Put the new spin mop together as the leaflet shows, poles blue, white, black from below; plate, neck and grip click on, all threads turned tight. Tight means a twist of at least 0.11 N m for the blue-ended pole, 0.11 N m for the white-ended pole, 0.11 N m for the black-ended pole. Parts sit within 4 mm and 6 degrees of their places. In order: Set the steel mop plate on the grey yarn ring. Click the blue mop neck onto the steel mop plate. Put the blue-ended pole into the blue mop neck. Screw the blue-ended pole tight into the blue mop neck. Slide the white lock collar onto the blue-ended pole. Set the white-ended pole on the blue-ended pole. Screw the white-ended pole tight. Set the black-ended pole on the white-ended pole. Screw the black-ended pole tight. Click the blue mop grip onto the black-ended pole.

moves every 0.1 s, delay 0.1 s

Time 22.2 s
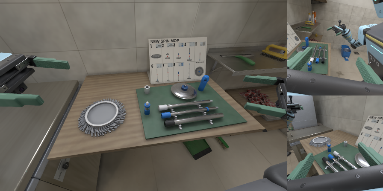C542 R578556318414516549546481587110e627599234 L451534302599513507506508400110e382585248 E487542

hold
R500498500 L500498500
R500492500e503490498 L500492500e497490498
R500485500e504482496 L500485499e496481496
R500479499501500500500e504477496 L500479499501500500500e497475496
R500475499e504475498 L500475499e497472498
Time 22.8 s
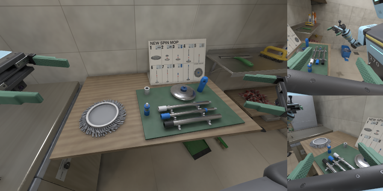C542 R578556319414516549546481587110e628599234 L450534303599513507506508401110e381584249 E487542

R500472500e505473500 L500472499e498470498
R500476500e503475499 L500475499501500500500e499473497
R500479499e501478498 L501479500e501476496
R500479499501500500500e500478498 L501479500e501475496
R500478500e501477498 L500478499e501474495
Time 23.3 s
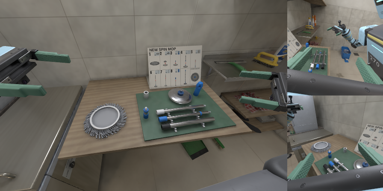C542 R577555323414515549546480587110e629599239 L450533307599513507505510401110e379582252 E487542

R501478500e501477498 L500478499e502474495
R501478500e501477498 L500478499501500501500e503474495
R500480500e501477497 L500480499e503474494
R500480500e501477496 L501481500e504474493
R500480500e501477496 L500480500e505474492
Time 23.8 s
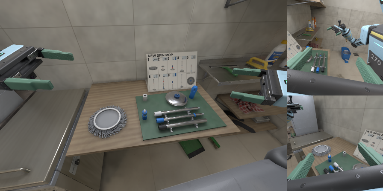C542 R575557331414515549546479587110e628600246 L448535314599513507505511401110e379582258 E487542

R500481500e501477496 L500481500499500500500e506474492
R500487501499500500500e501479495 L500488502e507477490
R499494502498500500500e501483495 L500496504498500500500e508484491
R499502502e501491496 L499503504498500500500e506494495
Re501498498
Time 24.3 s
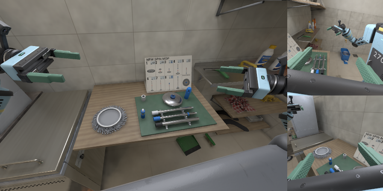C542 R572562344414516548545481587110e625600256 L445540328599513506505509401110e380581266 E487542

hold
hold
R500497499500500500500
hold
L500499500 B506504501
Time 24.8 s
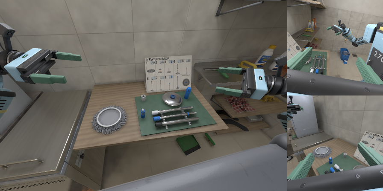C542 R573562344414516549546481587110e626599255 L445541328599513506505508400110e380581265 E487542

B517511504
B529518506
B539524508
B545529509
B550532510
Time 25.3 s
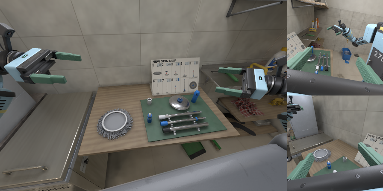C542 R573562344414516548546481587110e628599252 L445541328599513506505508400110e382581263 E487542

B551533511
B549532510
B544528509
B536523508
B527517506
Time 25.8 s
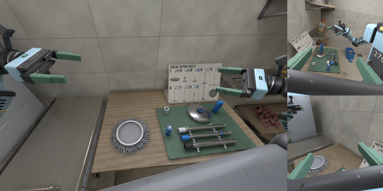C542 R573562343414516548546481587110e628599252 L445541328599513506505508400110e383581263 E487542

B516510503
hold
hold
hold
hold
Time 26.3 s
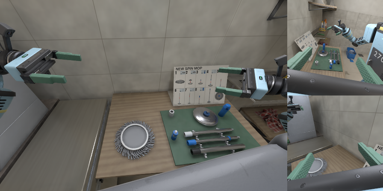C542 R573562344414516549546481587110e625599255 L445540328599513506505508400110e380581265 E487542

hold
hold
hold
hold
hold
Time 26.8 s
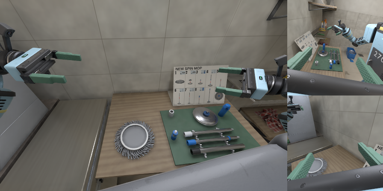C542 R573562344414516549546481587110e626599255 L445540328599513506505508400110e380581265 E487542

Re506493495
Re511487492
R501500500500500500468e511487492 L500501500500500500465
R504509503499504500500e506494489 L501511499499499501500
R508520507498510499500 L502524498499497501500
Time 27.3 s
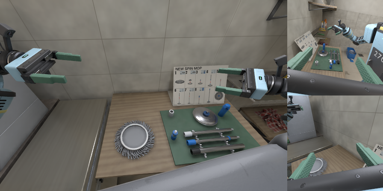C542 R573563344414516549546482587095e629595253 L445541328599513506505508400100e380581265 E487542

R513534511500516498500 L503539497499495502500
R517547514503521498500 L503551495498494503500
R519553515506523497500 L504557494498494503500
R519554515507524497500 L504558495498494503500
R519554516505526497500 L504559495498493503500
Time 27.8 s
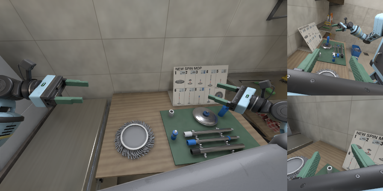C542 R581585351437515576572475565078e623604239 L447567326597518516515505401075e378592253 E487542

R518553516504526497500 L504560495498493503500
R517550516502526498500e454534489 L505560495497494503500
R517549516499526499500e436541498 L505559495497494503500
R516546516496526500500 L504559495498494503500
R514543516494526502500 L503558495498494503500
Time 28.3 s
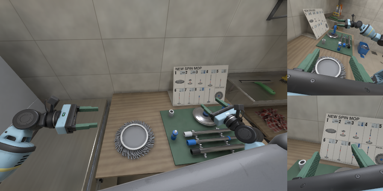C542 R591613359480513597592469523078e600621231 L449599323593524526527502404075e379604238 E487542

R513539515490525504500 L503553495498494503500
R512535514487523506500 L503547496498494502500
R510530513485521508500e439504539 L503540497498495502500
R509526512483519509500e459498538 L503533497499496502500
R510519510482517510500e466493543 L502524498499497502500
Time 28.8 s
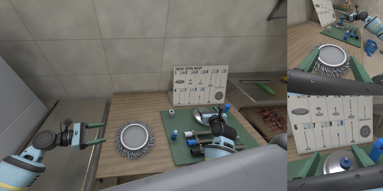C542 R598631366519534592597479488078e560632245 L451625320589529535536500407075e384611227 E487542

R509513508481515511500e470489547 L501517499
R507511506480513513500e478486549 L501512499
R507507505481512514500e480481552
R506504504481511514500e486478551
R504502502481509513500e495476548
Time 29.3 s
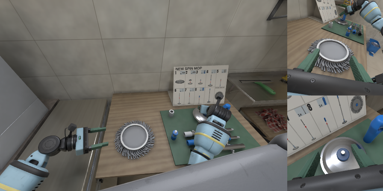C542 R603637370529567568594493467078e546626270 L451632320588531536538500407075e386613225 E487542

R505500501482508512500e496474544
R504501500484508512500e500476538
R503503499487507509500e502481528
R502506499490507506500e498483522
R500508500494505503500e496489512
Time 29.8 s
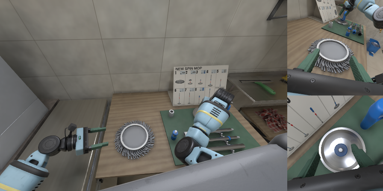C542 R606639370521589541589500454078e545613291 L451632320588531536538500407075e386613225 E487542

R499511500497502501500e498497503
R500510499
hold
hold
hold
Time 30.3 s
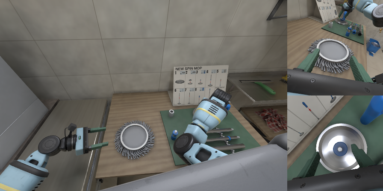C542 R606643370521591537587500451078e544611294 L451632320588531536538500407075e386613225 E487542

R508500500
R513503500e505496505
R510512500e499495505
R502520500
R499520500
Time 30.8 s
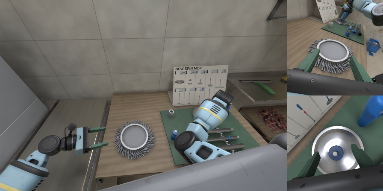C542 R610646370521591537587500451078e545610296 L451632320588531536538500407075e386613225 E487542

R500513500
R500507500
R500503500
hold
hold
R499502499500500501460
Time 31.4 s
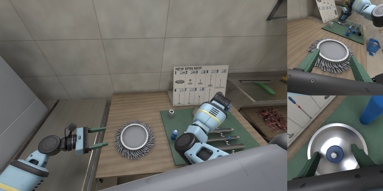C542 R610651370521590537587500451078e545611295 L451632320588531536538500407075e386613225 E487542

R499503499500500501460
R498503500500499500460
R498504500500499500460
R500505499499500501460
R500505499499501501490
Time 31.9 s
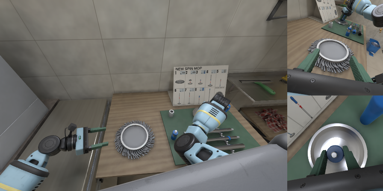C542 R610651370521590537587499451039e545611294 L451632320588531536538500407075e386613225 E487542

R500505499500501501490
R500505499500500501490
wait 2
R500494499
R500483498
R496470496500497500500
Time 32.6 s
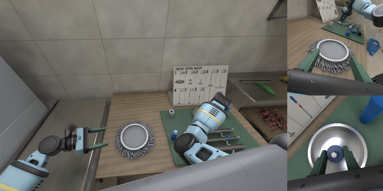C542 R609649369521591537587500451039e544611294 L451632320588531536538500407075e386613225 E487542

R489467490500493500500
R484472485500491500500
R482478483500489500500
R484483484500490500500
R487487487500492500500
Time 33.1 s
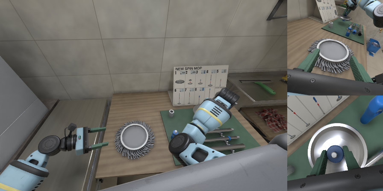C542 R602634363515590540594500465039e539610294 L451632320588531536538500407075e386613225 E487542

R493493492500495500500
hold
hold
hold
hold
R498499501500499500500e503502499
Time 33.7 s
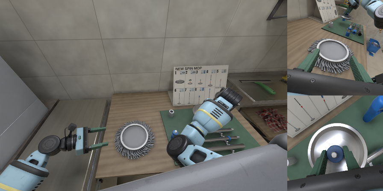C542 R599632360513590541595500470039e537610292 L451632320588531536538500407075e386613225 E487542

R496496504500498500500e504502500
R492494508500496500500e505500502
R487490513500493500500e505499504
R483487516500491500500e507499504
R477485519500488500500e508499505
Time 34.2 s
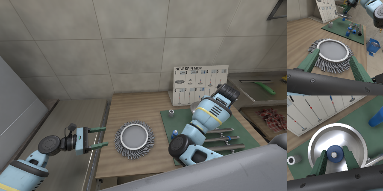C542 R595629364509591541598500478039e538610293 L451632320588531536538500407075e386613225 E487542

R470483521501485500500e508498505
R462483521501483500500e508498504
R454483519500481500500e507499504
R448485517500479500500e506499503
R440488513501476501500e505501501
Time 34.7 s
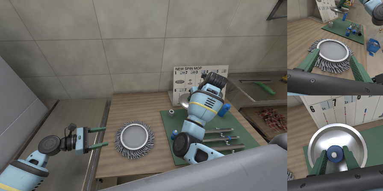C542 R574620375497591542600499509039e543610295 L451632320588531536538500407075e386613225 E487542

R435491507501475501500e503502499
R429498500500473500500e502505496
R426502492501472500500e501506493
R426508484501472501500e501508489
R430513477500473501500e501510487
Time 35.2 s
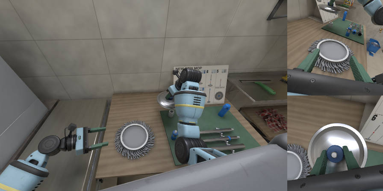C542 R537618376477591536583499556039e544611294 L451632320588531536538500407075e386613225 E487542

R433518470500474501500e502512486
R438520465500475501500e503513484
R444521461500476501500e505512483
R451521459500478501500e506512483
R458522459500480501500e507512483
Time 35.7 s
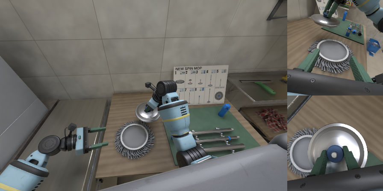C542 R503629359464591521549499587039e546617286 L451632320588531536538500407075e386613225 E487542

R466521460500482501500e508511484
R472518463500484501500e508509486
R478516468500487501500e507507488
R484513473500490501500e506506490
R488509479500493501500e505504493
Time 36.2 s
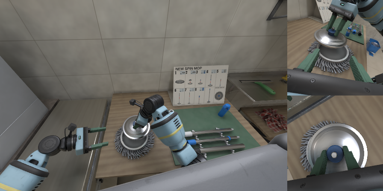C542 R487640339458590509521500598039e550623278 L451632320588531536538500407075e386613225 E487542

R492506486500495500500
R496503493
hold
hold
R501506499500500501500
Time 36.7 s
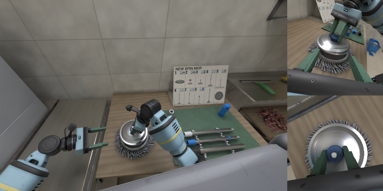C542 R484642333458590507515500599039e551624276 L451632320588531536538500407075e386613225 E487542

R501512497
R501512497
R501509498
R501512499
R500515500
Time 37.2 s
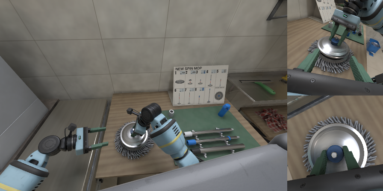C542 R484647332457590507515500599039e552625273 L451632320588531536538500407075e386613225 E487542

R500515500
R500514500
R501514500
R501517500
hold
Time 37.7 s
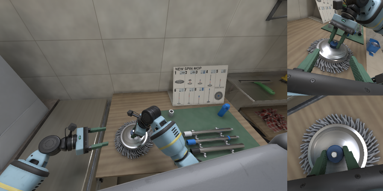C542 R484651333456589507515499599039e552626272 L451632320588531536538500407075e386613226 E487542

R501515500
R501508500
R501501500
R501497500e501499504
R501495500e501497505
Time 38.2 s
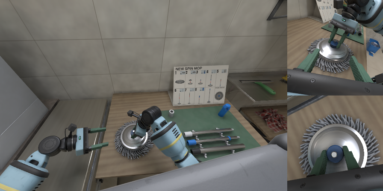C542 R484651332456590507515499599039e553626271 L451632320588531536538500407075e386613225 E487542

R500494500
hold
hold
hold
R501502500
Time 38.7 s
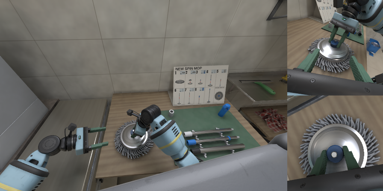C542 R484650332457590507515500599039e553626273 L451632320588531536538500407075e386613225 E487542

R501504500
R500504499
R500502499
hold
hold
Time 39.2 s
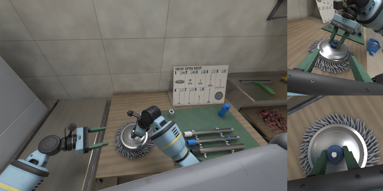C542 R484651332456590507515500599039e553626272 L451632320588531536538500407075e386613225 E487542

R500501500
hold
R500501500499500499527
hold
hold
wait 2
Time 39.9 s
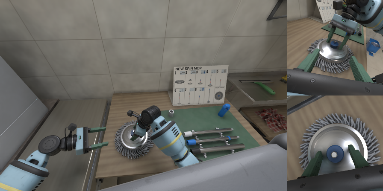C542 R484651332457590506515500599066e553626272 L451632320588531536538500407075e386613225 E487542

hold
R500498500
R500485500
R503473500501500500500
R517471499506504500500
R533477498511509501500
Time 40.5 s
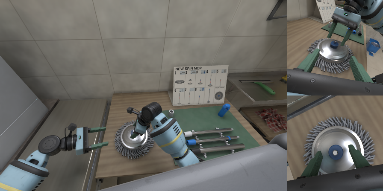C542 R485644332457590508516498599066e552625273 L451632320588531536538500407075e386613225 E487542

R548490498514512503500e540512470
R557501500514512504500e550511461
R560502500509510505500e547506463
R560495501504509505500e540500472
R557489501498507503500e533495486
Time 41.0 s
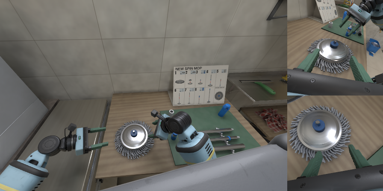C542 R514639331456582535536480591066e573630257 L451632320588531536538500407075e386613225 E487542

R554485501492506502500e526493500
R549485501489505500500e521492510
R542488500488504499500e518492515
R533495499489504498500
R525505499490503498500
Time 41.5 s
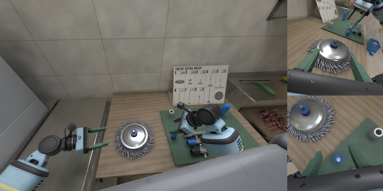C542 R540632332458587527546495589066e587626257 L451632320588531536538500407075e386613225 E487542

R514511500494502499500
R505513500
R500509499
hold
hold
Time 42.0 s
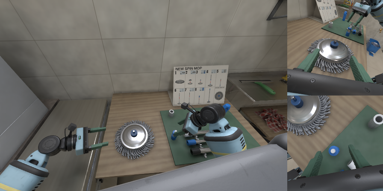C542 R545636331459589521548501588066e589626257 L451632320588531536538500407075e386613225 E487542

hold
R495513499
R490525498
R492531498
R498531499
R500528500
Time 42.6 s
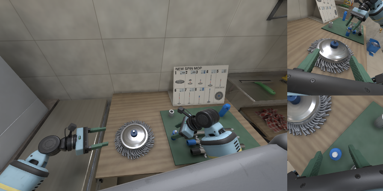C542 R543645331460589521548501588066e588627253 L451632320588531536538500407075e386613225 E487542

R500523500
R500516500
R500512500
R500507500
hold
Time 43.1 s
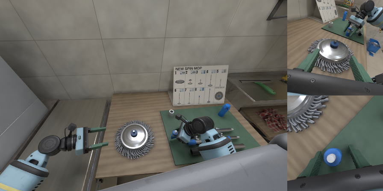C542 R543656331460589521548501588066e586628248 L451632320588531536538500407075e386613225 E487542

hold
R501499499500500500460
R501499498500500500460
R500500499500500500460
R500500500500500500460
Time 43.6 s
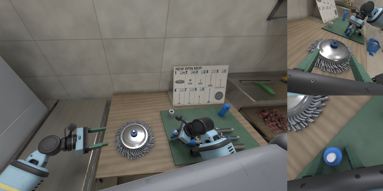C542 R543657330460589522548500588043e586628248 L451632320588531536538500407075e386613225 E487542

R500500500500500500464
hold
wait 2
R500486500
R497472500
R485465501499496501500e499498522
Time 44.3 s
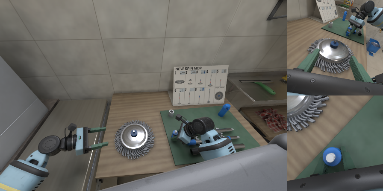C542 R543655330459589522548500588029e587628248 L451632320588531536538500407075e386613225 E487542

R469466501498491503500
R454476503499489504500
R444486503499489504500
R440491502500490503500
R440490502502491502500
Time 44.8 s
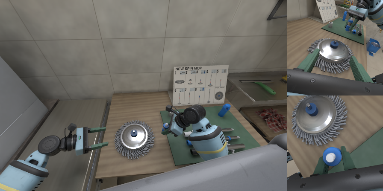C542 R524640331453587513534504594029e579627262 L451632320588531536538500407075e386613225 E487542

R443488501502490501500
R447487501502490499500
R453487501502491498500
R460490501501492497500
R468498501501492497500
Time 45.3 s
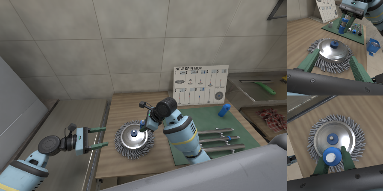C542 R494634332451587507517501598029e560625275 L451632320588531536538500407075e386613225 E487542

R477506500500492498500e489493511
R488511500500495499500
R497512500
R501508499
R501502500
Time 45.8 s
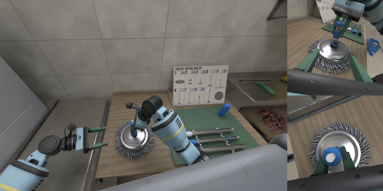C542 R484638332454589503507500600029e554622280 L451632320588531536538500407075e386613225 E487542

hold
hold
R499503500
R499507500
R500513500499500500500
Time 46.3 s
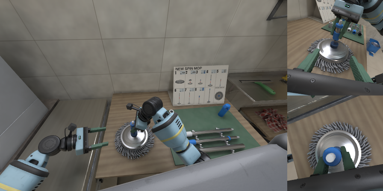C542 R484639333454589503507500600029e554623279 L451632320588531536538500407075e386613225 E487542

R500516500
R500516500
R500515500
R500512500
R500515500
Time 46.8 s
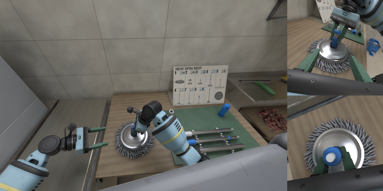C542 R483645333453588503507501600029e555624278 L451632320588531536538500407075e386613226 E487542

hold
hold
R500507500
R500500500
R500497500
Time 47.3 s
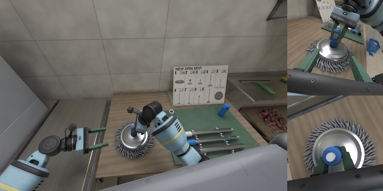C542 R484645333453588503507500600029e555624277 L451632320588531536538500407075e386613225 E487542

R500494500
hold
hold
hold
R500501500
R500503500
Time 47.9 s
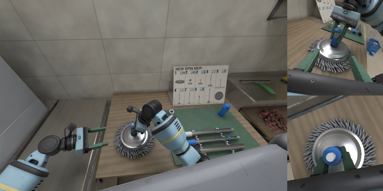C542 R484644332454589502507501600029e555624277 L451632320588531536538500407075e386613225 E487542

R500503500
R500503500
hold
hold
hold
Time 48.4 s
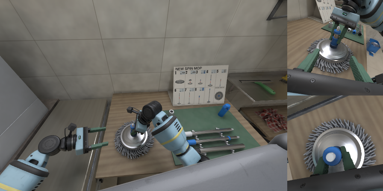C542 R483645333453588503507500600029e555624277 L451632320588531536538500407075e386613225 E487542

hold
hold
R501501500499500498500
R501501499
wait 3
R501501500499500500513
hold
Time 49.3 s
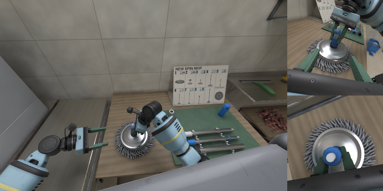C542 R484645333454589503507500600029e555624277 L451632320588531536538500407075e386613225 E487542

hold
R499499500
hold
hold
R502492500
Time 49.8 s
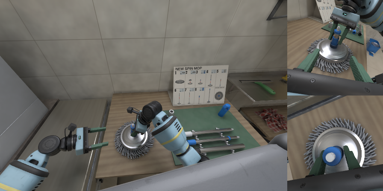C542 R484645332454589502507501600042e555624277 L451632320588531536538500407075e386613225 E487542

R505478500e502496508
R507464500501499500500e502493513
R510455498501497500500e500491517
R515462497502491501500e511491518
R522480494506482503500e534492516
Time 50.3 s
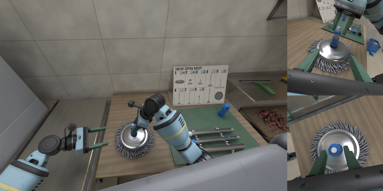C542 R487631332454589502505500600042e555622282 L451632320588531536538500407075e386613225 E487542

R529497491508476504500e553492510
R536504489509475504500e562490504
R540507487510475504500e562489495 L506502503
R543510486510475504500e556491487 L518507507500500499500
R545510486509475503500 L531511512
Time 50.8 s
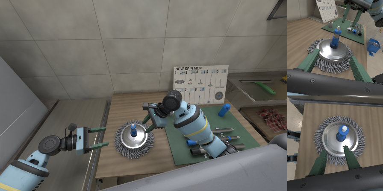C542 R503628327449586496465484592042e582616285 L452632320588531536538500407075e387614226 E487542

R547510486509474502500 L540515515499500499500
R547508487509474501500 L542516516
R548509487508475500500 L541517515500499501500
R548508487508475500500 L536513514
R548507488508474499500 L532508512501500501500
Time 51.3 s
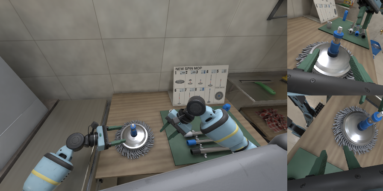C542 R529632319451586486428469562042e607609275 L472640328588530536538499408075e400620235 E487542

R547507490507474498500 L528505511
R547506491506474497500 L525503511500500501500
R545505491506474496500 L521503509
R544504493506474496500 L516502507
R543504494505474495500 L510502503
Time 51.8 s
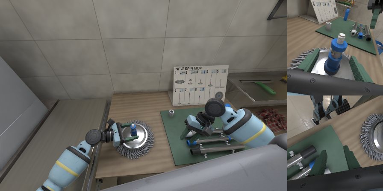C542 R554636313464590476407467516042e624596268 L487643334588531536538500408075e410622243 E487542

R542503496505474495500 L504501501
R540502498505474495500
R539502499504474494500
R537501501504474494500
R535501503504474494500
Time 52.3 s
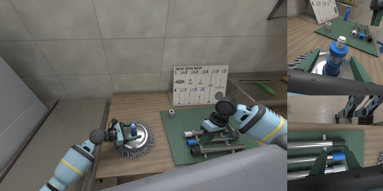C542 R577637311485595472409476467042e633583266 L490644335588531536538500408075e412622245 E487542

R532501504503474493500
R530500505503474493500
R528500507503475493500
R526501509503474493500
R523501511503474494500
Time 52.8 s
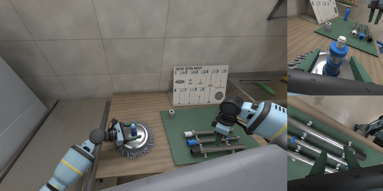C542 R595637314510597477434489426042e636574267 L490644335588531536538500408075e412622244 E487542

R521501512502474494500
R518502512502475494500
R514504513502475494500
R511507512502476495500
R508509511502478496500
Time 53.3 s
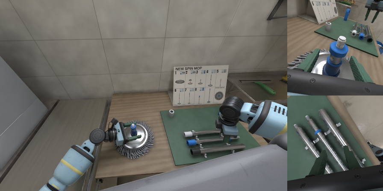C542 R605639320529595490476497403042e637570267 L490644335588531536538500408075e412622244 E487542

R505509509502481497500
R502511506501484498500
R501512504501489499500
R500514501
R500511500
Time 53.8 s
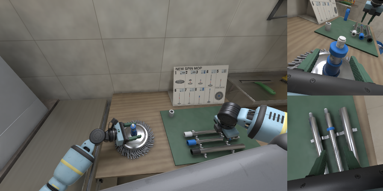C542 R608644324535594503509500400042e637571267 L490644335588531536538500408075e412622244 E487542

R500506500500500500500
hold
hold
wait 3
R500499500
hold
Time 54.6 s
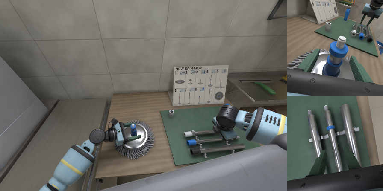C542 R608647324535594504510500401042e637573267 L490644335588531536538500408075e412622244 E487542

hold
hold
R500510501 L499500501500500500460
R500520501 L499500501500500500460
R500522500500499500500 L499501501500500500460
R500518500 L499500501500500500460
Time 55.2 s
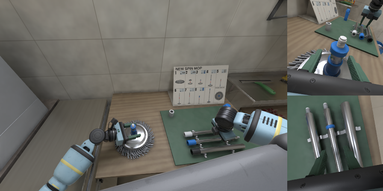C542 R608651325534594504510500401042e636576267 L490644335588531536538500408057e412622245 E487542

R501514500 L500500500500500500460
R500510500 L500500500500500500470
R500505500
hold
hold
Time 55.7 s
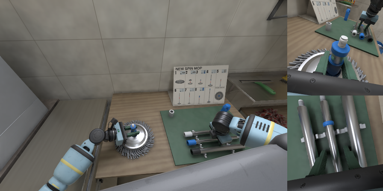C542 R608658324534594504511500401042e634580266 L490644335588531536538500408029e412622245 E487542

R500500500500500500460
R500500500500500500460
R500500500500500500468
hold
hold
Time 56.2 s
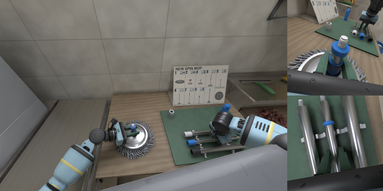C542 R608658325534594504511500401018e634580266 L490644335588531536538500408029e412622245 E487542

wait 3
R500486500 L500499500
R499472502501499500500 L500498500
R492467509507493500500 L500497500
R482471516513487499500 L500497500
R472477523517484499500
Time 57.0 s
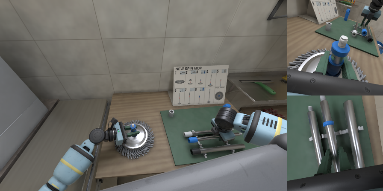C542 R607649326534593510515505401018e636574266 L490643335588531536538500408029e412622245 E487542

R466483526518483499500
R462486526519482499500
R460486525519482499500
R459484523519482499500
R459483521519482499500 L500499500
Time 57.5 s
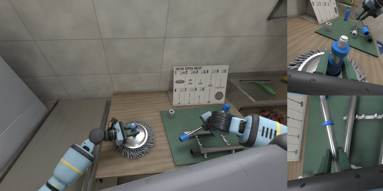C542 R588639340526582550546535419018e634579267 L490643335588531536538500408029e412622245 E487542

R459482519519482500500e491519498
R459481516518482500500e492517498
R458479514519482500500
R458478512519482500500
R458476509518481499500
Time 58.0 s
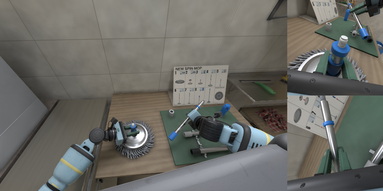C542 R565629350504558581569557456018e629589268 L490643335588531536538500408029e412622245 E487542

R457473506518481499500
R457472504519481500500
R457471501518481500500
R457469499518481500500
R457467497518481500500
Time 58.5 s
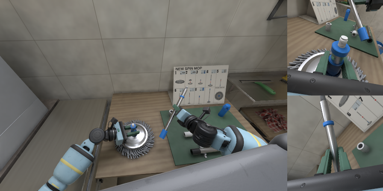C542 R541614353473528592577564503018e625594269 L490643335588531536538500408029e412622245 E487542

R456466494518481500500
R456466492518481500500
R457465490518481500500
R457463487518481500500
R458464485518481500500
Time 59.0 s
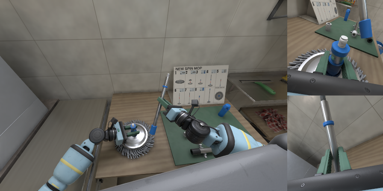C542 R517595349441498581567554551018e619599273 L490643335588531536538500408029e412622245 E487542

R459464484518481500500
R460466483518481500500
R462468482517481500500
R465473482517481500500
R470479483517482500500
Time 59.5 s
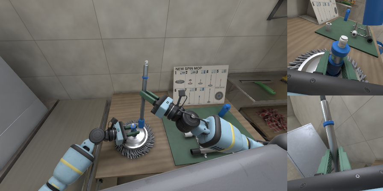C542 R495577340417475550542530585018e609603282 L490643335588531536538500408029e412622245 E487542

R478489486515484500500
R485496489513486500500
R490503492511488500500
R494507495509491501500
R498510498505495501500
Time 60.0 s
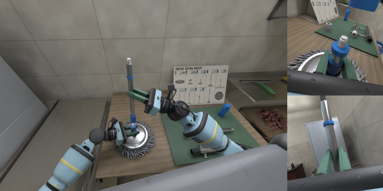C542 R483572333407467516515504599018e593614281 L490643335588531536538500408029e412622245 E487542

R500511499
R500507499
R500503500500500500500
hold
hold
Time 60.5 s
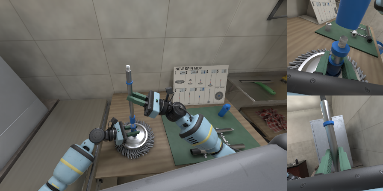C542 R483576332407465510510500599018e589618279 L490643335588531536538500408029e412622245 E487542

R499503499500500499509
R498506498
R498506499
R499505499
R500506499
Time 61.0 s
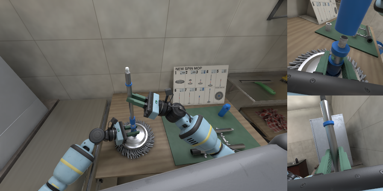C542 R482578332406466510510500599018e588618278 L490643335588531536538500408029e412622245 E487542

R500507499
R500507500
R500506500
R500505500
R500504500
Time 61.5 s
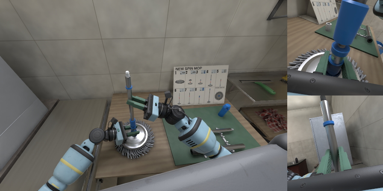C542 R482582332406466510510500599019e587620276 L490643335588531536538500408029e412622245 E487542

R500502500500500499500
hold
hold
hold
R500501501500509500500
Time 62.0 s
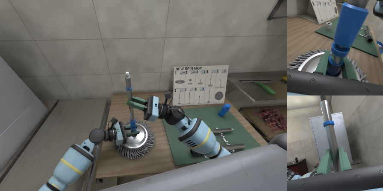C542 R482582332406466510510500599019e587620275 L490643335588531536538500408029e412622245 E487542

R501502502500519500500
R501502502500526499500
R502501502500528500500
R503501502500529500500e508497499
R503502503499530500500
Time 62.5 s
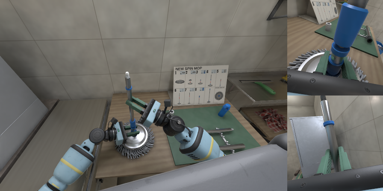C542 R482582333415466541543500590019e590621270 L490643335588531536538500408029e412622245 E487542

R504503502499530499500
R503504501499534499500
R503503501499539500500
R504504501499539500500
R504503500499537500500
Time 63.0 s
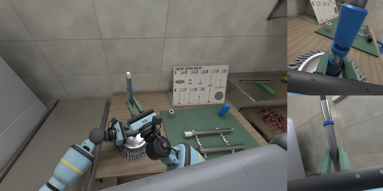C542 R484582334455466582588500548019e575628263 L490644335588531536538500408029e412622245 E487542

R504503499499532500500e446503483
R503503498499525499500e462497501
R502502498499515500500
R501502499499506500500e492499503
hold
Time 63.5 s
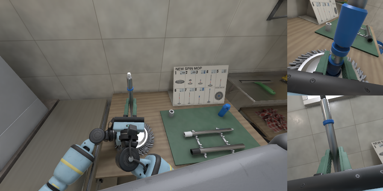C542 R486582334501466594600500499019e551630256 L490643335588531537538501408029e412622245 E487542

R500502500
R500502500500500500540
R500502500500500500540
R500502500499500499539
R500500500
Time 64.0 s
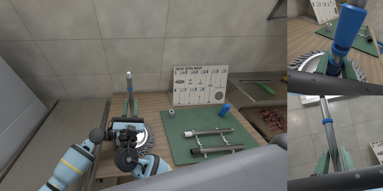C542 R486583334503466594600501497035e550630257 L490643336588531537538500408029e412622245 E487542

R500499500500500500500
hold
hold
hold
R499500500500498500500
R499500500499494500500
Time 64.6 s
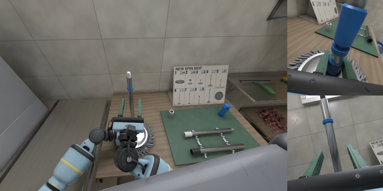C542 R486583334502467594600500498060e550630257 L490643335588531536538500408029e412622245 E487542

R499501501496488500500
R499502502494481500500
R497503502493475498500
R496503501492471497500
R496501500492468496500
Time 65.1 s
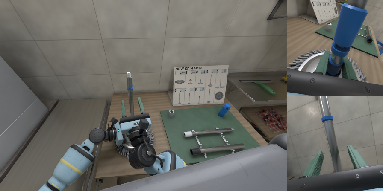C542 R484584335470476593595500530060e562630258 L490643335588531536538500408029e412622245 E487542

R495501499492468495500
R494501499492468494500
R495502498493470494500
R496502498495474494500
R497501498497477494500
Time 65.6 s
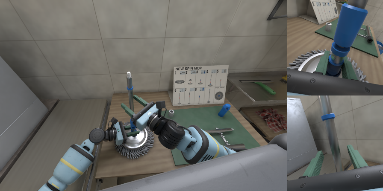C542 R482585334423493563563500577060e593615280 L490643335588531536538500408029e412622245 E487542

R497501498497478494500
R497502498497479494500
R497502498497479494500
R498502498498481494500
R499502498499483494500
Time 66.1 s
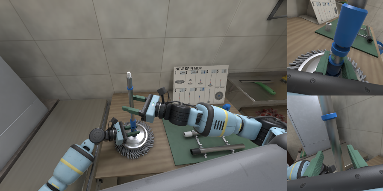C542 R481586332404504528528500596060e608588298 L490643335588531536538500408029e412622245 E487542

R499502498500483494500
R499501499500483495500
R499501499500483495500e489454518
R499502497500484494500
R499501496500480495500e482474514
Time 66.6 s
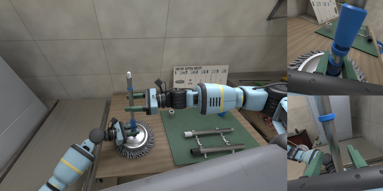C542 R481587331401513497497499600060e606560310 L490643335588531536538500408029e412622245 E487542

R500500495500472497500e474484516
R501501494501466499500e464490519
R502500494501464500500
R502500494500463500500
R503500493500463500500
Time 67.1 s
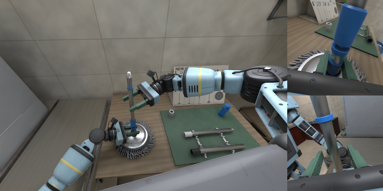C542 R482587329419517444443500582060e591551319 L490643335588531536538500408029e412622245 E487542

R503500494500465500500e435505511
R503500495500467500500e434506506
R501499496500479501500e456505502
R499501497500492501500
hold
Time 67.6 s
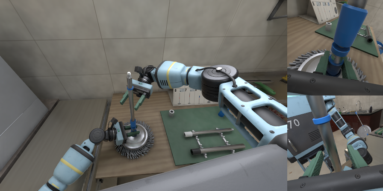C542 R484587327457517411410500543060e561554324 L490643335588531536538500408029e412622245 E487542

hold
hold
hold
R499500499
R499501499
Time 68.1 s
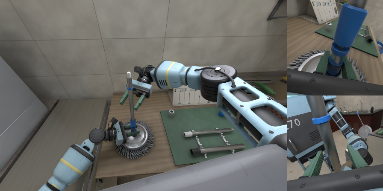C542 R484587327458517411410500543060e559554324 L490643335588531536538500408029e412622245 E487542

hold
hold
hold
R502500500500500500460
R503500500500501500460
R502500500500503500465
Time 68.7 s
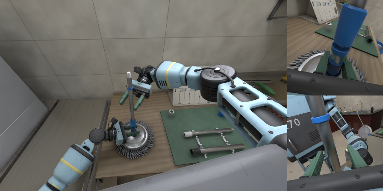C542 R484587327458517411410500543052e559554324 L490643335588531536538500408029e412622245 E487542

R500499501500506500500
R499499501500512500500
R497499502500519500500
R497499503500528500500
R496499505500534500500e559494488
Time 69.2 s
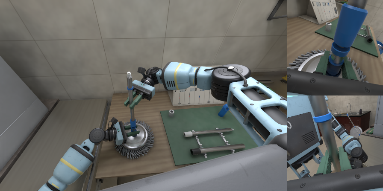C542 R484587327442517420419500559019e571553324 L490643335588531536538500408029e412622245 E487542

R497499505500536501500e556496484
R497500506499536501500e551500481
R498500506499536500500
R498500506500534500500
R499500505500533500500
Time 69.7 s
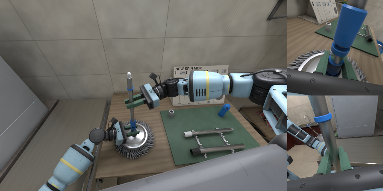C542 R481587330406517472471500596019e599552315 L490643335588531536538501407029e412622245 E487542

R500501505500532500500
R501501505500532500500
R502501505499532500500
R502501505499532500500
R502501505500533501500
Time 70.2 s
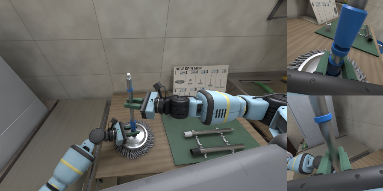C542 R480587333406518531531500595019e607571307 L490643335588531537538502407029e412622245 E487542

R503501505500532501500e466548497
R503501504500532501500e455556492
R504501504500533501500e444562484
R505501503499535500500e433558478
R506503503499539500500e423544481
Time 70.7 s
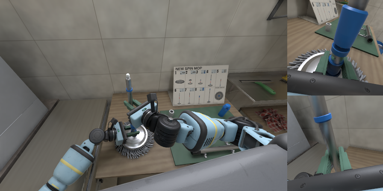C542 R482587336440516578579499561019e588598303 L490643335588531537538501408029e412622245 E487542

R506502502499542500500e418530483
R505503500499540500500e423524475
R505502498499533501500e435520469
R503502497499519500500e463511478
hold
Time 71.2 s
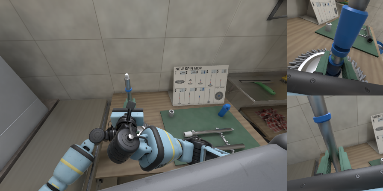C542 R485587338503517599600500497019e550615291 L490643335588531537538501408029e412622245 E487542

hold
hold
hold
hold
R499502499500498500520e502503496
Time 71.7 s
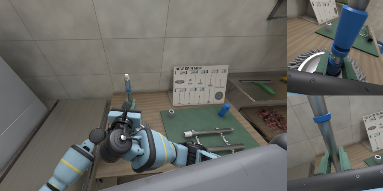C542 R485587337509517598600500491019e546616289 L490643335588531537538501408029e412622245 E487542

R498502499500494500500e506507492
R497501500500487500500e516510490
R497500500500480500500
R496499500500472500500
R494499499501465500500
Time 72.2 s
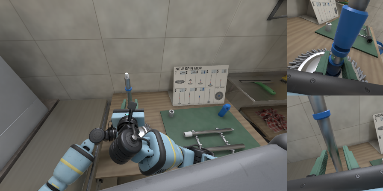C542 R484587337491517598600500509039e554619286 L490643335588531536538500408029e412622245 E487542

R494500497501461500500
R494499495501460500500
R495498494500461500500
R496499495500464500500
R497499495500467500500e549445519
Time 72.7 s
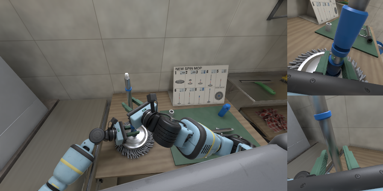C542 R481587335430517570571499571039e590606294 L490643335588531536538500408029e412622245 E487542

R497500494500469500500e538438522
R499499496500474500500e525442520
R500499498500480500500
R499500498500484500500
R499500499500486500500
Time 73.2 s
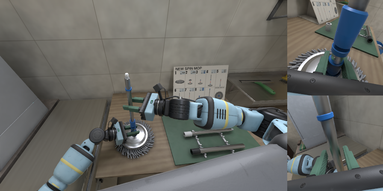C542 R480587332405517527527500596039e608579303 L490643336588531536538500408029e412622245 E487542

R500499499500487499500
R501499499500487499500
R500499498500486500500e487453514
R500501498500486500500
R500500497501482499500e481473511
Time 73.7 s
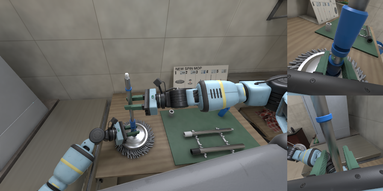C542 R481587331401516502502500600039e605552312 L490643336588531536538500408029e412622245 E487542

R500499495501473500500e473479514
R501500494500466499500e465491516
R502500494500464499500e460505517
R503500493500463499500e452510517
R504502493500461500500e441511516
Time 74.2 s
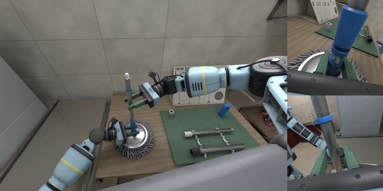C542 R482587329413517453453500588039e590545319 L490643336588531536538500408029e412622245 E487542

R504500494500462500500e435511512
R504500495500466500500e435513506
R502499496500477501500e455510501
Re481505500
hold
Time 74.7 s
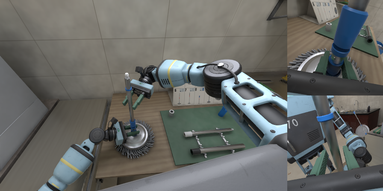C542 R485587327456518412410500545039e560550325 L490643336588531536538500408029e412622245 E487542

hold
R500500500
hold
hold
R501500500
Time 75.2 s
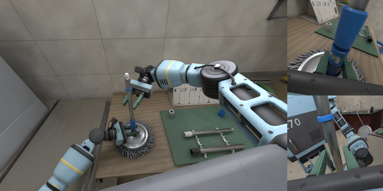C542 R485587327457517411410500543039e559551325 L490643335588531536538500408029e412622245 E487542

hold
hold
hold
R499500500500502500478
R499500501500506500500
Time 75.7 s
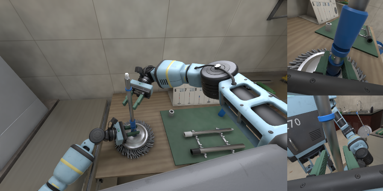C542 R485587327457517411410500544037e559551325 L490643335588531536538500408029e412622245 E487542

R498500501500512500500
R497500501500520500500
R496499503500529500500e553490493
R496499504500535501500e561490488
R497499505500537501500e558495484
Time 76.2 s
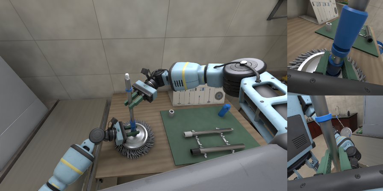C542 R483587328428517433432500573019e576548323 L490643336588531536538501408029e412622245 E487542

R497501505499536500500e552503482
R498499506500535500500e544508481
R499501505500531500500e535515483
R500500505500526501500e526521486
R500500504499523501500
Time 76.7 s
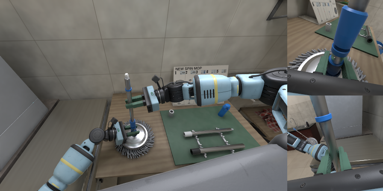C542 R481587331402517488488500599019e601550314 L490643336588531536538500408029e412622245 E487542

R500501504499522500500
R500501503500523500500
R501502504500525500500e503553483
R502501505499527500500e494549485
R502500506499528501500e484549487
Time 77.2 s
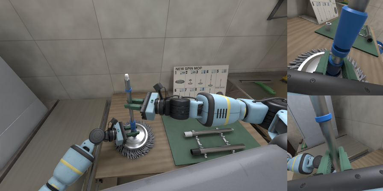C542 R481587332407517532532499595019e608572306 L490643335588531536538500408029e412622245 E487542

R502501505500528501500e475547491
R502502505500529501500e464546494
R502501505500531501500e451554489
R503501505499533500500e440555484
R504502504499537500500e429546484
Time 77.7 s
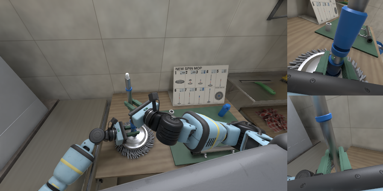C542 R482587335437517576577500564019e593598301 L490643335588531536538500408029e412622245 E487542

R505502503500540500500e422532487
R505502502500542500500e419524483
R504502500500539500500e424521473
R503501498500530500500e440515470
R501502498499516500500
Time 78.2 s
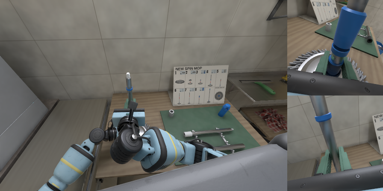C542 R485587337501517599600500499019e554615291 L490643336588531536538500408029e412622245 E487542

hold
hold
hold
hold
R497501499501497500520e502504495
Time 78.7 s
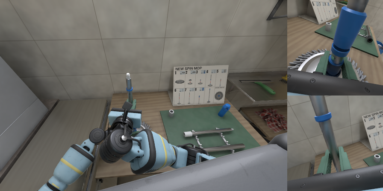C542 R486587337510517598599500490019e546617286 L490643335588531536538500408029e412622245 E487542

R497501500501494500500e506507491
R497500500500487500500e516508491
R496499500500480500500
R495499500501471500500
R493499499501464500500
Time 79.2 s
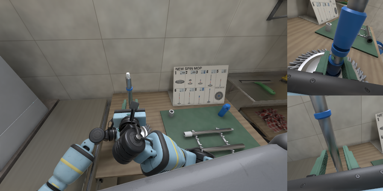C542 R484588337487518598599500514039e553620284 L490643336588531536538500408029e412622245 E487542

R493499497501460500500
R493499496501458500500
R495498495501461500500
R496498495500465500500
R496499494500467500500e549444523
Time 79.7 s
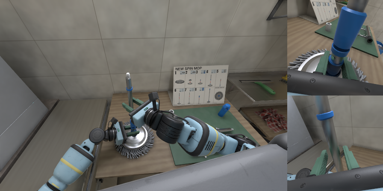C542 R481588335426517565566499575039e590608292 L490643336588531536538500408029e411622245 E487542

R497499494500468500500
R499499497500475500500
R500498499500482500500
R499500498500486500500
R499499498500487500500
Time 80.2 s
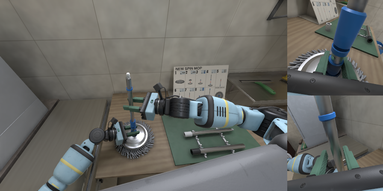C542 R480587332405517525525500597039e608580303 L490643335588531536538500408029e412622245 E487542

R499500498500487500500
R500499499500488499500
R500500499500488499500
R500500499501488499500e486459512
R500500498501488499500
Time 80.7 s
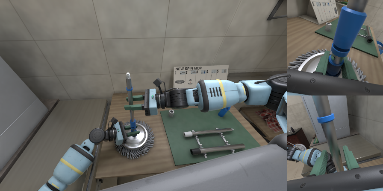C542 R481587331401516503503500600039e605553312 L490643335588531536538500408029e412622245 E487542

R500500496500482500500e481476510
R500499495500473500500e472483513
R501500494500466500500e465495515
R502500494500463499500e460510516
R503501493500462499500e453517516
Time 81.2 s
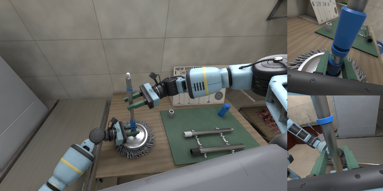C542 R481587330411517458457500590039e593543318 L490643336588531536538500408029e412622245 E487542

R504501493500462500500e442514515
R504500494500464500500
R503499495500467500500
R501500497500479501500
hold
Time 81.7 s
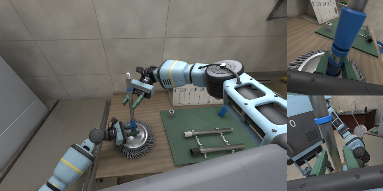C542 R484587328455518413411501546039e563550325 L490643336588531536538500408029e412622245 E487542

R501499498
hold
hold
hold
hold
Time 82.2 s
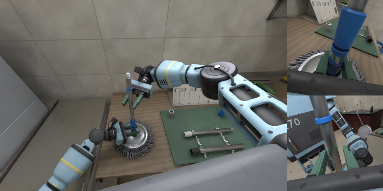C542 R484587327457517411410500543039e559551325 L490643336588531536538500408029e412622245 E487542

hold
R499500500500502500478
R499500501500506500500
R498499501500512500500
R498499502500519500500e538491498
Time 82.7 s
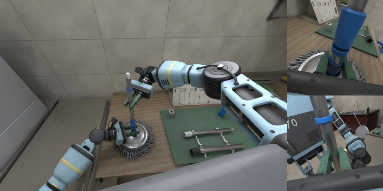C542 R484587327452517414413500549019e561551325 L490643336588531536538500408029e412622245 E487542

R497499503500529501500
R496500505499536501500e561492488
R497500506499537500500e559495484
R498500506500536500500e552501482
R498501506500535500500e546509481
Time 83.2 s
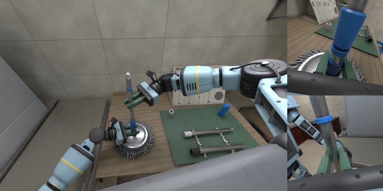C542 R481587329412517455454500589019e588547320 L490643336588531536538500408029e411621245 E487542

R499499506500531501500e536515482
R500500505500528501500
R500501504500526500500
R501501504500525500500
R502502504500527500500e509553482
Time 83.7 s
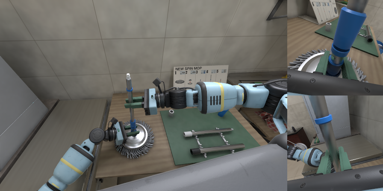C542 R480587332402517507507500600019e606557311 L490643336588531536538501408029e412622245 E487542

R502501505500529500500
R502500505500531501500
R503500505500531501500
R503501505500531501500
R503501505500532501500e455548495
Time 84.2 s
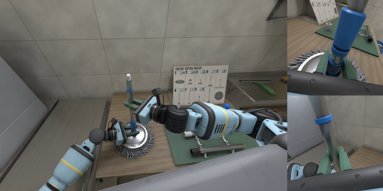C542 R481587334420517557558499581019e603583304 L490643335588531537538501408029e412622245 E487542

R503501504500532500500e444553489
R504502503499534500500e435547488
R505502503500538500500
R505502502500541500500
R504502500500539500500e424523478
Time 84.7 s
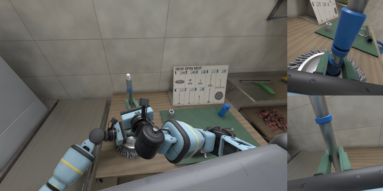C542 R484587337471517594596500529019e573606300 L490643335588531536538501408029e412622245 E487542

R504502498499533500500e435522469
R503502497499520500500e461513477
hold
hold
hold
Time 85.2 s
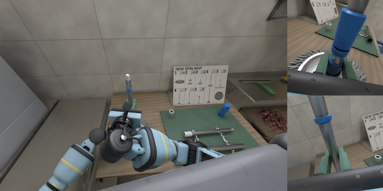C542 R486587337509517598600500490019e547614291 L490643336588531537538501408029e412622245 E487542

hold
R497502499500498500521e501504496
R497502499500494500500e505507492
R497501500500487499500e517510491
R496499501501480500500
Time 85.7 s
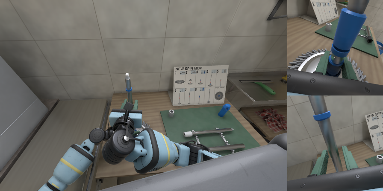C542 R485588337503517598600500497040e548616289 L490643336588531536538500408029e412622245 E487542

R495500500501472500500
R494499499501464500500
R494499497500461500500
R494499496500460500500
R494499495501461500500
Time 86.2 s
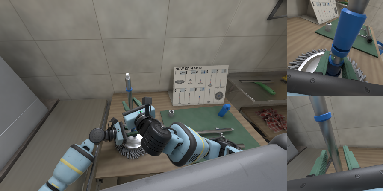C542 R482588336447517583584500554040e576613292 L490643335588531536538500408029e411622245 E487542

R496499494500464500500
R497499495500467500500e549444518
R497499495500468500500
R499499496500473500500
R500499498500480500500
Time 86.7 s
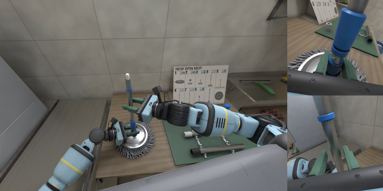C542 R480588333408517536537500593040e605587301 L490643336588531536538500408029e412622245 E487542

R499499498500483500500
R499499498500484500500
R500499499500485500500
R500500499500486499500
R500500498501485499500e486461513
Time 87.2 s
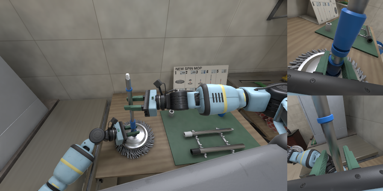C542 R481587332402516507507500600040e607560310 L490643335588531536538500408029e412622245 E487542

R500500497501483500500
R500500495500475500500e475478513
R500498494500468500500e467488516
R501501494500464499500e460498517
R503503494500463499500e450503518
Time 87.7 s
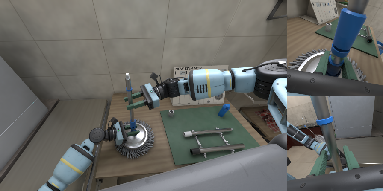C542 R481587330408516463463500593040e596545317 L490643336588531536538500408029e412621245 E487542

R503499493501461500500e441504517
R503500493500462500500e435508513
R503501494500464500500
R503498496500474501500
R501500497500488501500
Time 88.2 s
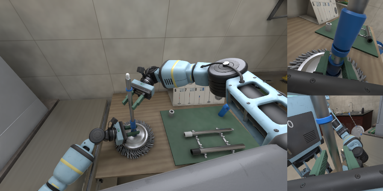C542 R484587328452518414413500549040e565549325 L490643335588531536538500408029e412622245 E487542

hold
hold
R500499500499500500500
hold
R499500499
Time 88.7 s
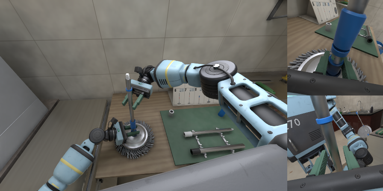C542 R484587327457517411410500543040e558550325 L490643335588531536538500408029e412622245 E487542

hold
R500500500500501500477
R500500501500503500500
R499500501500509500500
R497499501500516500500
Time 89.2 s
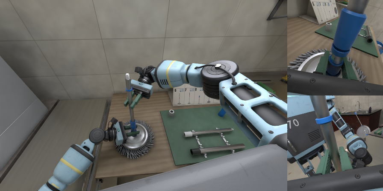C542 R484587327454517413412500547019e559550325 L490643335588531536538500408029e412622245 E487542

R497499502500524500500e546489496
R497500504500532501500
R497500505500537501500
R497500506500538500500e557497483
R498499506500536500500e548502481
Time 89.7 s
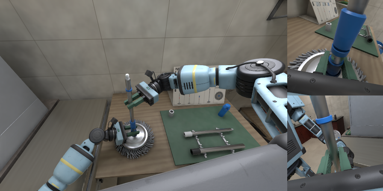C542 R482587329415516449449500586019e585547321 L490643335588531536538500408029e411622245 E487542

R499500505500532500500e539510482
R499500505500527500500
R500501504500523500500
R500500504500522500500
R500501503500522500500
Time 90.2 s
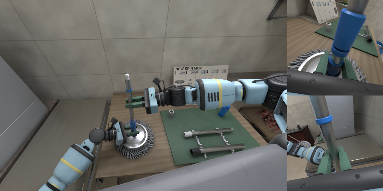C542 R480587331401517500499500600019e604553312 L490643336588531536538500408029e412622245 E487542

R501502503500523500500
R502501504499524500500
R502500505499525501500
R502500505500526501500
R502501505500528501500
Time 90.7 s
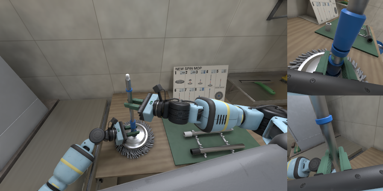C542 R481587333411518542543500590019e607579304 L490643336588531536538501408029e412622245 E487542

R502501505500530501500
R502501504500532501500e448556487
R503501504500534501500e436558481
R504503504499538500500e426545483
R505501503499543500500e416530486
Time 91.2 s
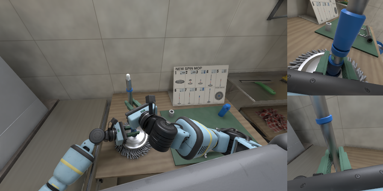C542 R483587336450517585586500551019e584605298 L490643335588531536538500408029e412622245 E487542

R505502501499542500500e418523479
R504502499500538500500e425521468
R502502498500526500500e447513472
R500502497500511500500
R499501499500503500500
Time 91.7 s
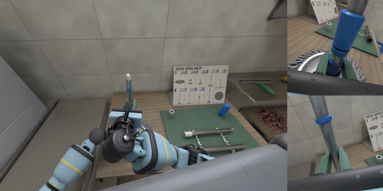C542 R486587337509517598600500491019e547618286 L490644335588531536538500408029e412622245 E487542

hold
hold
R497501499500499499521
R497501499500497499500e502503495
R497501500500494500500e506507491
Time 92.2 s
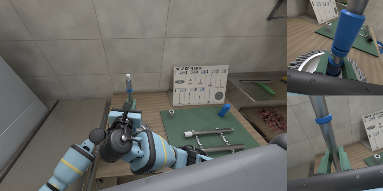C542 R486588337510518598600500490025e545618285 L490643336588531537538500408029e412622245 E487542

R497499500501487500500e516508491
R496500500501480500500
R495499499501471500500
R494499499501464500500
R493499498501460500500
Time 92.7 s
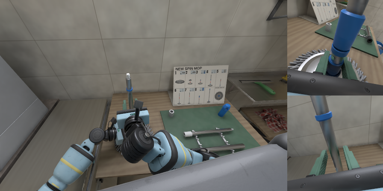C542 R484588337473517595596500527040e559621283 L490643336588531536538500408029e412622245 E487542

R493498496500459500500
R494498494500461500500
R496498494500465500500e561450523
R497499495500468500500e549445523
R497500495500470500500e538441523
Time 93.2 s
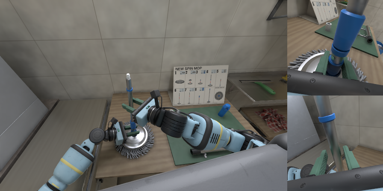C542 R481587334419517555556499583040e596603294 L490643335588531536538500408029e412622245 E487542

R499499497500475500500e526445521
R500499499500482500500
R499499498500486500500
R499499498500487500500
R499500498500488500500
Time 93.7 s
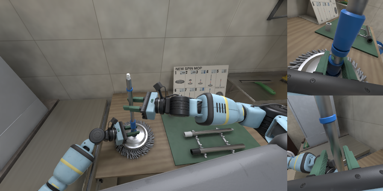C542 R480587332404517521522500598040e608577304 L490643335588531536538500408029e412622245 E487542

R500500499500488500500
R500500499501488499500
R500499500501489499500e487456512
R500500498500488499500
R500501497500486500500e484474509
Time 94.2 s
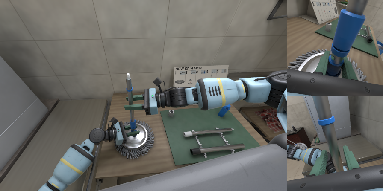C542 R481587332401516500500500600040e604551312 L490643336588531536538500408029e412622245 E487542

R500500497500479500500e477480512
R500499495500469500500e468489515
R501499494501464499500e463502515
R502500493501463499500e457514515
R504502493500462499500e448516516
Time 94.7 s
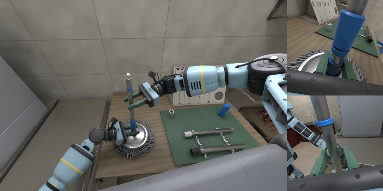C542 R482587329414517451451499587040e590543319 L490643336588531536538500408029e412622245 E487542

R504501494500463500500e439514513
R503500495500465500500e435513508
R503497495500472501500e445510503
R501501496499486501500
hold
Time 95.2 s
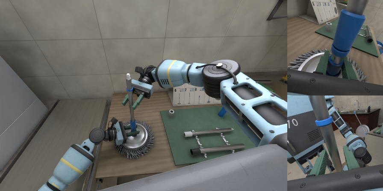C542 R484587327457518412410501544040e561550325 L490643335588531536538500408029e412622245 E487542

hold
hold
hold
R499500500500502500477
R499500501500505500500
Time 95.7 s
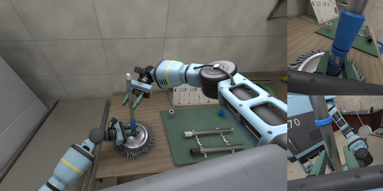C542 R484587327457517411410500544040e558551325 L490643336588531536538500408029e412622245 E487542

R499499502500512500500
R497499502500520500500
R497499503500529501500e554490494
R497500504500536501500
R497500505500538500500
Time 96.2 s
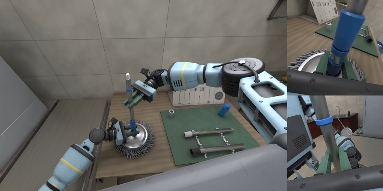C542 R482587328428517433432500573019e575548323 L490643336588531536538500408029e412622245 E487542

R497500506500536500500e552501482
R498500506500535500500e544506482
R499500505500530500500e534513484
R500500504500525501500e526521485
R500499504500523501500
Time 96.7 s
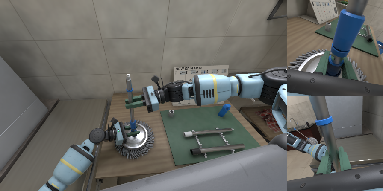C542 R481587331402517487487500599019e601550315 L490643335588531536538501408029e412622245 E487542

R501501504499523500500
R501502503499522500500
R502501503500523500500e505553483
R502501504500526500500
R502501505500528501500
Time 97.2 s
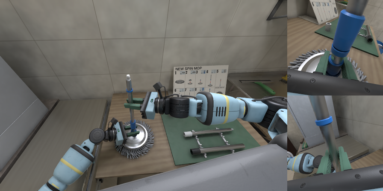C542 R481588333406518530530499595019e608571306 L490643335588531536538501408029e412622245 E487542

R502500505500528501500
R502501504499529501500
R503501504500532501500e453552489
R504501504500534501500e440559482
R504502503499536500500e430549482
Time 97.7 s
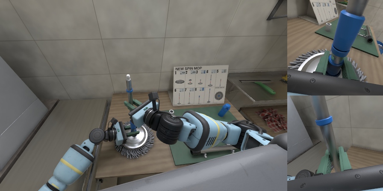C542 R482587336436517575576499565019e593597301 L490643335588531537538501408029e412622245 E487542

R505502503499540500500
R505501501500542500500e418524484
R505503500499539501500e423522473
R504502498499532501500e438518468
R502501497500517500500e466508479
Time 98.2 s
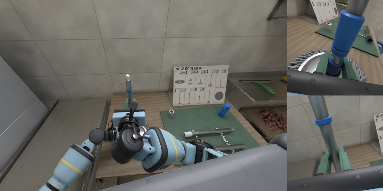C542 R485587337500517599600500500019e554615291 L490643335588531536538500408029e412622245 E487542

hold
R500502500500501500500
hold
hold
R498501499500497500520e501503496
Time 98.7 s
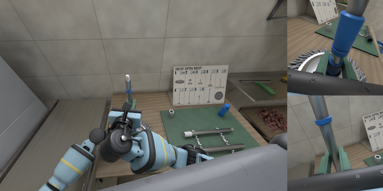C542 R486587337510517598600500490019e546617286 L490644336588531537538501408029e412622245 E487542

R498501499500494500500e505507492
R497501499500487500500e515509491
R496500500500480500500
R495499500501472500500
R494499499501464500500
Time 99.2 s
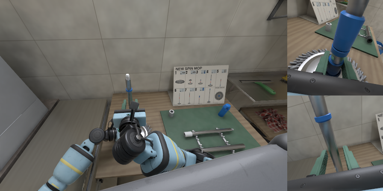C542 R484587337486517598599500514039e553620283 L490643335588531536538500408029e412622245 E487542

R494499497501460500500
R494499495501458500500
R494499494500461500500
R496498495500465500500e561448523
R497499495500468500500
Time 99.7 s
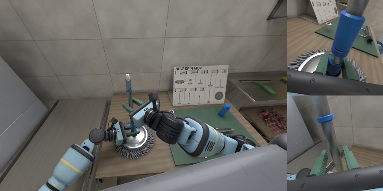C542 R481587334426517565566499575039e590608292 L490643335588531536538500408029e411622245 E487542

R498500495500469499500
R499499496500474500500
R500498499500482500500
R499500499500486500500
R499500498500487500500
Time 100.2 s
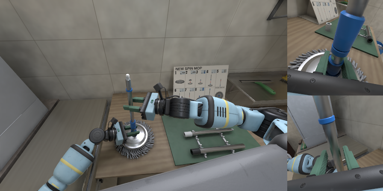C542 R480587332405517525526500597039e608581302 L490643335588531536538500408029e411622245 E487542

R499499498500488500500
R500499499500488500500
R500500499500488499500
R500500499500488499500e486457512
R500500497500488499500
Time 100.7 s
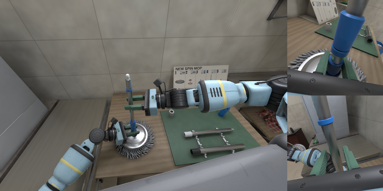C542 R481587332401516503504500600039e606554311 L490643335588531536538500408029e412622245 E487542

R500500497501485500500e483475509
R500499496501476500500e474480513
R500500495500468500500e467491516
R502500494500464499500e462506516
R503501493500462499500e456516516
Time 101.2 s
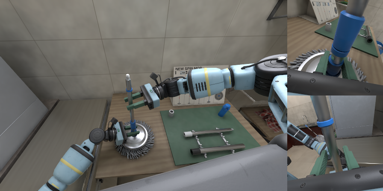C542 R481587330409516462461500592039e594542318 L490643335588531536538500408029e412622245 E487542

R504500493500462500500e444514515
R504502494500463500500
R503498495501465500500
R502500496500475500500
R500499497499489501500
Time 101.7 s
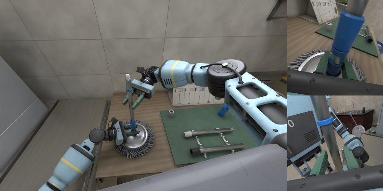C542 R484587328453518414412501548039e564550325 L490643336588531536538500408029e412622245 E487542

hold
R501500499
hold
R499500500500500500478
R499500500500501500500
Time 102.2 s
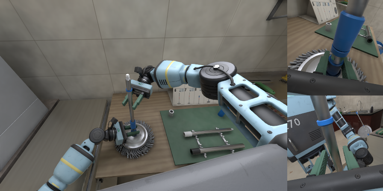C542 R484587327457517411410500543039e559551325 L490643336588531536538500408029e412622245 E487542

R499500500500503500500
R499500501500510501500
R498499502500517501500
R497499503500525500500e548489496
R496499504500533500500
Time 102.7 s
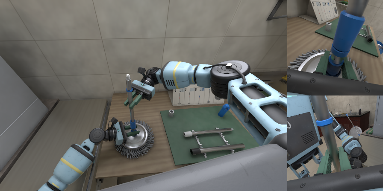C542 R483587328441517421420500559019e567550324 L490643336588531536538500408029e412622245 E487542

R496500505500537500500
R498499505500537501500e556498482
R498500506500537501500e549503481
R498500506500533500500
R499501505500528500500
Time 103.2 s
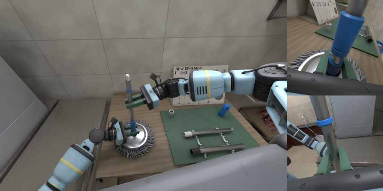C542 R481587330405517474474500597019e596548317 L490643335588531536538501408029e411621245 E487542

R500499505500526500500
R501501504499525500500
R501501503500525500500
R501502504500527500500e504554483
R502501505500529501500
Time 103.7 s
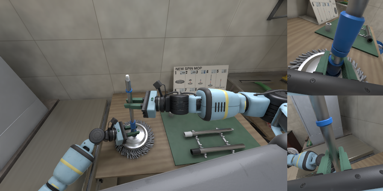C542 R480587332404518522522500598019e608565308 L490643335588531536538501408029e411622245 E487542

R502500506500530501500
R503501506500530501500
R502500505500531501500
R503501504500533501500e448554491
R503501503500534501500e438555486
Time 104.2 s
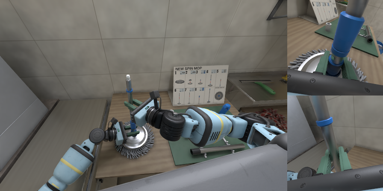C542 R482587335430517570571499571019e597589304 L490643336588531536538501408029e412622245 E487542

R504502503499537500500
R505501503499540500500
R505502501499540500500e423524483
R504502499500536500500e429524471
R502502498500527500500e448518472
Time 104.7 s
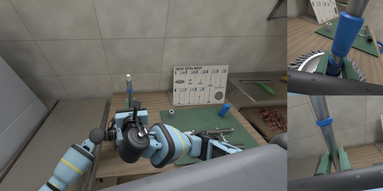C542 R485587337492517598600500508019e560610297 L490643336588531536538500408029e412622245 E487542

R500502498500513500500
hold
hold
hold
hold
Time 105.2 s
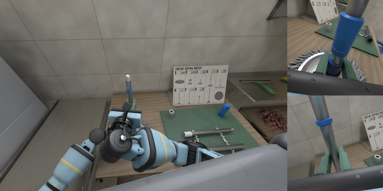C542 R486587337510517598600500490019e547615290 L490643335588531536538501408029e412622245 E487542

R498501499500497500521e502504496
R497501499500494500500e506507492
R496500500500487500500e516509491
R495499500501480500500
R495500500501471500500
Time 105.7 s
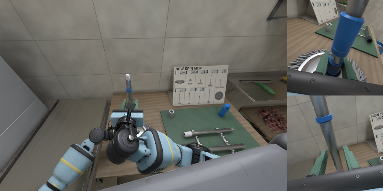C542 R485588337496518598600500504040e550617288 L490643336588531536538500408029e412622245 E487542

R495499499501464500500
R494499497501461500500
R493498496501460500500
R494499495500461500500
R496499495500464500500
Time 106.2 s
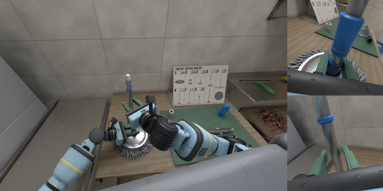C542 R481588335435517574575499566040e584610293 L490643336588531536538500408029e411622245 E487542

R497498495500467500500e547446518
R497499494500468500500e537439521
R498499496500473500500e524443519
R500499498500480500500
R499499498500483500500
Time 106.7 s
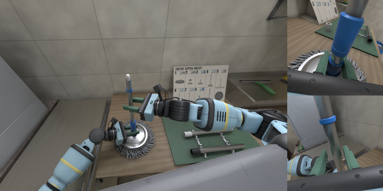C542 R480587332406517529529500596040e607582302 L490643336588531536538500408029e411622245 E487542

R499500498500485500500
R500499499501486500500
R500500499501485499500e489448517
R500499499500485499500
R500500497500484499500
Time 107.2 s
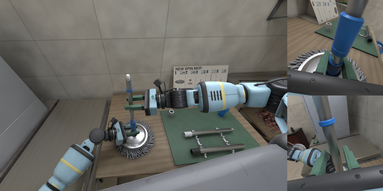C542 R481587331401516502502499600040e606556311 L490643335588531536538500408029e412622245 E487542

R500498496500477500500e476475513
R500499495500468500500e468488515
R501501494500464499500e462503517
R503501493500463499500e455510517
R504502493500462499500e445511517
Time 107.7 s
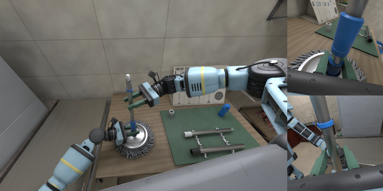C542 R482587329414517451451500587040e592546319 L490643335588531536538500408029e412621245 E487542

R503499494501463500500e437509513
R503501494500464501500e433511509
R502499495500472501500e445510503
R501501497499486500500
R501498498500496501500
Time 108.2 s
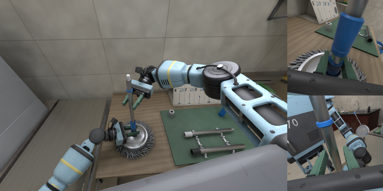C542 R484587327456518412410501544040e561551325 L490643335588531536538500408029e412622245 E487542

hold
hold
hold
R498497500500503500461 L499496500
R498495500500506500500 L500494500
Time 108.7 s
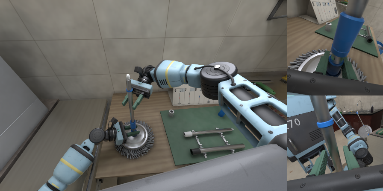C542 R484587327457517411410500544040e559551325 L490643335588531536538500408029e412622245 E487542

R499494501500512500500 L500494500
R498496502499520500500 L500496499
R497497504500529501500e553490493 L500497500
R496499505500535501500e560490488
R497499506500537500500
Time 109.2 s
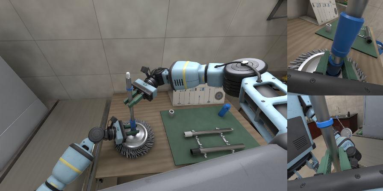C542 R482585328428517433432500573018e576548323 L490641336588531536538501408029e411621245 E487542

R498501506499537500500
R498499506500536500500
R499500505500533500500
R500500505500530500500
R500500505499529500500
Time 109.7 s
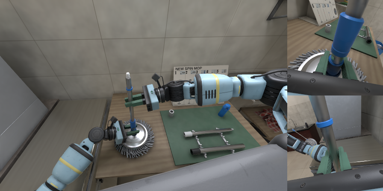C542 R480585331402517491490500600018e602550314 L490641335588531536538501407029e411621245 E487542

R501501505499528500500
R502502505500529500500
R503501506500531501500
R503500506500532501500
R503500506500533501500
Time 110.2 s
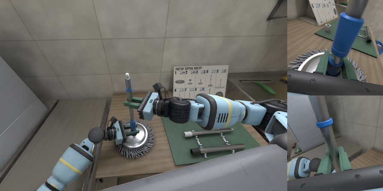C542 R481585333411518542543500590018e607574306 L490641335588531536538501407029e411621245 E487542

R503501505500533501500e457549497
R504501505500534501500e445559490
R505502504499534500500e434562481
R506503504499538500500e424550481
R507503503499543500500e416533485
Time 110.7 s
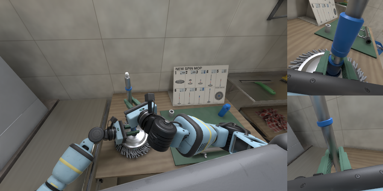C542 R482585336451517585587500550019e583601302 L490641335588531536537500407029e411621245 E487542

R506502501499543500500e417524480
R505503500499537500500e427521470
R504502499499526500500e451514474
Re479505487
R501501499500503500500
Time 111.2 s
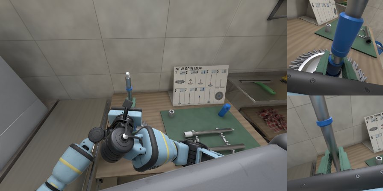C542 R485585337509517598600500491018e547614291 L490641335588531536538500407029e411621245 E487542

hold
hold
R498502499
hold
R499502500499500500537
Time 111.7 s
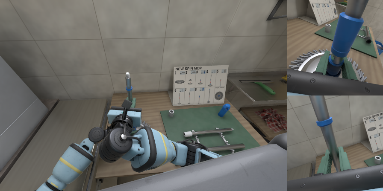C542 R485585337509516598600500491018e546615290 L490641336588531536538500407029e411621245 E487542

L500501500
L500506499
L500509499
L500507500
L499503500
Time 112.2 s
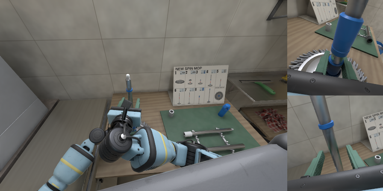C542 R485585337509517598600500491055e546615290 L490643336588531536538500408029e412622245 E487542

hold
hold
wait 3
R500499499
hold
hold
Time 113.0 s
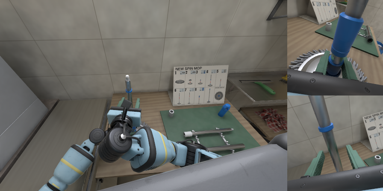C542 R485585337509517598600500491055e545615290 L490644336588531536538500408029e412622245 E487542

R502500488500494500511e507511487 L500500500499500500540
R504501473500486500500e516522472 L500501500500500500540
R507502460500480500500e524528459 L501501499500500501540
R509503459500480500500e532524461 L501500499500500501529
R515516491499491500500e533512479 L500499500500500500500
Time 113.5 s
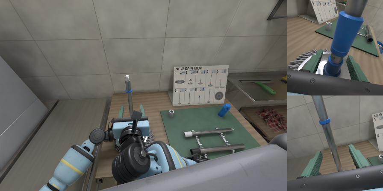C542 R487586324487518597599500513066e552623279 L490644335588531536538500408067e412622245 E487542

R520532528496504500500e531503495 L497500500
R525540545494509500500 L487501496
R529537546494509500500 L474495491
R534538542492508499500 L466489484502501496500
R538537540490507499500 L464476483506502491500
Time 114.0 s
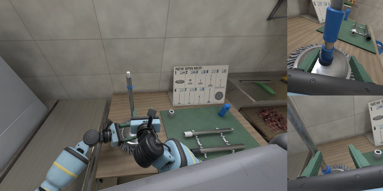C542 R500603339493527596600501507066e568625274 L482642332588530536538500408074e408622242 E487542

R541535537488506499500 L474458488509503487500
R545534534486506499500 L486443492510504484500
R547531531485504499500 L493437495510504483500
R548530529484503500500 L495437496508503484500
R548528529484502501500 L495437497506502486500
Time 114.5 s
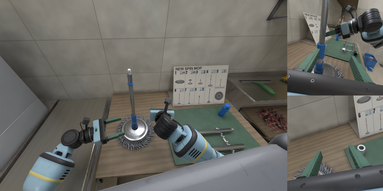C542 R524622358503549587600499497066e584621276 L472616327594501534534506406074e402622234 E487542

R546527529485501501500 L495437498505502488500
R540525527486501501500 L495438499503501490500
R533525524488501501500 L496439499500500492500
R522524518491501501500 L497442500499499495500e484487514
R514524513492502501500 L498444501498498497500
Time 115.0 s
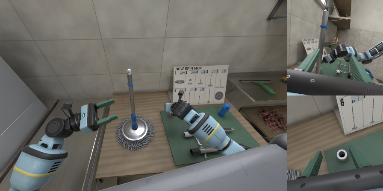C542 R546636372504570571600500494066e596614280 L469582326593482532533504406074e400619238 E487542

R506520507 L499451501497497499500
R502516502e495504497 L500457501497497501500
R500510499 L501465501498498501500
R500503499500500500500 L501471500
L500479500500499500500
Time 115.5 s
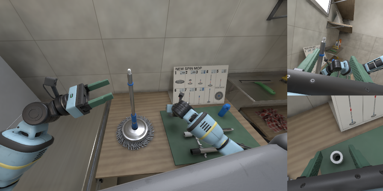C542 R549645375505574567600500493066e595614280 L470558327591483537537500407074e390609247 E487542

L499484500
L499491500
hold
hold
hold
R499511501
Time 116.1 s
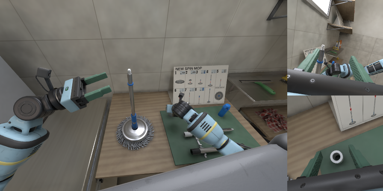C542 R549645375505574567600500493066e595614280 L469552327591483538538500408074e388605250 E487542

R499521502
R499524501
R499520501
R500515501
R500511501
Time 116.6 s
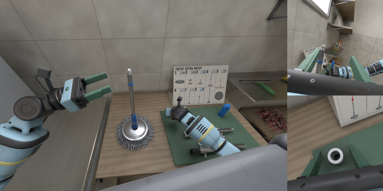C542 R548654375505574567600500493066e593616279 L469553327591483538538500408074e388605250 E487542

hold
hold
R500500500
hold
R500500500500500500460
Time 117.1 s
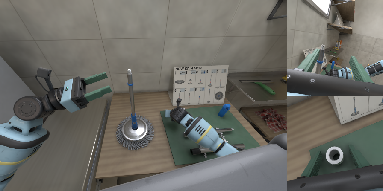C542 R548657376505574567600500493066e593616279 L469552327591483538538500408074e388605250 E487542

R500500499500500500460
R500500499500500500460
R500501499500500500460
R500501500500500500490
R500501500500500500490
R500501500499500500490
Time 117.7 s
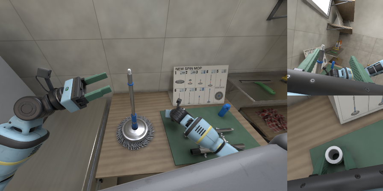C542 R548657375505574567600500493032e593616279 L469553327591483538538500408074e388605250 E487542

hold
R500501500500500500500
hold
hold
R500486500
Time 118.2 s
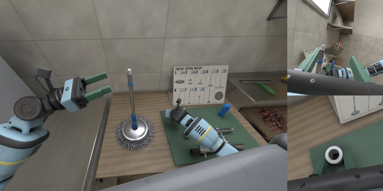C542 R548657375505574567600500493032e593616279 L469553327591483538538500408074e388605250 E487542

R499469499500499501500e506495503
R495454497504492503500e516491500
R489448493508484505500e527487497
R484445489510479507500e533483495
R481442487511478509500e533480495
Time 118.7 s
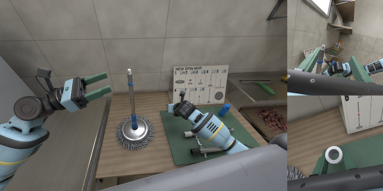C542 R545636373490569572599505509032e600612278 L469553326591483538538500408074e388605250 E487542

R479440486510478509500e530477498
R479440485509478508500e527474503
R478439484507479507500e522472509
R478440484505481505500e516473514
R477441485503483504500e509474519
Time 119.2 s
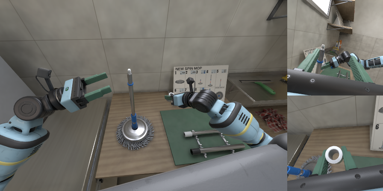C542 R533604365453553570587514548032e615600279 L469553327591483538538500408074e388605250 E487542

R476442485502483502500e502476523
R475442485501484500500e493478529
R473445485500486499500
R470447485499488497500
R469449486499490495500
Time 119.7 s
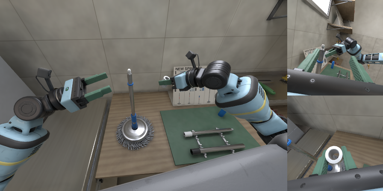C542 R520573357434552555570514570032e614587293 L469553327591483538538500408074e388605250 E487542

R466450485498491493500
R464454485497492492500
R461458485497493491500e449463538
R459463486498494490500
R460470487499495489500
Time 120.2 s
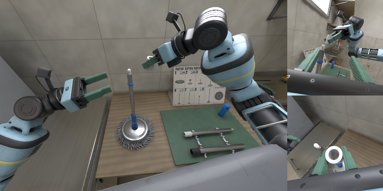C542 R500549349435563542560508580032e592570316 L469552327591483538538500408074e388605250 E487542

R464480488499496490500
R470493491499496492500
R477504493500495494500
R487511497
R496512499
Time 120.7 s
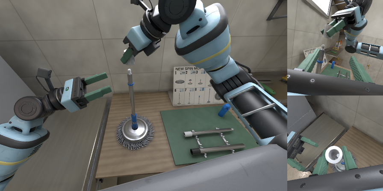C542 R483543344443574536554500584032e571555324 L469553327591483538538500408074e388605250 E487542

R501508500500499500500
R501503500
L500500500
hold
hold
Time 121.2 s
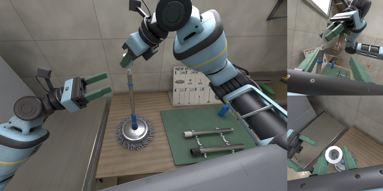C542 R483546344443574536553500585032e571557324 L469553327591483538538500408074e388605250 E487542

R499500502
R498500504
R498500504
R499500503
R499500502
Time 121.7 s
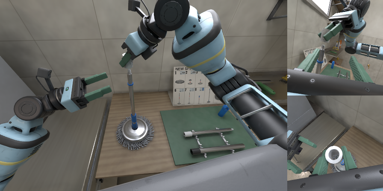C542 R482546346443574536553500585032e571557324 L469553327591483538538500408074e388605250 E487542

R499500502
hold
hold
hold
R501504500500500500509
R501508500
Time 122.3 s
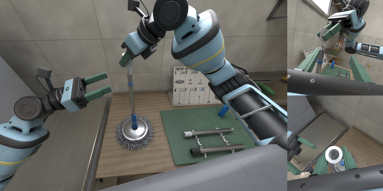C542 R482547346443574536553500585032e571557324 L469553327591483538538500408074e388605250 E487542

R501513501
R501517501
R500519500
R500517500
R500516500
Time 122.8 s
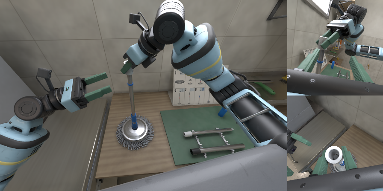C542 R482555346443574536553500585033e573562323 L469553327591483538538500408074e388605250 E487542

R500515500
R500514500
R500513500
R500512501
R500510501
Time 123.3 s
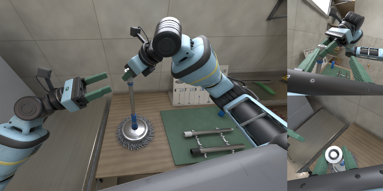C542 R482563346443574536553500585033e575567322 L469553327591483538538500408074e388605250 E487542

R500508500
R500506500
hold
hold
R500501501500501500511
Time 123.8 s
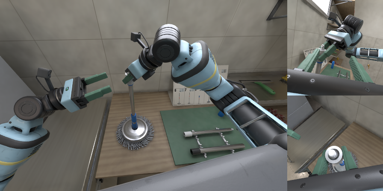C542 R483565346443574536553500585033e576569321 L469553327591483538538500408074e388605250 E487542

Re497504500
hold
hold
hold
hold
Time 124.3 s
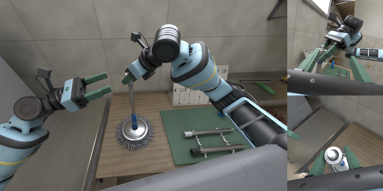C542 R483565346443574536554500584044e576570321 L469552327591483538538500408074e388605250 E487542

R501498499
R506488496
R512476492
R518467490499503500500
R524467491498508500500
R530485497496516501500
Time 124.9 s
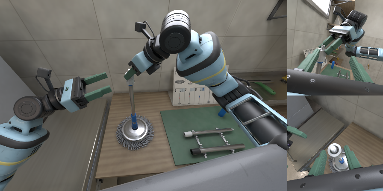C542 R487556343443574537555501583044e577564322 L469552326591483538538500408074e388605250 E487542

R535506505494523502500e529492494
R538522510493525502500e534500490
R542530511494525502500 L501499502
R542537510494525502500 L501499510
R542540509493525501500 L502499518
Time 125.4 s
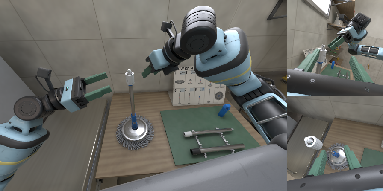C542 R507560346458576549583510555044e592563317 L469552327591483538538500408074e388605251 E487542

R542542509493525501500 L502498521
R542543507494525502500 L502498519
R542543505494525501500 L501498515
R541542503494526501500 L501499511
R540542501495526501500
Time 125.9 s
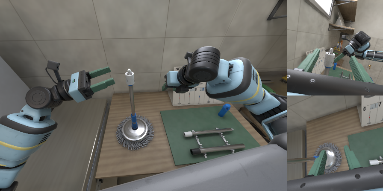C542 R530583349481582554598517509044e608572306 L470552337591483537538500408074e392603258 E487542

R541542500495525501500 L500500502
R541541498494525501500
R540540496494526501500 L500500500
R539539495495525500500
R538538494495525500500
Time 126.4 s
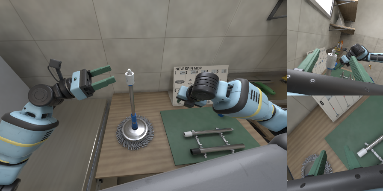C542 R553606349505587549590518460044e619577294 L470551338591483538538500408074e393603259 E487542

R538537491494526500500
R537535489494525500500
R536533489494525500500
R535532488494525500500
R531530487494525500500
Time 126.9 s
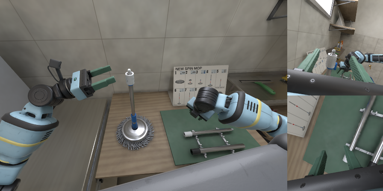C542 R573626343524592532561511421044e625579285 L470551338591483538538500408074e393603259 E487542

R528528487495524500500
R522524489496521500500
R516521490496518500500
R510518493496515500500
R505516496497512500500
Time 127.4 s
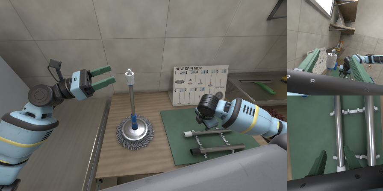C542 R587640337533594511522503403044e626582281 L470552338591483538538500408074e393603259 E487542

R502514498498507500500
R500513499
R500508500
R500503500500500500500
R500500500
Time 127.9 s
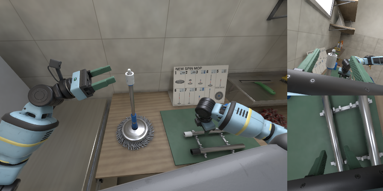C542 R589647336534594504511500401044e625585281 L470552338591483538538500408074e393603259 E487542

hold
R500501500
R501510500
R501519500
R501521499
R500518499
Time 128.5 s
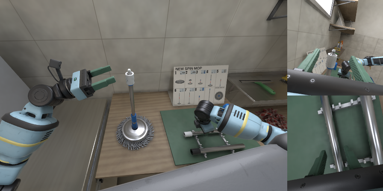C542 R589653336534594504511500401044e624587281 L470552338591483538538500408074e393603259 E487542

R501514499
R501510500
R500505500
hold
hold
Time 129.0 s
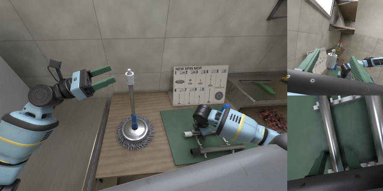C542 R589658335534594504511500401044e623589280 L470551338591483538538500408074e393603259 E487542

R500500500
R500500500500500500460
R500500500500500500460
R500500500500500500460
hold
hold
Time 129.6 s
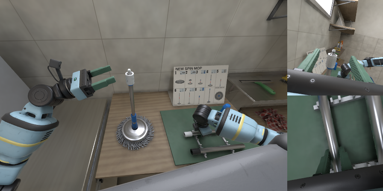C542 R589658335534594504511500401021e623589280 L470552338591483538538500408074e393603259 E487542

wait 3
R500486500
R499470501501499500500
R493459506508495498500
R484456510514490497500
R474456516518487495500
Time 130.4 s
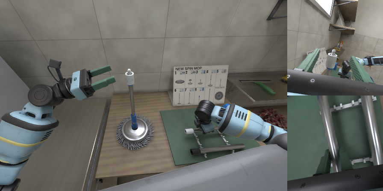C542 R588648336535593510514505401021e625585280 L470551338591483538538500408074e393603259 E487542

R468460520520486494500
R464463523521486494500
R463461525521485495500
R463458524521485495500
R464456524520485495500
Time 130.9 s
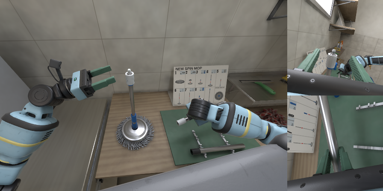C542 R570625347535578552541537417021e621586286 L470552338591483538538500408074e393603259 E487542

R465454523519484495500
R465451521519483495500
R466449519519482495500
R467448517519482495500
R467448515519482496500
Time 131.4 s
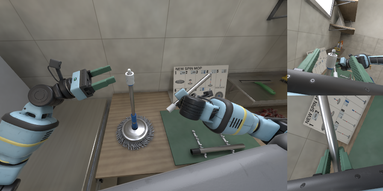C542 R551599360519550584567556451021e614584295 L470552338591483538538500408074e393603259 E487542

R467447513518481497500
R467446510517480497500
R468446507517480497500
R468447504517480497500
R468447501517480497500
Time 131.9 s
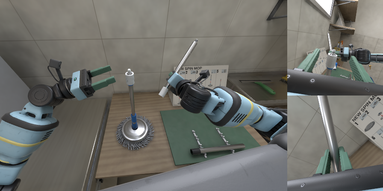C542 R533570366488519597580560498021e613578300 L470551338591483538538500408074e393603259 E487542

R468449499516480497500
R467450496516480497500
R467452493516479498500
R467454490515479498500
R467456488515478498500
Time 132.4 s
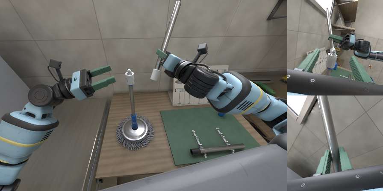C542 R514543365452492587575548546021e613570303 L470552338591483538538500408074e393603259 E487542

R467459485515478498500
R467462483515479498500
R467465481515479498500
R468471479515479499500
R470477478514479499500
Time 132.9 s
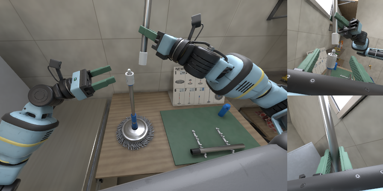C542 R496521356422474557551526582021e609562308 L470552338591483538538500408074e393603259 E487542

R474486480513482499500
R478492483512484499500
R484501487510487499500
R490508491507490499500
R495513495504494500500
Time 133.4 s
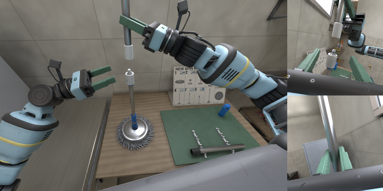C542 R483514346408466521521503598021e602559313 L470552338591483538538500408074e393603259 E487542

R499512499
R500508500
hold
hold
hold
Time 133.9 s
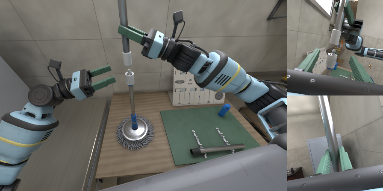C542 R482519345407465515516500599021e601563313 L470551338591483538538500408074e393603259 E487542

R501504500499500499509
R501508499
R502508499
R501506499
R501506499
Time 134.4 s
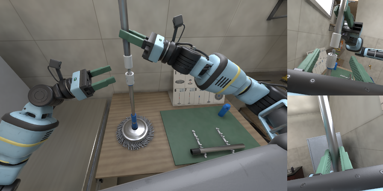C542 R482522345407466515516501599022e602565312 L470552338591483538538500408074e393603259 E487542

R500507500
R500507500
R500507500
R500505500
R500503500
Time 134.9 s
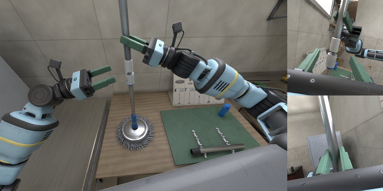C542 R482526344407466515516500599022e602568311 L470552338591483538538500408074e393603259 E487542

hold
hold
hold
L502516501498498503500
L504533502496495508500
L506548502493491512500
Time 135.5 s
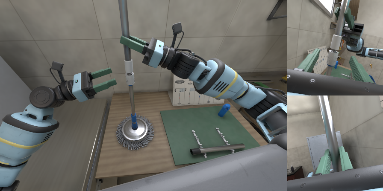C542 R482526344407466515516500599022e602568311 L471557338591487540540500408074e392603258 E487542

L507557502492489515500
R500502501 L508562501493489515500
R500502501500502500500 L507562501494491513500
R500502502499510500500 L506563501495494511500
R500502503499518499500 L504562501496497508500
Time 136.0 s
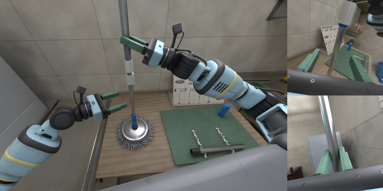C542 R482526344408466518519500598022e602569311 L475588339582515555556501417074e387604250 E487542

R501503503500525499500 L503559501497500506500
R502503503499530500500 L502557501497503505500
R502503504499532500500e470520508 L501552501498505503500
R503503504499533500500e454529508 L499549501498507502500
R504504503499534500500e440535506 L499547501498508502500
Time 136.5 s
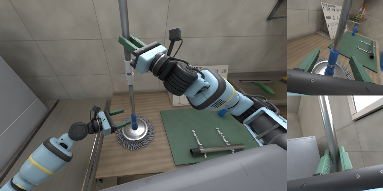C542 R483526346428466560564500577022e594576313 L476620339582525551552502415074e391610246 E487542

R504504503499536500500e432527505 L501544502498509502500
R505504503498538500500e429514505 L504542504498509502500
R505503502498538500500 L512531508498507502500
R504503501498536500500 L521520510498504503500
R504503499499531501500 L526510511
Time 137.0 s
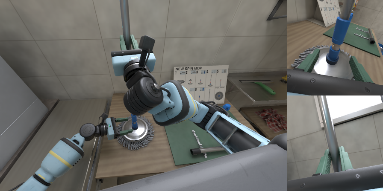C542 R485526347481466592598500520022e561586316 L479640342588529537539500408074e402615249 E487542

R504503498499524501500e462499494 L525505511
R502503499499514500500e477503494 L521503509500500501500
L515502506
L508501503500500500500
R501502500
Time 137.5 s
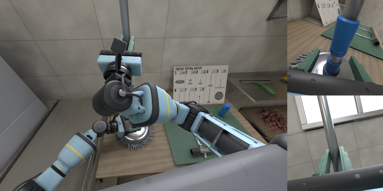C542 R486526347508466594600500491022e544585314 L490643346588531536538500408074e411615257 E487542

hold
hold
R501502500499500500538 L500501501500500500460
L500502501500500500460
L500502501500500500460
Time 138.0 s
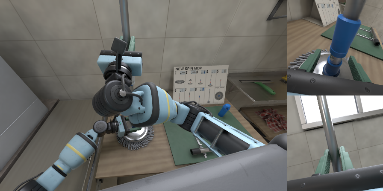C542 R486527347508467594600500491032e544585314 L490643347588531537538500408062e412615257 E487542

L499501501500500500460
L499501500500500500460
L500500500
hold
hold
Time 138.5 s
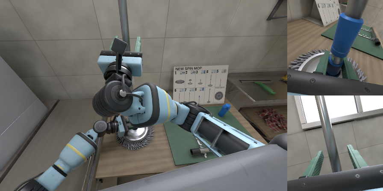C542 R486527347509467594600500491060e544585314 L490644347588531537538500408029e412615257 E487542

R500498500e497502498 L500498500
R500495500e495504496 L500496500
R499495497e493505495 L500494497
R499497494e493505495 L499494494
R500500490e493506495 L499497489
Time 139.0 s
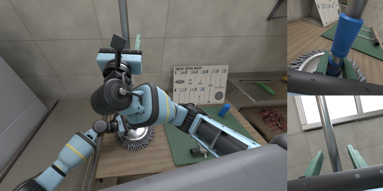C542 R486525346508467594600500491060e542586313 L490642346588531537538500408029e411615257 E487542

R500500486e491509493 L499497487
R499501485e489512489 L500498485
R499501485e490510491 L499500485
R500502487 L499501487
R500503491 L499502491
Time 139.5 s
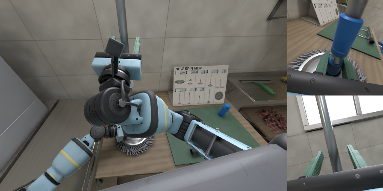C542 R486525339508467594600500491060e537591309 L490642339588531537538500408029e407616251 E487542

R500501494e497504496 L501500494
R499502497e497506494 L500501497
Re498505496
hold
hold
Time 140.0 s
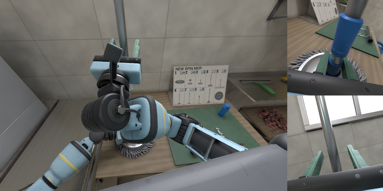C542 R486526336509467594600500491060e535593307 L490643336588531536538500408029e406617249 E487542

hold
L500499499
hold
R500500500500498500500
R500500500500494500500
R499500501500487500500
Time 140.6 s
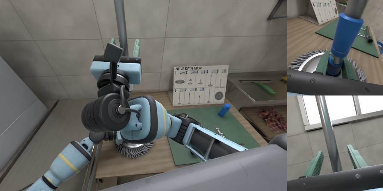C542 R486526336508467594600500492060e535594307 L490643336588531536538500408029e406617249 E487542

R498500502499481500500
R497500502499472500500
R496500501499465500500
R495501499499461499500
R495500498500459499500
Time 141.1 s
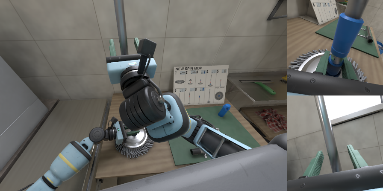C542 R484526337468469589594501534060e552598308 L490643336588531536538500408029e406617249 E487542

R495500497500461499500
R496500496499465498500
R496499495500467498500
R497499495500468499500
R499500497500474499500
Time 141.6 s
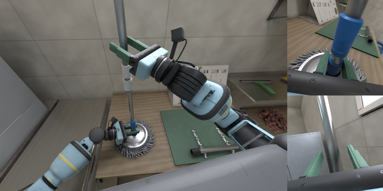C542 R481526335417471548550499586060e587589309 L490643336588531536538500408029e405617249 E487542

R500499498500481499500
R498500498500484499500
R498500498500486499500
R499499498501486499500
R500499499501486499500
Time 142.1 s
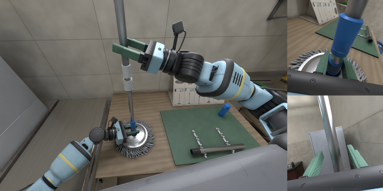C542 R481526333405473514515500599060e604565311 L490643336588531536538500408029e406617249 E487542

R501499499500486499500e503456500
R500500497500485499500
R499500496500477500500e486479508
R500500496500470500500e474490515
R501501495501466499500e465502519
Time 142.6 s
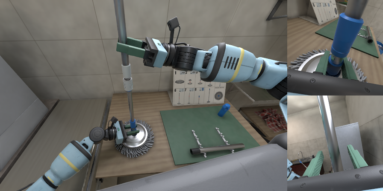C542 R481526333405473483483500599060e604544313 L490643337588531536538500408029e406617249 E487542

R502500494501464500500e455512521
R503500494500462500500e443519521
R503500494500463500500e436515518
R503500495500465500500e434505512
R503501496500471501500e442500507
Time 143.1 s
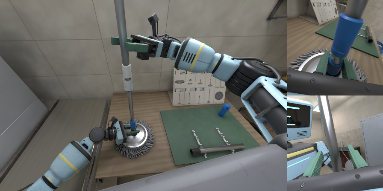C542 R483526330436474428425500566060e578548323 L490643336588531537538500408029e405617249 E487542

R502499497500484501500
hold
hold
hold
hold
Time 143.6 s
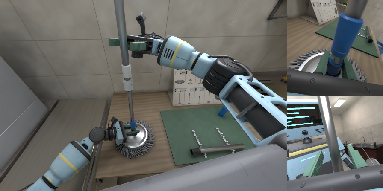C542 R484526330458475413410500544060e562548325 L490643336588531536538500408029e405617249 E487542

hold
hold
hold
R500500500500500500460
hold
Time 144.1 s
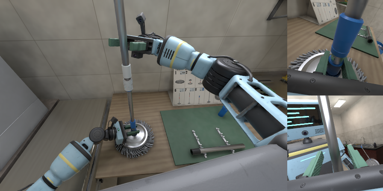C542 R484526330458474413410500544060e562548325 L490643336588531536538500408029e405617249 E487542

hold
hold
hold
hold
R500500500500501500500
R500500500500503500500
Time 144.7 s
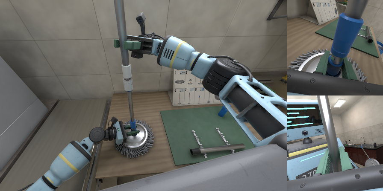C542 R484527330457474413410500544022e562548325 L490643336588531536538500408029e405617249 E487542

R499500500500507501500
R498499501500515501500
R498499502500522500500
R498499503500530500500
R498499503500535501500e560503484
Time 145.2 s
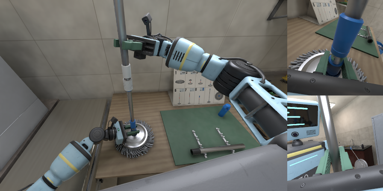C542 R483527330440474424422500562022e575549323 L490643336588531536538500408029e406617249 E487542

R498500504500536501500
R498500505500537500500
R498500505500535500500
R499500505500533500500
R500500505500532500500
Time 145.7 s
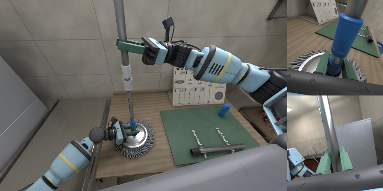C542 R481527332406474477476500597022e601553314 L490643336588531536538500408029e405617249 E487542

R501501504500531500500
R501501504500531500500
R501501505500530500500e484532503
R501501506499530500500
R502501505499530500500
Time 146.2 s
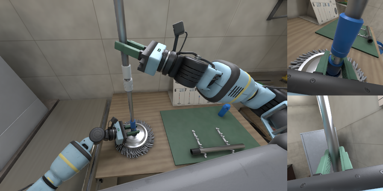C542 R481527334409474533534499594022e602567311 L490643336588531536538500408029e406617249 E487542

R502500504500530501500
R502501504500531501500e446517514
R502502504499531500500e436521511
R502502503499533500500e430514509
R503503503499537500500
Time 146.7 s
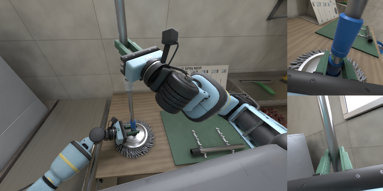C542 R482526337441473577579499561022e578577318 L490643336588531536538500408029e406617249 E487542

R503502502499540500500e424497501
R503502501499539500500e428506491
R503502499499534500500e437513484
R501503498499522500500
Re485504494
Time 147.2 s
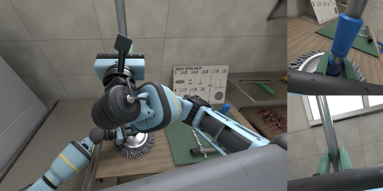C542 R485526338503474596600500497022e542580316 L490643336588531536538500408029e406617249 E487542

hold
hold
hold
hold
R497501500500497499520e501505498
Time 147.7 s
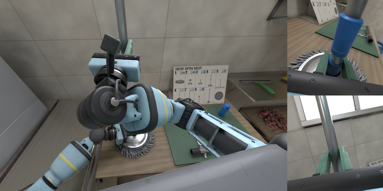C542 R485527338510474596599500489022e538581315 L490643336588531536538500408029e406617249 E487542

R497501500500494500500e504510497
R497501500501488500500
R496499500501480500500
R496499501501471500500
R495498499501465500500
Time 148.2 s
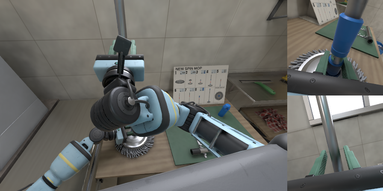C542 R484527338493474596600500507042e544585314 L490643336588531537538500408029e406617249 E487542

R495499498501462500500
R495499497501461500500
R496499495500462500500
R496499495500465500500
R497499496501467500500
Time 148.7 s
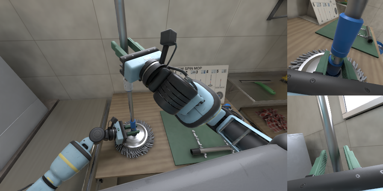C542 R482527336433474570572500569042e577588313 L490643336588531536538500408029e405617249 E487542

R497499495501468499500
R498499496501471500500
R499499497500476500500
R499499498500479500500
R500498498501480500500
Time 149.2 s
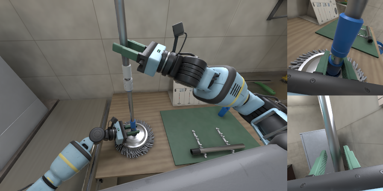C542 R480527334407474525526500597042e601572310 L490643336588531536538500408029e405617249 E487542

R501498499501480500500e511445502
R501498499500480500500
R500500496500475500500e488473508
R500498494501468500500e476487514
R501500495501465499500e465500518
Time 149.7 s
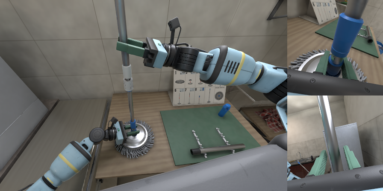C542 R481526333405473486485500599042e604548312 L490643336588531536538500408029e405617249 E487542

R502501495500464499500e454511521
R503500494500463500500e444512520
R503501495500462500500
R503499495500464501500
R502500495500470501500
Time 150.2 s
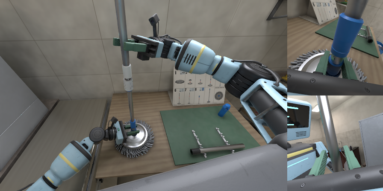C542 R483527331435474428426500567042e578550323 L490643337588531537538500408029e405617249 E487542

R502500496500483501500
hold
hold
hold
hold
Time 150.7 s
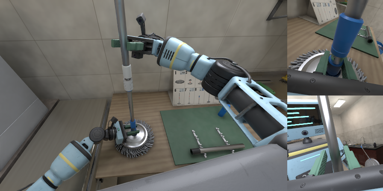C542 R484527330457474413410500544042e562550325 L490643337588531536538500408029e405617249 E487542

R499499500500502500478
R499499500500506500500
R499499501500513500500
R498500502500520500500
R498500503500528501500e553502492
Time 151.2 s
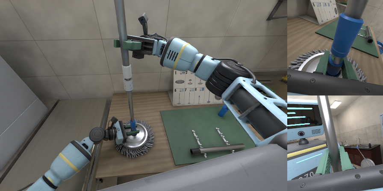C542 R483527330449474418415500553022e568550324 L490643337588531536538500408029e406617249 E487542

R497500504500534501500
R498500504500536500500
R498499504500536500500
R498500505500536500500
R499501505500534500500
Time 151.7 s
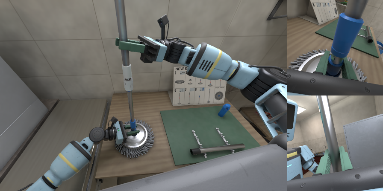C542 R481526331412474461460500592022e596553317 L490643336588531536538500408029e405617249 E487542

R500501505500532500500
R500501505500532500500
R501501504500531500500
R501501504500530500500e489527501
R501501505500530500500
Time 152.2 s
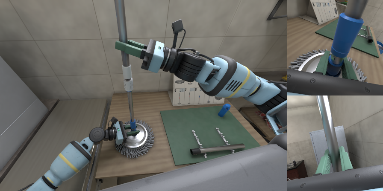C542 R481527334405474519520500598022e605562311 L490643336588531536538500408029e405617249 E487542

R502501505499530500500
R502501505499531500500
R502501504500531500500
R502502503500531500500e439520513
R502502503500531500500
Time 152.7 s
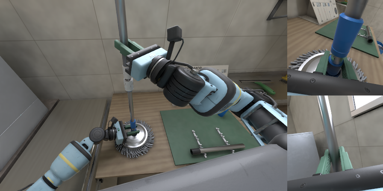C542 R482526336431474567570499571022e588571317 L490643336588531536538500408029e406617249 E487542

R503502503499535500500e428508508
R503502502499539500500
R502502500499538500500e427503496
R503502499499536500500e433512487
R502503499499527500500e452513486
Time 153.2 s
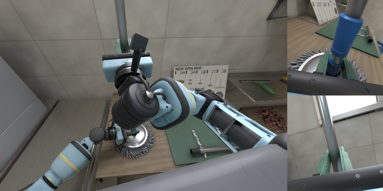C542 R484526338486473595599500514022e551575320 L490643336588531536538500408029e406617249 E487542

R500502499500513500500
hold
hold
hold
hold
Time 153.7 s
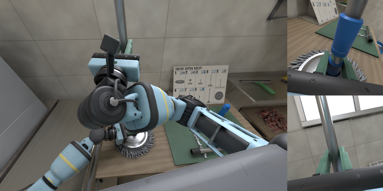C542 R485526338510473596599500489022e539578316 L490643336588531537538500408029e406617249 E487542

R497502500500497500520e500506497
R498502500500494500500e503511496
R498500500500488500500
R496499500500480499500
R495499500501471500500
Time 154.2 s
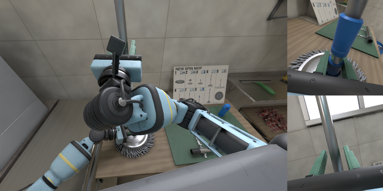C542 R485527338501474597600500499042e541582315 L490643336588531536538500408029e406617249 E487542

R495499499501465500500
R496499498501463500500
R495499497501462500500
R495499496501463500500
R496499495500465500500
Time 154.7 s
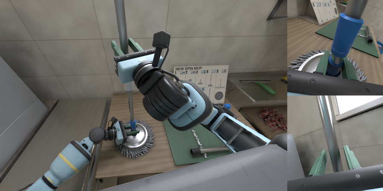C542 R482527337444474579582499558042e570587315 L490643336588531536538500408029e405617249 E487542

R497499496500467500500
R498499496501468500500
R498499496501470500500
R499498496500474500500
R499498497500477500500
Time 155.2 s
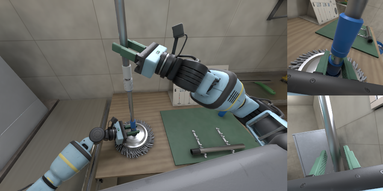C542 R480527334409474533534499594042e599575311 L490643336588531536538500408029e405617249 E487542

R500498498501477500500
R501498499501478500500e508448502
R502498499500476500500e495465505
R500500496500470500500e482480512
R500500495501466500500e470494517
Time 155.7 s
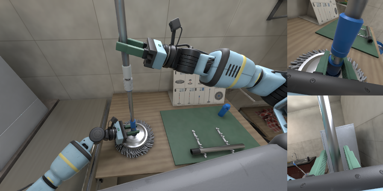C542 R481526333404473491491500600042e605551312 L490643337588531536538500408029e405617249 E487542

R501501494501465499500e460506520
R502499494501464499500e451506520
R503501495500463500500e443501519
R503500494500464500500e437496515
R503499495500465500500e434496510
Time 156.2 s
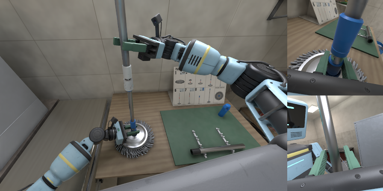C542 R482527331430474434432500573042e582550322 L490643336588531536538500408029e405617249 E487542

R503498496500475501500e449496505
R501500498500489501500
hold
hold
hold
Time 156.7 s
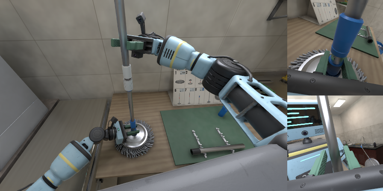C542 R484526330457474413410500544042e562548325 L490643337588531536538500408029e406617249 E487542

hold
hold
hold
R500500500500500500478
R500500500500502500500
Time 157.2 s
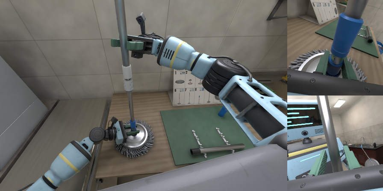C542 R484527330457474413410500544042e562548325 L490643336588531536538500408029e406617249 E487542

R499500500500506500500
R499500501500513500500
R498500501500519501500
R498499502500527501500
R497500504500534500500e560504486
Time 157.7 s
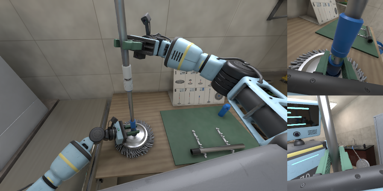C542 R483527330443474422420500559022e573550324 L490643336588531536538500408029e406617249 E487542

R498500505500537500500e559503482
R498500505500537500500e551505480
R499500505500536500500e541509480
R499500505500534500500e530512483
R499501504500532500500e519518487
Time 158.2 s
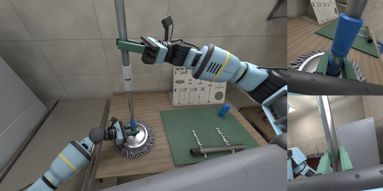C542 R481526332407474474473500596022e601553314 L490643336588531536538500408029e405617249 E487542

R500501504500531500500
R501501504500531500500
R501502505500531500500
R501501505500530500500e478528506
R502501505500530500500e469523511
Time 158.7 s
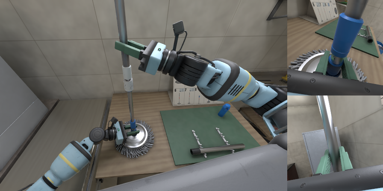C542 R481527334408474530531499595022e603565311 L490643336588531536538500408029e405617249 E487542

R502501505499530501500
R502502504499531501500
R502500503500531500500e440518513
R502502503500532500500
R503503504499535500500e428506507
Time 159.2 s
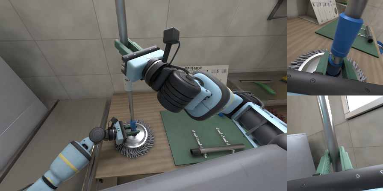C542 R482526337439473575578499563022e580575318 L490643336588531536538501408029e405617249 E487542

R503502502499539500500e424498503
R503502500499540500500e425503494
R503502499499537500500e433511485
R501504499499526500500e454512485
R500503499499511500500e479506493
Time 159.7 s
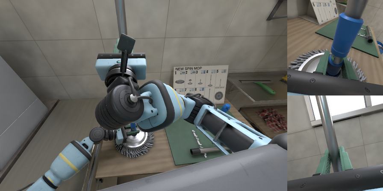C542 R485526338501473596600500499022e543579317 L490643336588531536538500408029e406617249 E487542

hold
hold
R498500499
hold
hold
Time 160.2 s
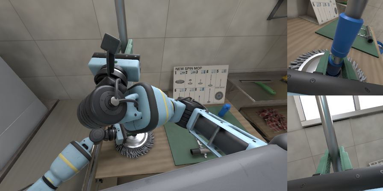C542 R486526338510474596599500489022e538580315 L490643336588531536538500408029e405617249 E487542

R498502500500500500520
R497502500500498500500e501505497
R497500500501494499500e504510496
R497498499501487500500
R497500500500480500500
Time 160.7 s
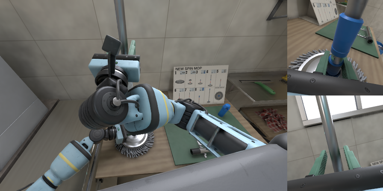C542 R485527338507474596600500493042e539582314 L490642337588531537538500408029e406617249 E487542

R496499500501471500500
R496499500501465500500
R496499498501462500500
R495499496501463500500
R495499495501463500500
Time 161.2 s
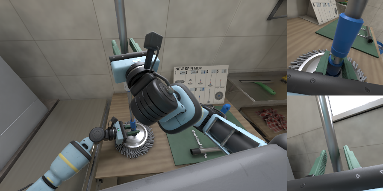C542 R483527338456474586589500546042e562589314 L490643336588531536538500408029e405617249 E487542

R496499496500465500500
R497499496500468500500
R497499495501468500500
R498499496501470500500
R500499497500475500500
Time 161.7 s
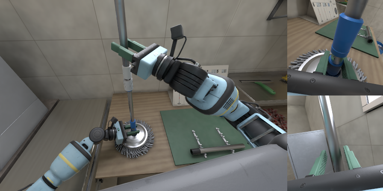C542 R480527335413474542544500590042e594581311 L490643336588531536538500408029e405617249 E487542

R500499497500478500500
R499498498501479500500
R500498499501480500500e510444502
R501498499500479500500e500460503
R501499497500473500500e488475508
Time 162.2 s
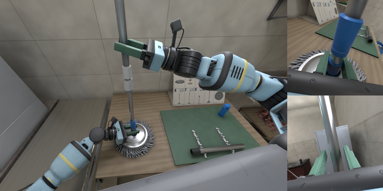C542 R481526333404473503503500600042e606554311 L490643336588531537538500408029e405617249 E487542

R501500495501468499500e475490515
R501501494501466499500e465504519
R502501494500464499500e455506520
R503499494500463500500e446500519
R503499494500464501500e440496517
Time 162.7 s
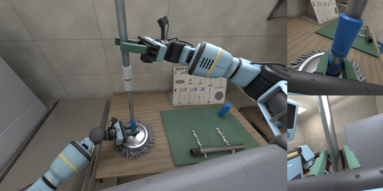C542 R482527331418474449447500585042e591549319 L490643336588531536538500408029e405617249 E487542

R503500495500465501500
R503499496500470501500
R502498496501483501500
R501499497500494501500
hold
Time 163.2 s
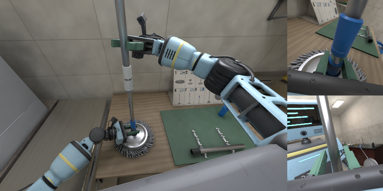C542 R484527330456474414411500545042e564548324 L490643336588531536538500408029e406617249 E487542

hold
hold
hold
hold
hold
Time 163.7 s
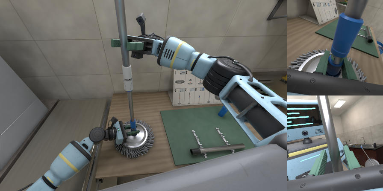C542 R484527329457474413410500544042e563548325 L490643336588531536538500408029e406617249 E487542

R500500500500502500478
R499500501500506500500
R499499501500513500500
R498499501500520500500 L500499500
R498499503500527500500e552501491
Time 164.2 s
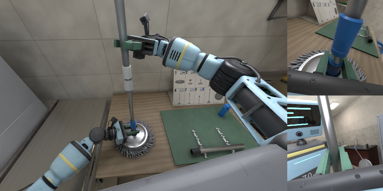C542 R483527330446474420417500556022e569549324 L490643336588531536538500408029e406617249 E487542

R497499504500534500500
R497500504500536500500
R498500504500536500500
R499500505500536500500e541507480
R499500505500534500500e531510483
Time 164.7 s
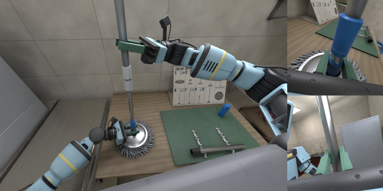C542 R481527332409474468466500594022e597551317 L490643336588531536538500408029e405617249 E487542

R499500505500532500500
R500501505500531500500
R501500504500531500500
R502501504500531500500
R502501505500530500500
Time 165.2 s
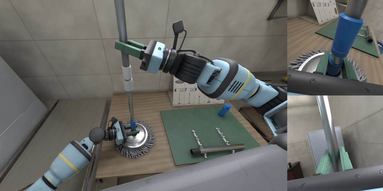C542 R481527334407474524525500597022e605563311 L490643336588531536538500408029e405617249 E487542

R502501505499530500500
R501501504499530500500
R502501504500531500500e448517515
R502501504500531501500e436524511
R502502503499532501500e431519508
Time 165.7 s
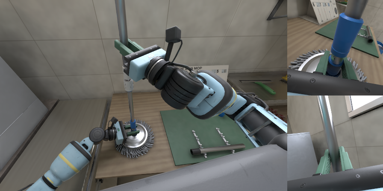C542 R482526336435474571574499568022e587574316 L490643336588531536538500408029e405617249 E487542

R503502503499536500500
R503502502499540500500e425496503
R503502500499539500500e425504493
R502502499499536500500e433512484
R502503499499526500500e455511485
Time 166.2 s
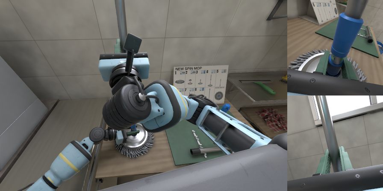C542 R485526338494474596600500506022e549579318 L490643336588531536538500408029e406617249 E487542

hold
R500502499500503500500
hold
R497501500
R497501500500500499520
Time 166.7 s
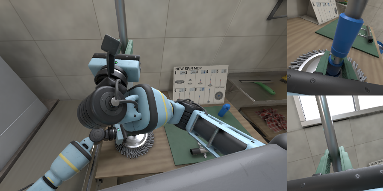C542 R486527338511474596599500489022e537582314 L490643336588531536538500408029e406617249 E487542

R497501500500498499500e500504498
R498500500500496500500e501509496
R498499500500490500500e508511497
R496499499501483500500
R496499500501475500500
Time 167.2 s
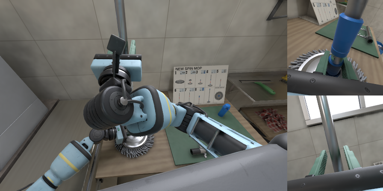C542 R485527338500474597600500500042e539585313 L490643337588531537538500408029e406617249 E487542

R496499500501467500500
R496499498501462500500
R496499497501461500500
R495499496500462500500
R496499495500464500500
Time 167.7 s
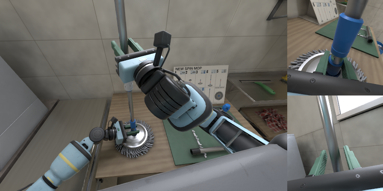C542 R482527337443474578580499559042e566590313 L489643336588531536538500408029e405617249 E487542

R497499495501466500500
R498499495501468500500
R498499495500470500500
R499499497500475500500
R499498498501479500500
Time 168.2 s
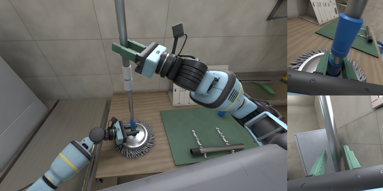C542 R480527334409474532533500594042e596579310 L490643336588531536538500408029e405617249 E487542

R499498498501480500500
R500498498500481500500
R502499499500482500500e507450502
R501499498501480500500e497465504
R500500496501473500500e484478510
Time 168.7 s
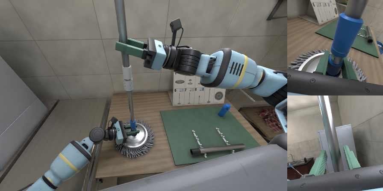C542 R481526333404473497497500600042e607552311 L490643336588531536538500408029e406617249 E487542

R500498494501467500500e472490515
R501501495500465499500e462504519
R502500494500463499500e452513521
R503501494500462500500e442511521
R504501495500463500500
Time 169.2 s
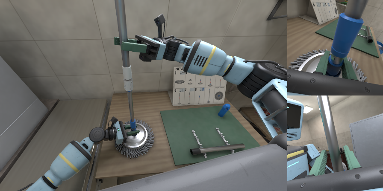C542 R482527331424474440438500579042e590549319 L490643336588531536538500408029e405617249 E487542

R504498495500465501500
R503498496500473501500
R501499497500487501500
hold
hold
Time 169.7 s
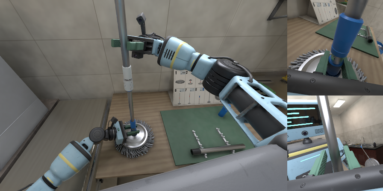C542 R484527329457474413410500544042e563549325 L490643336588531536538500408029e406617249 E487542

hold
hold
hold
hold
R500500500500500500478
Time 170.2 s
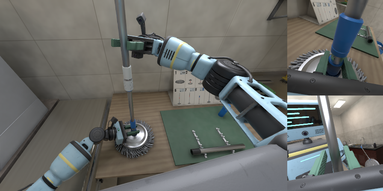C542 R484526329457474414410500544042e563549325 L490643336588531536538500408029e406617249 E487542

R500500500500502500500
R499500500500506500500
R499500501500513500500
R498499502500519500500
R498500503500527500500e551501491
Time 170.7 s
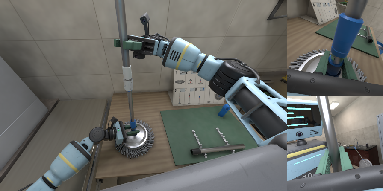C542 R483526330446474420417500556022e569550324 L490643336588531536538500408029e406617249 E487542

R497500503500534501500
R498500504500537500500
R498500505500537500500
R498500505501536500500
R499500505500534500500
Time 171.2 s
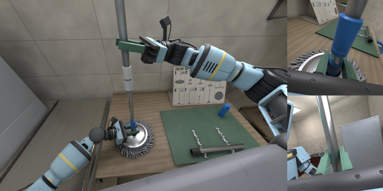C542 R481527332409474468467500594022e596553317 L490643336588531536538500408029e405617249 E487542

R500500505500532500500
R500501504500531500500
R500501504500531500500
R501501505500531500500e488530501
R502501505500530500500e478528506
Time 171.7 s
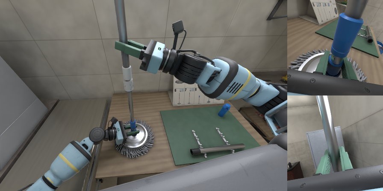C542 R481527334407474525526500597022e605562311 L490643336588531536538500408029e405617249 E487542

R502501505500530500500
R502501505500530500500
R502501504500531501500
R502502503499531501500e438520513
R502502503499532500500e431518509
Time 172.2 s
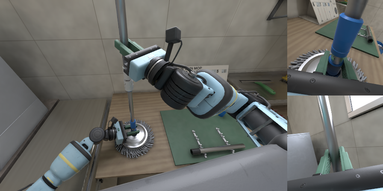C542 R482526336435473571574499567022e588572317 L490643336588531536538501408029e405617249 E487542

R502502503499535499500
R503502502499539500500e425496504
R503503501499539500500e426504494
R503502499499536500500e433513485
R502502498499526500500e453511485
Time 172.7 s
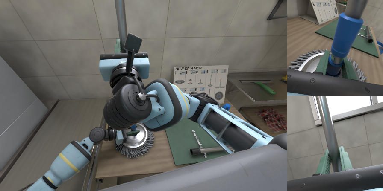C542 R485526338494473596600500507022e550577319 L490643336588531536538500408029e406617249 E487542

R500503499500512500500
R500502500500503500500
hold
hold
R497501499500500499520
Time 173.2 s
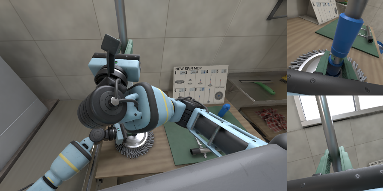C542 R486527338510474596599500489022e538580315 L490643336588531536538500408029e405617249 E487542

R497501499500498500500e500506498
R497500500501494500500e503511497
R497500500501487500500
R497499500500480500500
R497498500500472500500
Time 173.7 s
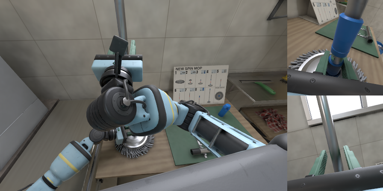C542 R484527338497474596600500504042e541583314 L490643336588531536538500408029e406617249 E487542

R496499500501465500500
R495500498501462500500
R495499496501462500500
R496499496501464500500
R496499496501466500500
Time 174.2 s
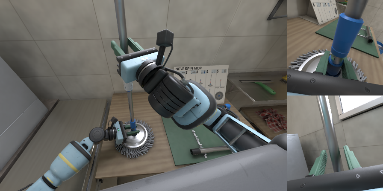C542 R482527337439474575577500563042e569588314 L490643336588531536538500408029e405617249 E487542

R497499496500467500500
R498499495500468499500
R499499495501471500500
R499499496501475500500
R498499498500477500500
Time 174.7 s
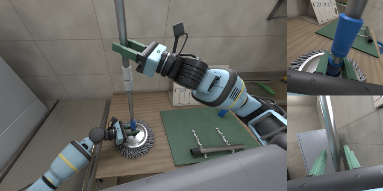C542 R481527334408474529530500595042e598576310 L490643336588531536538500408029e405617249 E487542

R499498499500478500500
R501498499500480500500e510446501
R502498499501479500500
R501500496501472500500e486475509
R501500495500467500500e474493516
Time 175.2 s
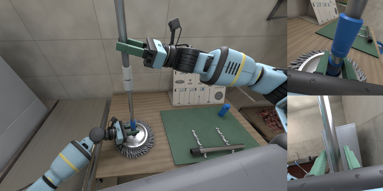C542 R481526333404473489489499599042e606550312 L490643337588531537538500408029e405617249 E487542

R501501495500466499500e463504519
R502500495501464499500e453507520
R503499494501463500500e444502520
R503501495500464500500e439499517
R503499495500465501500e435497513
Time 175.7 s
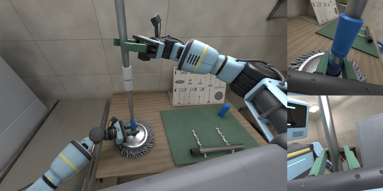C542 R483527331431474432430500571042e585549321 L490643336588531536538500408029e405617249 E487542

R503498495500471501500e442496507
R501500497500484501500
hold
hold
R501500500
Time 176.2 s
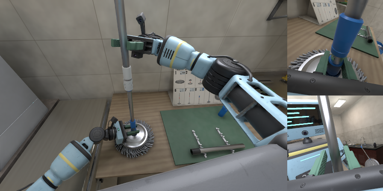C542 R484527330458474413410500544042e562548325 L490643337588531536538500408029e406617249 E487542

R500500500
R500500500500500500478
R500500500500502500500
R499500500500505500500
R499499500500511500500
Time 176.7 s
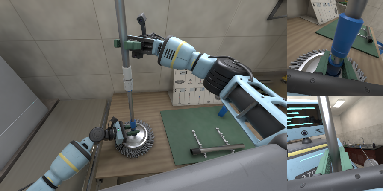C542 R484527330456474414411499546022e563548325 L490643336588531536538500408029e406617249 E487542

R498499501500518500500
R498499502500526500500
R497500503500533500500e559503487
R498500504500537501500
R498500505500537501500
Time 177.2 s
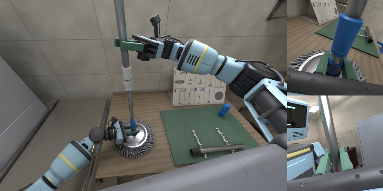C542 R482527331423474442440500580022e584550321 L490643336588531536538500408029e405617249 E487542

R498499505500536500500e543506480
R498500505500534500500e533509482
R500500505500532500500
R500501504500531500500
R501501504500531500500
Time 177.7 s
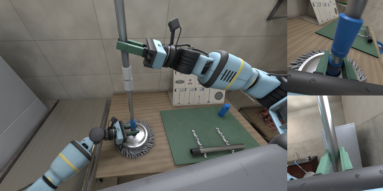C542 R481527334403474500500500600022e605555312 L490643337588531536538500408029e405617249 E487542

R501501505500531500500
R501501505500531500500
R502501505500530500500
R502501505499530501500e461520513
R502501504499531501500e451517516
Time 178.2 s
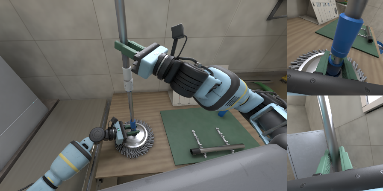C542 R481527336419474552554499584022e598570313 L490643336588531536538500408029e406617249 E487542

R502501503500531500500e439521513
R502501503500531500500e434519509
R502502503499534500500
R503502502499539500500
R503502501499540500500e424501496
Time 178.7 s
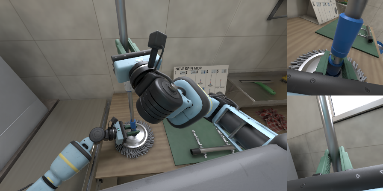C542 R483526338464473589593500537022e567579319 L490643336588531536538500408029e405617249 E487542

R502502500499537500500e431512485
R502503499499529500500e448513483
R501502498500515500500
hold
hold
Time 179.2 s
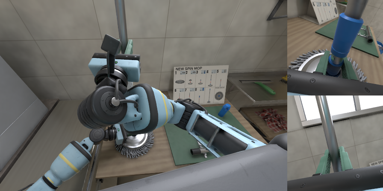C542 R486527338511474596599500489022e538581315 L490643336588531536538500408029e406617249 E487542

hold
hold
R497501499500497499520e500506497
R497501500500494500500e503511496
R497500500500487500500
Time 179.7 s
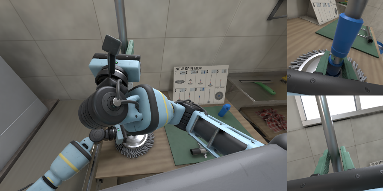C542 R485527338508474596600500492035e538582314 L490642337588531537538500408029e406617249 E487542

R496499500500480500500
R496499500501472500500
R495499499501465500500
R495499498501462500500
R495499497501461500500
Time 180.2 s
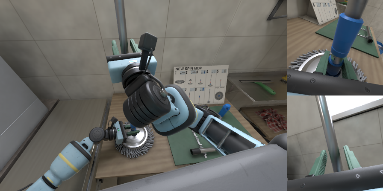C542 R483527338462474589592500539042e554589314 L490643336588531536538500408029e405617249 E487542

R495499495501462500500
R496499495501465500500
R497499495500467500500
R498499495500468500500
R499498496501471500500
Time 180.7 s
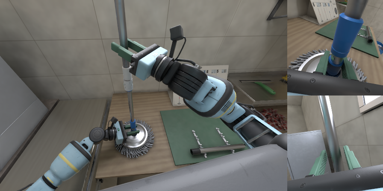C542 R481527335416474547549500587042e588585311 L490643336588531536538500408029e405617249 E487542

R499498497501476500500
R499499498500479500500
R499499498500481500500
R501498499501482500500e512444501
R501498499501482500500
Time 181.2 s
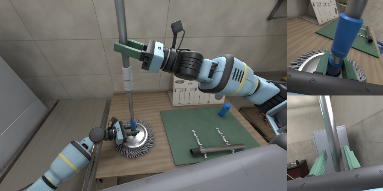C542 R481526333404473508508500600042e605561311 L490643336588531536538500408029e405617249 E487542

R501499497500477500500e492469506
R500499495500470500500e480486512
R501500495501466499500e468500517
R502500495501465499500e458510520
R503501494500463500500e447511521
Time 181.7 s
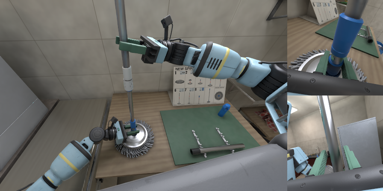C542 R482526332413474459458499591042e598548316 L490643337588531537538500408029e405617249 E487542

R503501494500462500500e438505520
R503499494500463500500e434498515
R503500495500466500500e435496510
R502499497500479501500
R501499498500492502500
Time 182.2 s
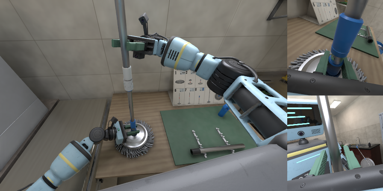C542 R484527330454475415412501547042e567549324 L490643336588531536538500408029e406617249 E487542

hold
hold
hold
hold
R500499500
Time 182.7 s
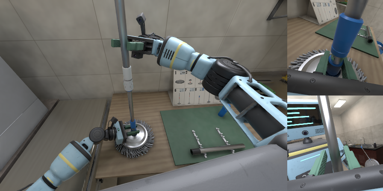C542 R484527329458474413410499544042e563549325 L490643336588531536538500408029e405617249 E487542

hold
R500499500500500500460
R500497500500502500460 L500497500
R499495500500505500466 L500494500
R499494500500512500500 L500493500
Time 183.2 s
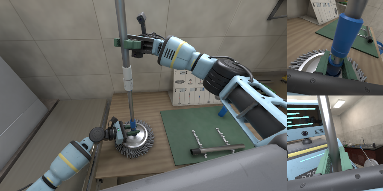C542 R484526330456474414411500546022e563549325 L490642336588531536538500408029e405617249 E487542

R498496501500519500500 L500494499
R498498503500527500500
R497500504500534500500e559503486
R497500504500537500500e559503482
R498500504500536500500e551505480
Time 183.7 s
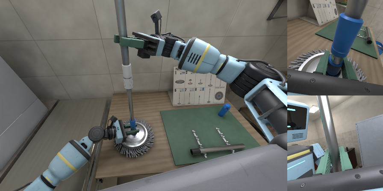C542 R482524331422474443441500581021e585550321 L489640336588531536538500408029e404616249 E487542

R498501505500536500500e542508480 L500500500
R499500505500535501500e532511483
R500501505500533501500
R500502506500532500500 L499500500499498500500
R501500505500532500500
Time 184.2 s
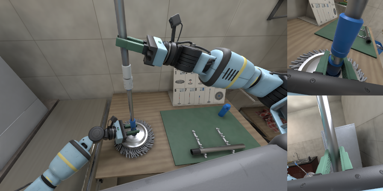C542 R481524333404474500500500600022e605554312 L490641336588531536537500407029e405616249 E487542

R501502505500532500500 L500499500
R501502505500532500500
R502501506500532500500
R502501505500531500500
R502502504500531500500
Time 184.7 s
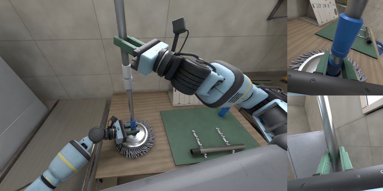C542 R481524335419474553555500584022e598566314 L490641336588531536538500408029e404617249 E487542

R503502504500532500500e442513516
R503502503500533500500e431518512
R503503504499536500500
R503503503499539500500
R504502501500540500500e425500497
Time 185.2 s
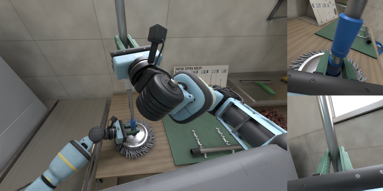C542 R483524338464474590593500537022e568571321 L490641336588531536538500407029e405617249 E487542

R503503499499537500500e431512488
R502504499499529500500e447514486
R501503499499516500500e472508491
hold
hold
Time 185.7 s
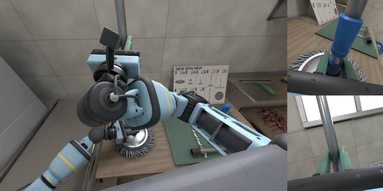C542 R485524338510473596599500490021e540574318 L490641336588531536538500408029e405617249 E487542

hold
hold
hold
R498502500500501500534 L499502500
L500505500
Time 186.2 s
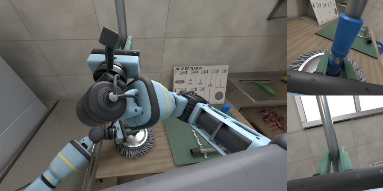C542 R485524338510474596599500490022e539574318 L490641336588531536538500408029e405617249 E487542

R499500499500500500500 L499508499
L499506500
L499504500
R499500500 L500501499
L500500499500501500500
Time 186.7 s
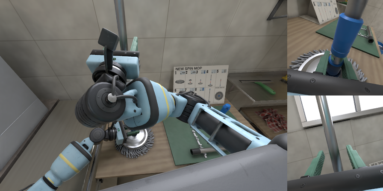C542 R485525338510474596599500489055e539575317 L490644336588531537539500408029e406617249 E487542

hold
hold
R502500488500493500491e500514495 L500500500500500500540
R504500474500486500500e500527489 L500500500500500500540
R506500461500480500500e503525490 L500500500499500500540
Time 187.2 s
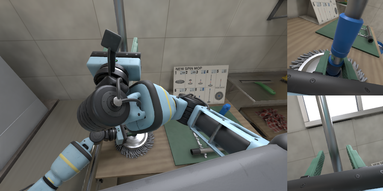C542 R485525334503474597600500496055e539577316 L490644336588531537538500408037e406617249 E487542

R507501460502478501500 L500501499499500500531
R509510494507483507500
R511521533510491513500 L498501499
R516530550509496515500 L487500496
R520534547506498515500 L473496490501500500500
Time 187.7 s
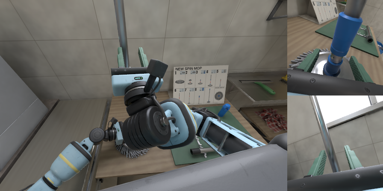C542 R490531332480463591596510525047e554591313 L489644336588531536538500408075e406617249 E487542

R525539542503499513500 L462484487503500496500
R529542537499501512500e543515482 L461470489506501491500
R534545532495504511500e535513481 L471454495509501486500
R538547527491505511500e529513479 L482440501511500483500
R541548520488506510500e527512478 L489433503511499483500
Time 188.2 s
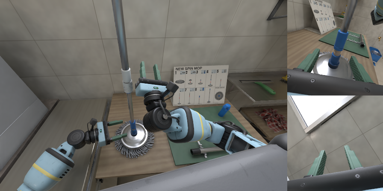C542 R506553352491460591592533523046e581601303 L472628331591514538538503408075e396617238 E487542

R542550514486508509500e525511477 L493433502510498483500
R544550508484509508500e523510477 L496432502509498483500
R545550504481510508500e523508477 L497432502508498484500
R546552499479510508500e523506477 L498433501506498486500
R547549493478511507500 L498432500505497487500
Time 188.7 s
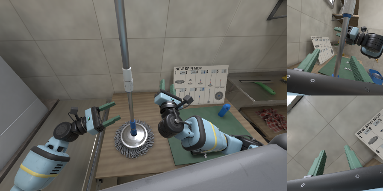C542 R530581358510490599586551497046e595607290 L468592332589480541543507410075e398618237 E487542

R546549488477512507500 L499435499504497489500
R545546485477512507500 L501435498503497490500
R544544481477512507500 L502436498502498491500e490485519
R543543478476512507500 L502436498501498492500e484478523
R540539476477512507500 L502438497501499495500e477470526
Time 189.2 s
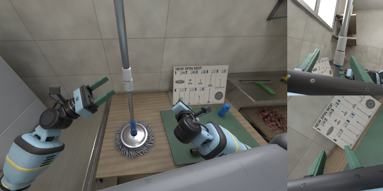C542 R555606350529533590574552457046e607608278 L469556332582462544548503413075e395614245 E487542

R539537473477513507500 L503438496500499497500e471458528
R535532473479513506500 L504443496498499498500
R531528474481512506500 L504447497498500499500
R528526474482511506500 L504452498498501501500
R526523474483511506500 L505454497497502503500
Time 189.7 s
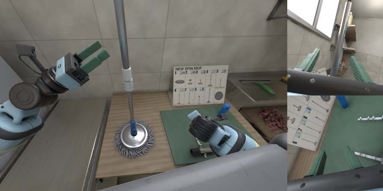C542 R574625335540568561554535424046e616606267 L471524330579459545549499413075e380588259 E487542

R524522474484512506500 L504455498497502504500
R524521471484513507500 L504453499497502506500
R525522468483514508500 L505449499496503508500
R522521469484514508500e513490485 L505449499496504509500e501442505
R517519472486514507500e516483492 L504454500496505510500e507455507
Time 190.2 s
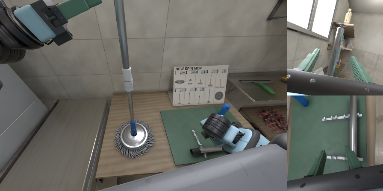C542 R588637319540588526530514406046e622604257 L473497329585470544545498411075e371551264 E487542

R512516479489513506500e513484497 L502461501497505509500e510468508
R506515485492511505500e509489498 L501467500498504506500
R502516491495507504500e507490501 L501476501499502504500
R501514497e506490504 L501482500500501502500
R500510500e504493504 L500489500
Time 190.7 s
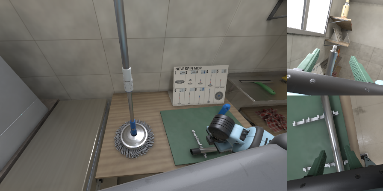C542 R592646310534594505511501401046e628596254 L474479330591483538539500408075e376534268 E487542

R500504500
R500500500500500500500
hold
L500500500
R500508501
R499518502
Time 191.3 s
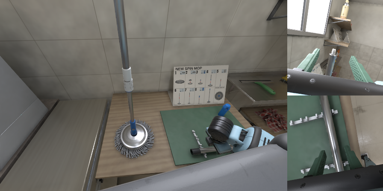C542 R592647310534594504511501401046e629595255 L474477329591483538539500408075e377532269 E487542

R499521501
R499519501
R500515501500499500500
R500511501
R500506500
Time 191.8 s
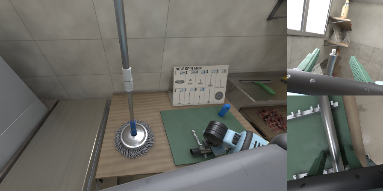C542 R592657311534594504511500401046e627598254 L474477329591483538539500408075e377532269 E487542

hold
hold
R500500500500500500460
R500500500500500500460
R500500501500500500462
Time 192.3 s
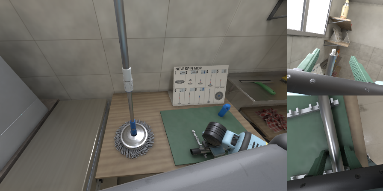C542 R592659311534594504512501401038e627598254 L474477329591483538539500408075e377532269 E487542

hold
hold
hold
R500485501
R499471502501499500500
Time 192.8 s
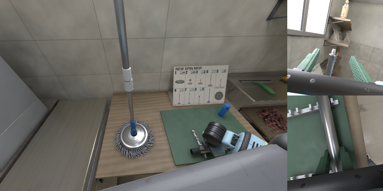C542 R592658311534594504512500401024e627598254 L474477329591483538539500408075e377532269 E487542

R497473506507493499500
R494483512515487498500
R488489518519484497500
R482490523520484496500
R478488528521484495500e495509499
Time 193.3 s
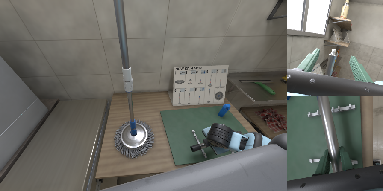C542 R588647317534589532531521407024e631592254 L474477329591483538539500408075e377532269 E487542

R476486530522484495500
R475482529522484495500
R474478529522484495500
R473474529522484495500
R473470529521484494500
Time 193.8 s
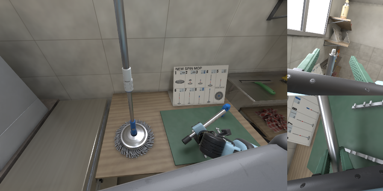C542 R574637333525564572559549436024e628597255 L474477330591483538539500408075e377532269 E487542

R473465528522484494500
R473461526522485495500
R472457525521484495500
R472451524521484494500
R473447521521484495500
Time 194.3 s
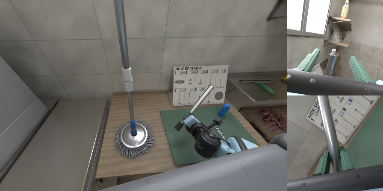C542 R559616348504528596578559480024e625598260 L474477330591483538539500408075e377532269 E487542

R473443519521484495500
R474438517520484495500
R475437514518484496500
R477436510517485496500
R478437507516486496500
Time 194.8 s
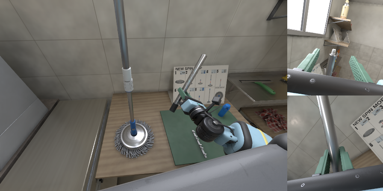C542 R544585357475493597582551525024e626593268 L474477329591483538539500408075e377532269 E487542

R479437505514487497500
R480437504513487497500
R481437502512487497500
R481436500511487497500
R481437498510488497500
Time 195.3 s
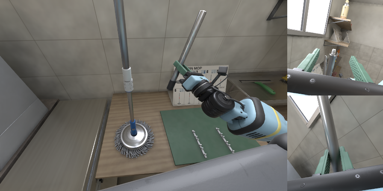C542 R533550359451473583575536556024e627583279 L474477330591483538539500408075e377532269 E487542

R481437496510489498500
R481438495509489498500
R481438494508489497500
R481438493507489497500
R481438491507489498500
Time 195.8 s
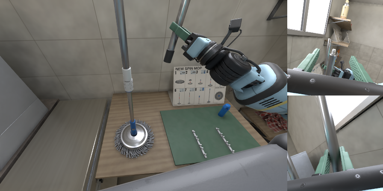C542 R523516357434463565563521575024e625568292 L474477330591483538539500408075e377532269 E487542

R481440490506489498500
R481442490505490498500
R481444489505490498500
R480447489504490497500
R481448489503491497500
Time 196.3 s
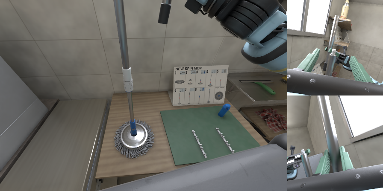C542 R512485352421459547547510588024e619545301 L474477330591483538539500408075e377532269 E487542

R481449488503492498500
R480452487503492498500
R478452486502491498500
R477451485502491498500
R474451483502491498500
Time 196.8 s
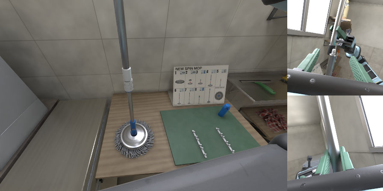C542 R501458345413461530531503595024e612516298 L474477330591483538539500408075e377532269 E487542

R470451481502490497500
R469459481501491497500
R470470482501492498500
R475490486500493499500
R482508490500495499500
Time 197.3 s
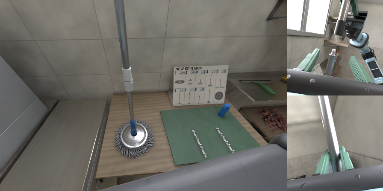C542 R485437336407465514515499599024e595490290 L474477330591482538539500408075e377532269 E487542

R491515496500497499500
R498513498
R500508499
R500503499
hold
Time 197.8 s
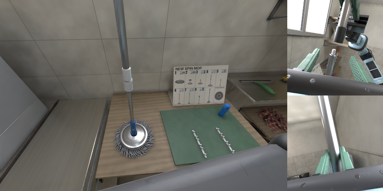C542 R482443333407466510511499599024e594493294 L474477329591483538539500408075e377532269 E487542

hold
E500498
E501484
E503456
E505422
E508391
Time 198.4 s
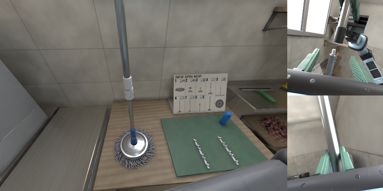C536 R482445333407466511512499599024e595495292 L475479329591483537538500408075e377534269 E488536

E509370
E510361
E509366
E508385
E506414
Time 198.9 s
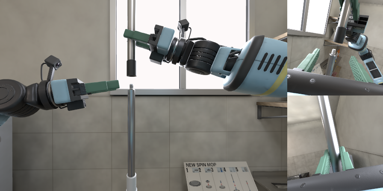C496 R487460334407466515517499599024e598510287 L480494330593483533533500406075e379549275 E490496

E503450
hold
hold
hold
hold
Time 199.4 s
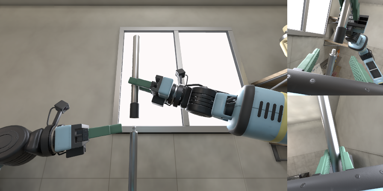C483 R489464336408466517518499598024e598514288 L481499333593483532532500405075e380553279 E491483

R500500500
hold
R500501501500500500509
R500505502
R499509503
R499509504
R499508503
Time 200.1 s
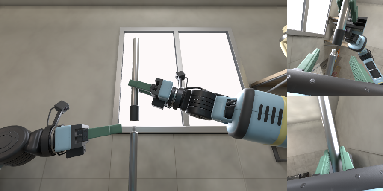C483 R489466337408466517518499598024e599516290 L481499333593483532532500405075e380553279 E491483

R499507501
R500507500
R500507500
R500507500
R500505500
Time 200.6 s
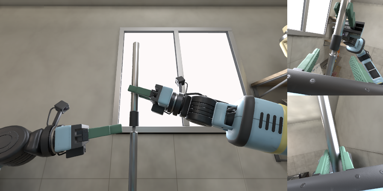C483 R489470338408466517518499598025e600519292 L481499333593483532532500405075e380553279 E491483

R500503500
hold
hold
hold
L500516500
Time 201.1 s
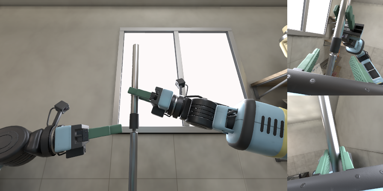C483 R489472338408465517518499598025e601520293 L481499333593483532532500405075e380553279 E491483

L500533499499499501500
L500547499498498500500
R499502500500500499500 L501555498498497499500
L502561499498497499500
L503562499499497500500e488521487
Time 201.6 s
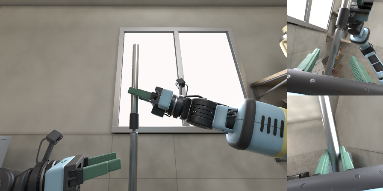C483 R489472337408466517518500598025e601520293 L482521332592483536536497407075e375563275 E491483

L503562500499497500500
L503562500499497501500
L502564500
L502561500499499502500
L502564502498499503500
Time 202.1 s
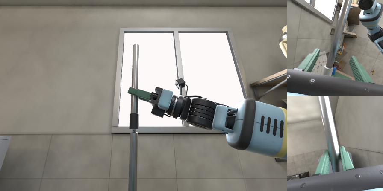C483 R489472338408466517518500598025e601520293 L483556332590485540540496409075e370579270 E491483

L502562501499499503500
L502563501499500504500
L502564501499500505500
L500563502499500505500
R500502501500502500500 L500564501498501506500
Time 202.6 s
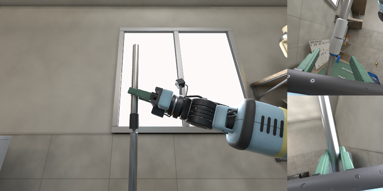C483 R489472338408466517518500598025e601520293 L484591333591493541541497409075e374604263 E491483

R500502502500510500500 L500564501498501507500
R500502503500520499500 L499563501498502507500
R501503503500526499500 L499560500498502507500
R502503503500530499500 L499555500498502507500
R502503504500532500500 L498552501497502508500
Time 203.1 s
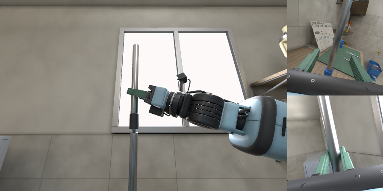C483 R489472339417466544547499588025e602521293 L483625333592506539539499408075e382623254 E491483

R502502504500535500500 L498552501497502508500
R502502503499537500500 L498552501497503508500
R503503502499540500500 L500551501497503509500
R504503501500542500500 L501549501497503510500
R505503501500542500500e439477494 L509541504497502509500
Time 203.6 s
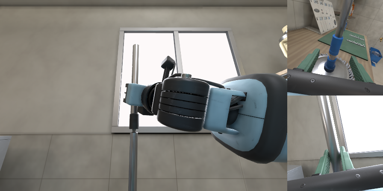C483 R491472341463466586592499539025e588509289 L483653333592522533534500406075e388629253 E491483

R505503500499540500500e437487499 L517529507497502507500
R504504500499535500500 L524517509
R503503499499528500500 L527507510500500502500
R502503498499518500500 L524503507
L518501506e510499512
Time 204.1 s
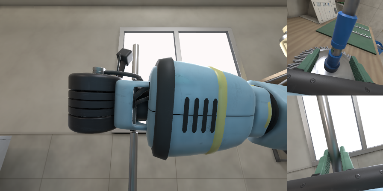C483 R493472341521466592597499478025e559501285 L494664337590530530531500405075e398632260 E491483

L510502504
hold
hold
hold
hold
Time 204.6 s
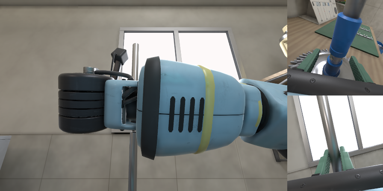C483 R493472340523466591597499475025e556500284 L497665338590531530532500405075e401631263 E491483

R500501501500500500536 L500500500500500500460
R500502500 L500500501500500500460
L499501501500500500460
L499500501500500500460
L500501500500500500460
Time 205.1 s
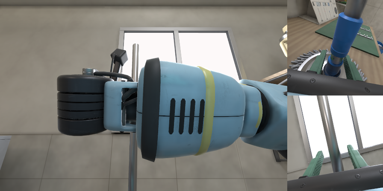C483 R493472340523466591597499475061e556500284 L497665338590531530532500405037e401631263 E491483

L500500500500500500470
R500500501
hold
hold
R500500500
R500500500500499500500
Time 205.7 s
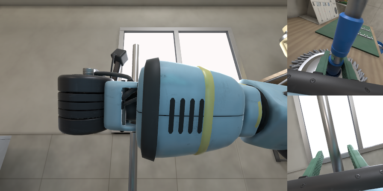C483 R493472340523466591597499475061e556500284 L497665338590531530532500405029e401631263 E491483

R500500500500497500500
R499501501501491500500
R499502501502484500500
R499503502502477500500
R498504502503469500500
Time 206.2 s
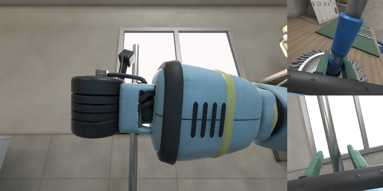C483 R493473340511464593599499488061e563501286 L497665338590531530532500405029e401631263 E491483

R496504502504463500500
R495504501505459501500e558534518
R495505499505458502500
R495505497504459502500
R496505497503459503500
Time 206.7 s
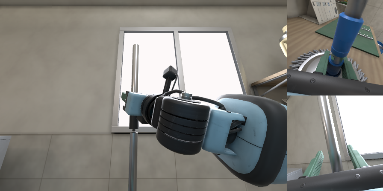C483 R490475340452458577584500554061e591517295 L497665338590531530532500405029e401631263 E491483

R496504497503459503500
R497505497503459503500
R498506496502460504500
R500505497501461503500
R500503497501461502500
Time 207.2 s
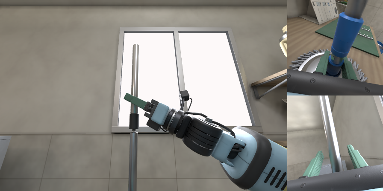C483 R488478338415451522525500597061e599543308 L497665338590531530532500405029e401631263 E491483

R501500496501461502500
R501500496500461501500
R502500496500462500500e454495512
R503500497501463500500e448490509
R503500497501465501500
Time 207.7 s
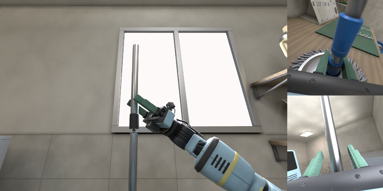C483 R490479335423450461454500589061e580550317 L497665338590531530532500405029e401631263 E491483

R501502498500470501500
R500499497500482501500
hold
hold
hold
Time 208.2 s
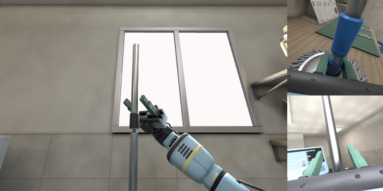C483 R491479334447450432422499562061e559546318 L497665338590531530532500405029e401631263 E491483

R499499500500500500462 L500499500
R499498500 L500498499
R499497499500503500500 L500497500
R499498499500506500500
R500499501500512500500
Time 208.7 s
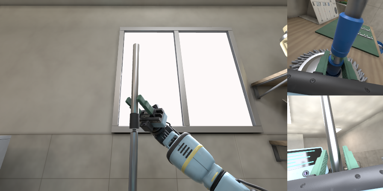C483 R491478334445450433423499564031e560546318 L497665338590531530532500405029e401631263 E491483

R499500502500520500500
R498500503500528500500e550507496 L500498500
R498500503500534500500
R498500503500538499500
R498501504500539499500
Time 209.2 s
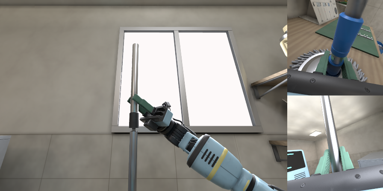C483 R489478335423449461455499589025e580549317 L497664338590531530532500405029e400631263 E491483

R499501505500539500500 L500499499
R499501505500538500500
R500501504500537500500
R500501504500537500500
R501501504500537500500e501465484
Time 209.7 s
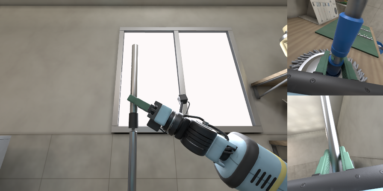C483 R488478338416449521524500597025e598545309 L497664338590531530532500405029e400631263 E491483

R502502504499537499500e491465487
R502502504499538499500e481464490
R502503505499539499500e470459489
R501503504499540500500e460455486
R502502502500541500500e450457485
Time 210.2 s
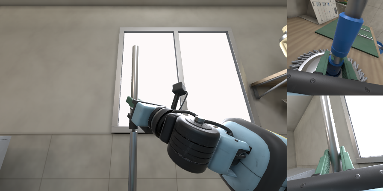C483 R490478341450450570581500558025e591525302 L497665338590531530532500405029e400631263 E491483

R504502502499544500500
R505504502498546500500
R503503500499542500500
R502503498499532500500
R502503498499517500500
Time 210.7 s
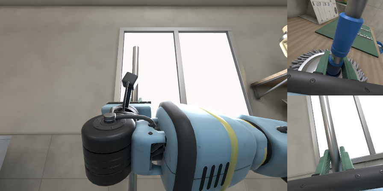C483 R493478342515449585599499483025e561509295 L497665338590531530532499405029e401631264 E491483

hold
hold
hold
hold
R497503501500498500521
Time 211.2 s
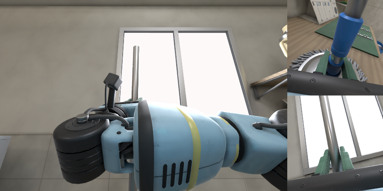C483 R493478342527449582595499468025e555508294 L497665338590531530532500405029e400631264 E491483

R498502501500494500500
R498501500499488500500
R498499500500480500500e528503504
R497499500500471500500
R496499500500464500500
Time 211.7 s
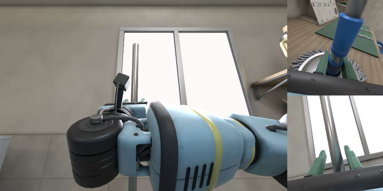C483 R492478342512449585599499486046e562509295 L497664338590531530532500405029e401631264 E491483

R496498499500460500500
R496498498501459500500
R496498496501459500500
R496499496501460500500
R496498496501461500500
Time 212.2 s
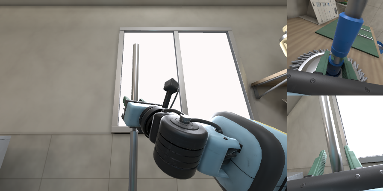C483 R490478341453450572584500555046e590523301 L497664338590531530532500405029e400631263 E491483

R497498496501461499500
R498499495501461499500
R499500495501462500500
R499500496501462500500
R500500496500461500500
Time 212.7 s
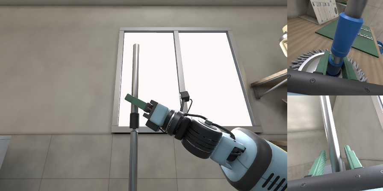C483 R488478338417450523527500596046e598543308 L497664338590531530532500405029e400631263 E491483

R501500496500461500500e467516518
R502500496501461501500e460506515
R503500495501461501500
R502500495500462501500
R501500497500465500500
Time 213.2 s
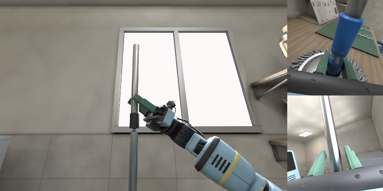C483 R490478335422450462456500590046e580551317 L497664338590531530532501405029e400631264 E491483

R501500497500469500500
R501500497500481500500
R500500499500493500500
R501499499
hold
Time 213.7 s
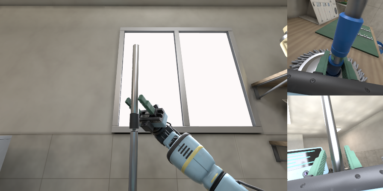C483 R491478334446450432422500562046e559546318 L497664338590531530532500405029e401631264 E491483

hold
hold
R499500500500503500477
R500500500500506500500
R500500501500512500500 L500499500
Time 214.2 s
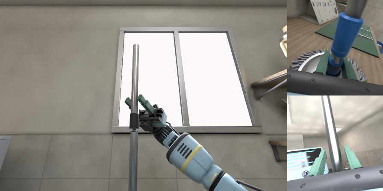C483 R491478334445450433423500564037e559547318 L497664338590531530532500405029e401631264 E491483

R499499501500520500500
R498499502500528500500e549509498
R498499503500534500500
R498500504500537500500
R499499503501538500500
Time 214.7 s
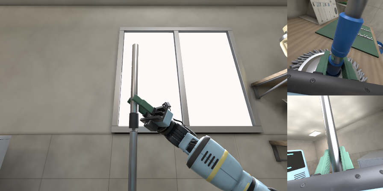C483 R489478335423450462455500590025e580551317 L497664338590531530532500405029e400631263 E491483

R499499504500539500500
R499499504500539500500
R500500504500538500500
R500500504500538500500e514462478
R501500504500539500500
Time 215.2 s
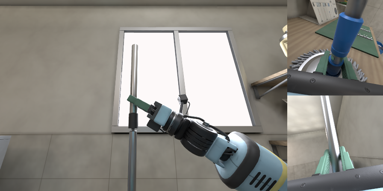C483 R488478338416450522525500597025e598544309 L497664338590531530532500405029e400631263 E491483

R502500504500538500500
R502501505499539499500
R502501504499539499500e467456486
R502501502500540500500e458458487
R503501502500542500500
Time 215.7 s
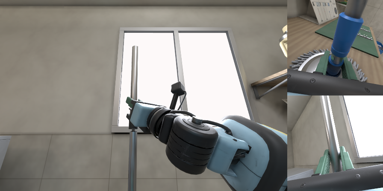C483 R490478341451450571583500556025e591522300 L497665338590531530532500405029e400631263 E491483

R504501502499545500500
R504502501499545500500
R503502500499540500500
R503502499499530501500
R502502498499515501500
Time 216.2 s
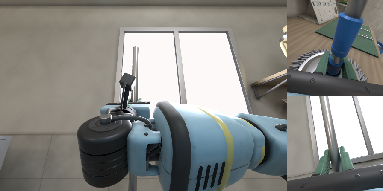C483 R493478342516449585598499480025e561508294 L497665338590531530532499405029e401631264 E491483

hold
R500501500500500500500
hold
hold
R498501500499497500521e503498498
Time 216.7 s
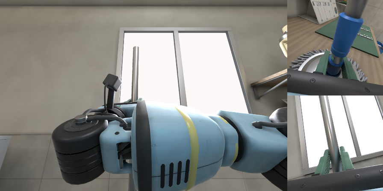C483 R493478342527449582595499468025e555507293 L497665338590531530532500405029e400631264 E491483

R499501500500494500500
R499501500500487500500
R497500500500480500500
R497499500500472500500
R496498500500465500500
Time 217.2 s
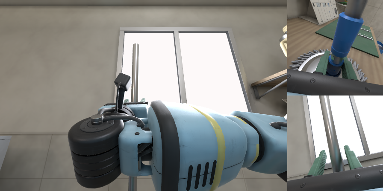C483 R492478342512450586599499486046e563508294 L497664338590531530532501405029e400631264 E491483

R495498499500460500500
R495498498500458500500
R496499497501459500500
R496499496501460500500
R496498495501460500500
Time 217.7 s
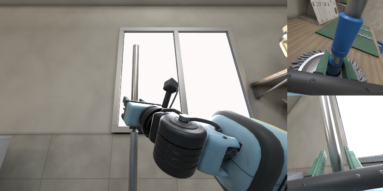C483 R490478341453450573584500554046e590522300 L497664338590531530532500405029e400631264 E491483

R497498495501461500500
R498499496501462500500
R499500496501462499500
R500500496501461499500
R501500496501460500500
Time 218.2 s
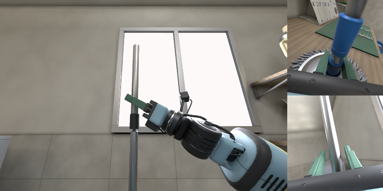C483 R488478338417450524527500596046e599543308 L497664338590531530532500405029e400631264 E491483

R501500496500461501500e465520520
R501500496500461501500e460507516
R502499495501461501500
R502500495501462500500
R502500496500465500500
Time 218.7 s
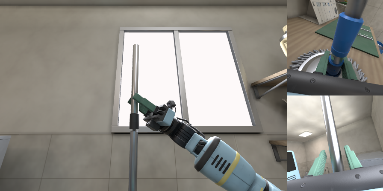C483 R490478335423450462456500590046e580551317 L497664338590531530532500405029e400631263 E491483

R502500497500469500500
R501500498500481500500
R499500498500493500500
hold
hold
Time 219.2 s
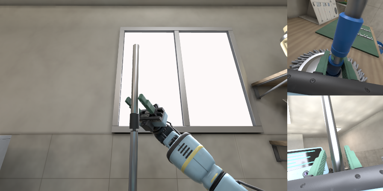C483 R491478334446450432422500562046e559546318 L497664338590531530532500405029e401631263 E491483

hold
hold
R499500500500503500477
R500500500500506500500
R500500501500512500500
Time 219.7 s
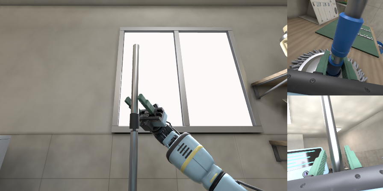C483 R491478334445450433423500564039e559547318 L497664338590531530532500405029e400631263 E491483

R498500501500520500500
R498500502500528500500
R498500503500534500500e553508493
R498499504500537500500
R498500504500538500500
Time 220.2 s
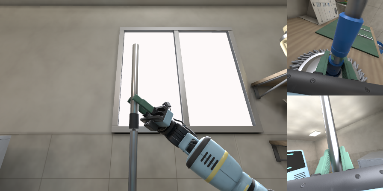C483 R489478335423450462455500590025e579552318 L497664338590531530532500405029e400631263 E491483

R498501505500538500500
R499500504500539500500
R500499503500539500500
R501499503500538500500e516459476
R501500504500538500500
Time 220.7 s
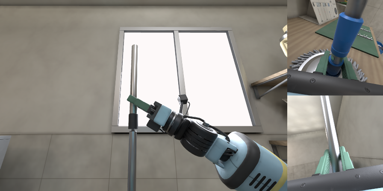C483 R488478338417449522526500597025e598544308 L497664338590531530532500405029e400631263 E491483

R501501505500538499500
R502501505499539499500
R502501504499539500500e467453483
R502501502500540500500
R503501502500542500500
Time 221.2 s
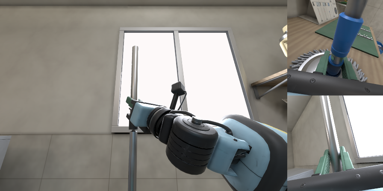C483 R490478341452449571583500556025e591521299 L497665338590531530532500405029e400631263 E491483

R504502502499545500500
R504502501498545500500
R503502499499540500500
R502502498499529500500e454491489
R501502499499514501500
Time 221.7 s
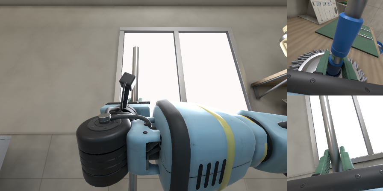C483 R493478342517449584598499480025e561506293 L497665338590531530532500405029e401631264 E491483

hold
hold
R499501500500500500500
hold
R497502500499499500521
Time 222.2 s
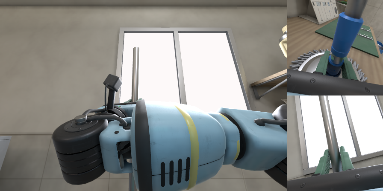C483 R493478342528449582595500468025e555506291 L497665339590531530532500405029e401631264 E491483

R498502500499496500500
R498501500500491500500
R498499500500485500500
R497499500500477500500
R496498500501468500500
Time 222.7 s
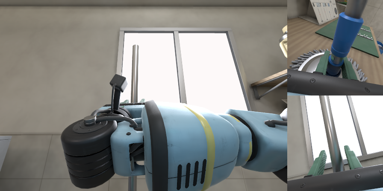C483 R493479342517450585598499480046e560506293 L497665339590531530532500405029e401631264 E491483

R496498500500462500500
R496498499500460500500
R495498497501459500500
R495499496501459500500
R496499496501461500500
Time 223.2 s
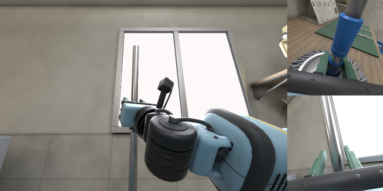C483 R490478341460450576588500547046e587519299 L497665339590531530532500405029e400631264 E491483

R497498496501461500500
R498499496501461499500
R498500496501461499500
R499500496501461500500
R499500496501461500500
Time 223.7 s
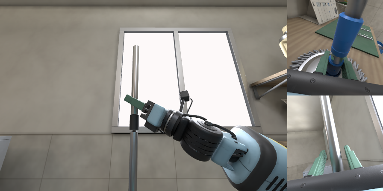C483 R488478339419450530535500594046e599540307 L497665339590531530532500405029e400631264 E491483

R501500496500461500500
R502500496500461500500e463515518
R502500496501461501500e457504515
R502500496501461501500
R502499495500463501500
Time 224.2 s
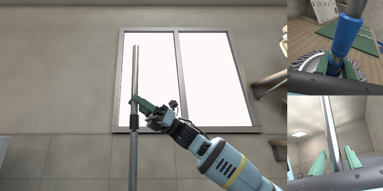C483 R489478336419450469464500593046e582553317 L497665338590531530532500405029e400631263 E491483

R501499495500467500500
R501500497500473500500
R500500498500486500500
R499500499500496500500
hold
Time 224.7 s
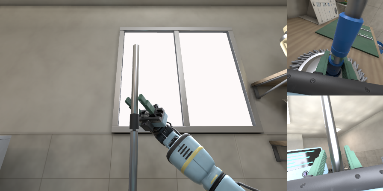C483 R491478334446450433422500563046e558547318 L497664338590531530532500405029e401631263 E491483

hold
hold
hold
R500500499500503500477
R500500500500506500500
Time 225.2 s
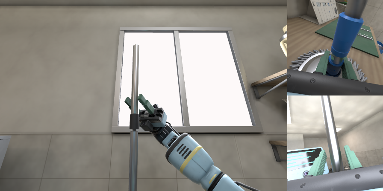C483 R491478334446450432422500562046e557547318 L497664338590531530532500405029e400631263 E491483

R500500501500512500500
R498499502500520500500
R498499503500528500500
R499499503500534500500e553509494
R499500503500538500500
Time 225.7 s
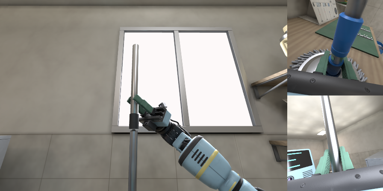C483 R489478335429450451444500583025e572552319 L497664338590531530532500405029e400631263 E491483

R498500503500538500500
R498500504500538500500
R499499504500538500500
R500499504500539500500
R501499503500539500500e519454472
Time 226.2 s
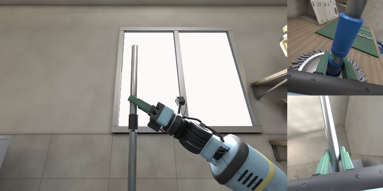C483 R488478337414450510511500599025e595548311 L497664338590531530532500405029e400631263 E491483

R502500504500538500500
R501501505500538500500
R502502505500539499500
R502501504499540499500e467452482
R503500503499540500500e456455482
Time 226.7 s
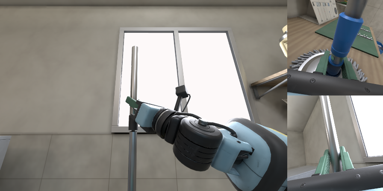C483 R489478340442449564574500567025e596525300 L497665338590531530532500405029e400631263 E491483

R503501502500542500500
R504502502499546500500
R504502501499545500500
R504502499499540500500
R503502498499529501500e454491488
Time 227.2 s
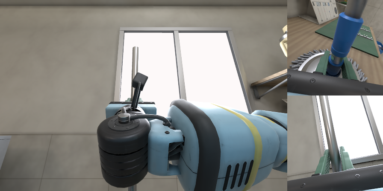C483 R492478342505449586600499494024e566506292 L497665338590531530532500405029e401631264 E491483

R501502498499514501500
hold
hold
R499501500500500500500
hold
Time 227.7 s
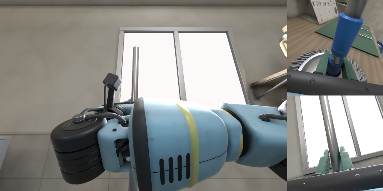C483 R493478342528450582595500468024e554504289 L497665338590531530532500405029e400631264 E491483

R498501500500499500521
R498502500500496500500
R498501500500491500500
R498499500500485500500
R497499500500477500500
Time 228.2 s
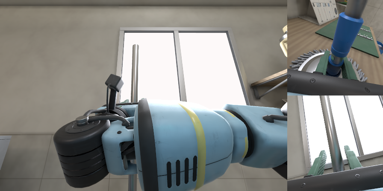C483 R493478342522449583597499474046e557504290 L497664338590531530532501405029e400631264 E491483

R497499500500469500500
R496498500500462500500
R496498499500459500500
R496498497501458500500
R495498496501458500500
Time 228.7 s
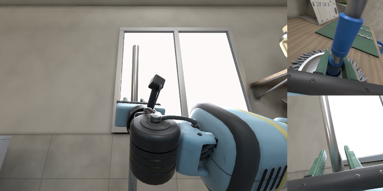C483 R491478341471450582594500533046e582513295 L497664338590531530532500405029e400631264 E491483

R496499496501460500500
R497499495501461500500
R497499495501461499500
R498499496501461499500
R500500496501461500500
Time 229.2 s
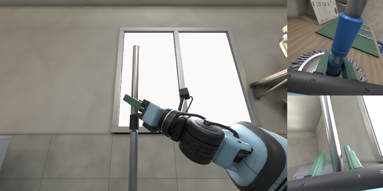C483 R488478338424450540547500588046e600534303 L497664338590531530532500405029e400631264 E491483

R500501497500461500500
R501500497500461500500e465531523
R502500496501461501500
R502500495501460501500
R502501496500460500500
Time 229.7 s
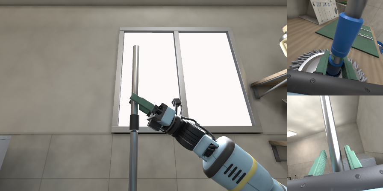C483 R489478336416450480477500597046e586554316 L497664339590531530532500405029e400631264 E491483

R502500496500462500500
R501500496500467501500
R500500497500476501500
R500500498500488500500
hold
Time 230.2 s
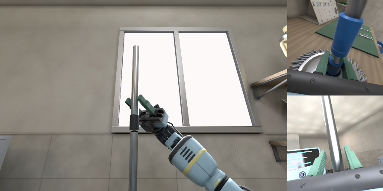C483 R491478334444450434424500565046e559549319 L497665338590531530532500405029e401631264 E491483

hold
hold
hold
hold
R499499500500503500478
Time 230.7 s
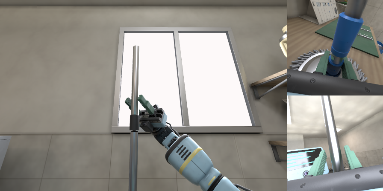C483 R491478334446450432422500562046e557548319 L497665338590531530532500405029e401631264 E491483

R499499500500506500500
R500500501500512500500
R499500502500520500500e538509502
R499500503500528500500
R499500503500534500500
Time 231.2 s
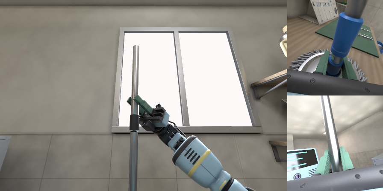C483 R490478334435450443434500575025e567551319 L497664338590531530532500405029e401631264 E491483

R498499503500538500500
R498499504500539500500
R499500504500539500500
R499500504500538500500
R500500503500538500500
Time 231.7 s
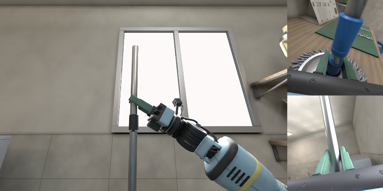C483 R488478337414450498497500600025e592552314 L497664338590531530532500405029e400631263 E491483

R501500503500539500500e520449469
R502500504500539500500
R502501505500538499500
R502502506499539499500
R503501505499540500500
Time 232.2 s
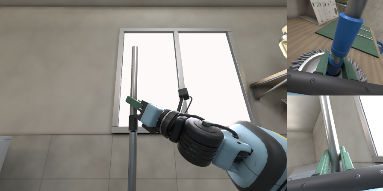C483 R489478340433449554563500578025e598528301 L497665339590531530532500405029e401631264 E491483

R503501503500540500500e456460486 Le499500501
R503502502499542500500
R504502501499545500500
R504502500499545500500
R504502499499541500500
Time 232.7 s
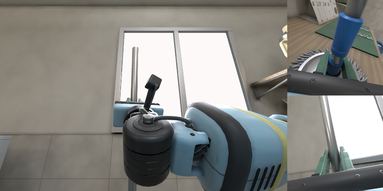C483 R492478342490449586599500511025e574508293 L497665338590531530532500405029e401631263 E491483

R503502498499530500500
R502502498499514501500
R501501499500504501500
hold
hold
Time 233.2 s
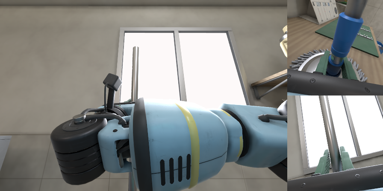C483 R493478342528449582595500468025e555504289 L497665338590531530532500405029e401631263 E491483

hold
R498501500499497500520
R498501500499494500500
R499500500500488500500
R498499500500480500500e530501502
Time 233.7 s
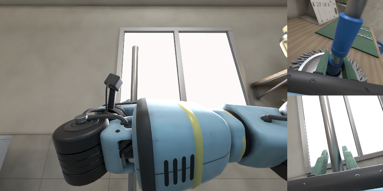C483 R493478342524450583596499472043e556504290 L497664339590531530532500405029e401631264 E491483

R497499500500471500500
R496499499500464500500
R496498499501460500500e560529518
R495498499501458500500
R496498498501458500500
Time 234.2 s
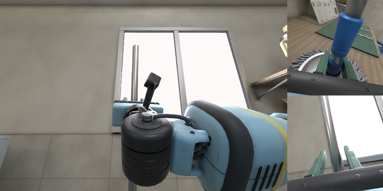C483 R491478341477450583596500527045e580511294 L497664338590531530532500405029e400631263 E491483

R496498495501460500500
R496498495501460500500
R497499495501461500500
R498500496501461499500
R500500497501461499500
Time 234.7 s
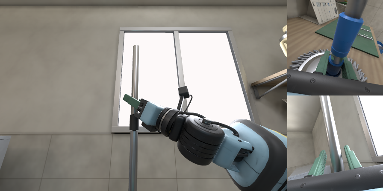C483 R488477338426449545552500586045e600532302 L497664338590531530532500405029e400631263 E491483

R500500497501462500500
R500500497500462500500
R501500497500461500500
R502500496500461501500e455511516
R502501496500461501500e451500511
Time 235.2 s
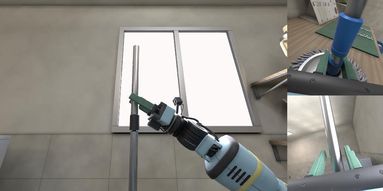C483 R489478336414451485482500598045e587553316 L497664338590531530532500405029e400631263 E491483

R503500495501462501500e446491507
R502501497500465501500
R501500497500470501500
R500500498500482500500
hold
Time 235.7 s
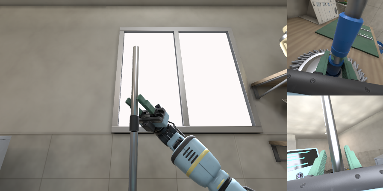C483 R491478334443449435425500567045e560549319 L497665338590531530532500405029e401631263 E491483

R501499499
hold
hold
hold
R499500500500502500478
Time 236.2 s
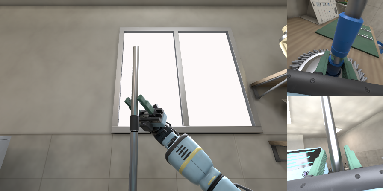C483 R490478334446450433422500563045e557548319 L497665338590531530532500405029e401631264 E491483

R500500500500506500500
R500500501500513500500
R499499501500520500500
R499499502500527500500
R498499503500534500500
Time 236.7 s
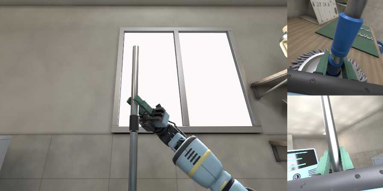C483 R490478335435450444435500576025e566552320 L497664338590531530532500405029e401631263 E491483

R498500504500538500500
R499500504500538500500
R499499504500538500500
R499499503501538500500
R500499503501538500500
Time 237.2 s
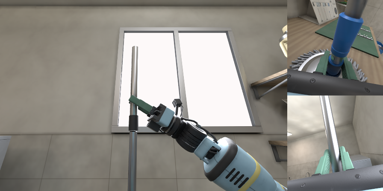C483 R488478337414450498497500600025e591553314 L497664338590531530532500405029e400631263 E491483

R501499503500539500500e522445467
R502499504500539500500
R502501505499539499500
R502501505499539499500
R503501504500540500500
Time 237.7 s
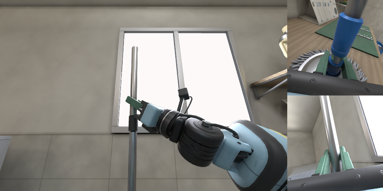C483 R489478340433449555564500577025e598527299 L497665338590531530532500405029e401631264 E491483

R503501504500541500500
R503501503499543500500
R504501502499547500500e433466483
R504502500499546500500
R503502498499539500500
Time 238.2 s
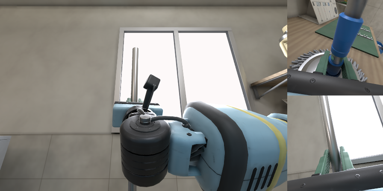C483 R492478342492449586600499509025e572507292 L497665338590531530532500405029e400631263 E491483

R503502498499528501500
R502502499499513501500
hold
hold
hold
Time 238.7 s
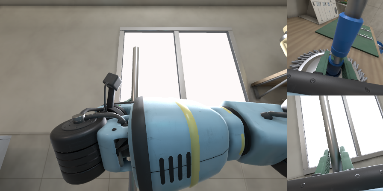C483 R493478341528449582595500468025e555503288 L497665338590531530532500405029e401631263 E491483

hold
R497502500500497500521
R498502500500494500500
R498500500500488500500
R498498500500480500500
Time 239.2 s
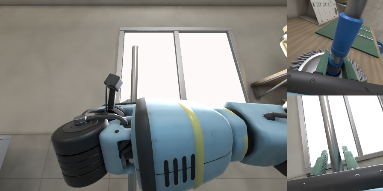C483 R493478341524449583596499472044e556503288 L497664338590531530532500405029e401631263 E491483

R497499500500471500500
R496499500500464500500
R496498500500460500500
R495498498501458500500
R495498497501458499500
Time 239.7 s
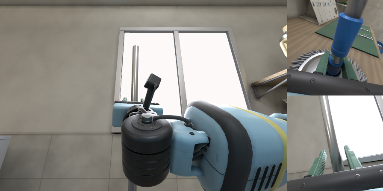C483 R491478341476450583596500528046e580510294 L497664338590531530532500405029e400631263 E491483

R496499496501459499500
R497498495501461500500
R497499495501461500500
R498499495501460500500
R499500497500461499500
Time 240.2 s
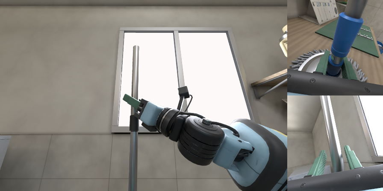C483 R488478339426449544551500586046e600532302 L497664338590531530532500405029e400631263 E491483

R500500498500462499500
R500500497501461500500
R501501496501461501500e459527522
R502501496500461501500
R503499495500461501500
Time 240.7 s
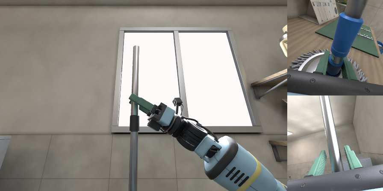C483 R488478336415450485482500598046e587554316 L497664338590531530532500405029e400631263 E491483

R502501496500463501500
R501500497500465501500
R501500497500470500500
R500500497501482500500
R499500498500494500500
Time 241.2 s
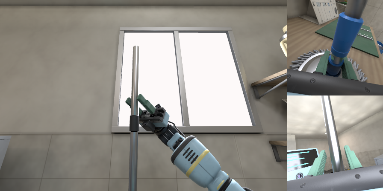C483 R491478334442450436425500567046e560550319 L497664338590531530532500405029e401631263 E491483

hold
hold
hold
R499499500
R500499500500500500460
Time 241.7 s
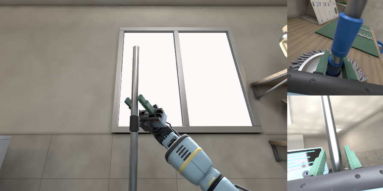C483 R490478334446450433422500563046e556549319 L497664338590531530532500405029e400631263 E491483

R500497500500502500460 L500496500
R500495500500505500460 L500494500
R499494500501511500471 L500493500
R499496501500518500500 L500495499
R499497502500526501500 L500496499
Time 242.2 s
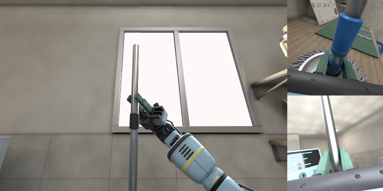C483 R490476334440450437428500569024e560549319 L497663338590531530532500405029e400630264 E491483

R499499503500533500500e552510497
R498500503500537500500
R498501504500539500500
R498500505500539500500 L499499500
R499500504501539500500
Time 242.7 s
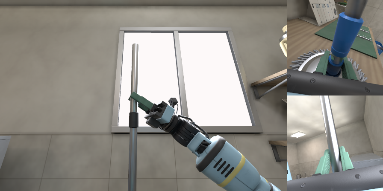C483 R488476336415450482480500598024e585553316 L497662338590531529531500405029e399630264 E491483

R500500504501540500500 L499499501500498500500
R500501504501540500500e525444464
R502500505500540500500e510441463
R502501506500542500500 L499499501500498501500
R503501506500542499500
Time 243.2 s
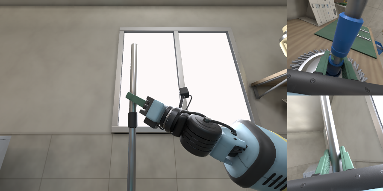C483 R488476339425449542548500588024e600530301 L497662338591531529531500405029e399630264 E491483

R503503507499543499500
R504503504499544499500 L499499501500498500500
R504502503499546500500e440461482
R504502502499548500500e431471488
R504503500499547500500e428484494 L499498500
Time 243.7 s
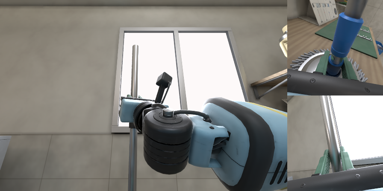C483 R491476342476450583596500528024e581507290 L497662338590531530532500405029e399630264 E491483

R504503499499544501500e432492494
R504504499499538501500e440497492
R503503497499528501500
R501503498499514501500
hold
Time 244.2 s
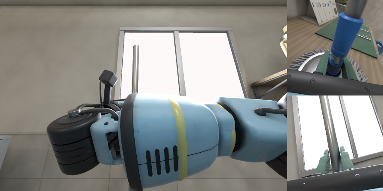C483 R494476341535449578591499459025e550502286 L497662338590531530532500405029e399630264 E491483

hold
hold
hold
R498503501499499501536 L499500500
R498503501499496501500 L500503500
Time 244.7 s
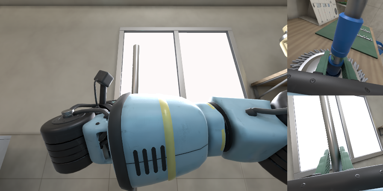C483 R494475341538449577590499456024e549502286 L497662338590531530532500405029e399630264 E491483

R498502501499490500500 L500504499
R497500501500484500500 L500505499
R498500500500477500500
R497501500500471500500 L500501499500501500500
R496501500500465500500e553511510
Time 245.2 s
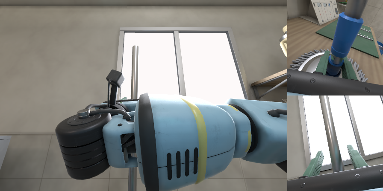C483 R493476341519450584598499478060e559503288 L497664338590531531533500405029e400631263 E491483

R495502500501461500500e558518511 L500499500
R495501499501459500500
R495500497500458500500
R496500496500458500500
R497500496501460499500
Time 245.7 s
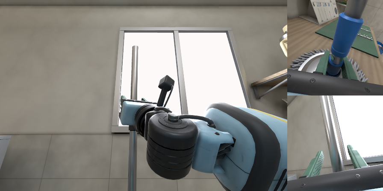C483 R490477341459450576588500548060e588514294 L497664338590531530532500405029e400631263 E491483

R497499497501465499500
R498499497501472500500
R499500498501483500500
hold
hold
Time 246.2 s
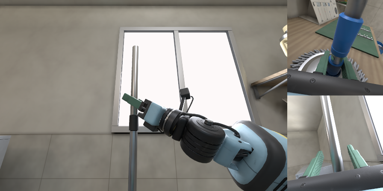C483 R489478338425450542549500587060e601532301 L497664338590531530532500405029e400631263 E491483

hold
hold
hold
R500498500500502500460 L500496500
R500495500500505500460 L500493500
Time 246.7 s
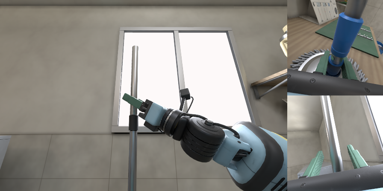C483 R489478339424450541548500588060e601533302 L497664338590531530532500405029e400631263 E491483

R500494500500510500460 L499493500
R500496501500515500463e495475486 L499495499
R500498501500522500500e487467483
R502500502500530500500
R503502504499536500500
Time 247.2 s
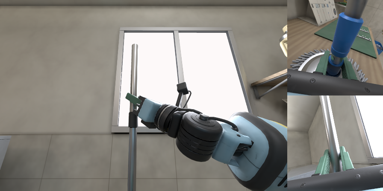C483 R489475340436449557567500575025e598522297 L497662338591531529530500405029e399630264 E491483

R504502504499541500500 L499500501500498500500
R504501503499544500500
R505501502499546500500e435478495
R505502500499544500500
R506503500499541501500
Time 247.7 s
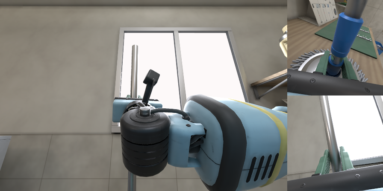C483 R491475342490449586599499511025e573506291 L497662338591531529531500405029e400630264 E491483

R505503499500535501500 L500498500
R503502498500528501500
R502502499499518501500
hold
R501502500
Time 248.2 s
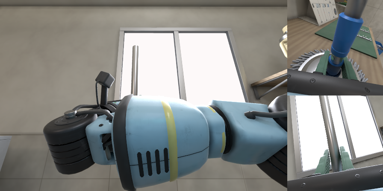C483 R493476342537449578590499457024e549503287 L497662338590531530531500405029e400630264 E491483

hold
hold
hold
R500503501499501501531 L499502500
L500506500
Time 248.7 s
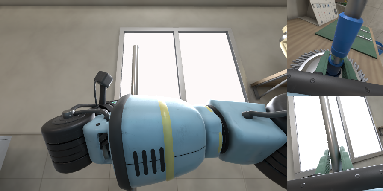C483 R493476342538449577590499456024e549503287 L497662339590531530532500405029e400630264 E491483

R500501500 L500508499
R499500500500500500500 L500506499
hold
R500500500
L500500500
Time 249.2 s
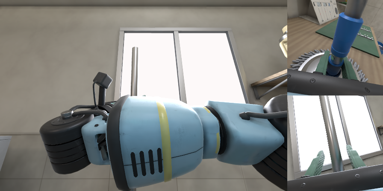C483 R493476342539450577589499455055e548504288 L497665339590531531532500405029e401632263 E491483

hold
R500500497500499500519 L500501500499501500540
R497500486500495500500 L500501500499501500540
R493500472500489500500 L500501499500500500539
R490500460500483500500 L500500499500500500500
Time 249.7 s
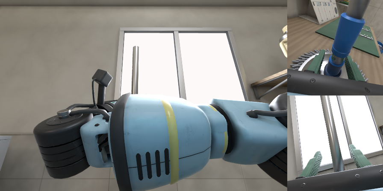C483 R492476338534450579592499460074e549503287 L497665339590531530532500405057e401632263 E491483

R492499455500479500500
R501501468500476500500e536496497
R512503485500475500500 L498501499
R517504492500474500500 L486500496
R519506493500476501500 L474497492502500501500
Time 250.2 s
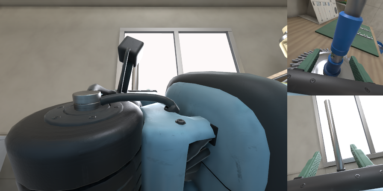C483 R493477321498450587600499502074e566501286 L496665338590531530532500405074e401632263 E491483

R527517503494486502500 L469491491509503505500
R536528515487496504500 L470485493518506511500e471484492
R540536526483503505500 L476480498528507516500e472479498
R540542532480506505500 L482478503535508519500e476478501
R538543532480507505500 L485474508537508521500e480478503
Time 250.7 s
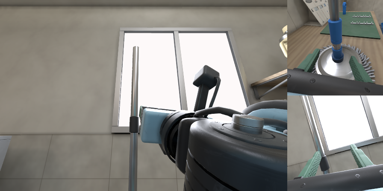C483 R510491328488467594598509516074e591512291 L481658335586537534520536409074e387625258 E491483

R538544531480508506500 L485472510538507521500e482479502
R538546530480508505500 L485469511538506520500
R538546529480508505500e523521502 L485466513539506520500
R537546526481508505500 L487462515539505519500
R538548525482508504500 L488459515540504519500
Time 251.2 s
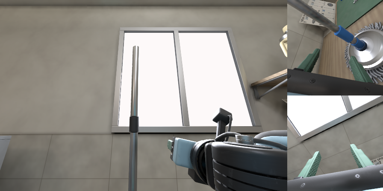C483 R531516343503504600597522496074e604524294 L473641341576538552485589457074e378615258 E491483

R538548524483508504500 L489455514540504518500
R538548523483508504500 L491453513540504518500
R538547521484508503500 L492451511540504517500
R538547519484508503500e520522493 L494449508540504516500
R539547517485508503500e519521491 L495447505541504516500
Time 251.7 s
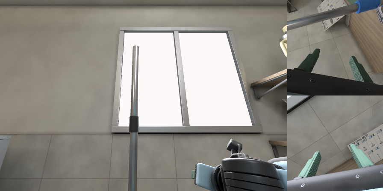C483 R552543355516535592594524474074e616538293 L468615347572516568453583530074e374611257 E491483

R539547516486508503500e517521491 L496446503541503516500
R539548515486508503500e517521490 L498447500540503516500
R540548514487507503500 L501447497540504517500
R541547513488507502500 L502449493540504517500
R541547511488507502500 L502451491540505516500
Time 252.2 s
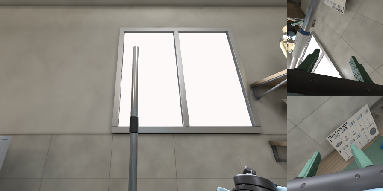C483 R574569364526559577587520455074e626550288 L467586348576487563439520577074e371603260 E491483

R541547509489506501500 L503451488540505516500
R540545508490506501500 L505454486540504517500
R541545507491506501500 L506457484540504517500
R543545505492506501500 L506459483540505518500
R543545504492505501500 L506461483540505518500
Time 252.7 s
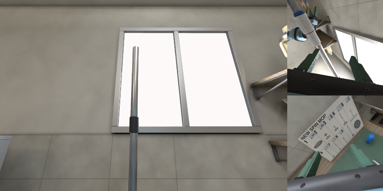C483 R597595368533573560580512442074e632561282 L470561340588474540453443567074e369591264 E491483

R543544503493505501500 L507462482539505518500
R543544502494504500500e506508490 L508464481539504518500
R544543501495504500500 L509465481539504518500
R544541499496504500500 L509465480539504518500
R544542498496503500500 L510465479539505518500
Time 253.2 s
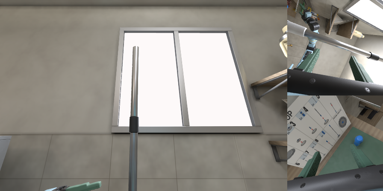C483 R621619369537580548575505434074e636567276 L474541330598486515485401507074e369575269 E491483

R544542497497503500500 L511465478539505518500
R542540496498502499500 L512465478539504518500
R538535495499502499500 L512466477538504517500
R533532495 L513466476535504516500
R525527496 L513471478530504513500
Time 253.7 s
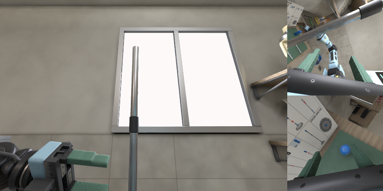C483 R644641367540582542572501430074e638572272 L480522318599513506514423438074e374556273 E491483

R518524497500501499500 L512475479527504511500
R509520499 L510480482521503509500
R502515500500500500500 L509484485516502507500
R500508500 L507489488512502505500
R500502500 L504492492508502503500
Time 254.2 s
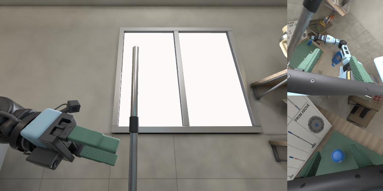C483 R650652365540582542571500430074e637574273 L486510308596528510521459411074e379542274 E491483

L502496496504501501500
hold
L500500500
R500500500
R500502500
R500511500e497498507
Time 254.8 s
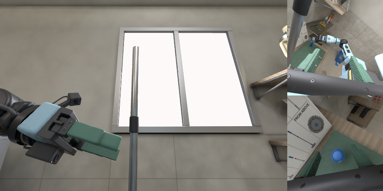C483 R650652365540582542571501430074e637574273 L487509306595529510521464409074e381540274 E491483

R500520500e496502509
R500521501500500500500
R501521499
R500514500
R500511499
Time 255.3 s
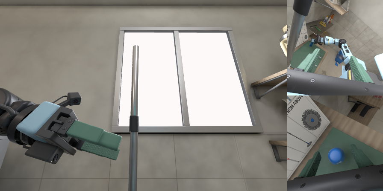C483 R651660365540582541571500430074e635576277 L487508306595529510521464409074e381540274 E491483

R500506499
R500502500
hold
hold
R500501500500500500460
R500502499500500500460
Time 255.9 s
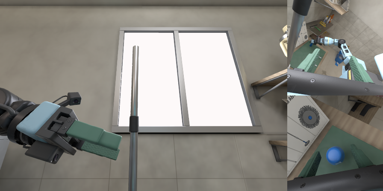C483 R651664365540582541571500430074e635577278 L487508306595529510521464409074e381540274 E491483

R500502499500500500460
R500501500500500500460
R500500500500500500460
R500500500500500500490
R500500500500500500490
R500500500500500500490
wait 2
R500485500
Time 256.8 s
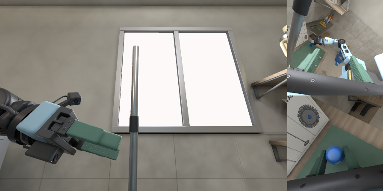C483 R651664364540582541571500430041e635577278 L487508306595529510521464409074e381540274 E491483

R497469500
R484460502499497502500
R468458503497494503500
R458459504497494503500
R453460502497494503500
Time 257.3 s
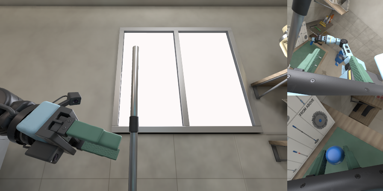C483 R643649365537583542574501433041e637573273 L487508306595529510520464409074e380540274 E491483

R451462500497494504500
R451461498498493504500e498488504
R451461495498492504500
R451459494499491505500
R452460492500491506500
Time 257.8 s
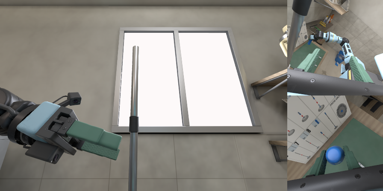C483 R617627365526587543582504443041e637568274 L487508306595529510520464409074e381540274 E491483

R453459491501490507500
R453458489501489507500
R453457488502488508500
R454457487503488509500
R455458485503488509500
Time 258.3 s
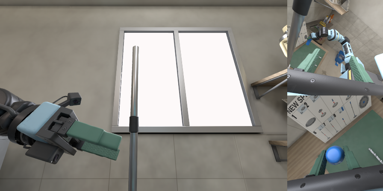C483 R591604360506588548590516460041e636563275 L487508306595529510520464409074e381540274 E491483

R455456484504487509500e498487501
R456455483504486510500
R457455481504485511500
R457456480505485512500
R458455480506485512500
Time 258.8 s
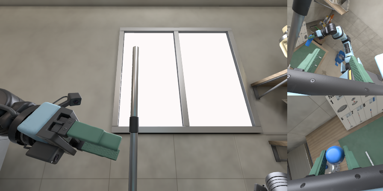C483 R567580352478582552593534485041e635558276 L487509306595529510520464409074e381540274 E491483

R458454479505484513500
R458453477505483513500
R459453476506483514500e496489503
R460453476507483515500e495488503
R460452475507483515500
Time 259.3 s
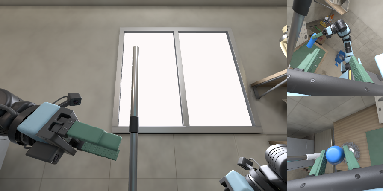C483 R545554340445568549582555516041e633552277 L487509306595529510521464409074e381540274 E491483

R460451474507482515500
R461452473507482515500
R463454473507482515500
R464454474507481516500e488493514
R468458476506483515500e487493514
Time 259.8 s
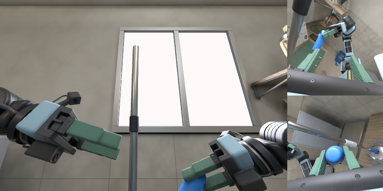C483 R523528325415542533553570548041e628547283 L487508306595529510521464409074e381539274 E491483

R471463478505485513500e485492515
R476470482504487511500
R480475486504489509500
R485481490503491507500
R489487493502494504500
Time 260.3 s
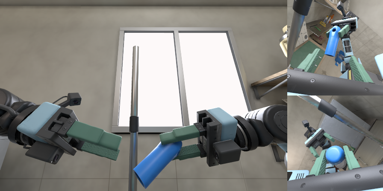C483 R508509315403519511522573565041e621544291 L487508306595529510521464409074e381540274 E491483

R495493497501497502500
R499498498500499501500
hold
hold
hold
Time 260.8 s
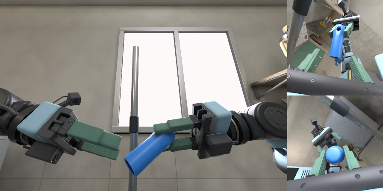C483 R505505313401515506515573567041e618544294 L487508306595529510521464409074e381540274 E491483

hold
L512504500
L525508501
L529508501
L525507501
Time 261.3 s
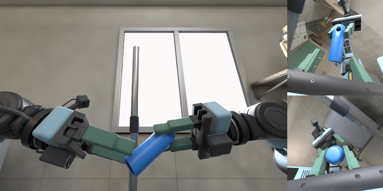C483 R505505313401515506515573567041e618544294 L494511306595529510520464409074e383539276 E491483

L517505500
L511504500
L506502499
hold
L500500500
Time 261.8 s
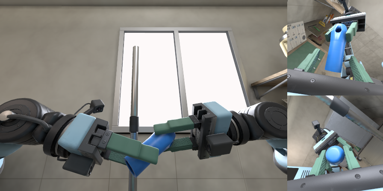C483 R505505313401515506515573567041e618544294 L501513306595529510521464409074e388537279 E491483

hold
L500500500500500500460
L500499501500500500460
L500499502500500500460
L500499501500500500460
L500500500500500500462
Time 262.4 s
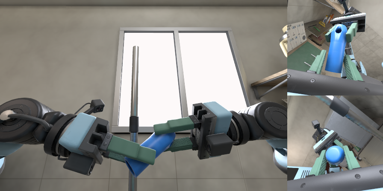C483 R505505313401515506515573567041e618544294 L501513307595529510521464409037e388537279 E491483

hold
hold
R500500500500500500533
hold
hold
hold
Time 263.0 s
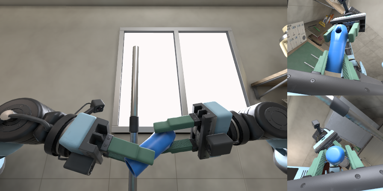C483 R505505313401515506515573567058e618544294 L501513307595529510521464409033e388537279 E491483

hold
hold
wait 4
R507499500
R520497499
R532493499502501501500e517508485 L500500500
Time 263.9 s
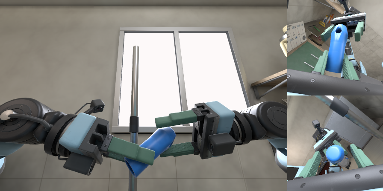C483 R508505313401515506515573567074e619544294 L501513307595529510521464409033e388537279 E491483

R540489499505503503500
R533479501509506507500e514510487 L499491502502500498500
R515469507514509510500 L497476507504501494500
R498459510517511511500 L494459509506504489500
R490451511518512512500 L492445508508506484500
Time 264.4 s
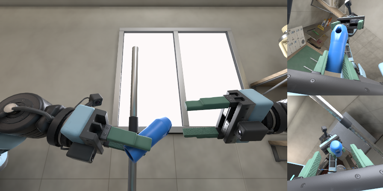C483 R522494315402502518515562577074e625549288 L500505309597523510517467407033e388537280 E491483

R488449512519511512500e487478505 L492437505510506480500e513503511
R489447511519511513500 L493433500510504479500e514498509
R492447511519510513500 L494432497510500480500
R493448511520509513500 L495431497511496481500
R495451512520509514500 L496432500510492482500
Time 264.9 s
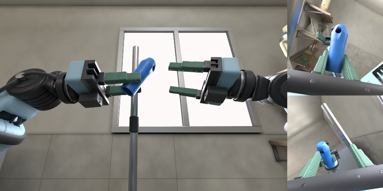C483 R516465321410471532521535591074e618538291 L496470310599487505502482402033e396537285 E491483

R498453512519508514500e484484505 L497432503509489482500
R500458511517506512500e484486505 L499433506509486483500
R502462509515506511500 L500433511509482485500
R502468508513505510500 L500436518509479487500
R501474509511504508500 L500442529508477488500
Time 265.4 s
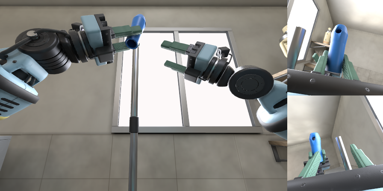C483 R516442326423443528529509595074e609530295 L495434314587457523524496403033e406522281 E491483

R501478508508503506500 L500450536506478490500
R502482506506503505500 L499460538505479492500
R502488504504502503500 L499473537504481494500
L499484534504484496500
L498494526503488497500
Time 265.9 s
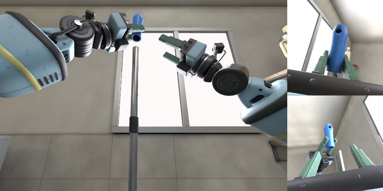C483 R516433329430433524533499594074e602527298 L494413332567442547557500418033e425507274 E491483

L499504516503493497500
L499507507502497498500
L498505503
hold
hold
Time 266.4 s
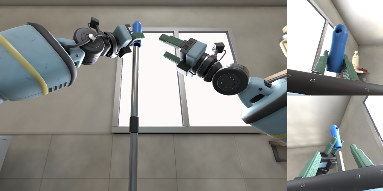C483 R516433329430433524533500594074e602527297 L493414339560438550564500423033e428507274 E491483

hold
hold
L499502500500500500508
L498504500
L498504499
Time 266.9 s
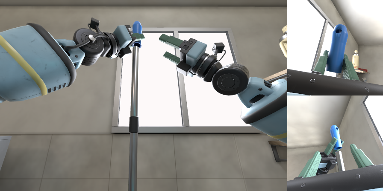C483 R516433329430433524533500594074e602527298 L493414339560438550564500423034e427507274 E491483

L498505499
L500510499
L501517499
L500519500
L499518500
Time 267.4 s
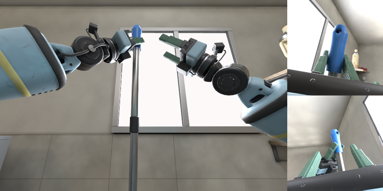C483 R516433329430433524533500594074e602527297 L493420338560438550564500423034e420505270 E491483

L500517500
L500514501
L500511502
L500508502
L500506502
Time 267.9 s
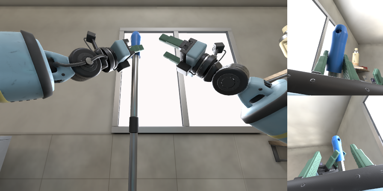C483 R516433329430433524533500594074e602527298 L493427339560437550564500423034e415502264 E491483

L501506503
R500500501
hold
hold
L502504501499500501490
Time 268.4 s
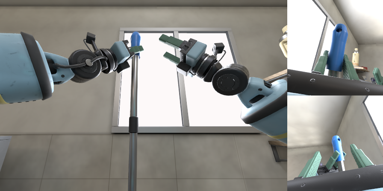C483 R516433329430433524533500594074e602527298 L492428339560437550564500423034e415502264 E491483

L503504501
hold
hold
L502507504
R500502501 L502510505
R502514502499501499500 L502510506
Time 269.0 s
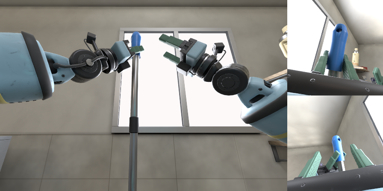C483 R516433329430433524533500594074e602527298 L493428339560437550564500423033e415502264 E491483

R505529505497502498500 L502509506
R508542509496503499500 L502505503
R511548509496504501500 L502500500
R513550508496504502500 L501498499
R513549506496503502500 L500497498
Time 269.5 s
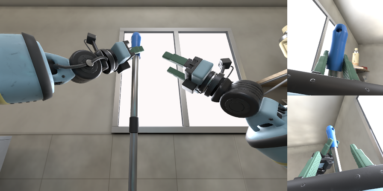C483 R519450331430436531537504593074e605545305 L493428339560437550564500423033e415502264 E491483

R513550505497503501500e511549503 L500495497
R513551505497503501500e511549498 L500494497e503498498
R512551506497502501500e514546492 L500495499e503498499
R512550505498501500500e515543486 L500494498
R512553506498501499500
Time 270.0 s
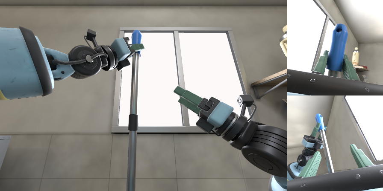C483 R526478333434436539542511590074e612571304 L493426337561439550564500423033e416501262 E491483

R512553505498501499500
R511553505
R511553504499499498500
R511553503499499497500
R510553502499499496500
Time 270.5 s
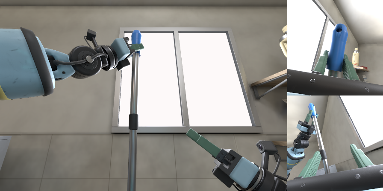C483 R533507336433439542543513589074e621593292 L493426338560438550564500423033e416501263 E491483

R510554502499498496500
R509553502499498496500
R508554502499498495500
R508554501499497494500
R507554500499497493500e514500469
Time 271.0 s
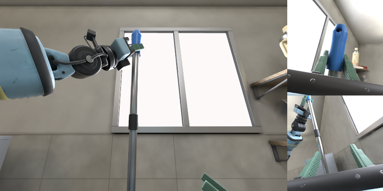C483 R538536336427445540541511590074e629605272 L493426338560438550564500423033e416502263 E491483

R506555500499497493500e513496473
R505555499500496492500
R504553498500495492500
R502555498499495491500
R502556498499496490500
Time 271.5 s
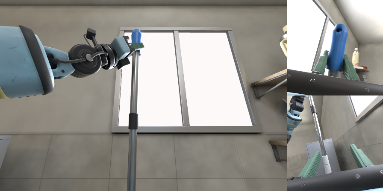C483 R542565335417456535536507593074e636603257 L493426337560438550564500423033e416501263 E491483

R501554498499496489500
R499556497498495488500e504490500
R498555496498495488500e502492504
R497556497499495487500e500497505
R495556497499495487500
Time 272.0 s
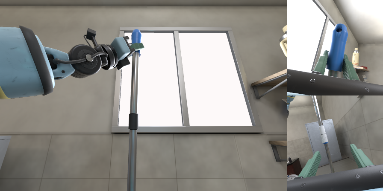C483 R542596333407475528528503596074e637600255 L493426338560438550564500423033e416501263 E491483

R494555496498495486500
R493555495497495485500
R493552496498496485500
R494547497498497486500
R495540497498497488500
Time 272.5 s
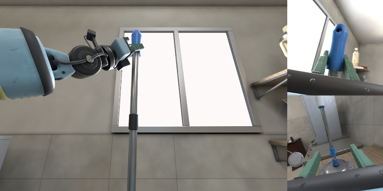C483 R539626331402501520520499598074e635603260 L493426338560438551564500423033e416501263 E491483

R496533498498498490500
R498524499498499493500
R499513499499499496500
R500504499
hold
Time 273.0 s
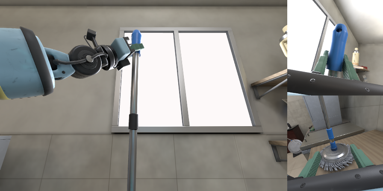C483 R537642330403517516516500599074e633605263 L493426338560438550564500423033e416501263 E491483

hold
L500502500500500500508
L500505500
L500505500
L500503500
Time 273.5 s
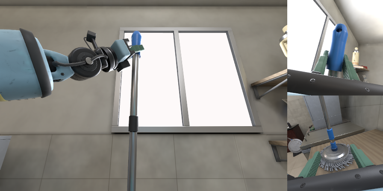C483 R537642329403517516516500599074e633605263 L493428338560438550564500423033e415501263 E491483

hold
hold
hold
hold
hold
L501502501500500500540
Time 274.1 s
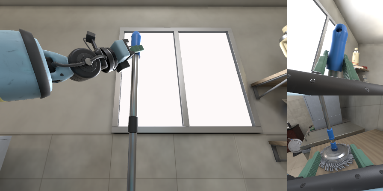C483 R537642330403517516516500599074e633605263 L493428338560438550564500423033e415501263 E491483

L501502501500500500540
L501502501500500500540
L501500499500500500527
hold
hold
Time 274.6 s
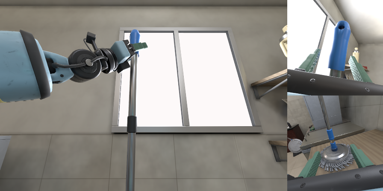C483 R537642329403517516516500599074e633605263 L493428338560438550564500423077e415501262 E491483

hold
L500500501
hold
hold
L498501498
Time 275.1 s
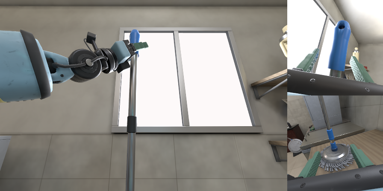C483 R537642330403517516516500599074e633605263 L493428338560438550564500423077e415501262 E491483

L492508493
L484516487
L477527481501501502500e461509486
L473537480501503504500e450523496
L474546484501505506500e447536506
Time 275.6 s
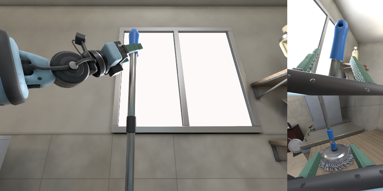C483 R537642330403517516516500599074e633605263 L487435333561438550564501423077e404502257 E491483

L478547487502507508500e452545515
L485536492502506507500e467540517
L491522495501504505500e480528511
L496516496501503504500e487522511
Re500500500 L496514495501502503500e489523511
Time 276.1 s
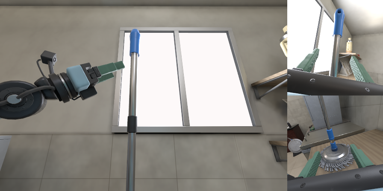C483 R538642329403517515516500599074e633605263 L477456327571445543556509418077e384520261 E491483

L493515497500502503500e489528514
L494514495500503503500
L492518498500502503500e495546529
R500501500 L488522497499502505500
L483525495499501506500
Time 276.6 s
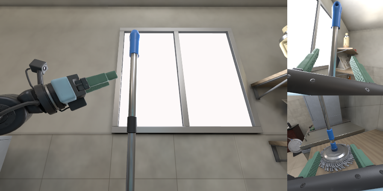C483 R537642330403517516516500599074e633606263 L474465325576449539552513416077e379537271 E491483

L484527490500502507500
L482526488497497507500
L479524487493491508500
L482512485493488505500e476481455
L492499490495489500500e491481474
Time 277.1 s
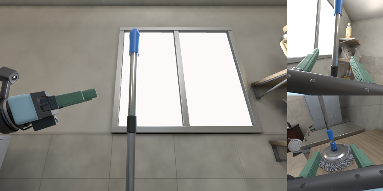C483 R537641329403517516516500599074e633605263 L463479320580462547555515418077e369549265 E491483

L501490495496491498500e500486492
L503488497497491496500e505493505
L503484493498490494500
L501483491498489492500
L498489488500492493500
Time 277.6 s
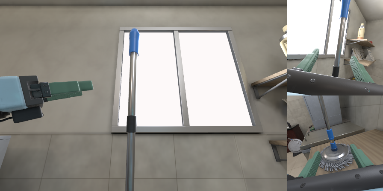C483 R537642329403517516516500599074e633605262 L462474316567463564571506429077e369543260 E491483

L495499489500495495500
L495502494500497497500
hold
hold
hold
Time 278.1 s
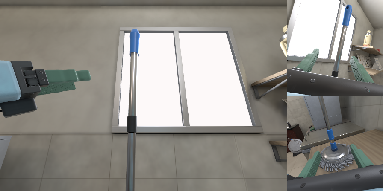C483 R537641329403517516516500599074e633605263 L460472312558457570577500436077e370543262 E491483

hold
hold
hold
hold
hold
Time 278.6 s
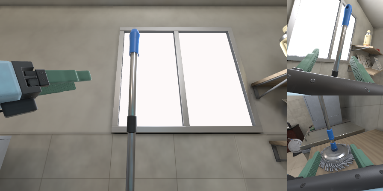C483 R537641329403517516516500599074e633605263 L460472312558458570577500436077e370543262 E491483

hold
hold
hold
hold
hold
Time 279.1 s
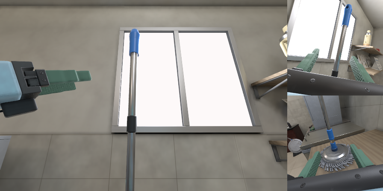C483 R537641329403517516516500599074e633605263 L460472312558458570577500436077e370543262 E491483

done
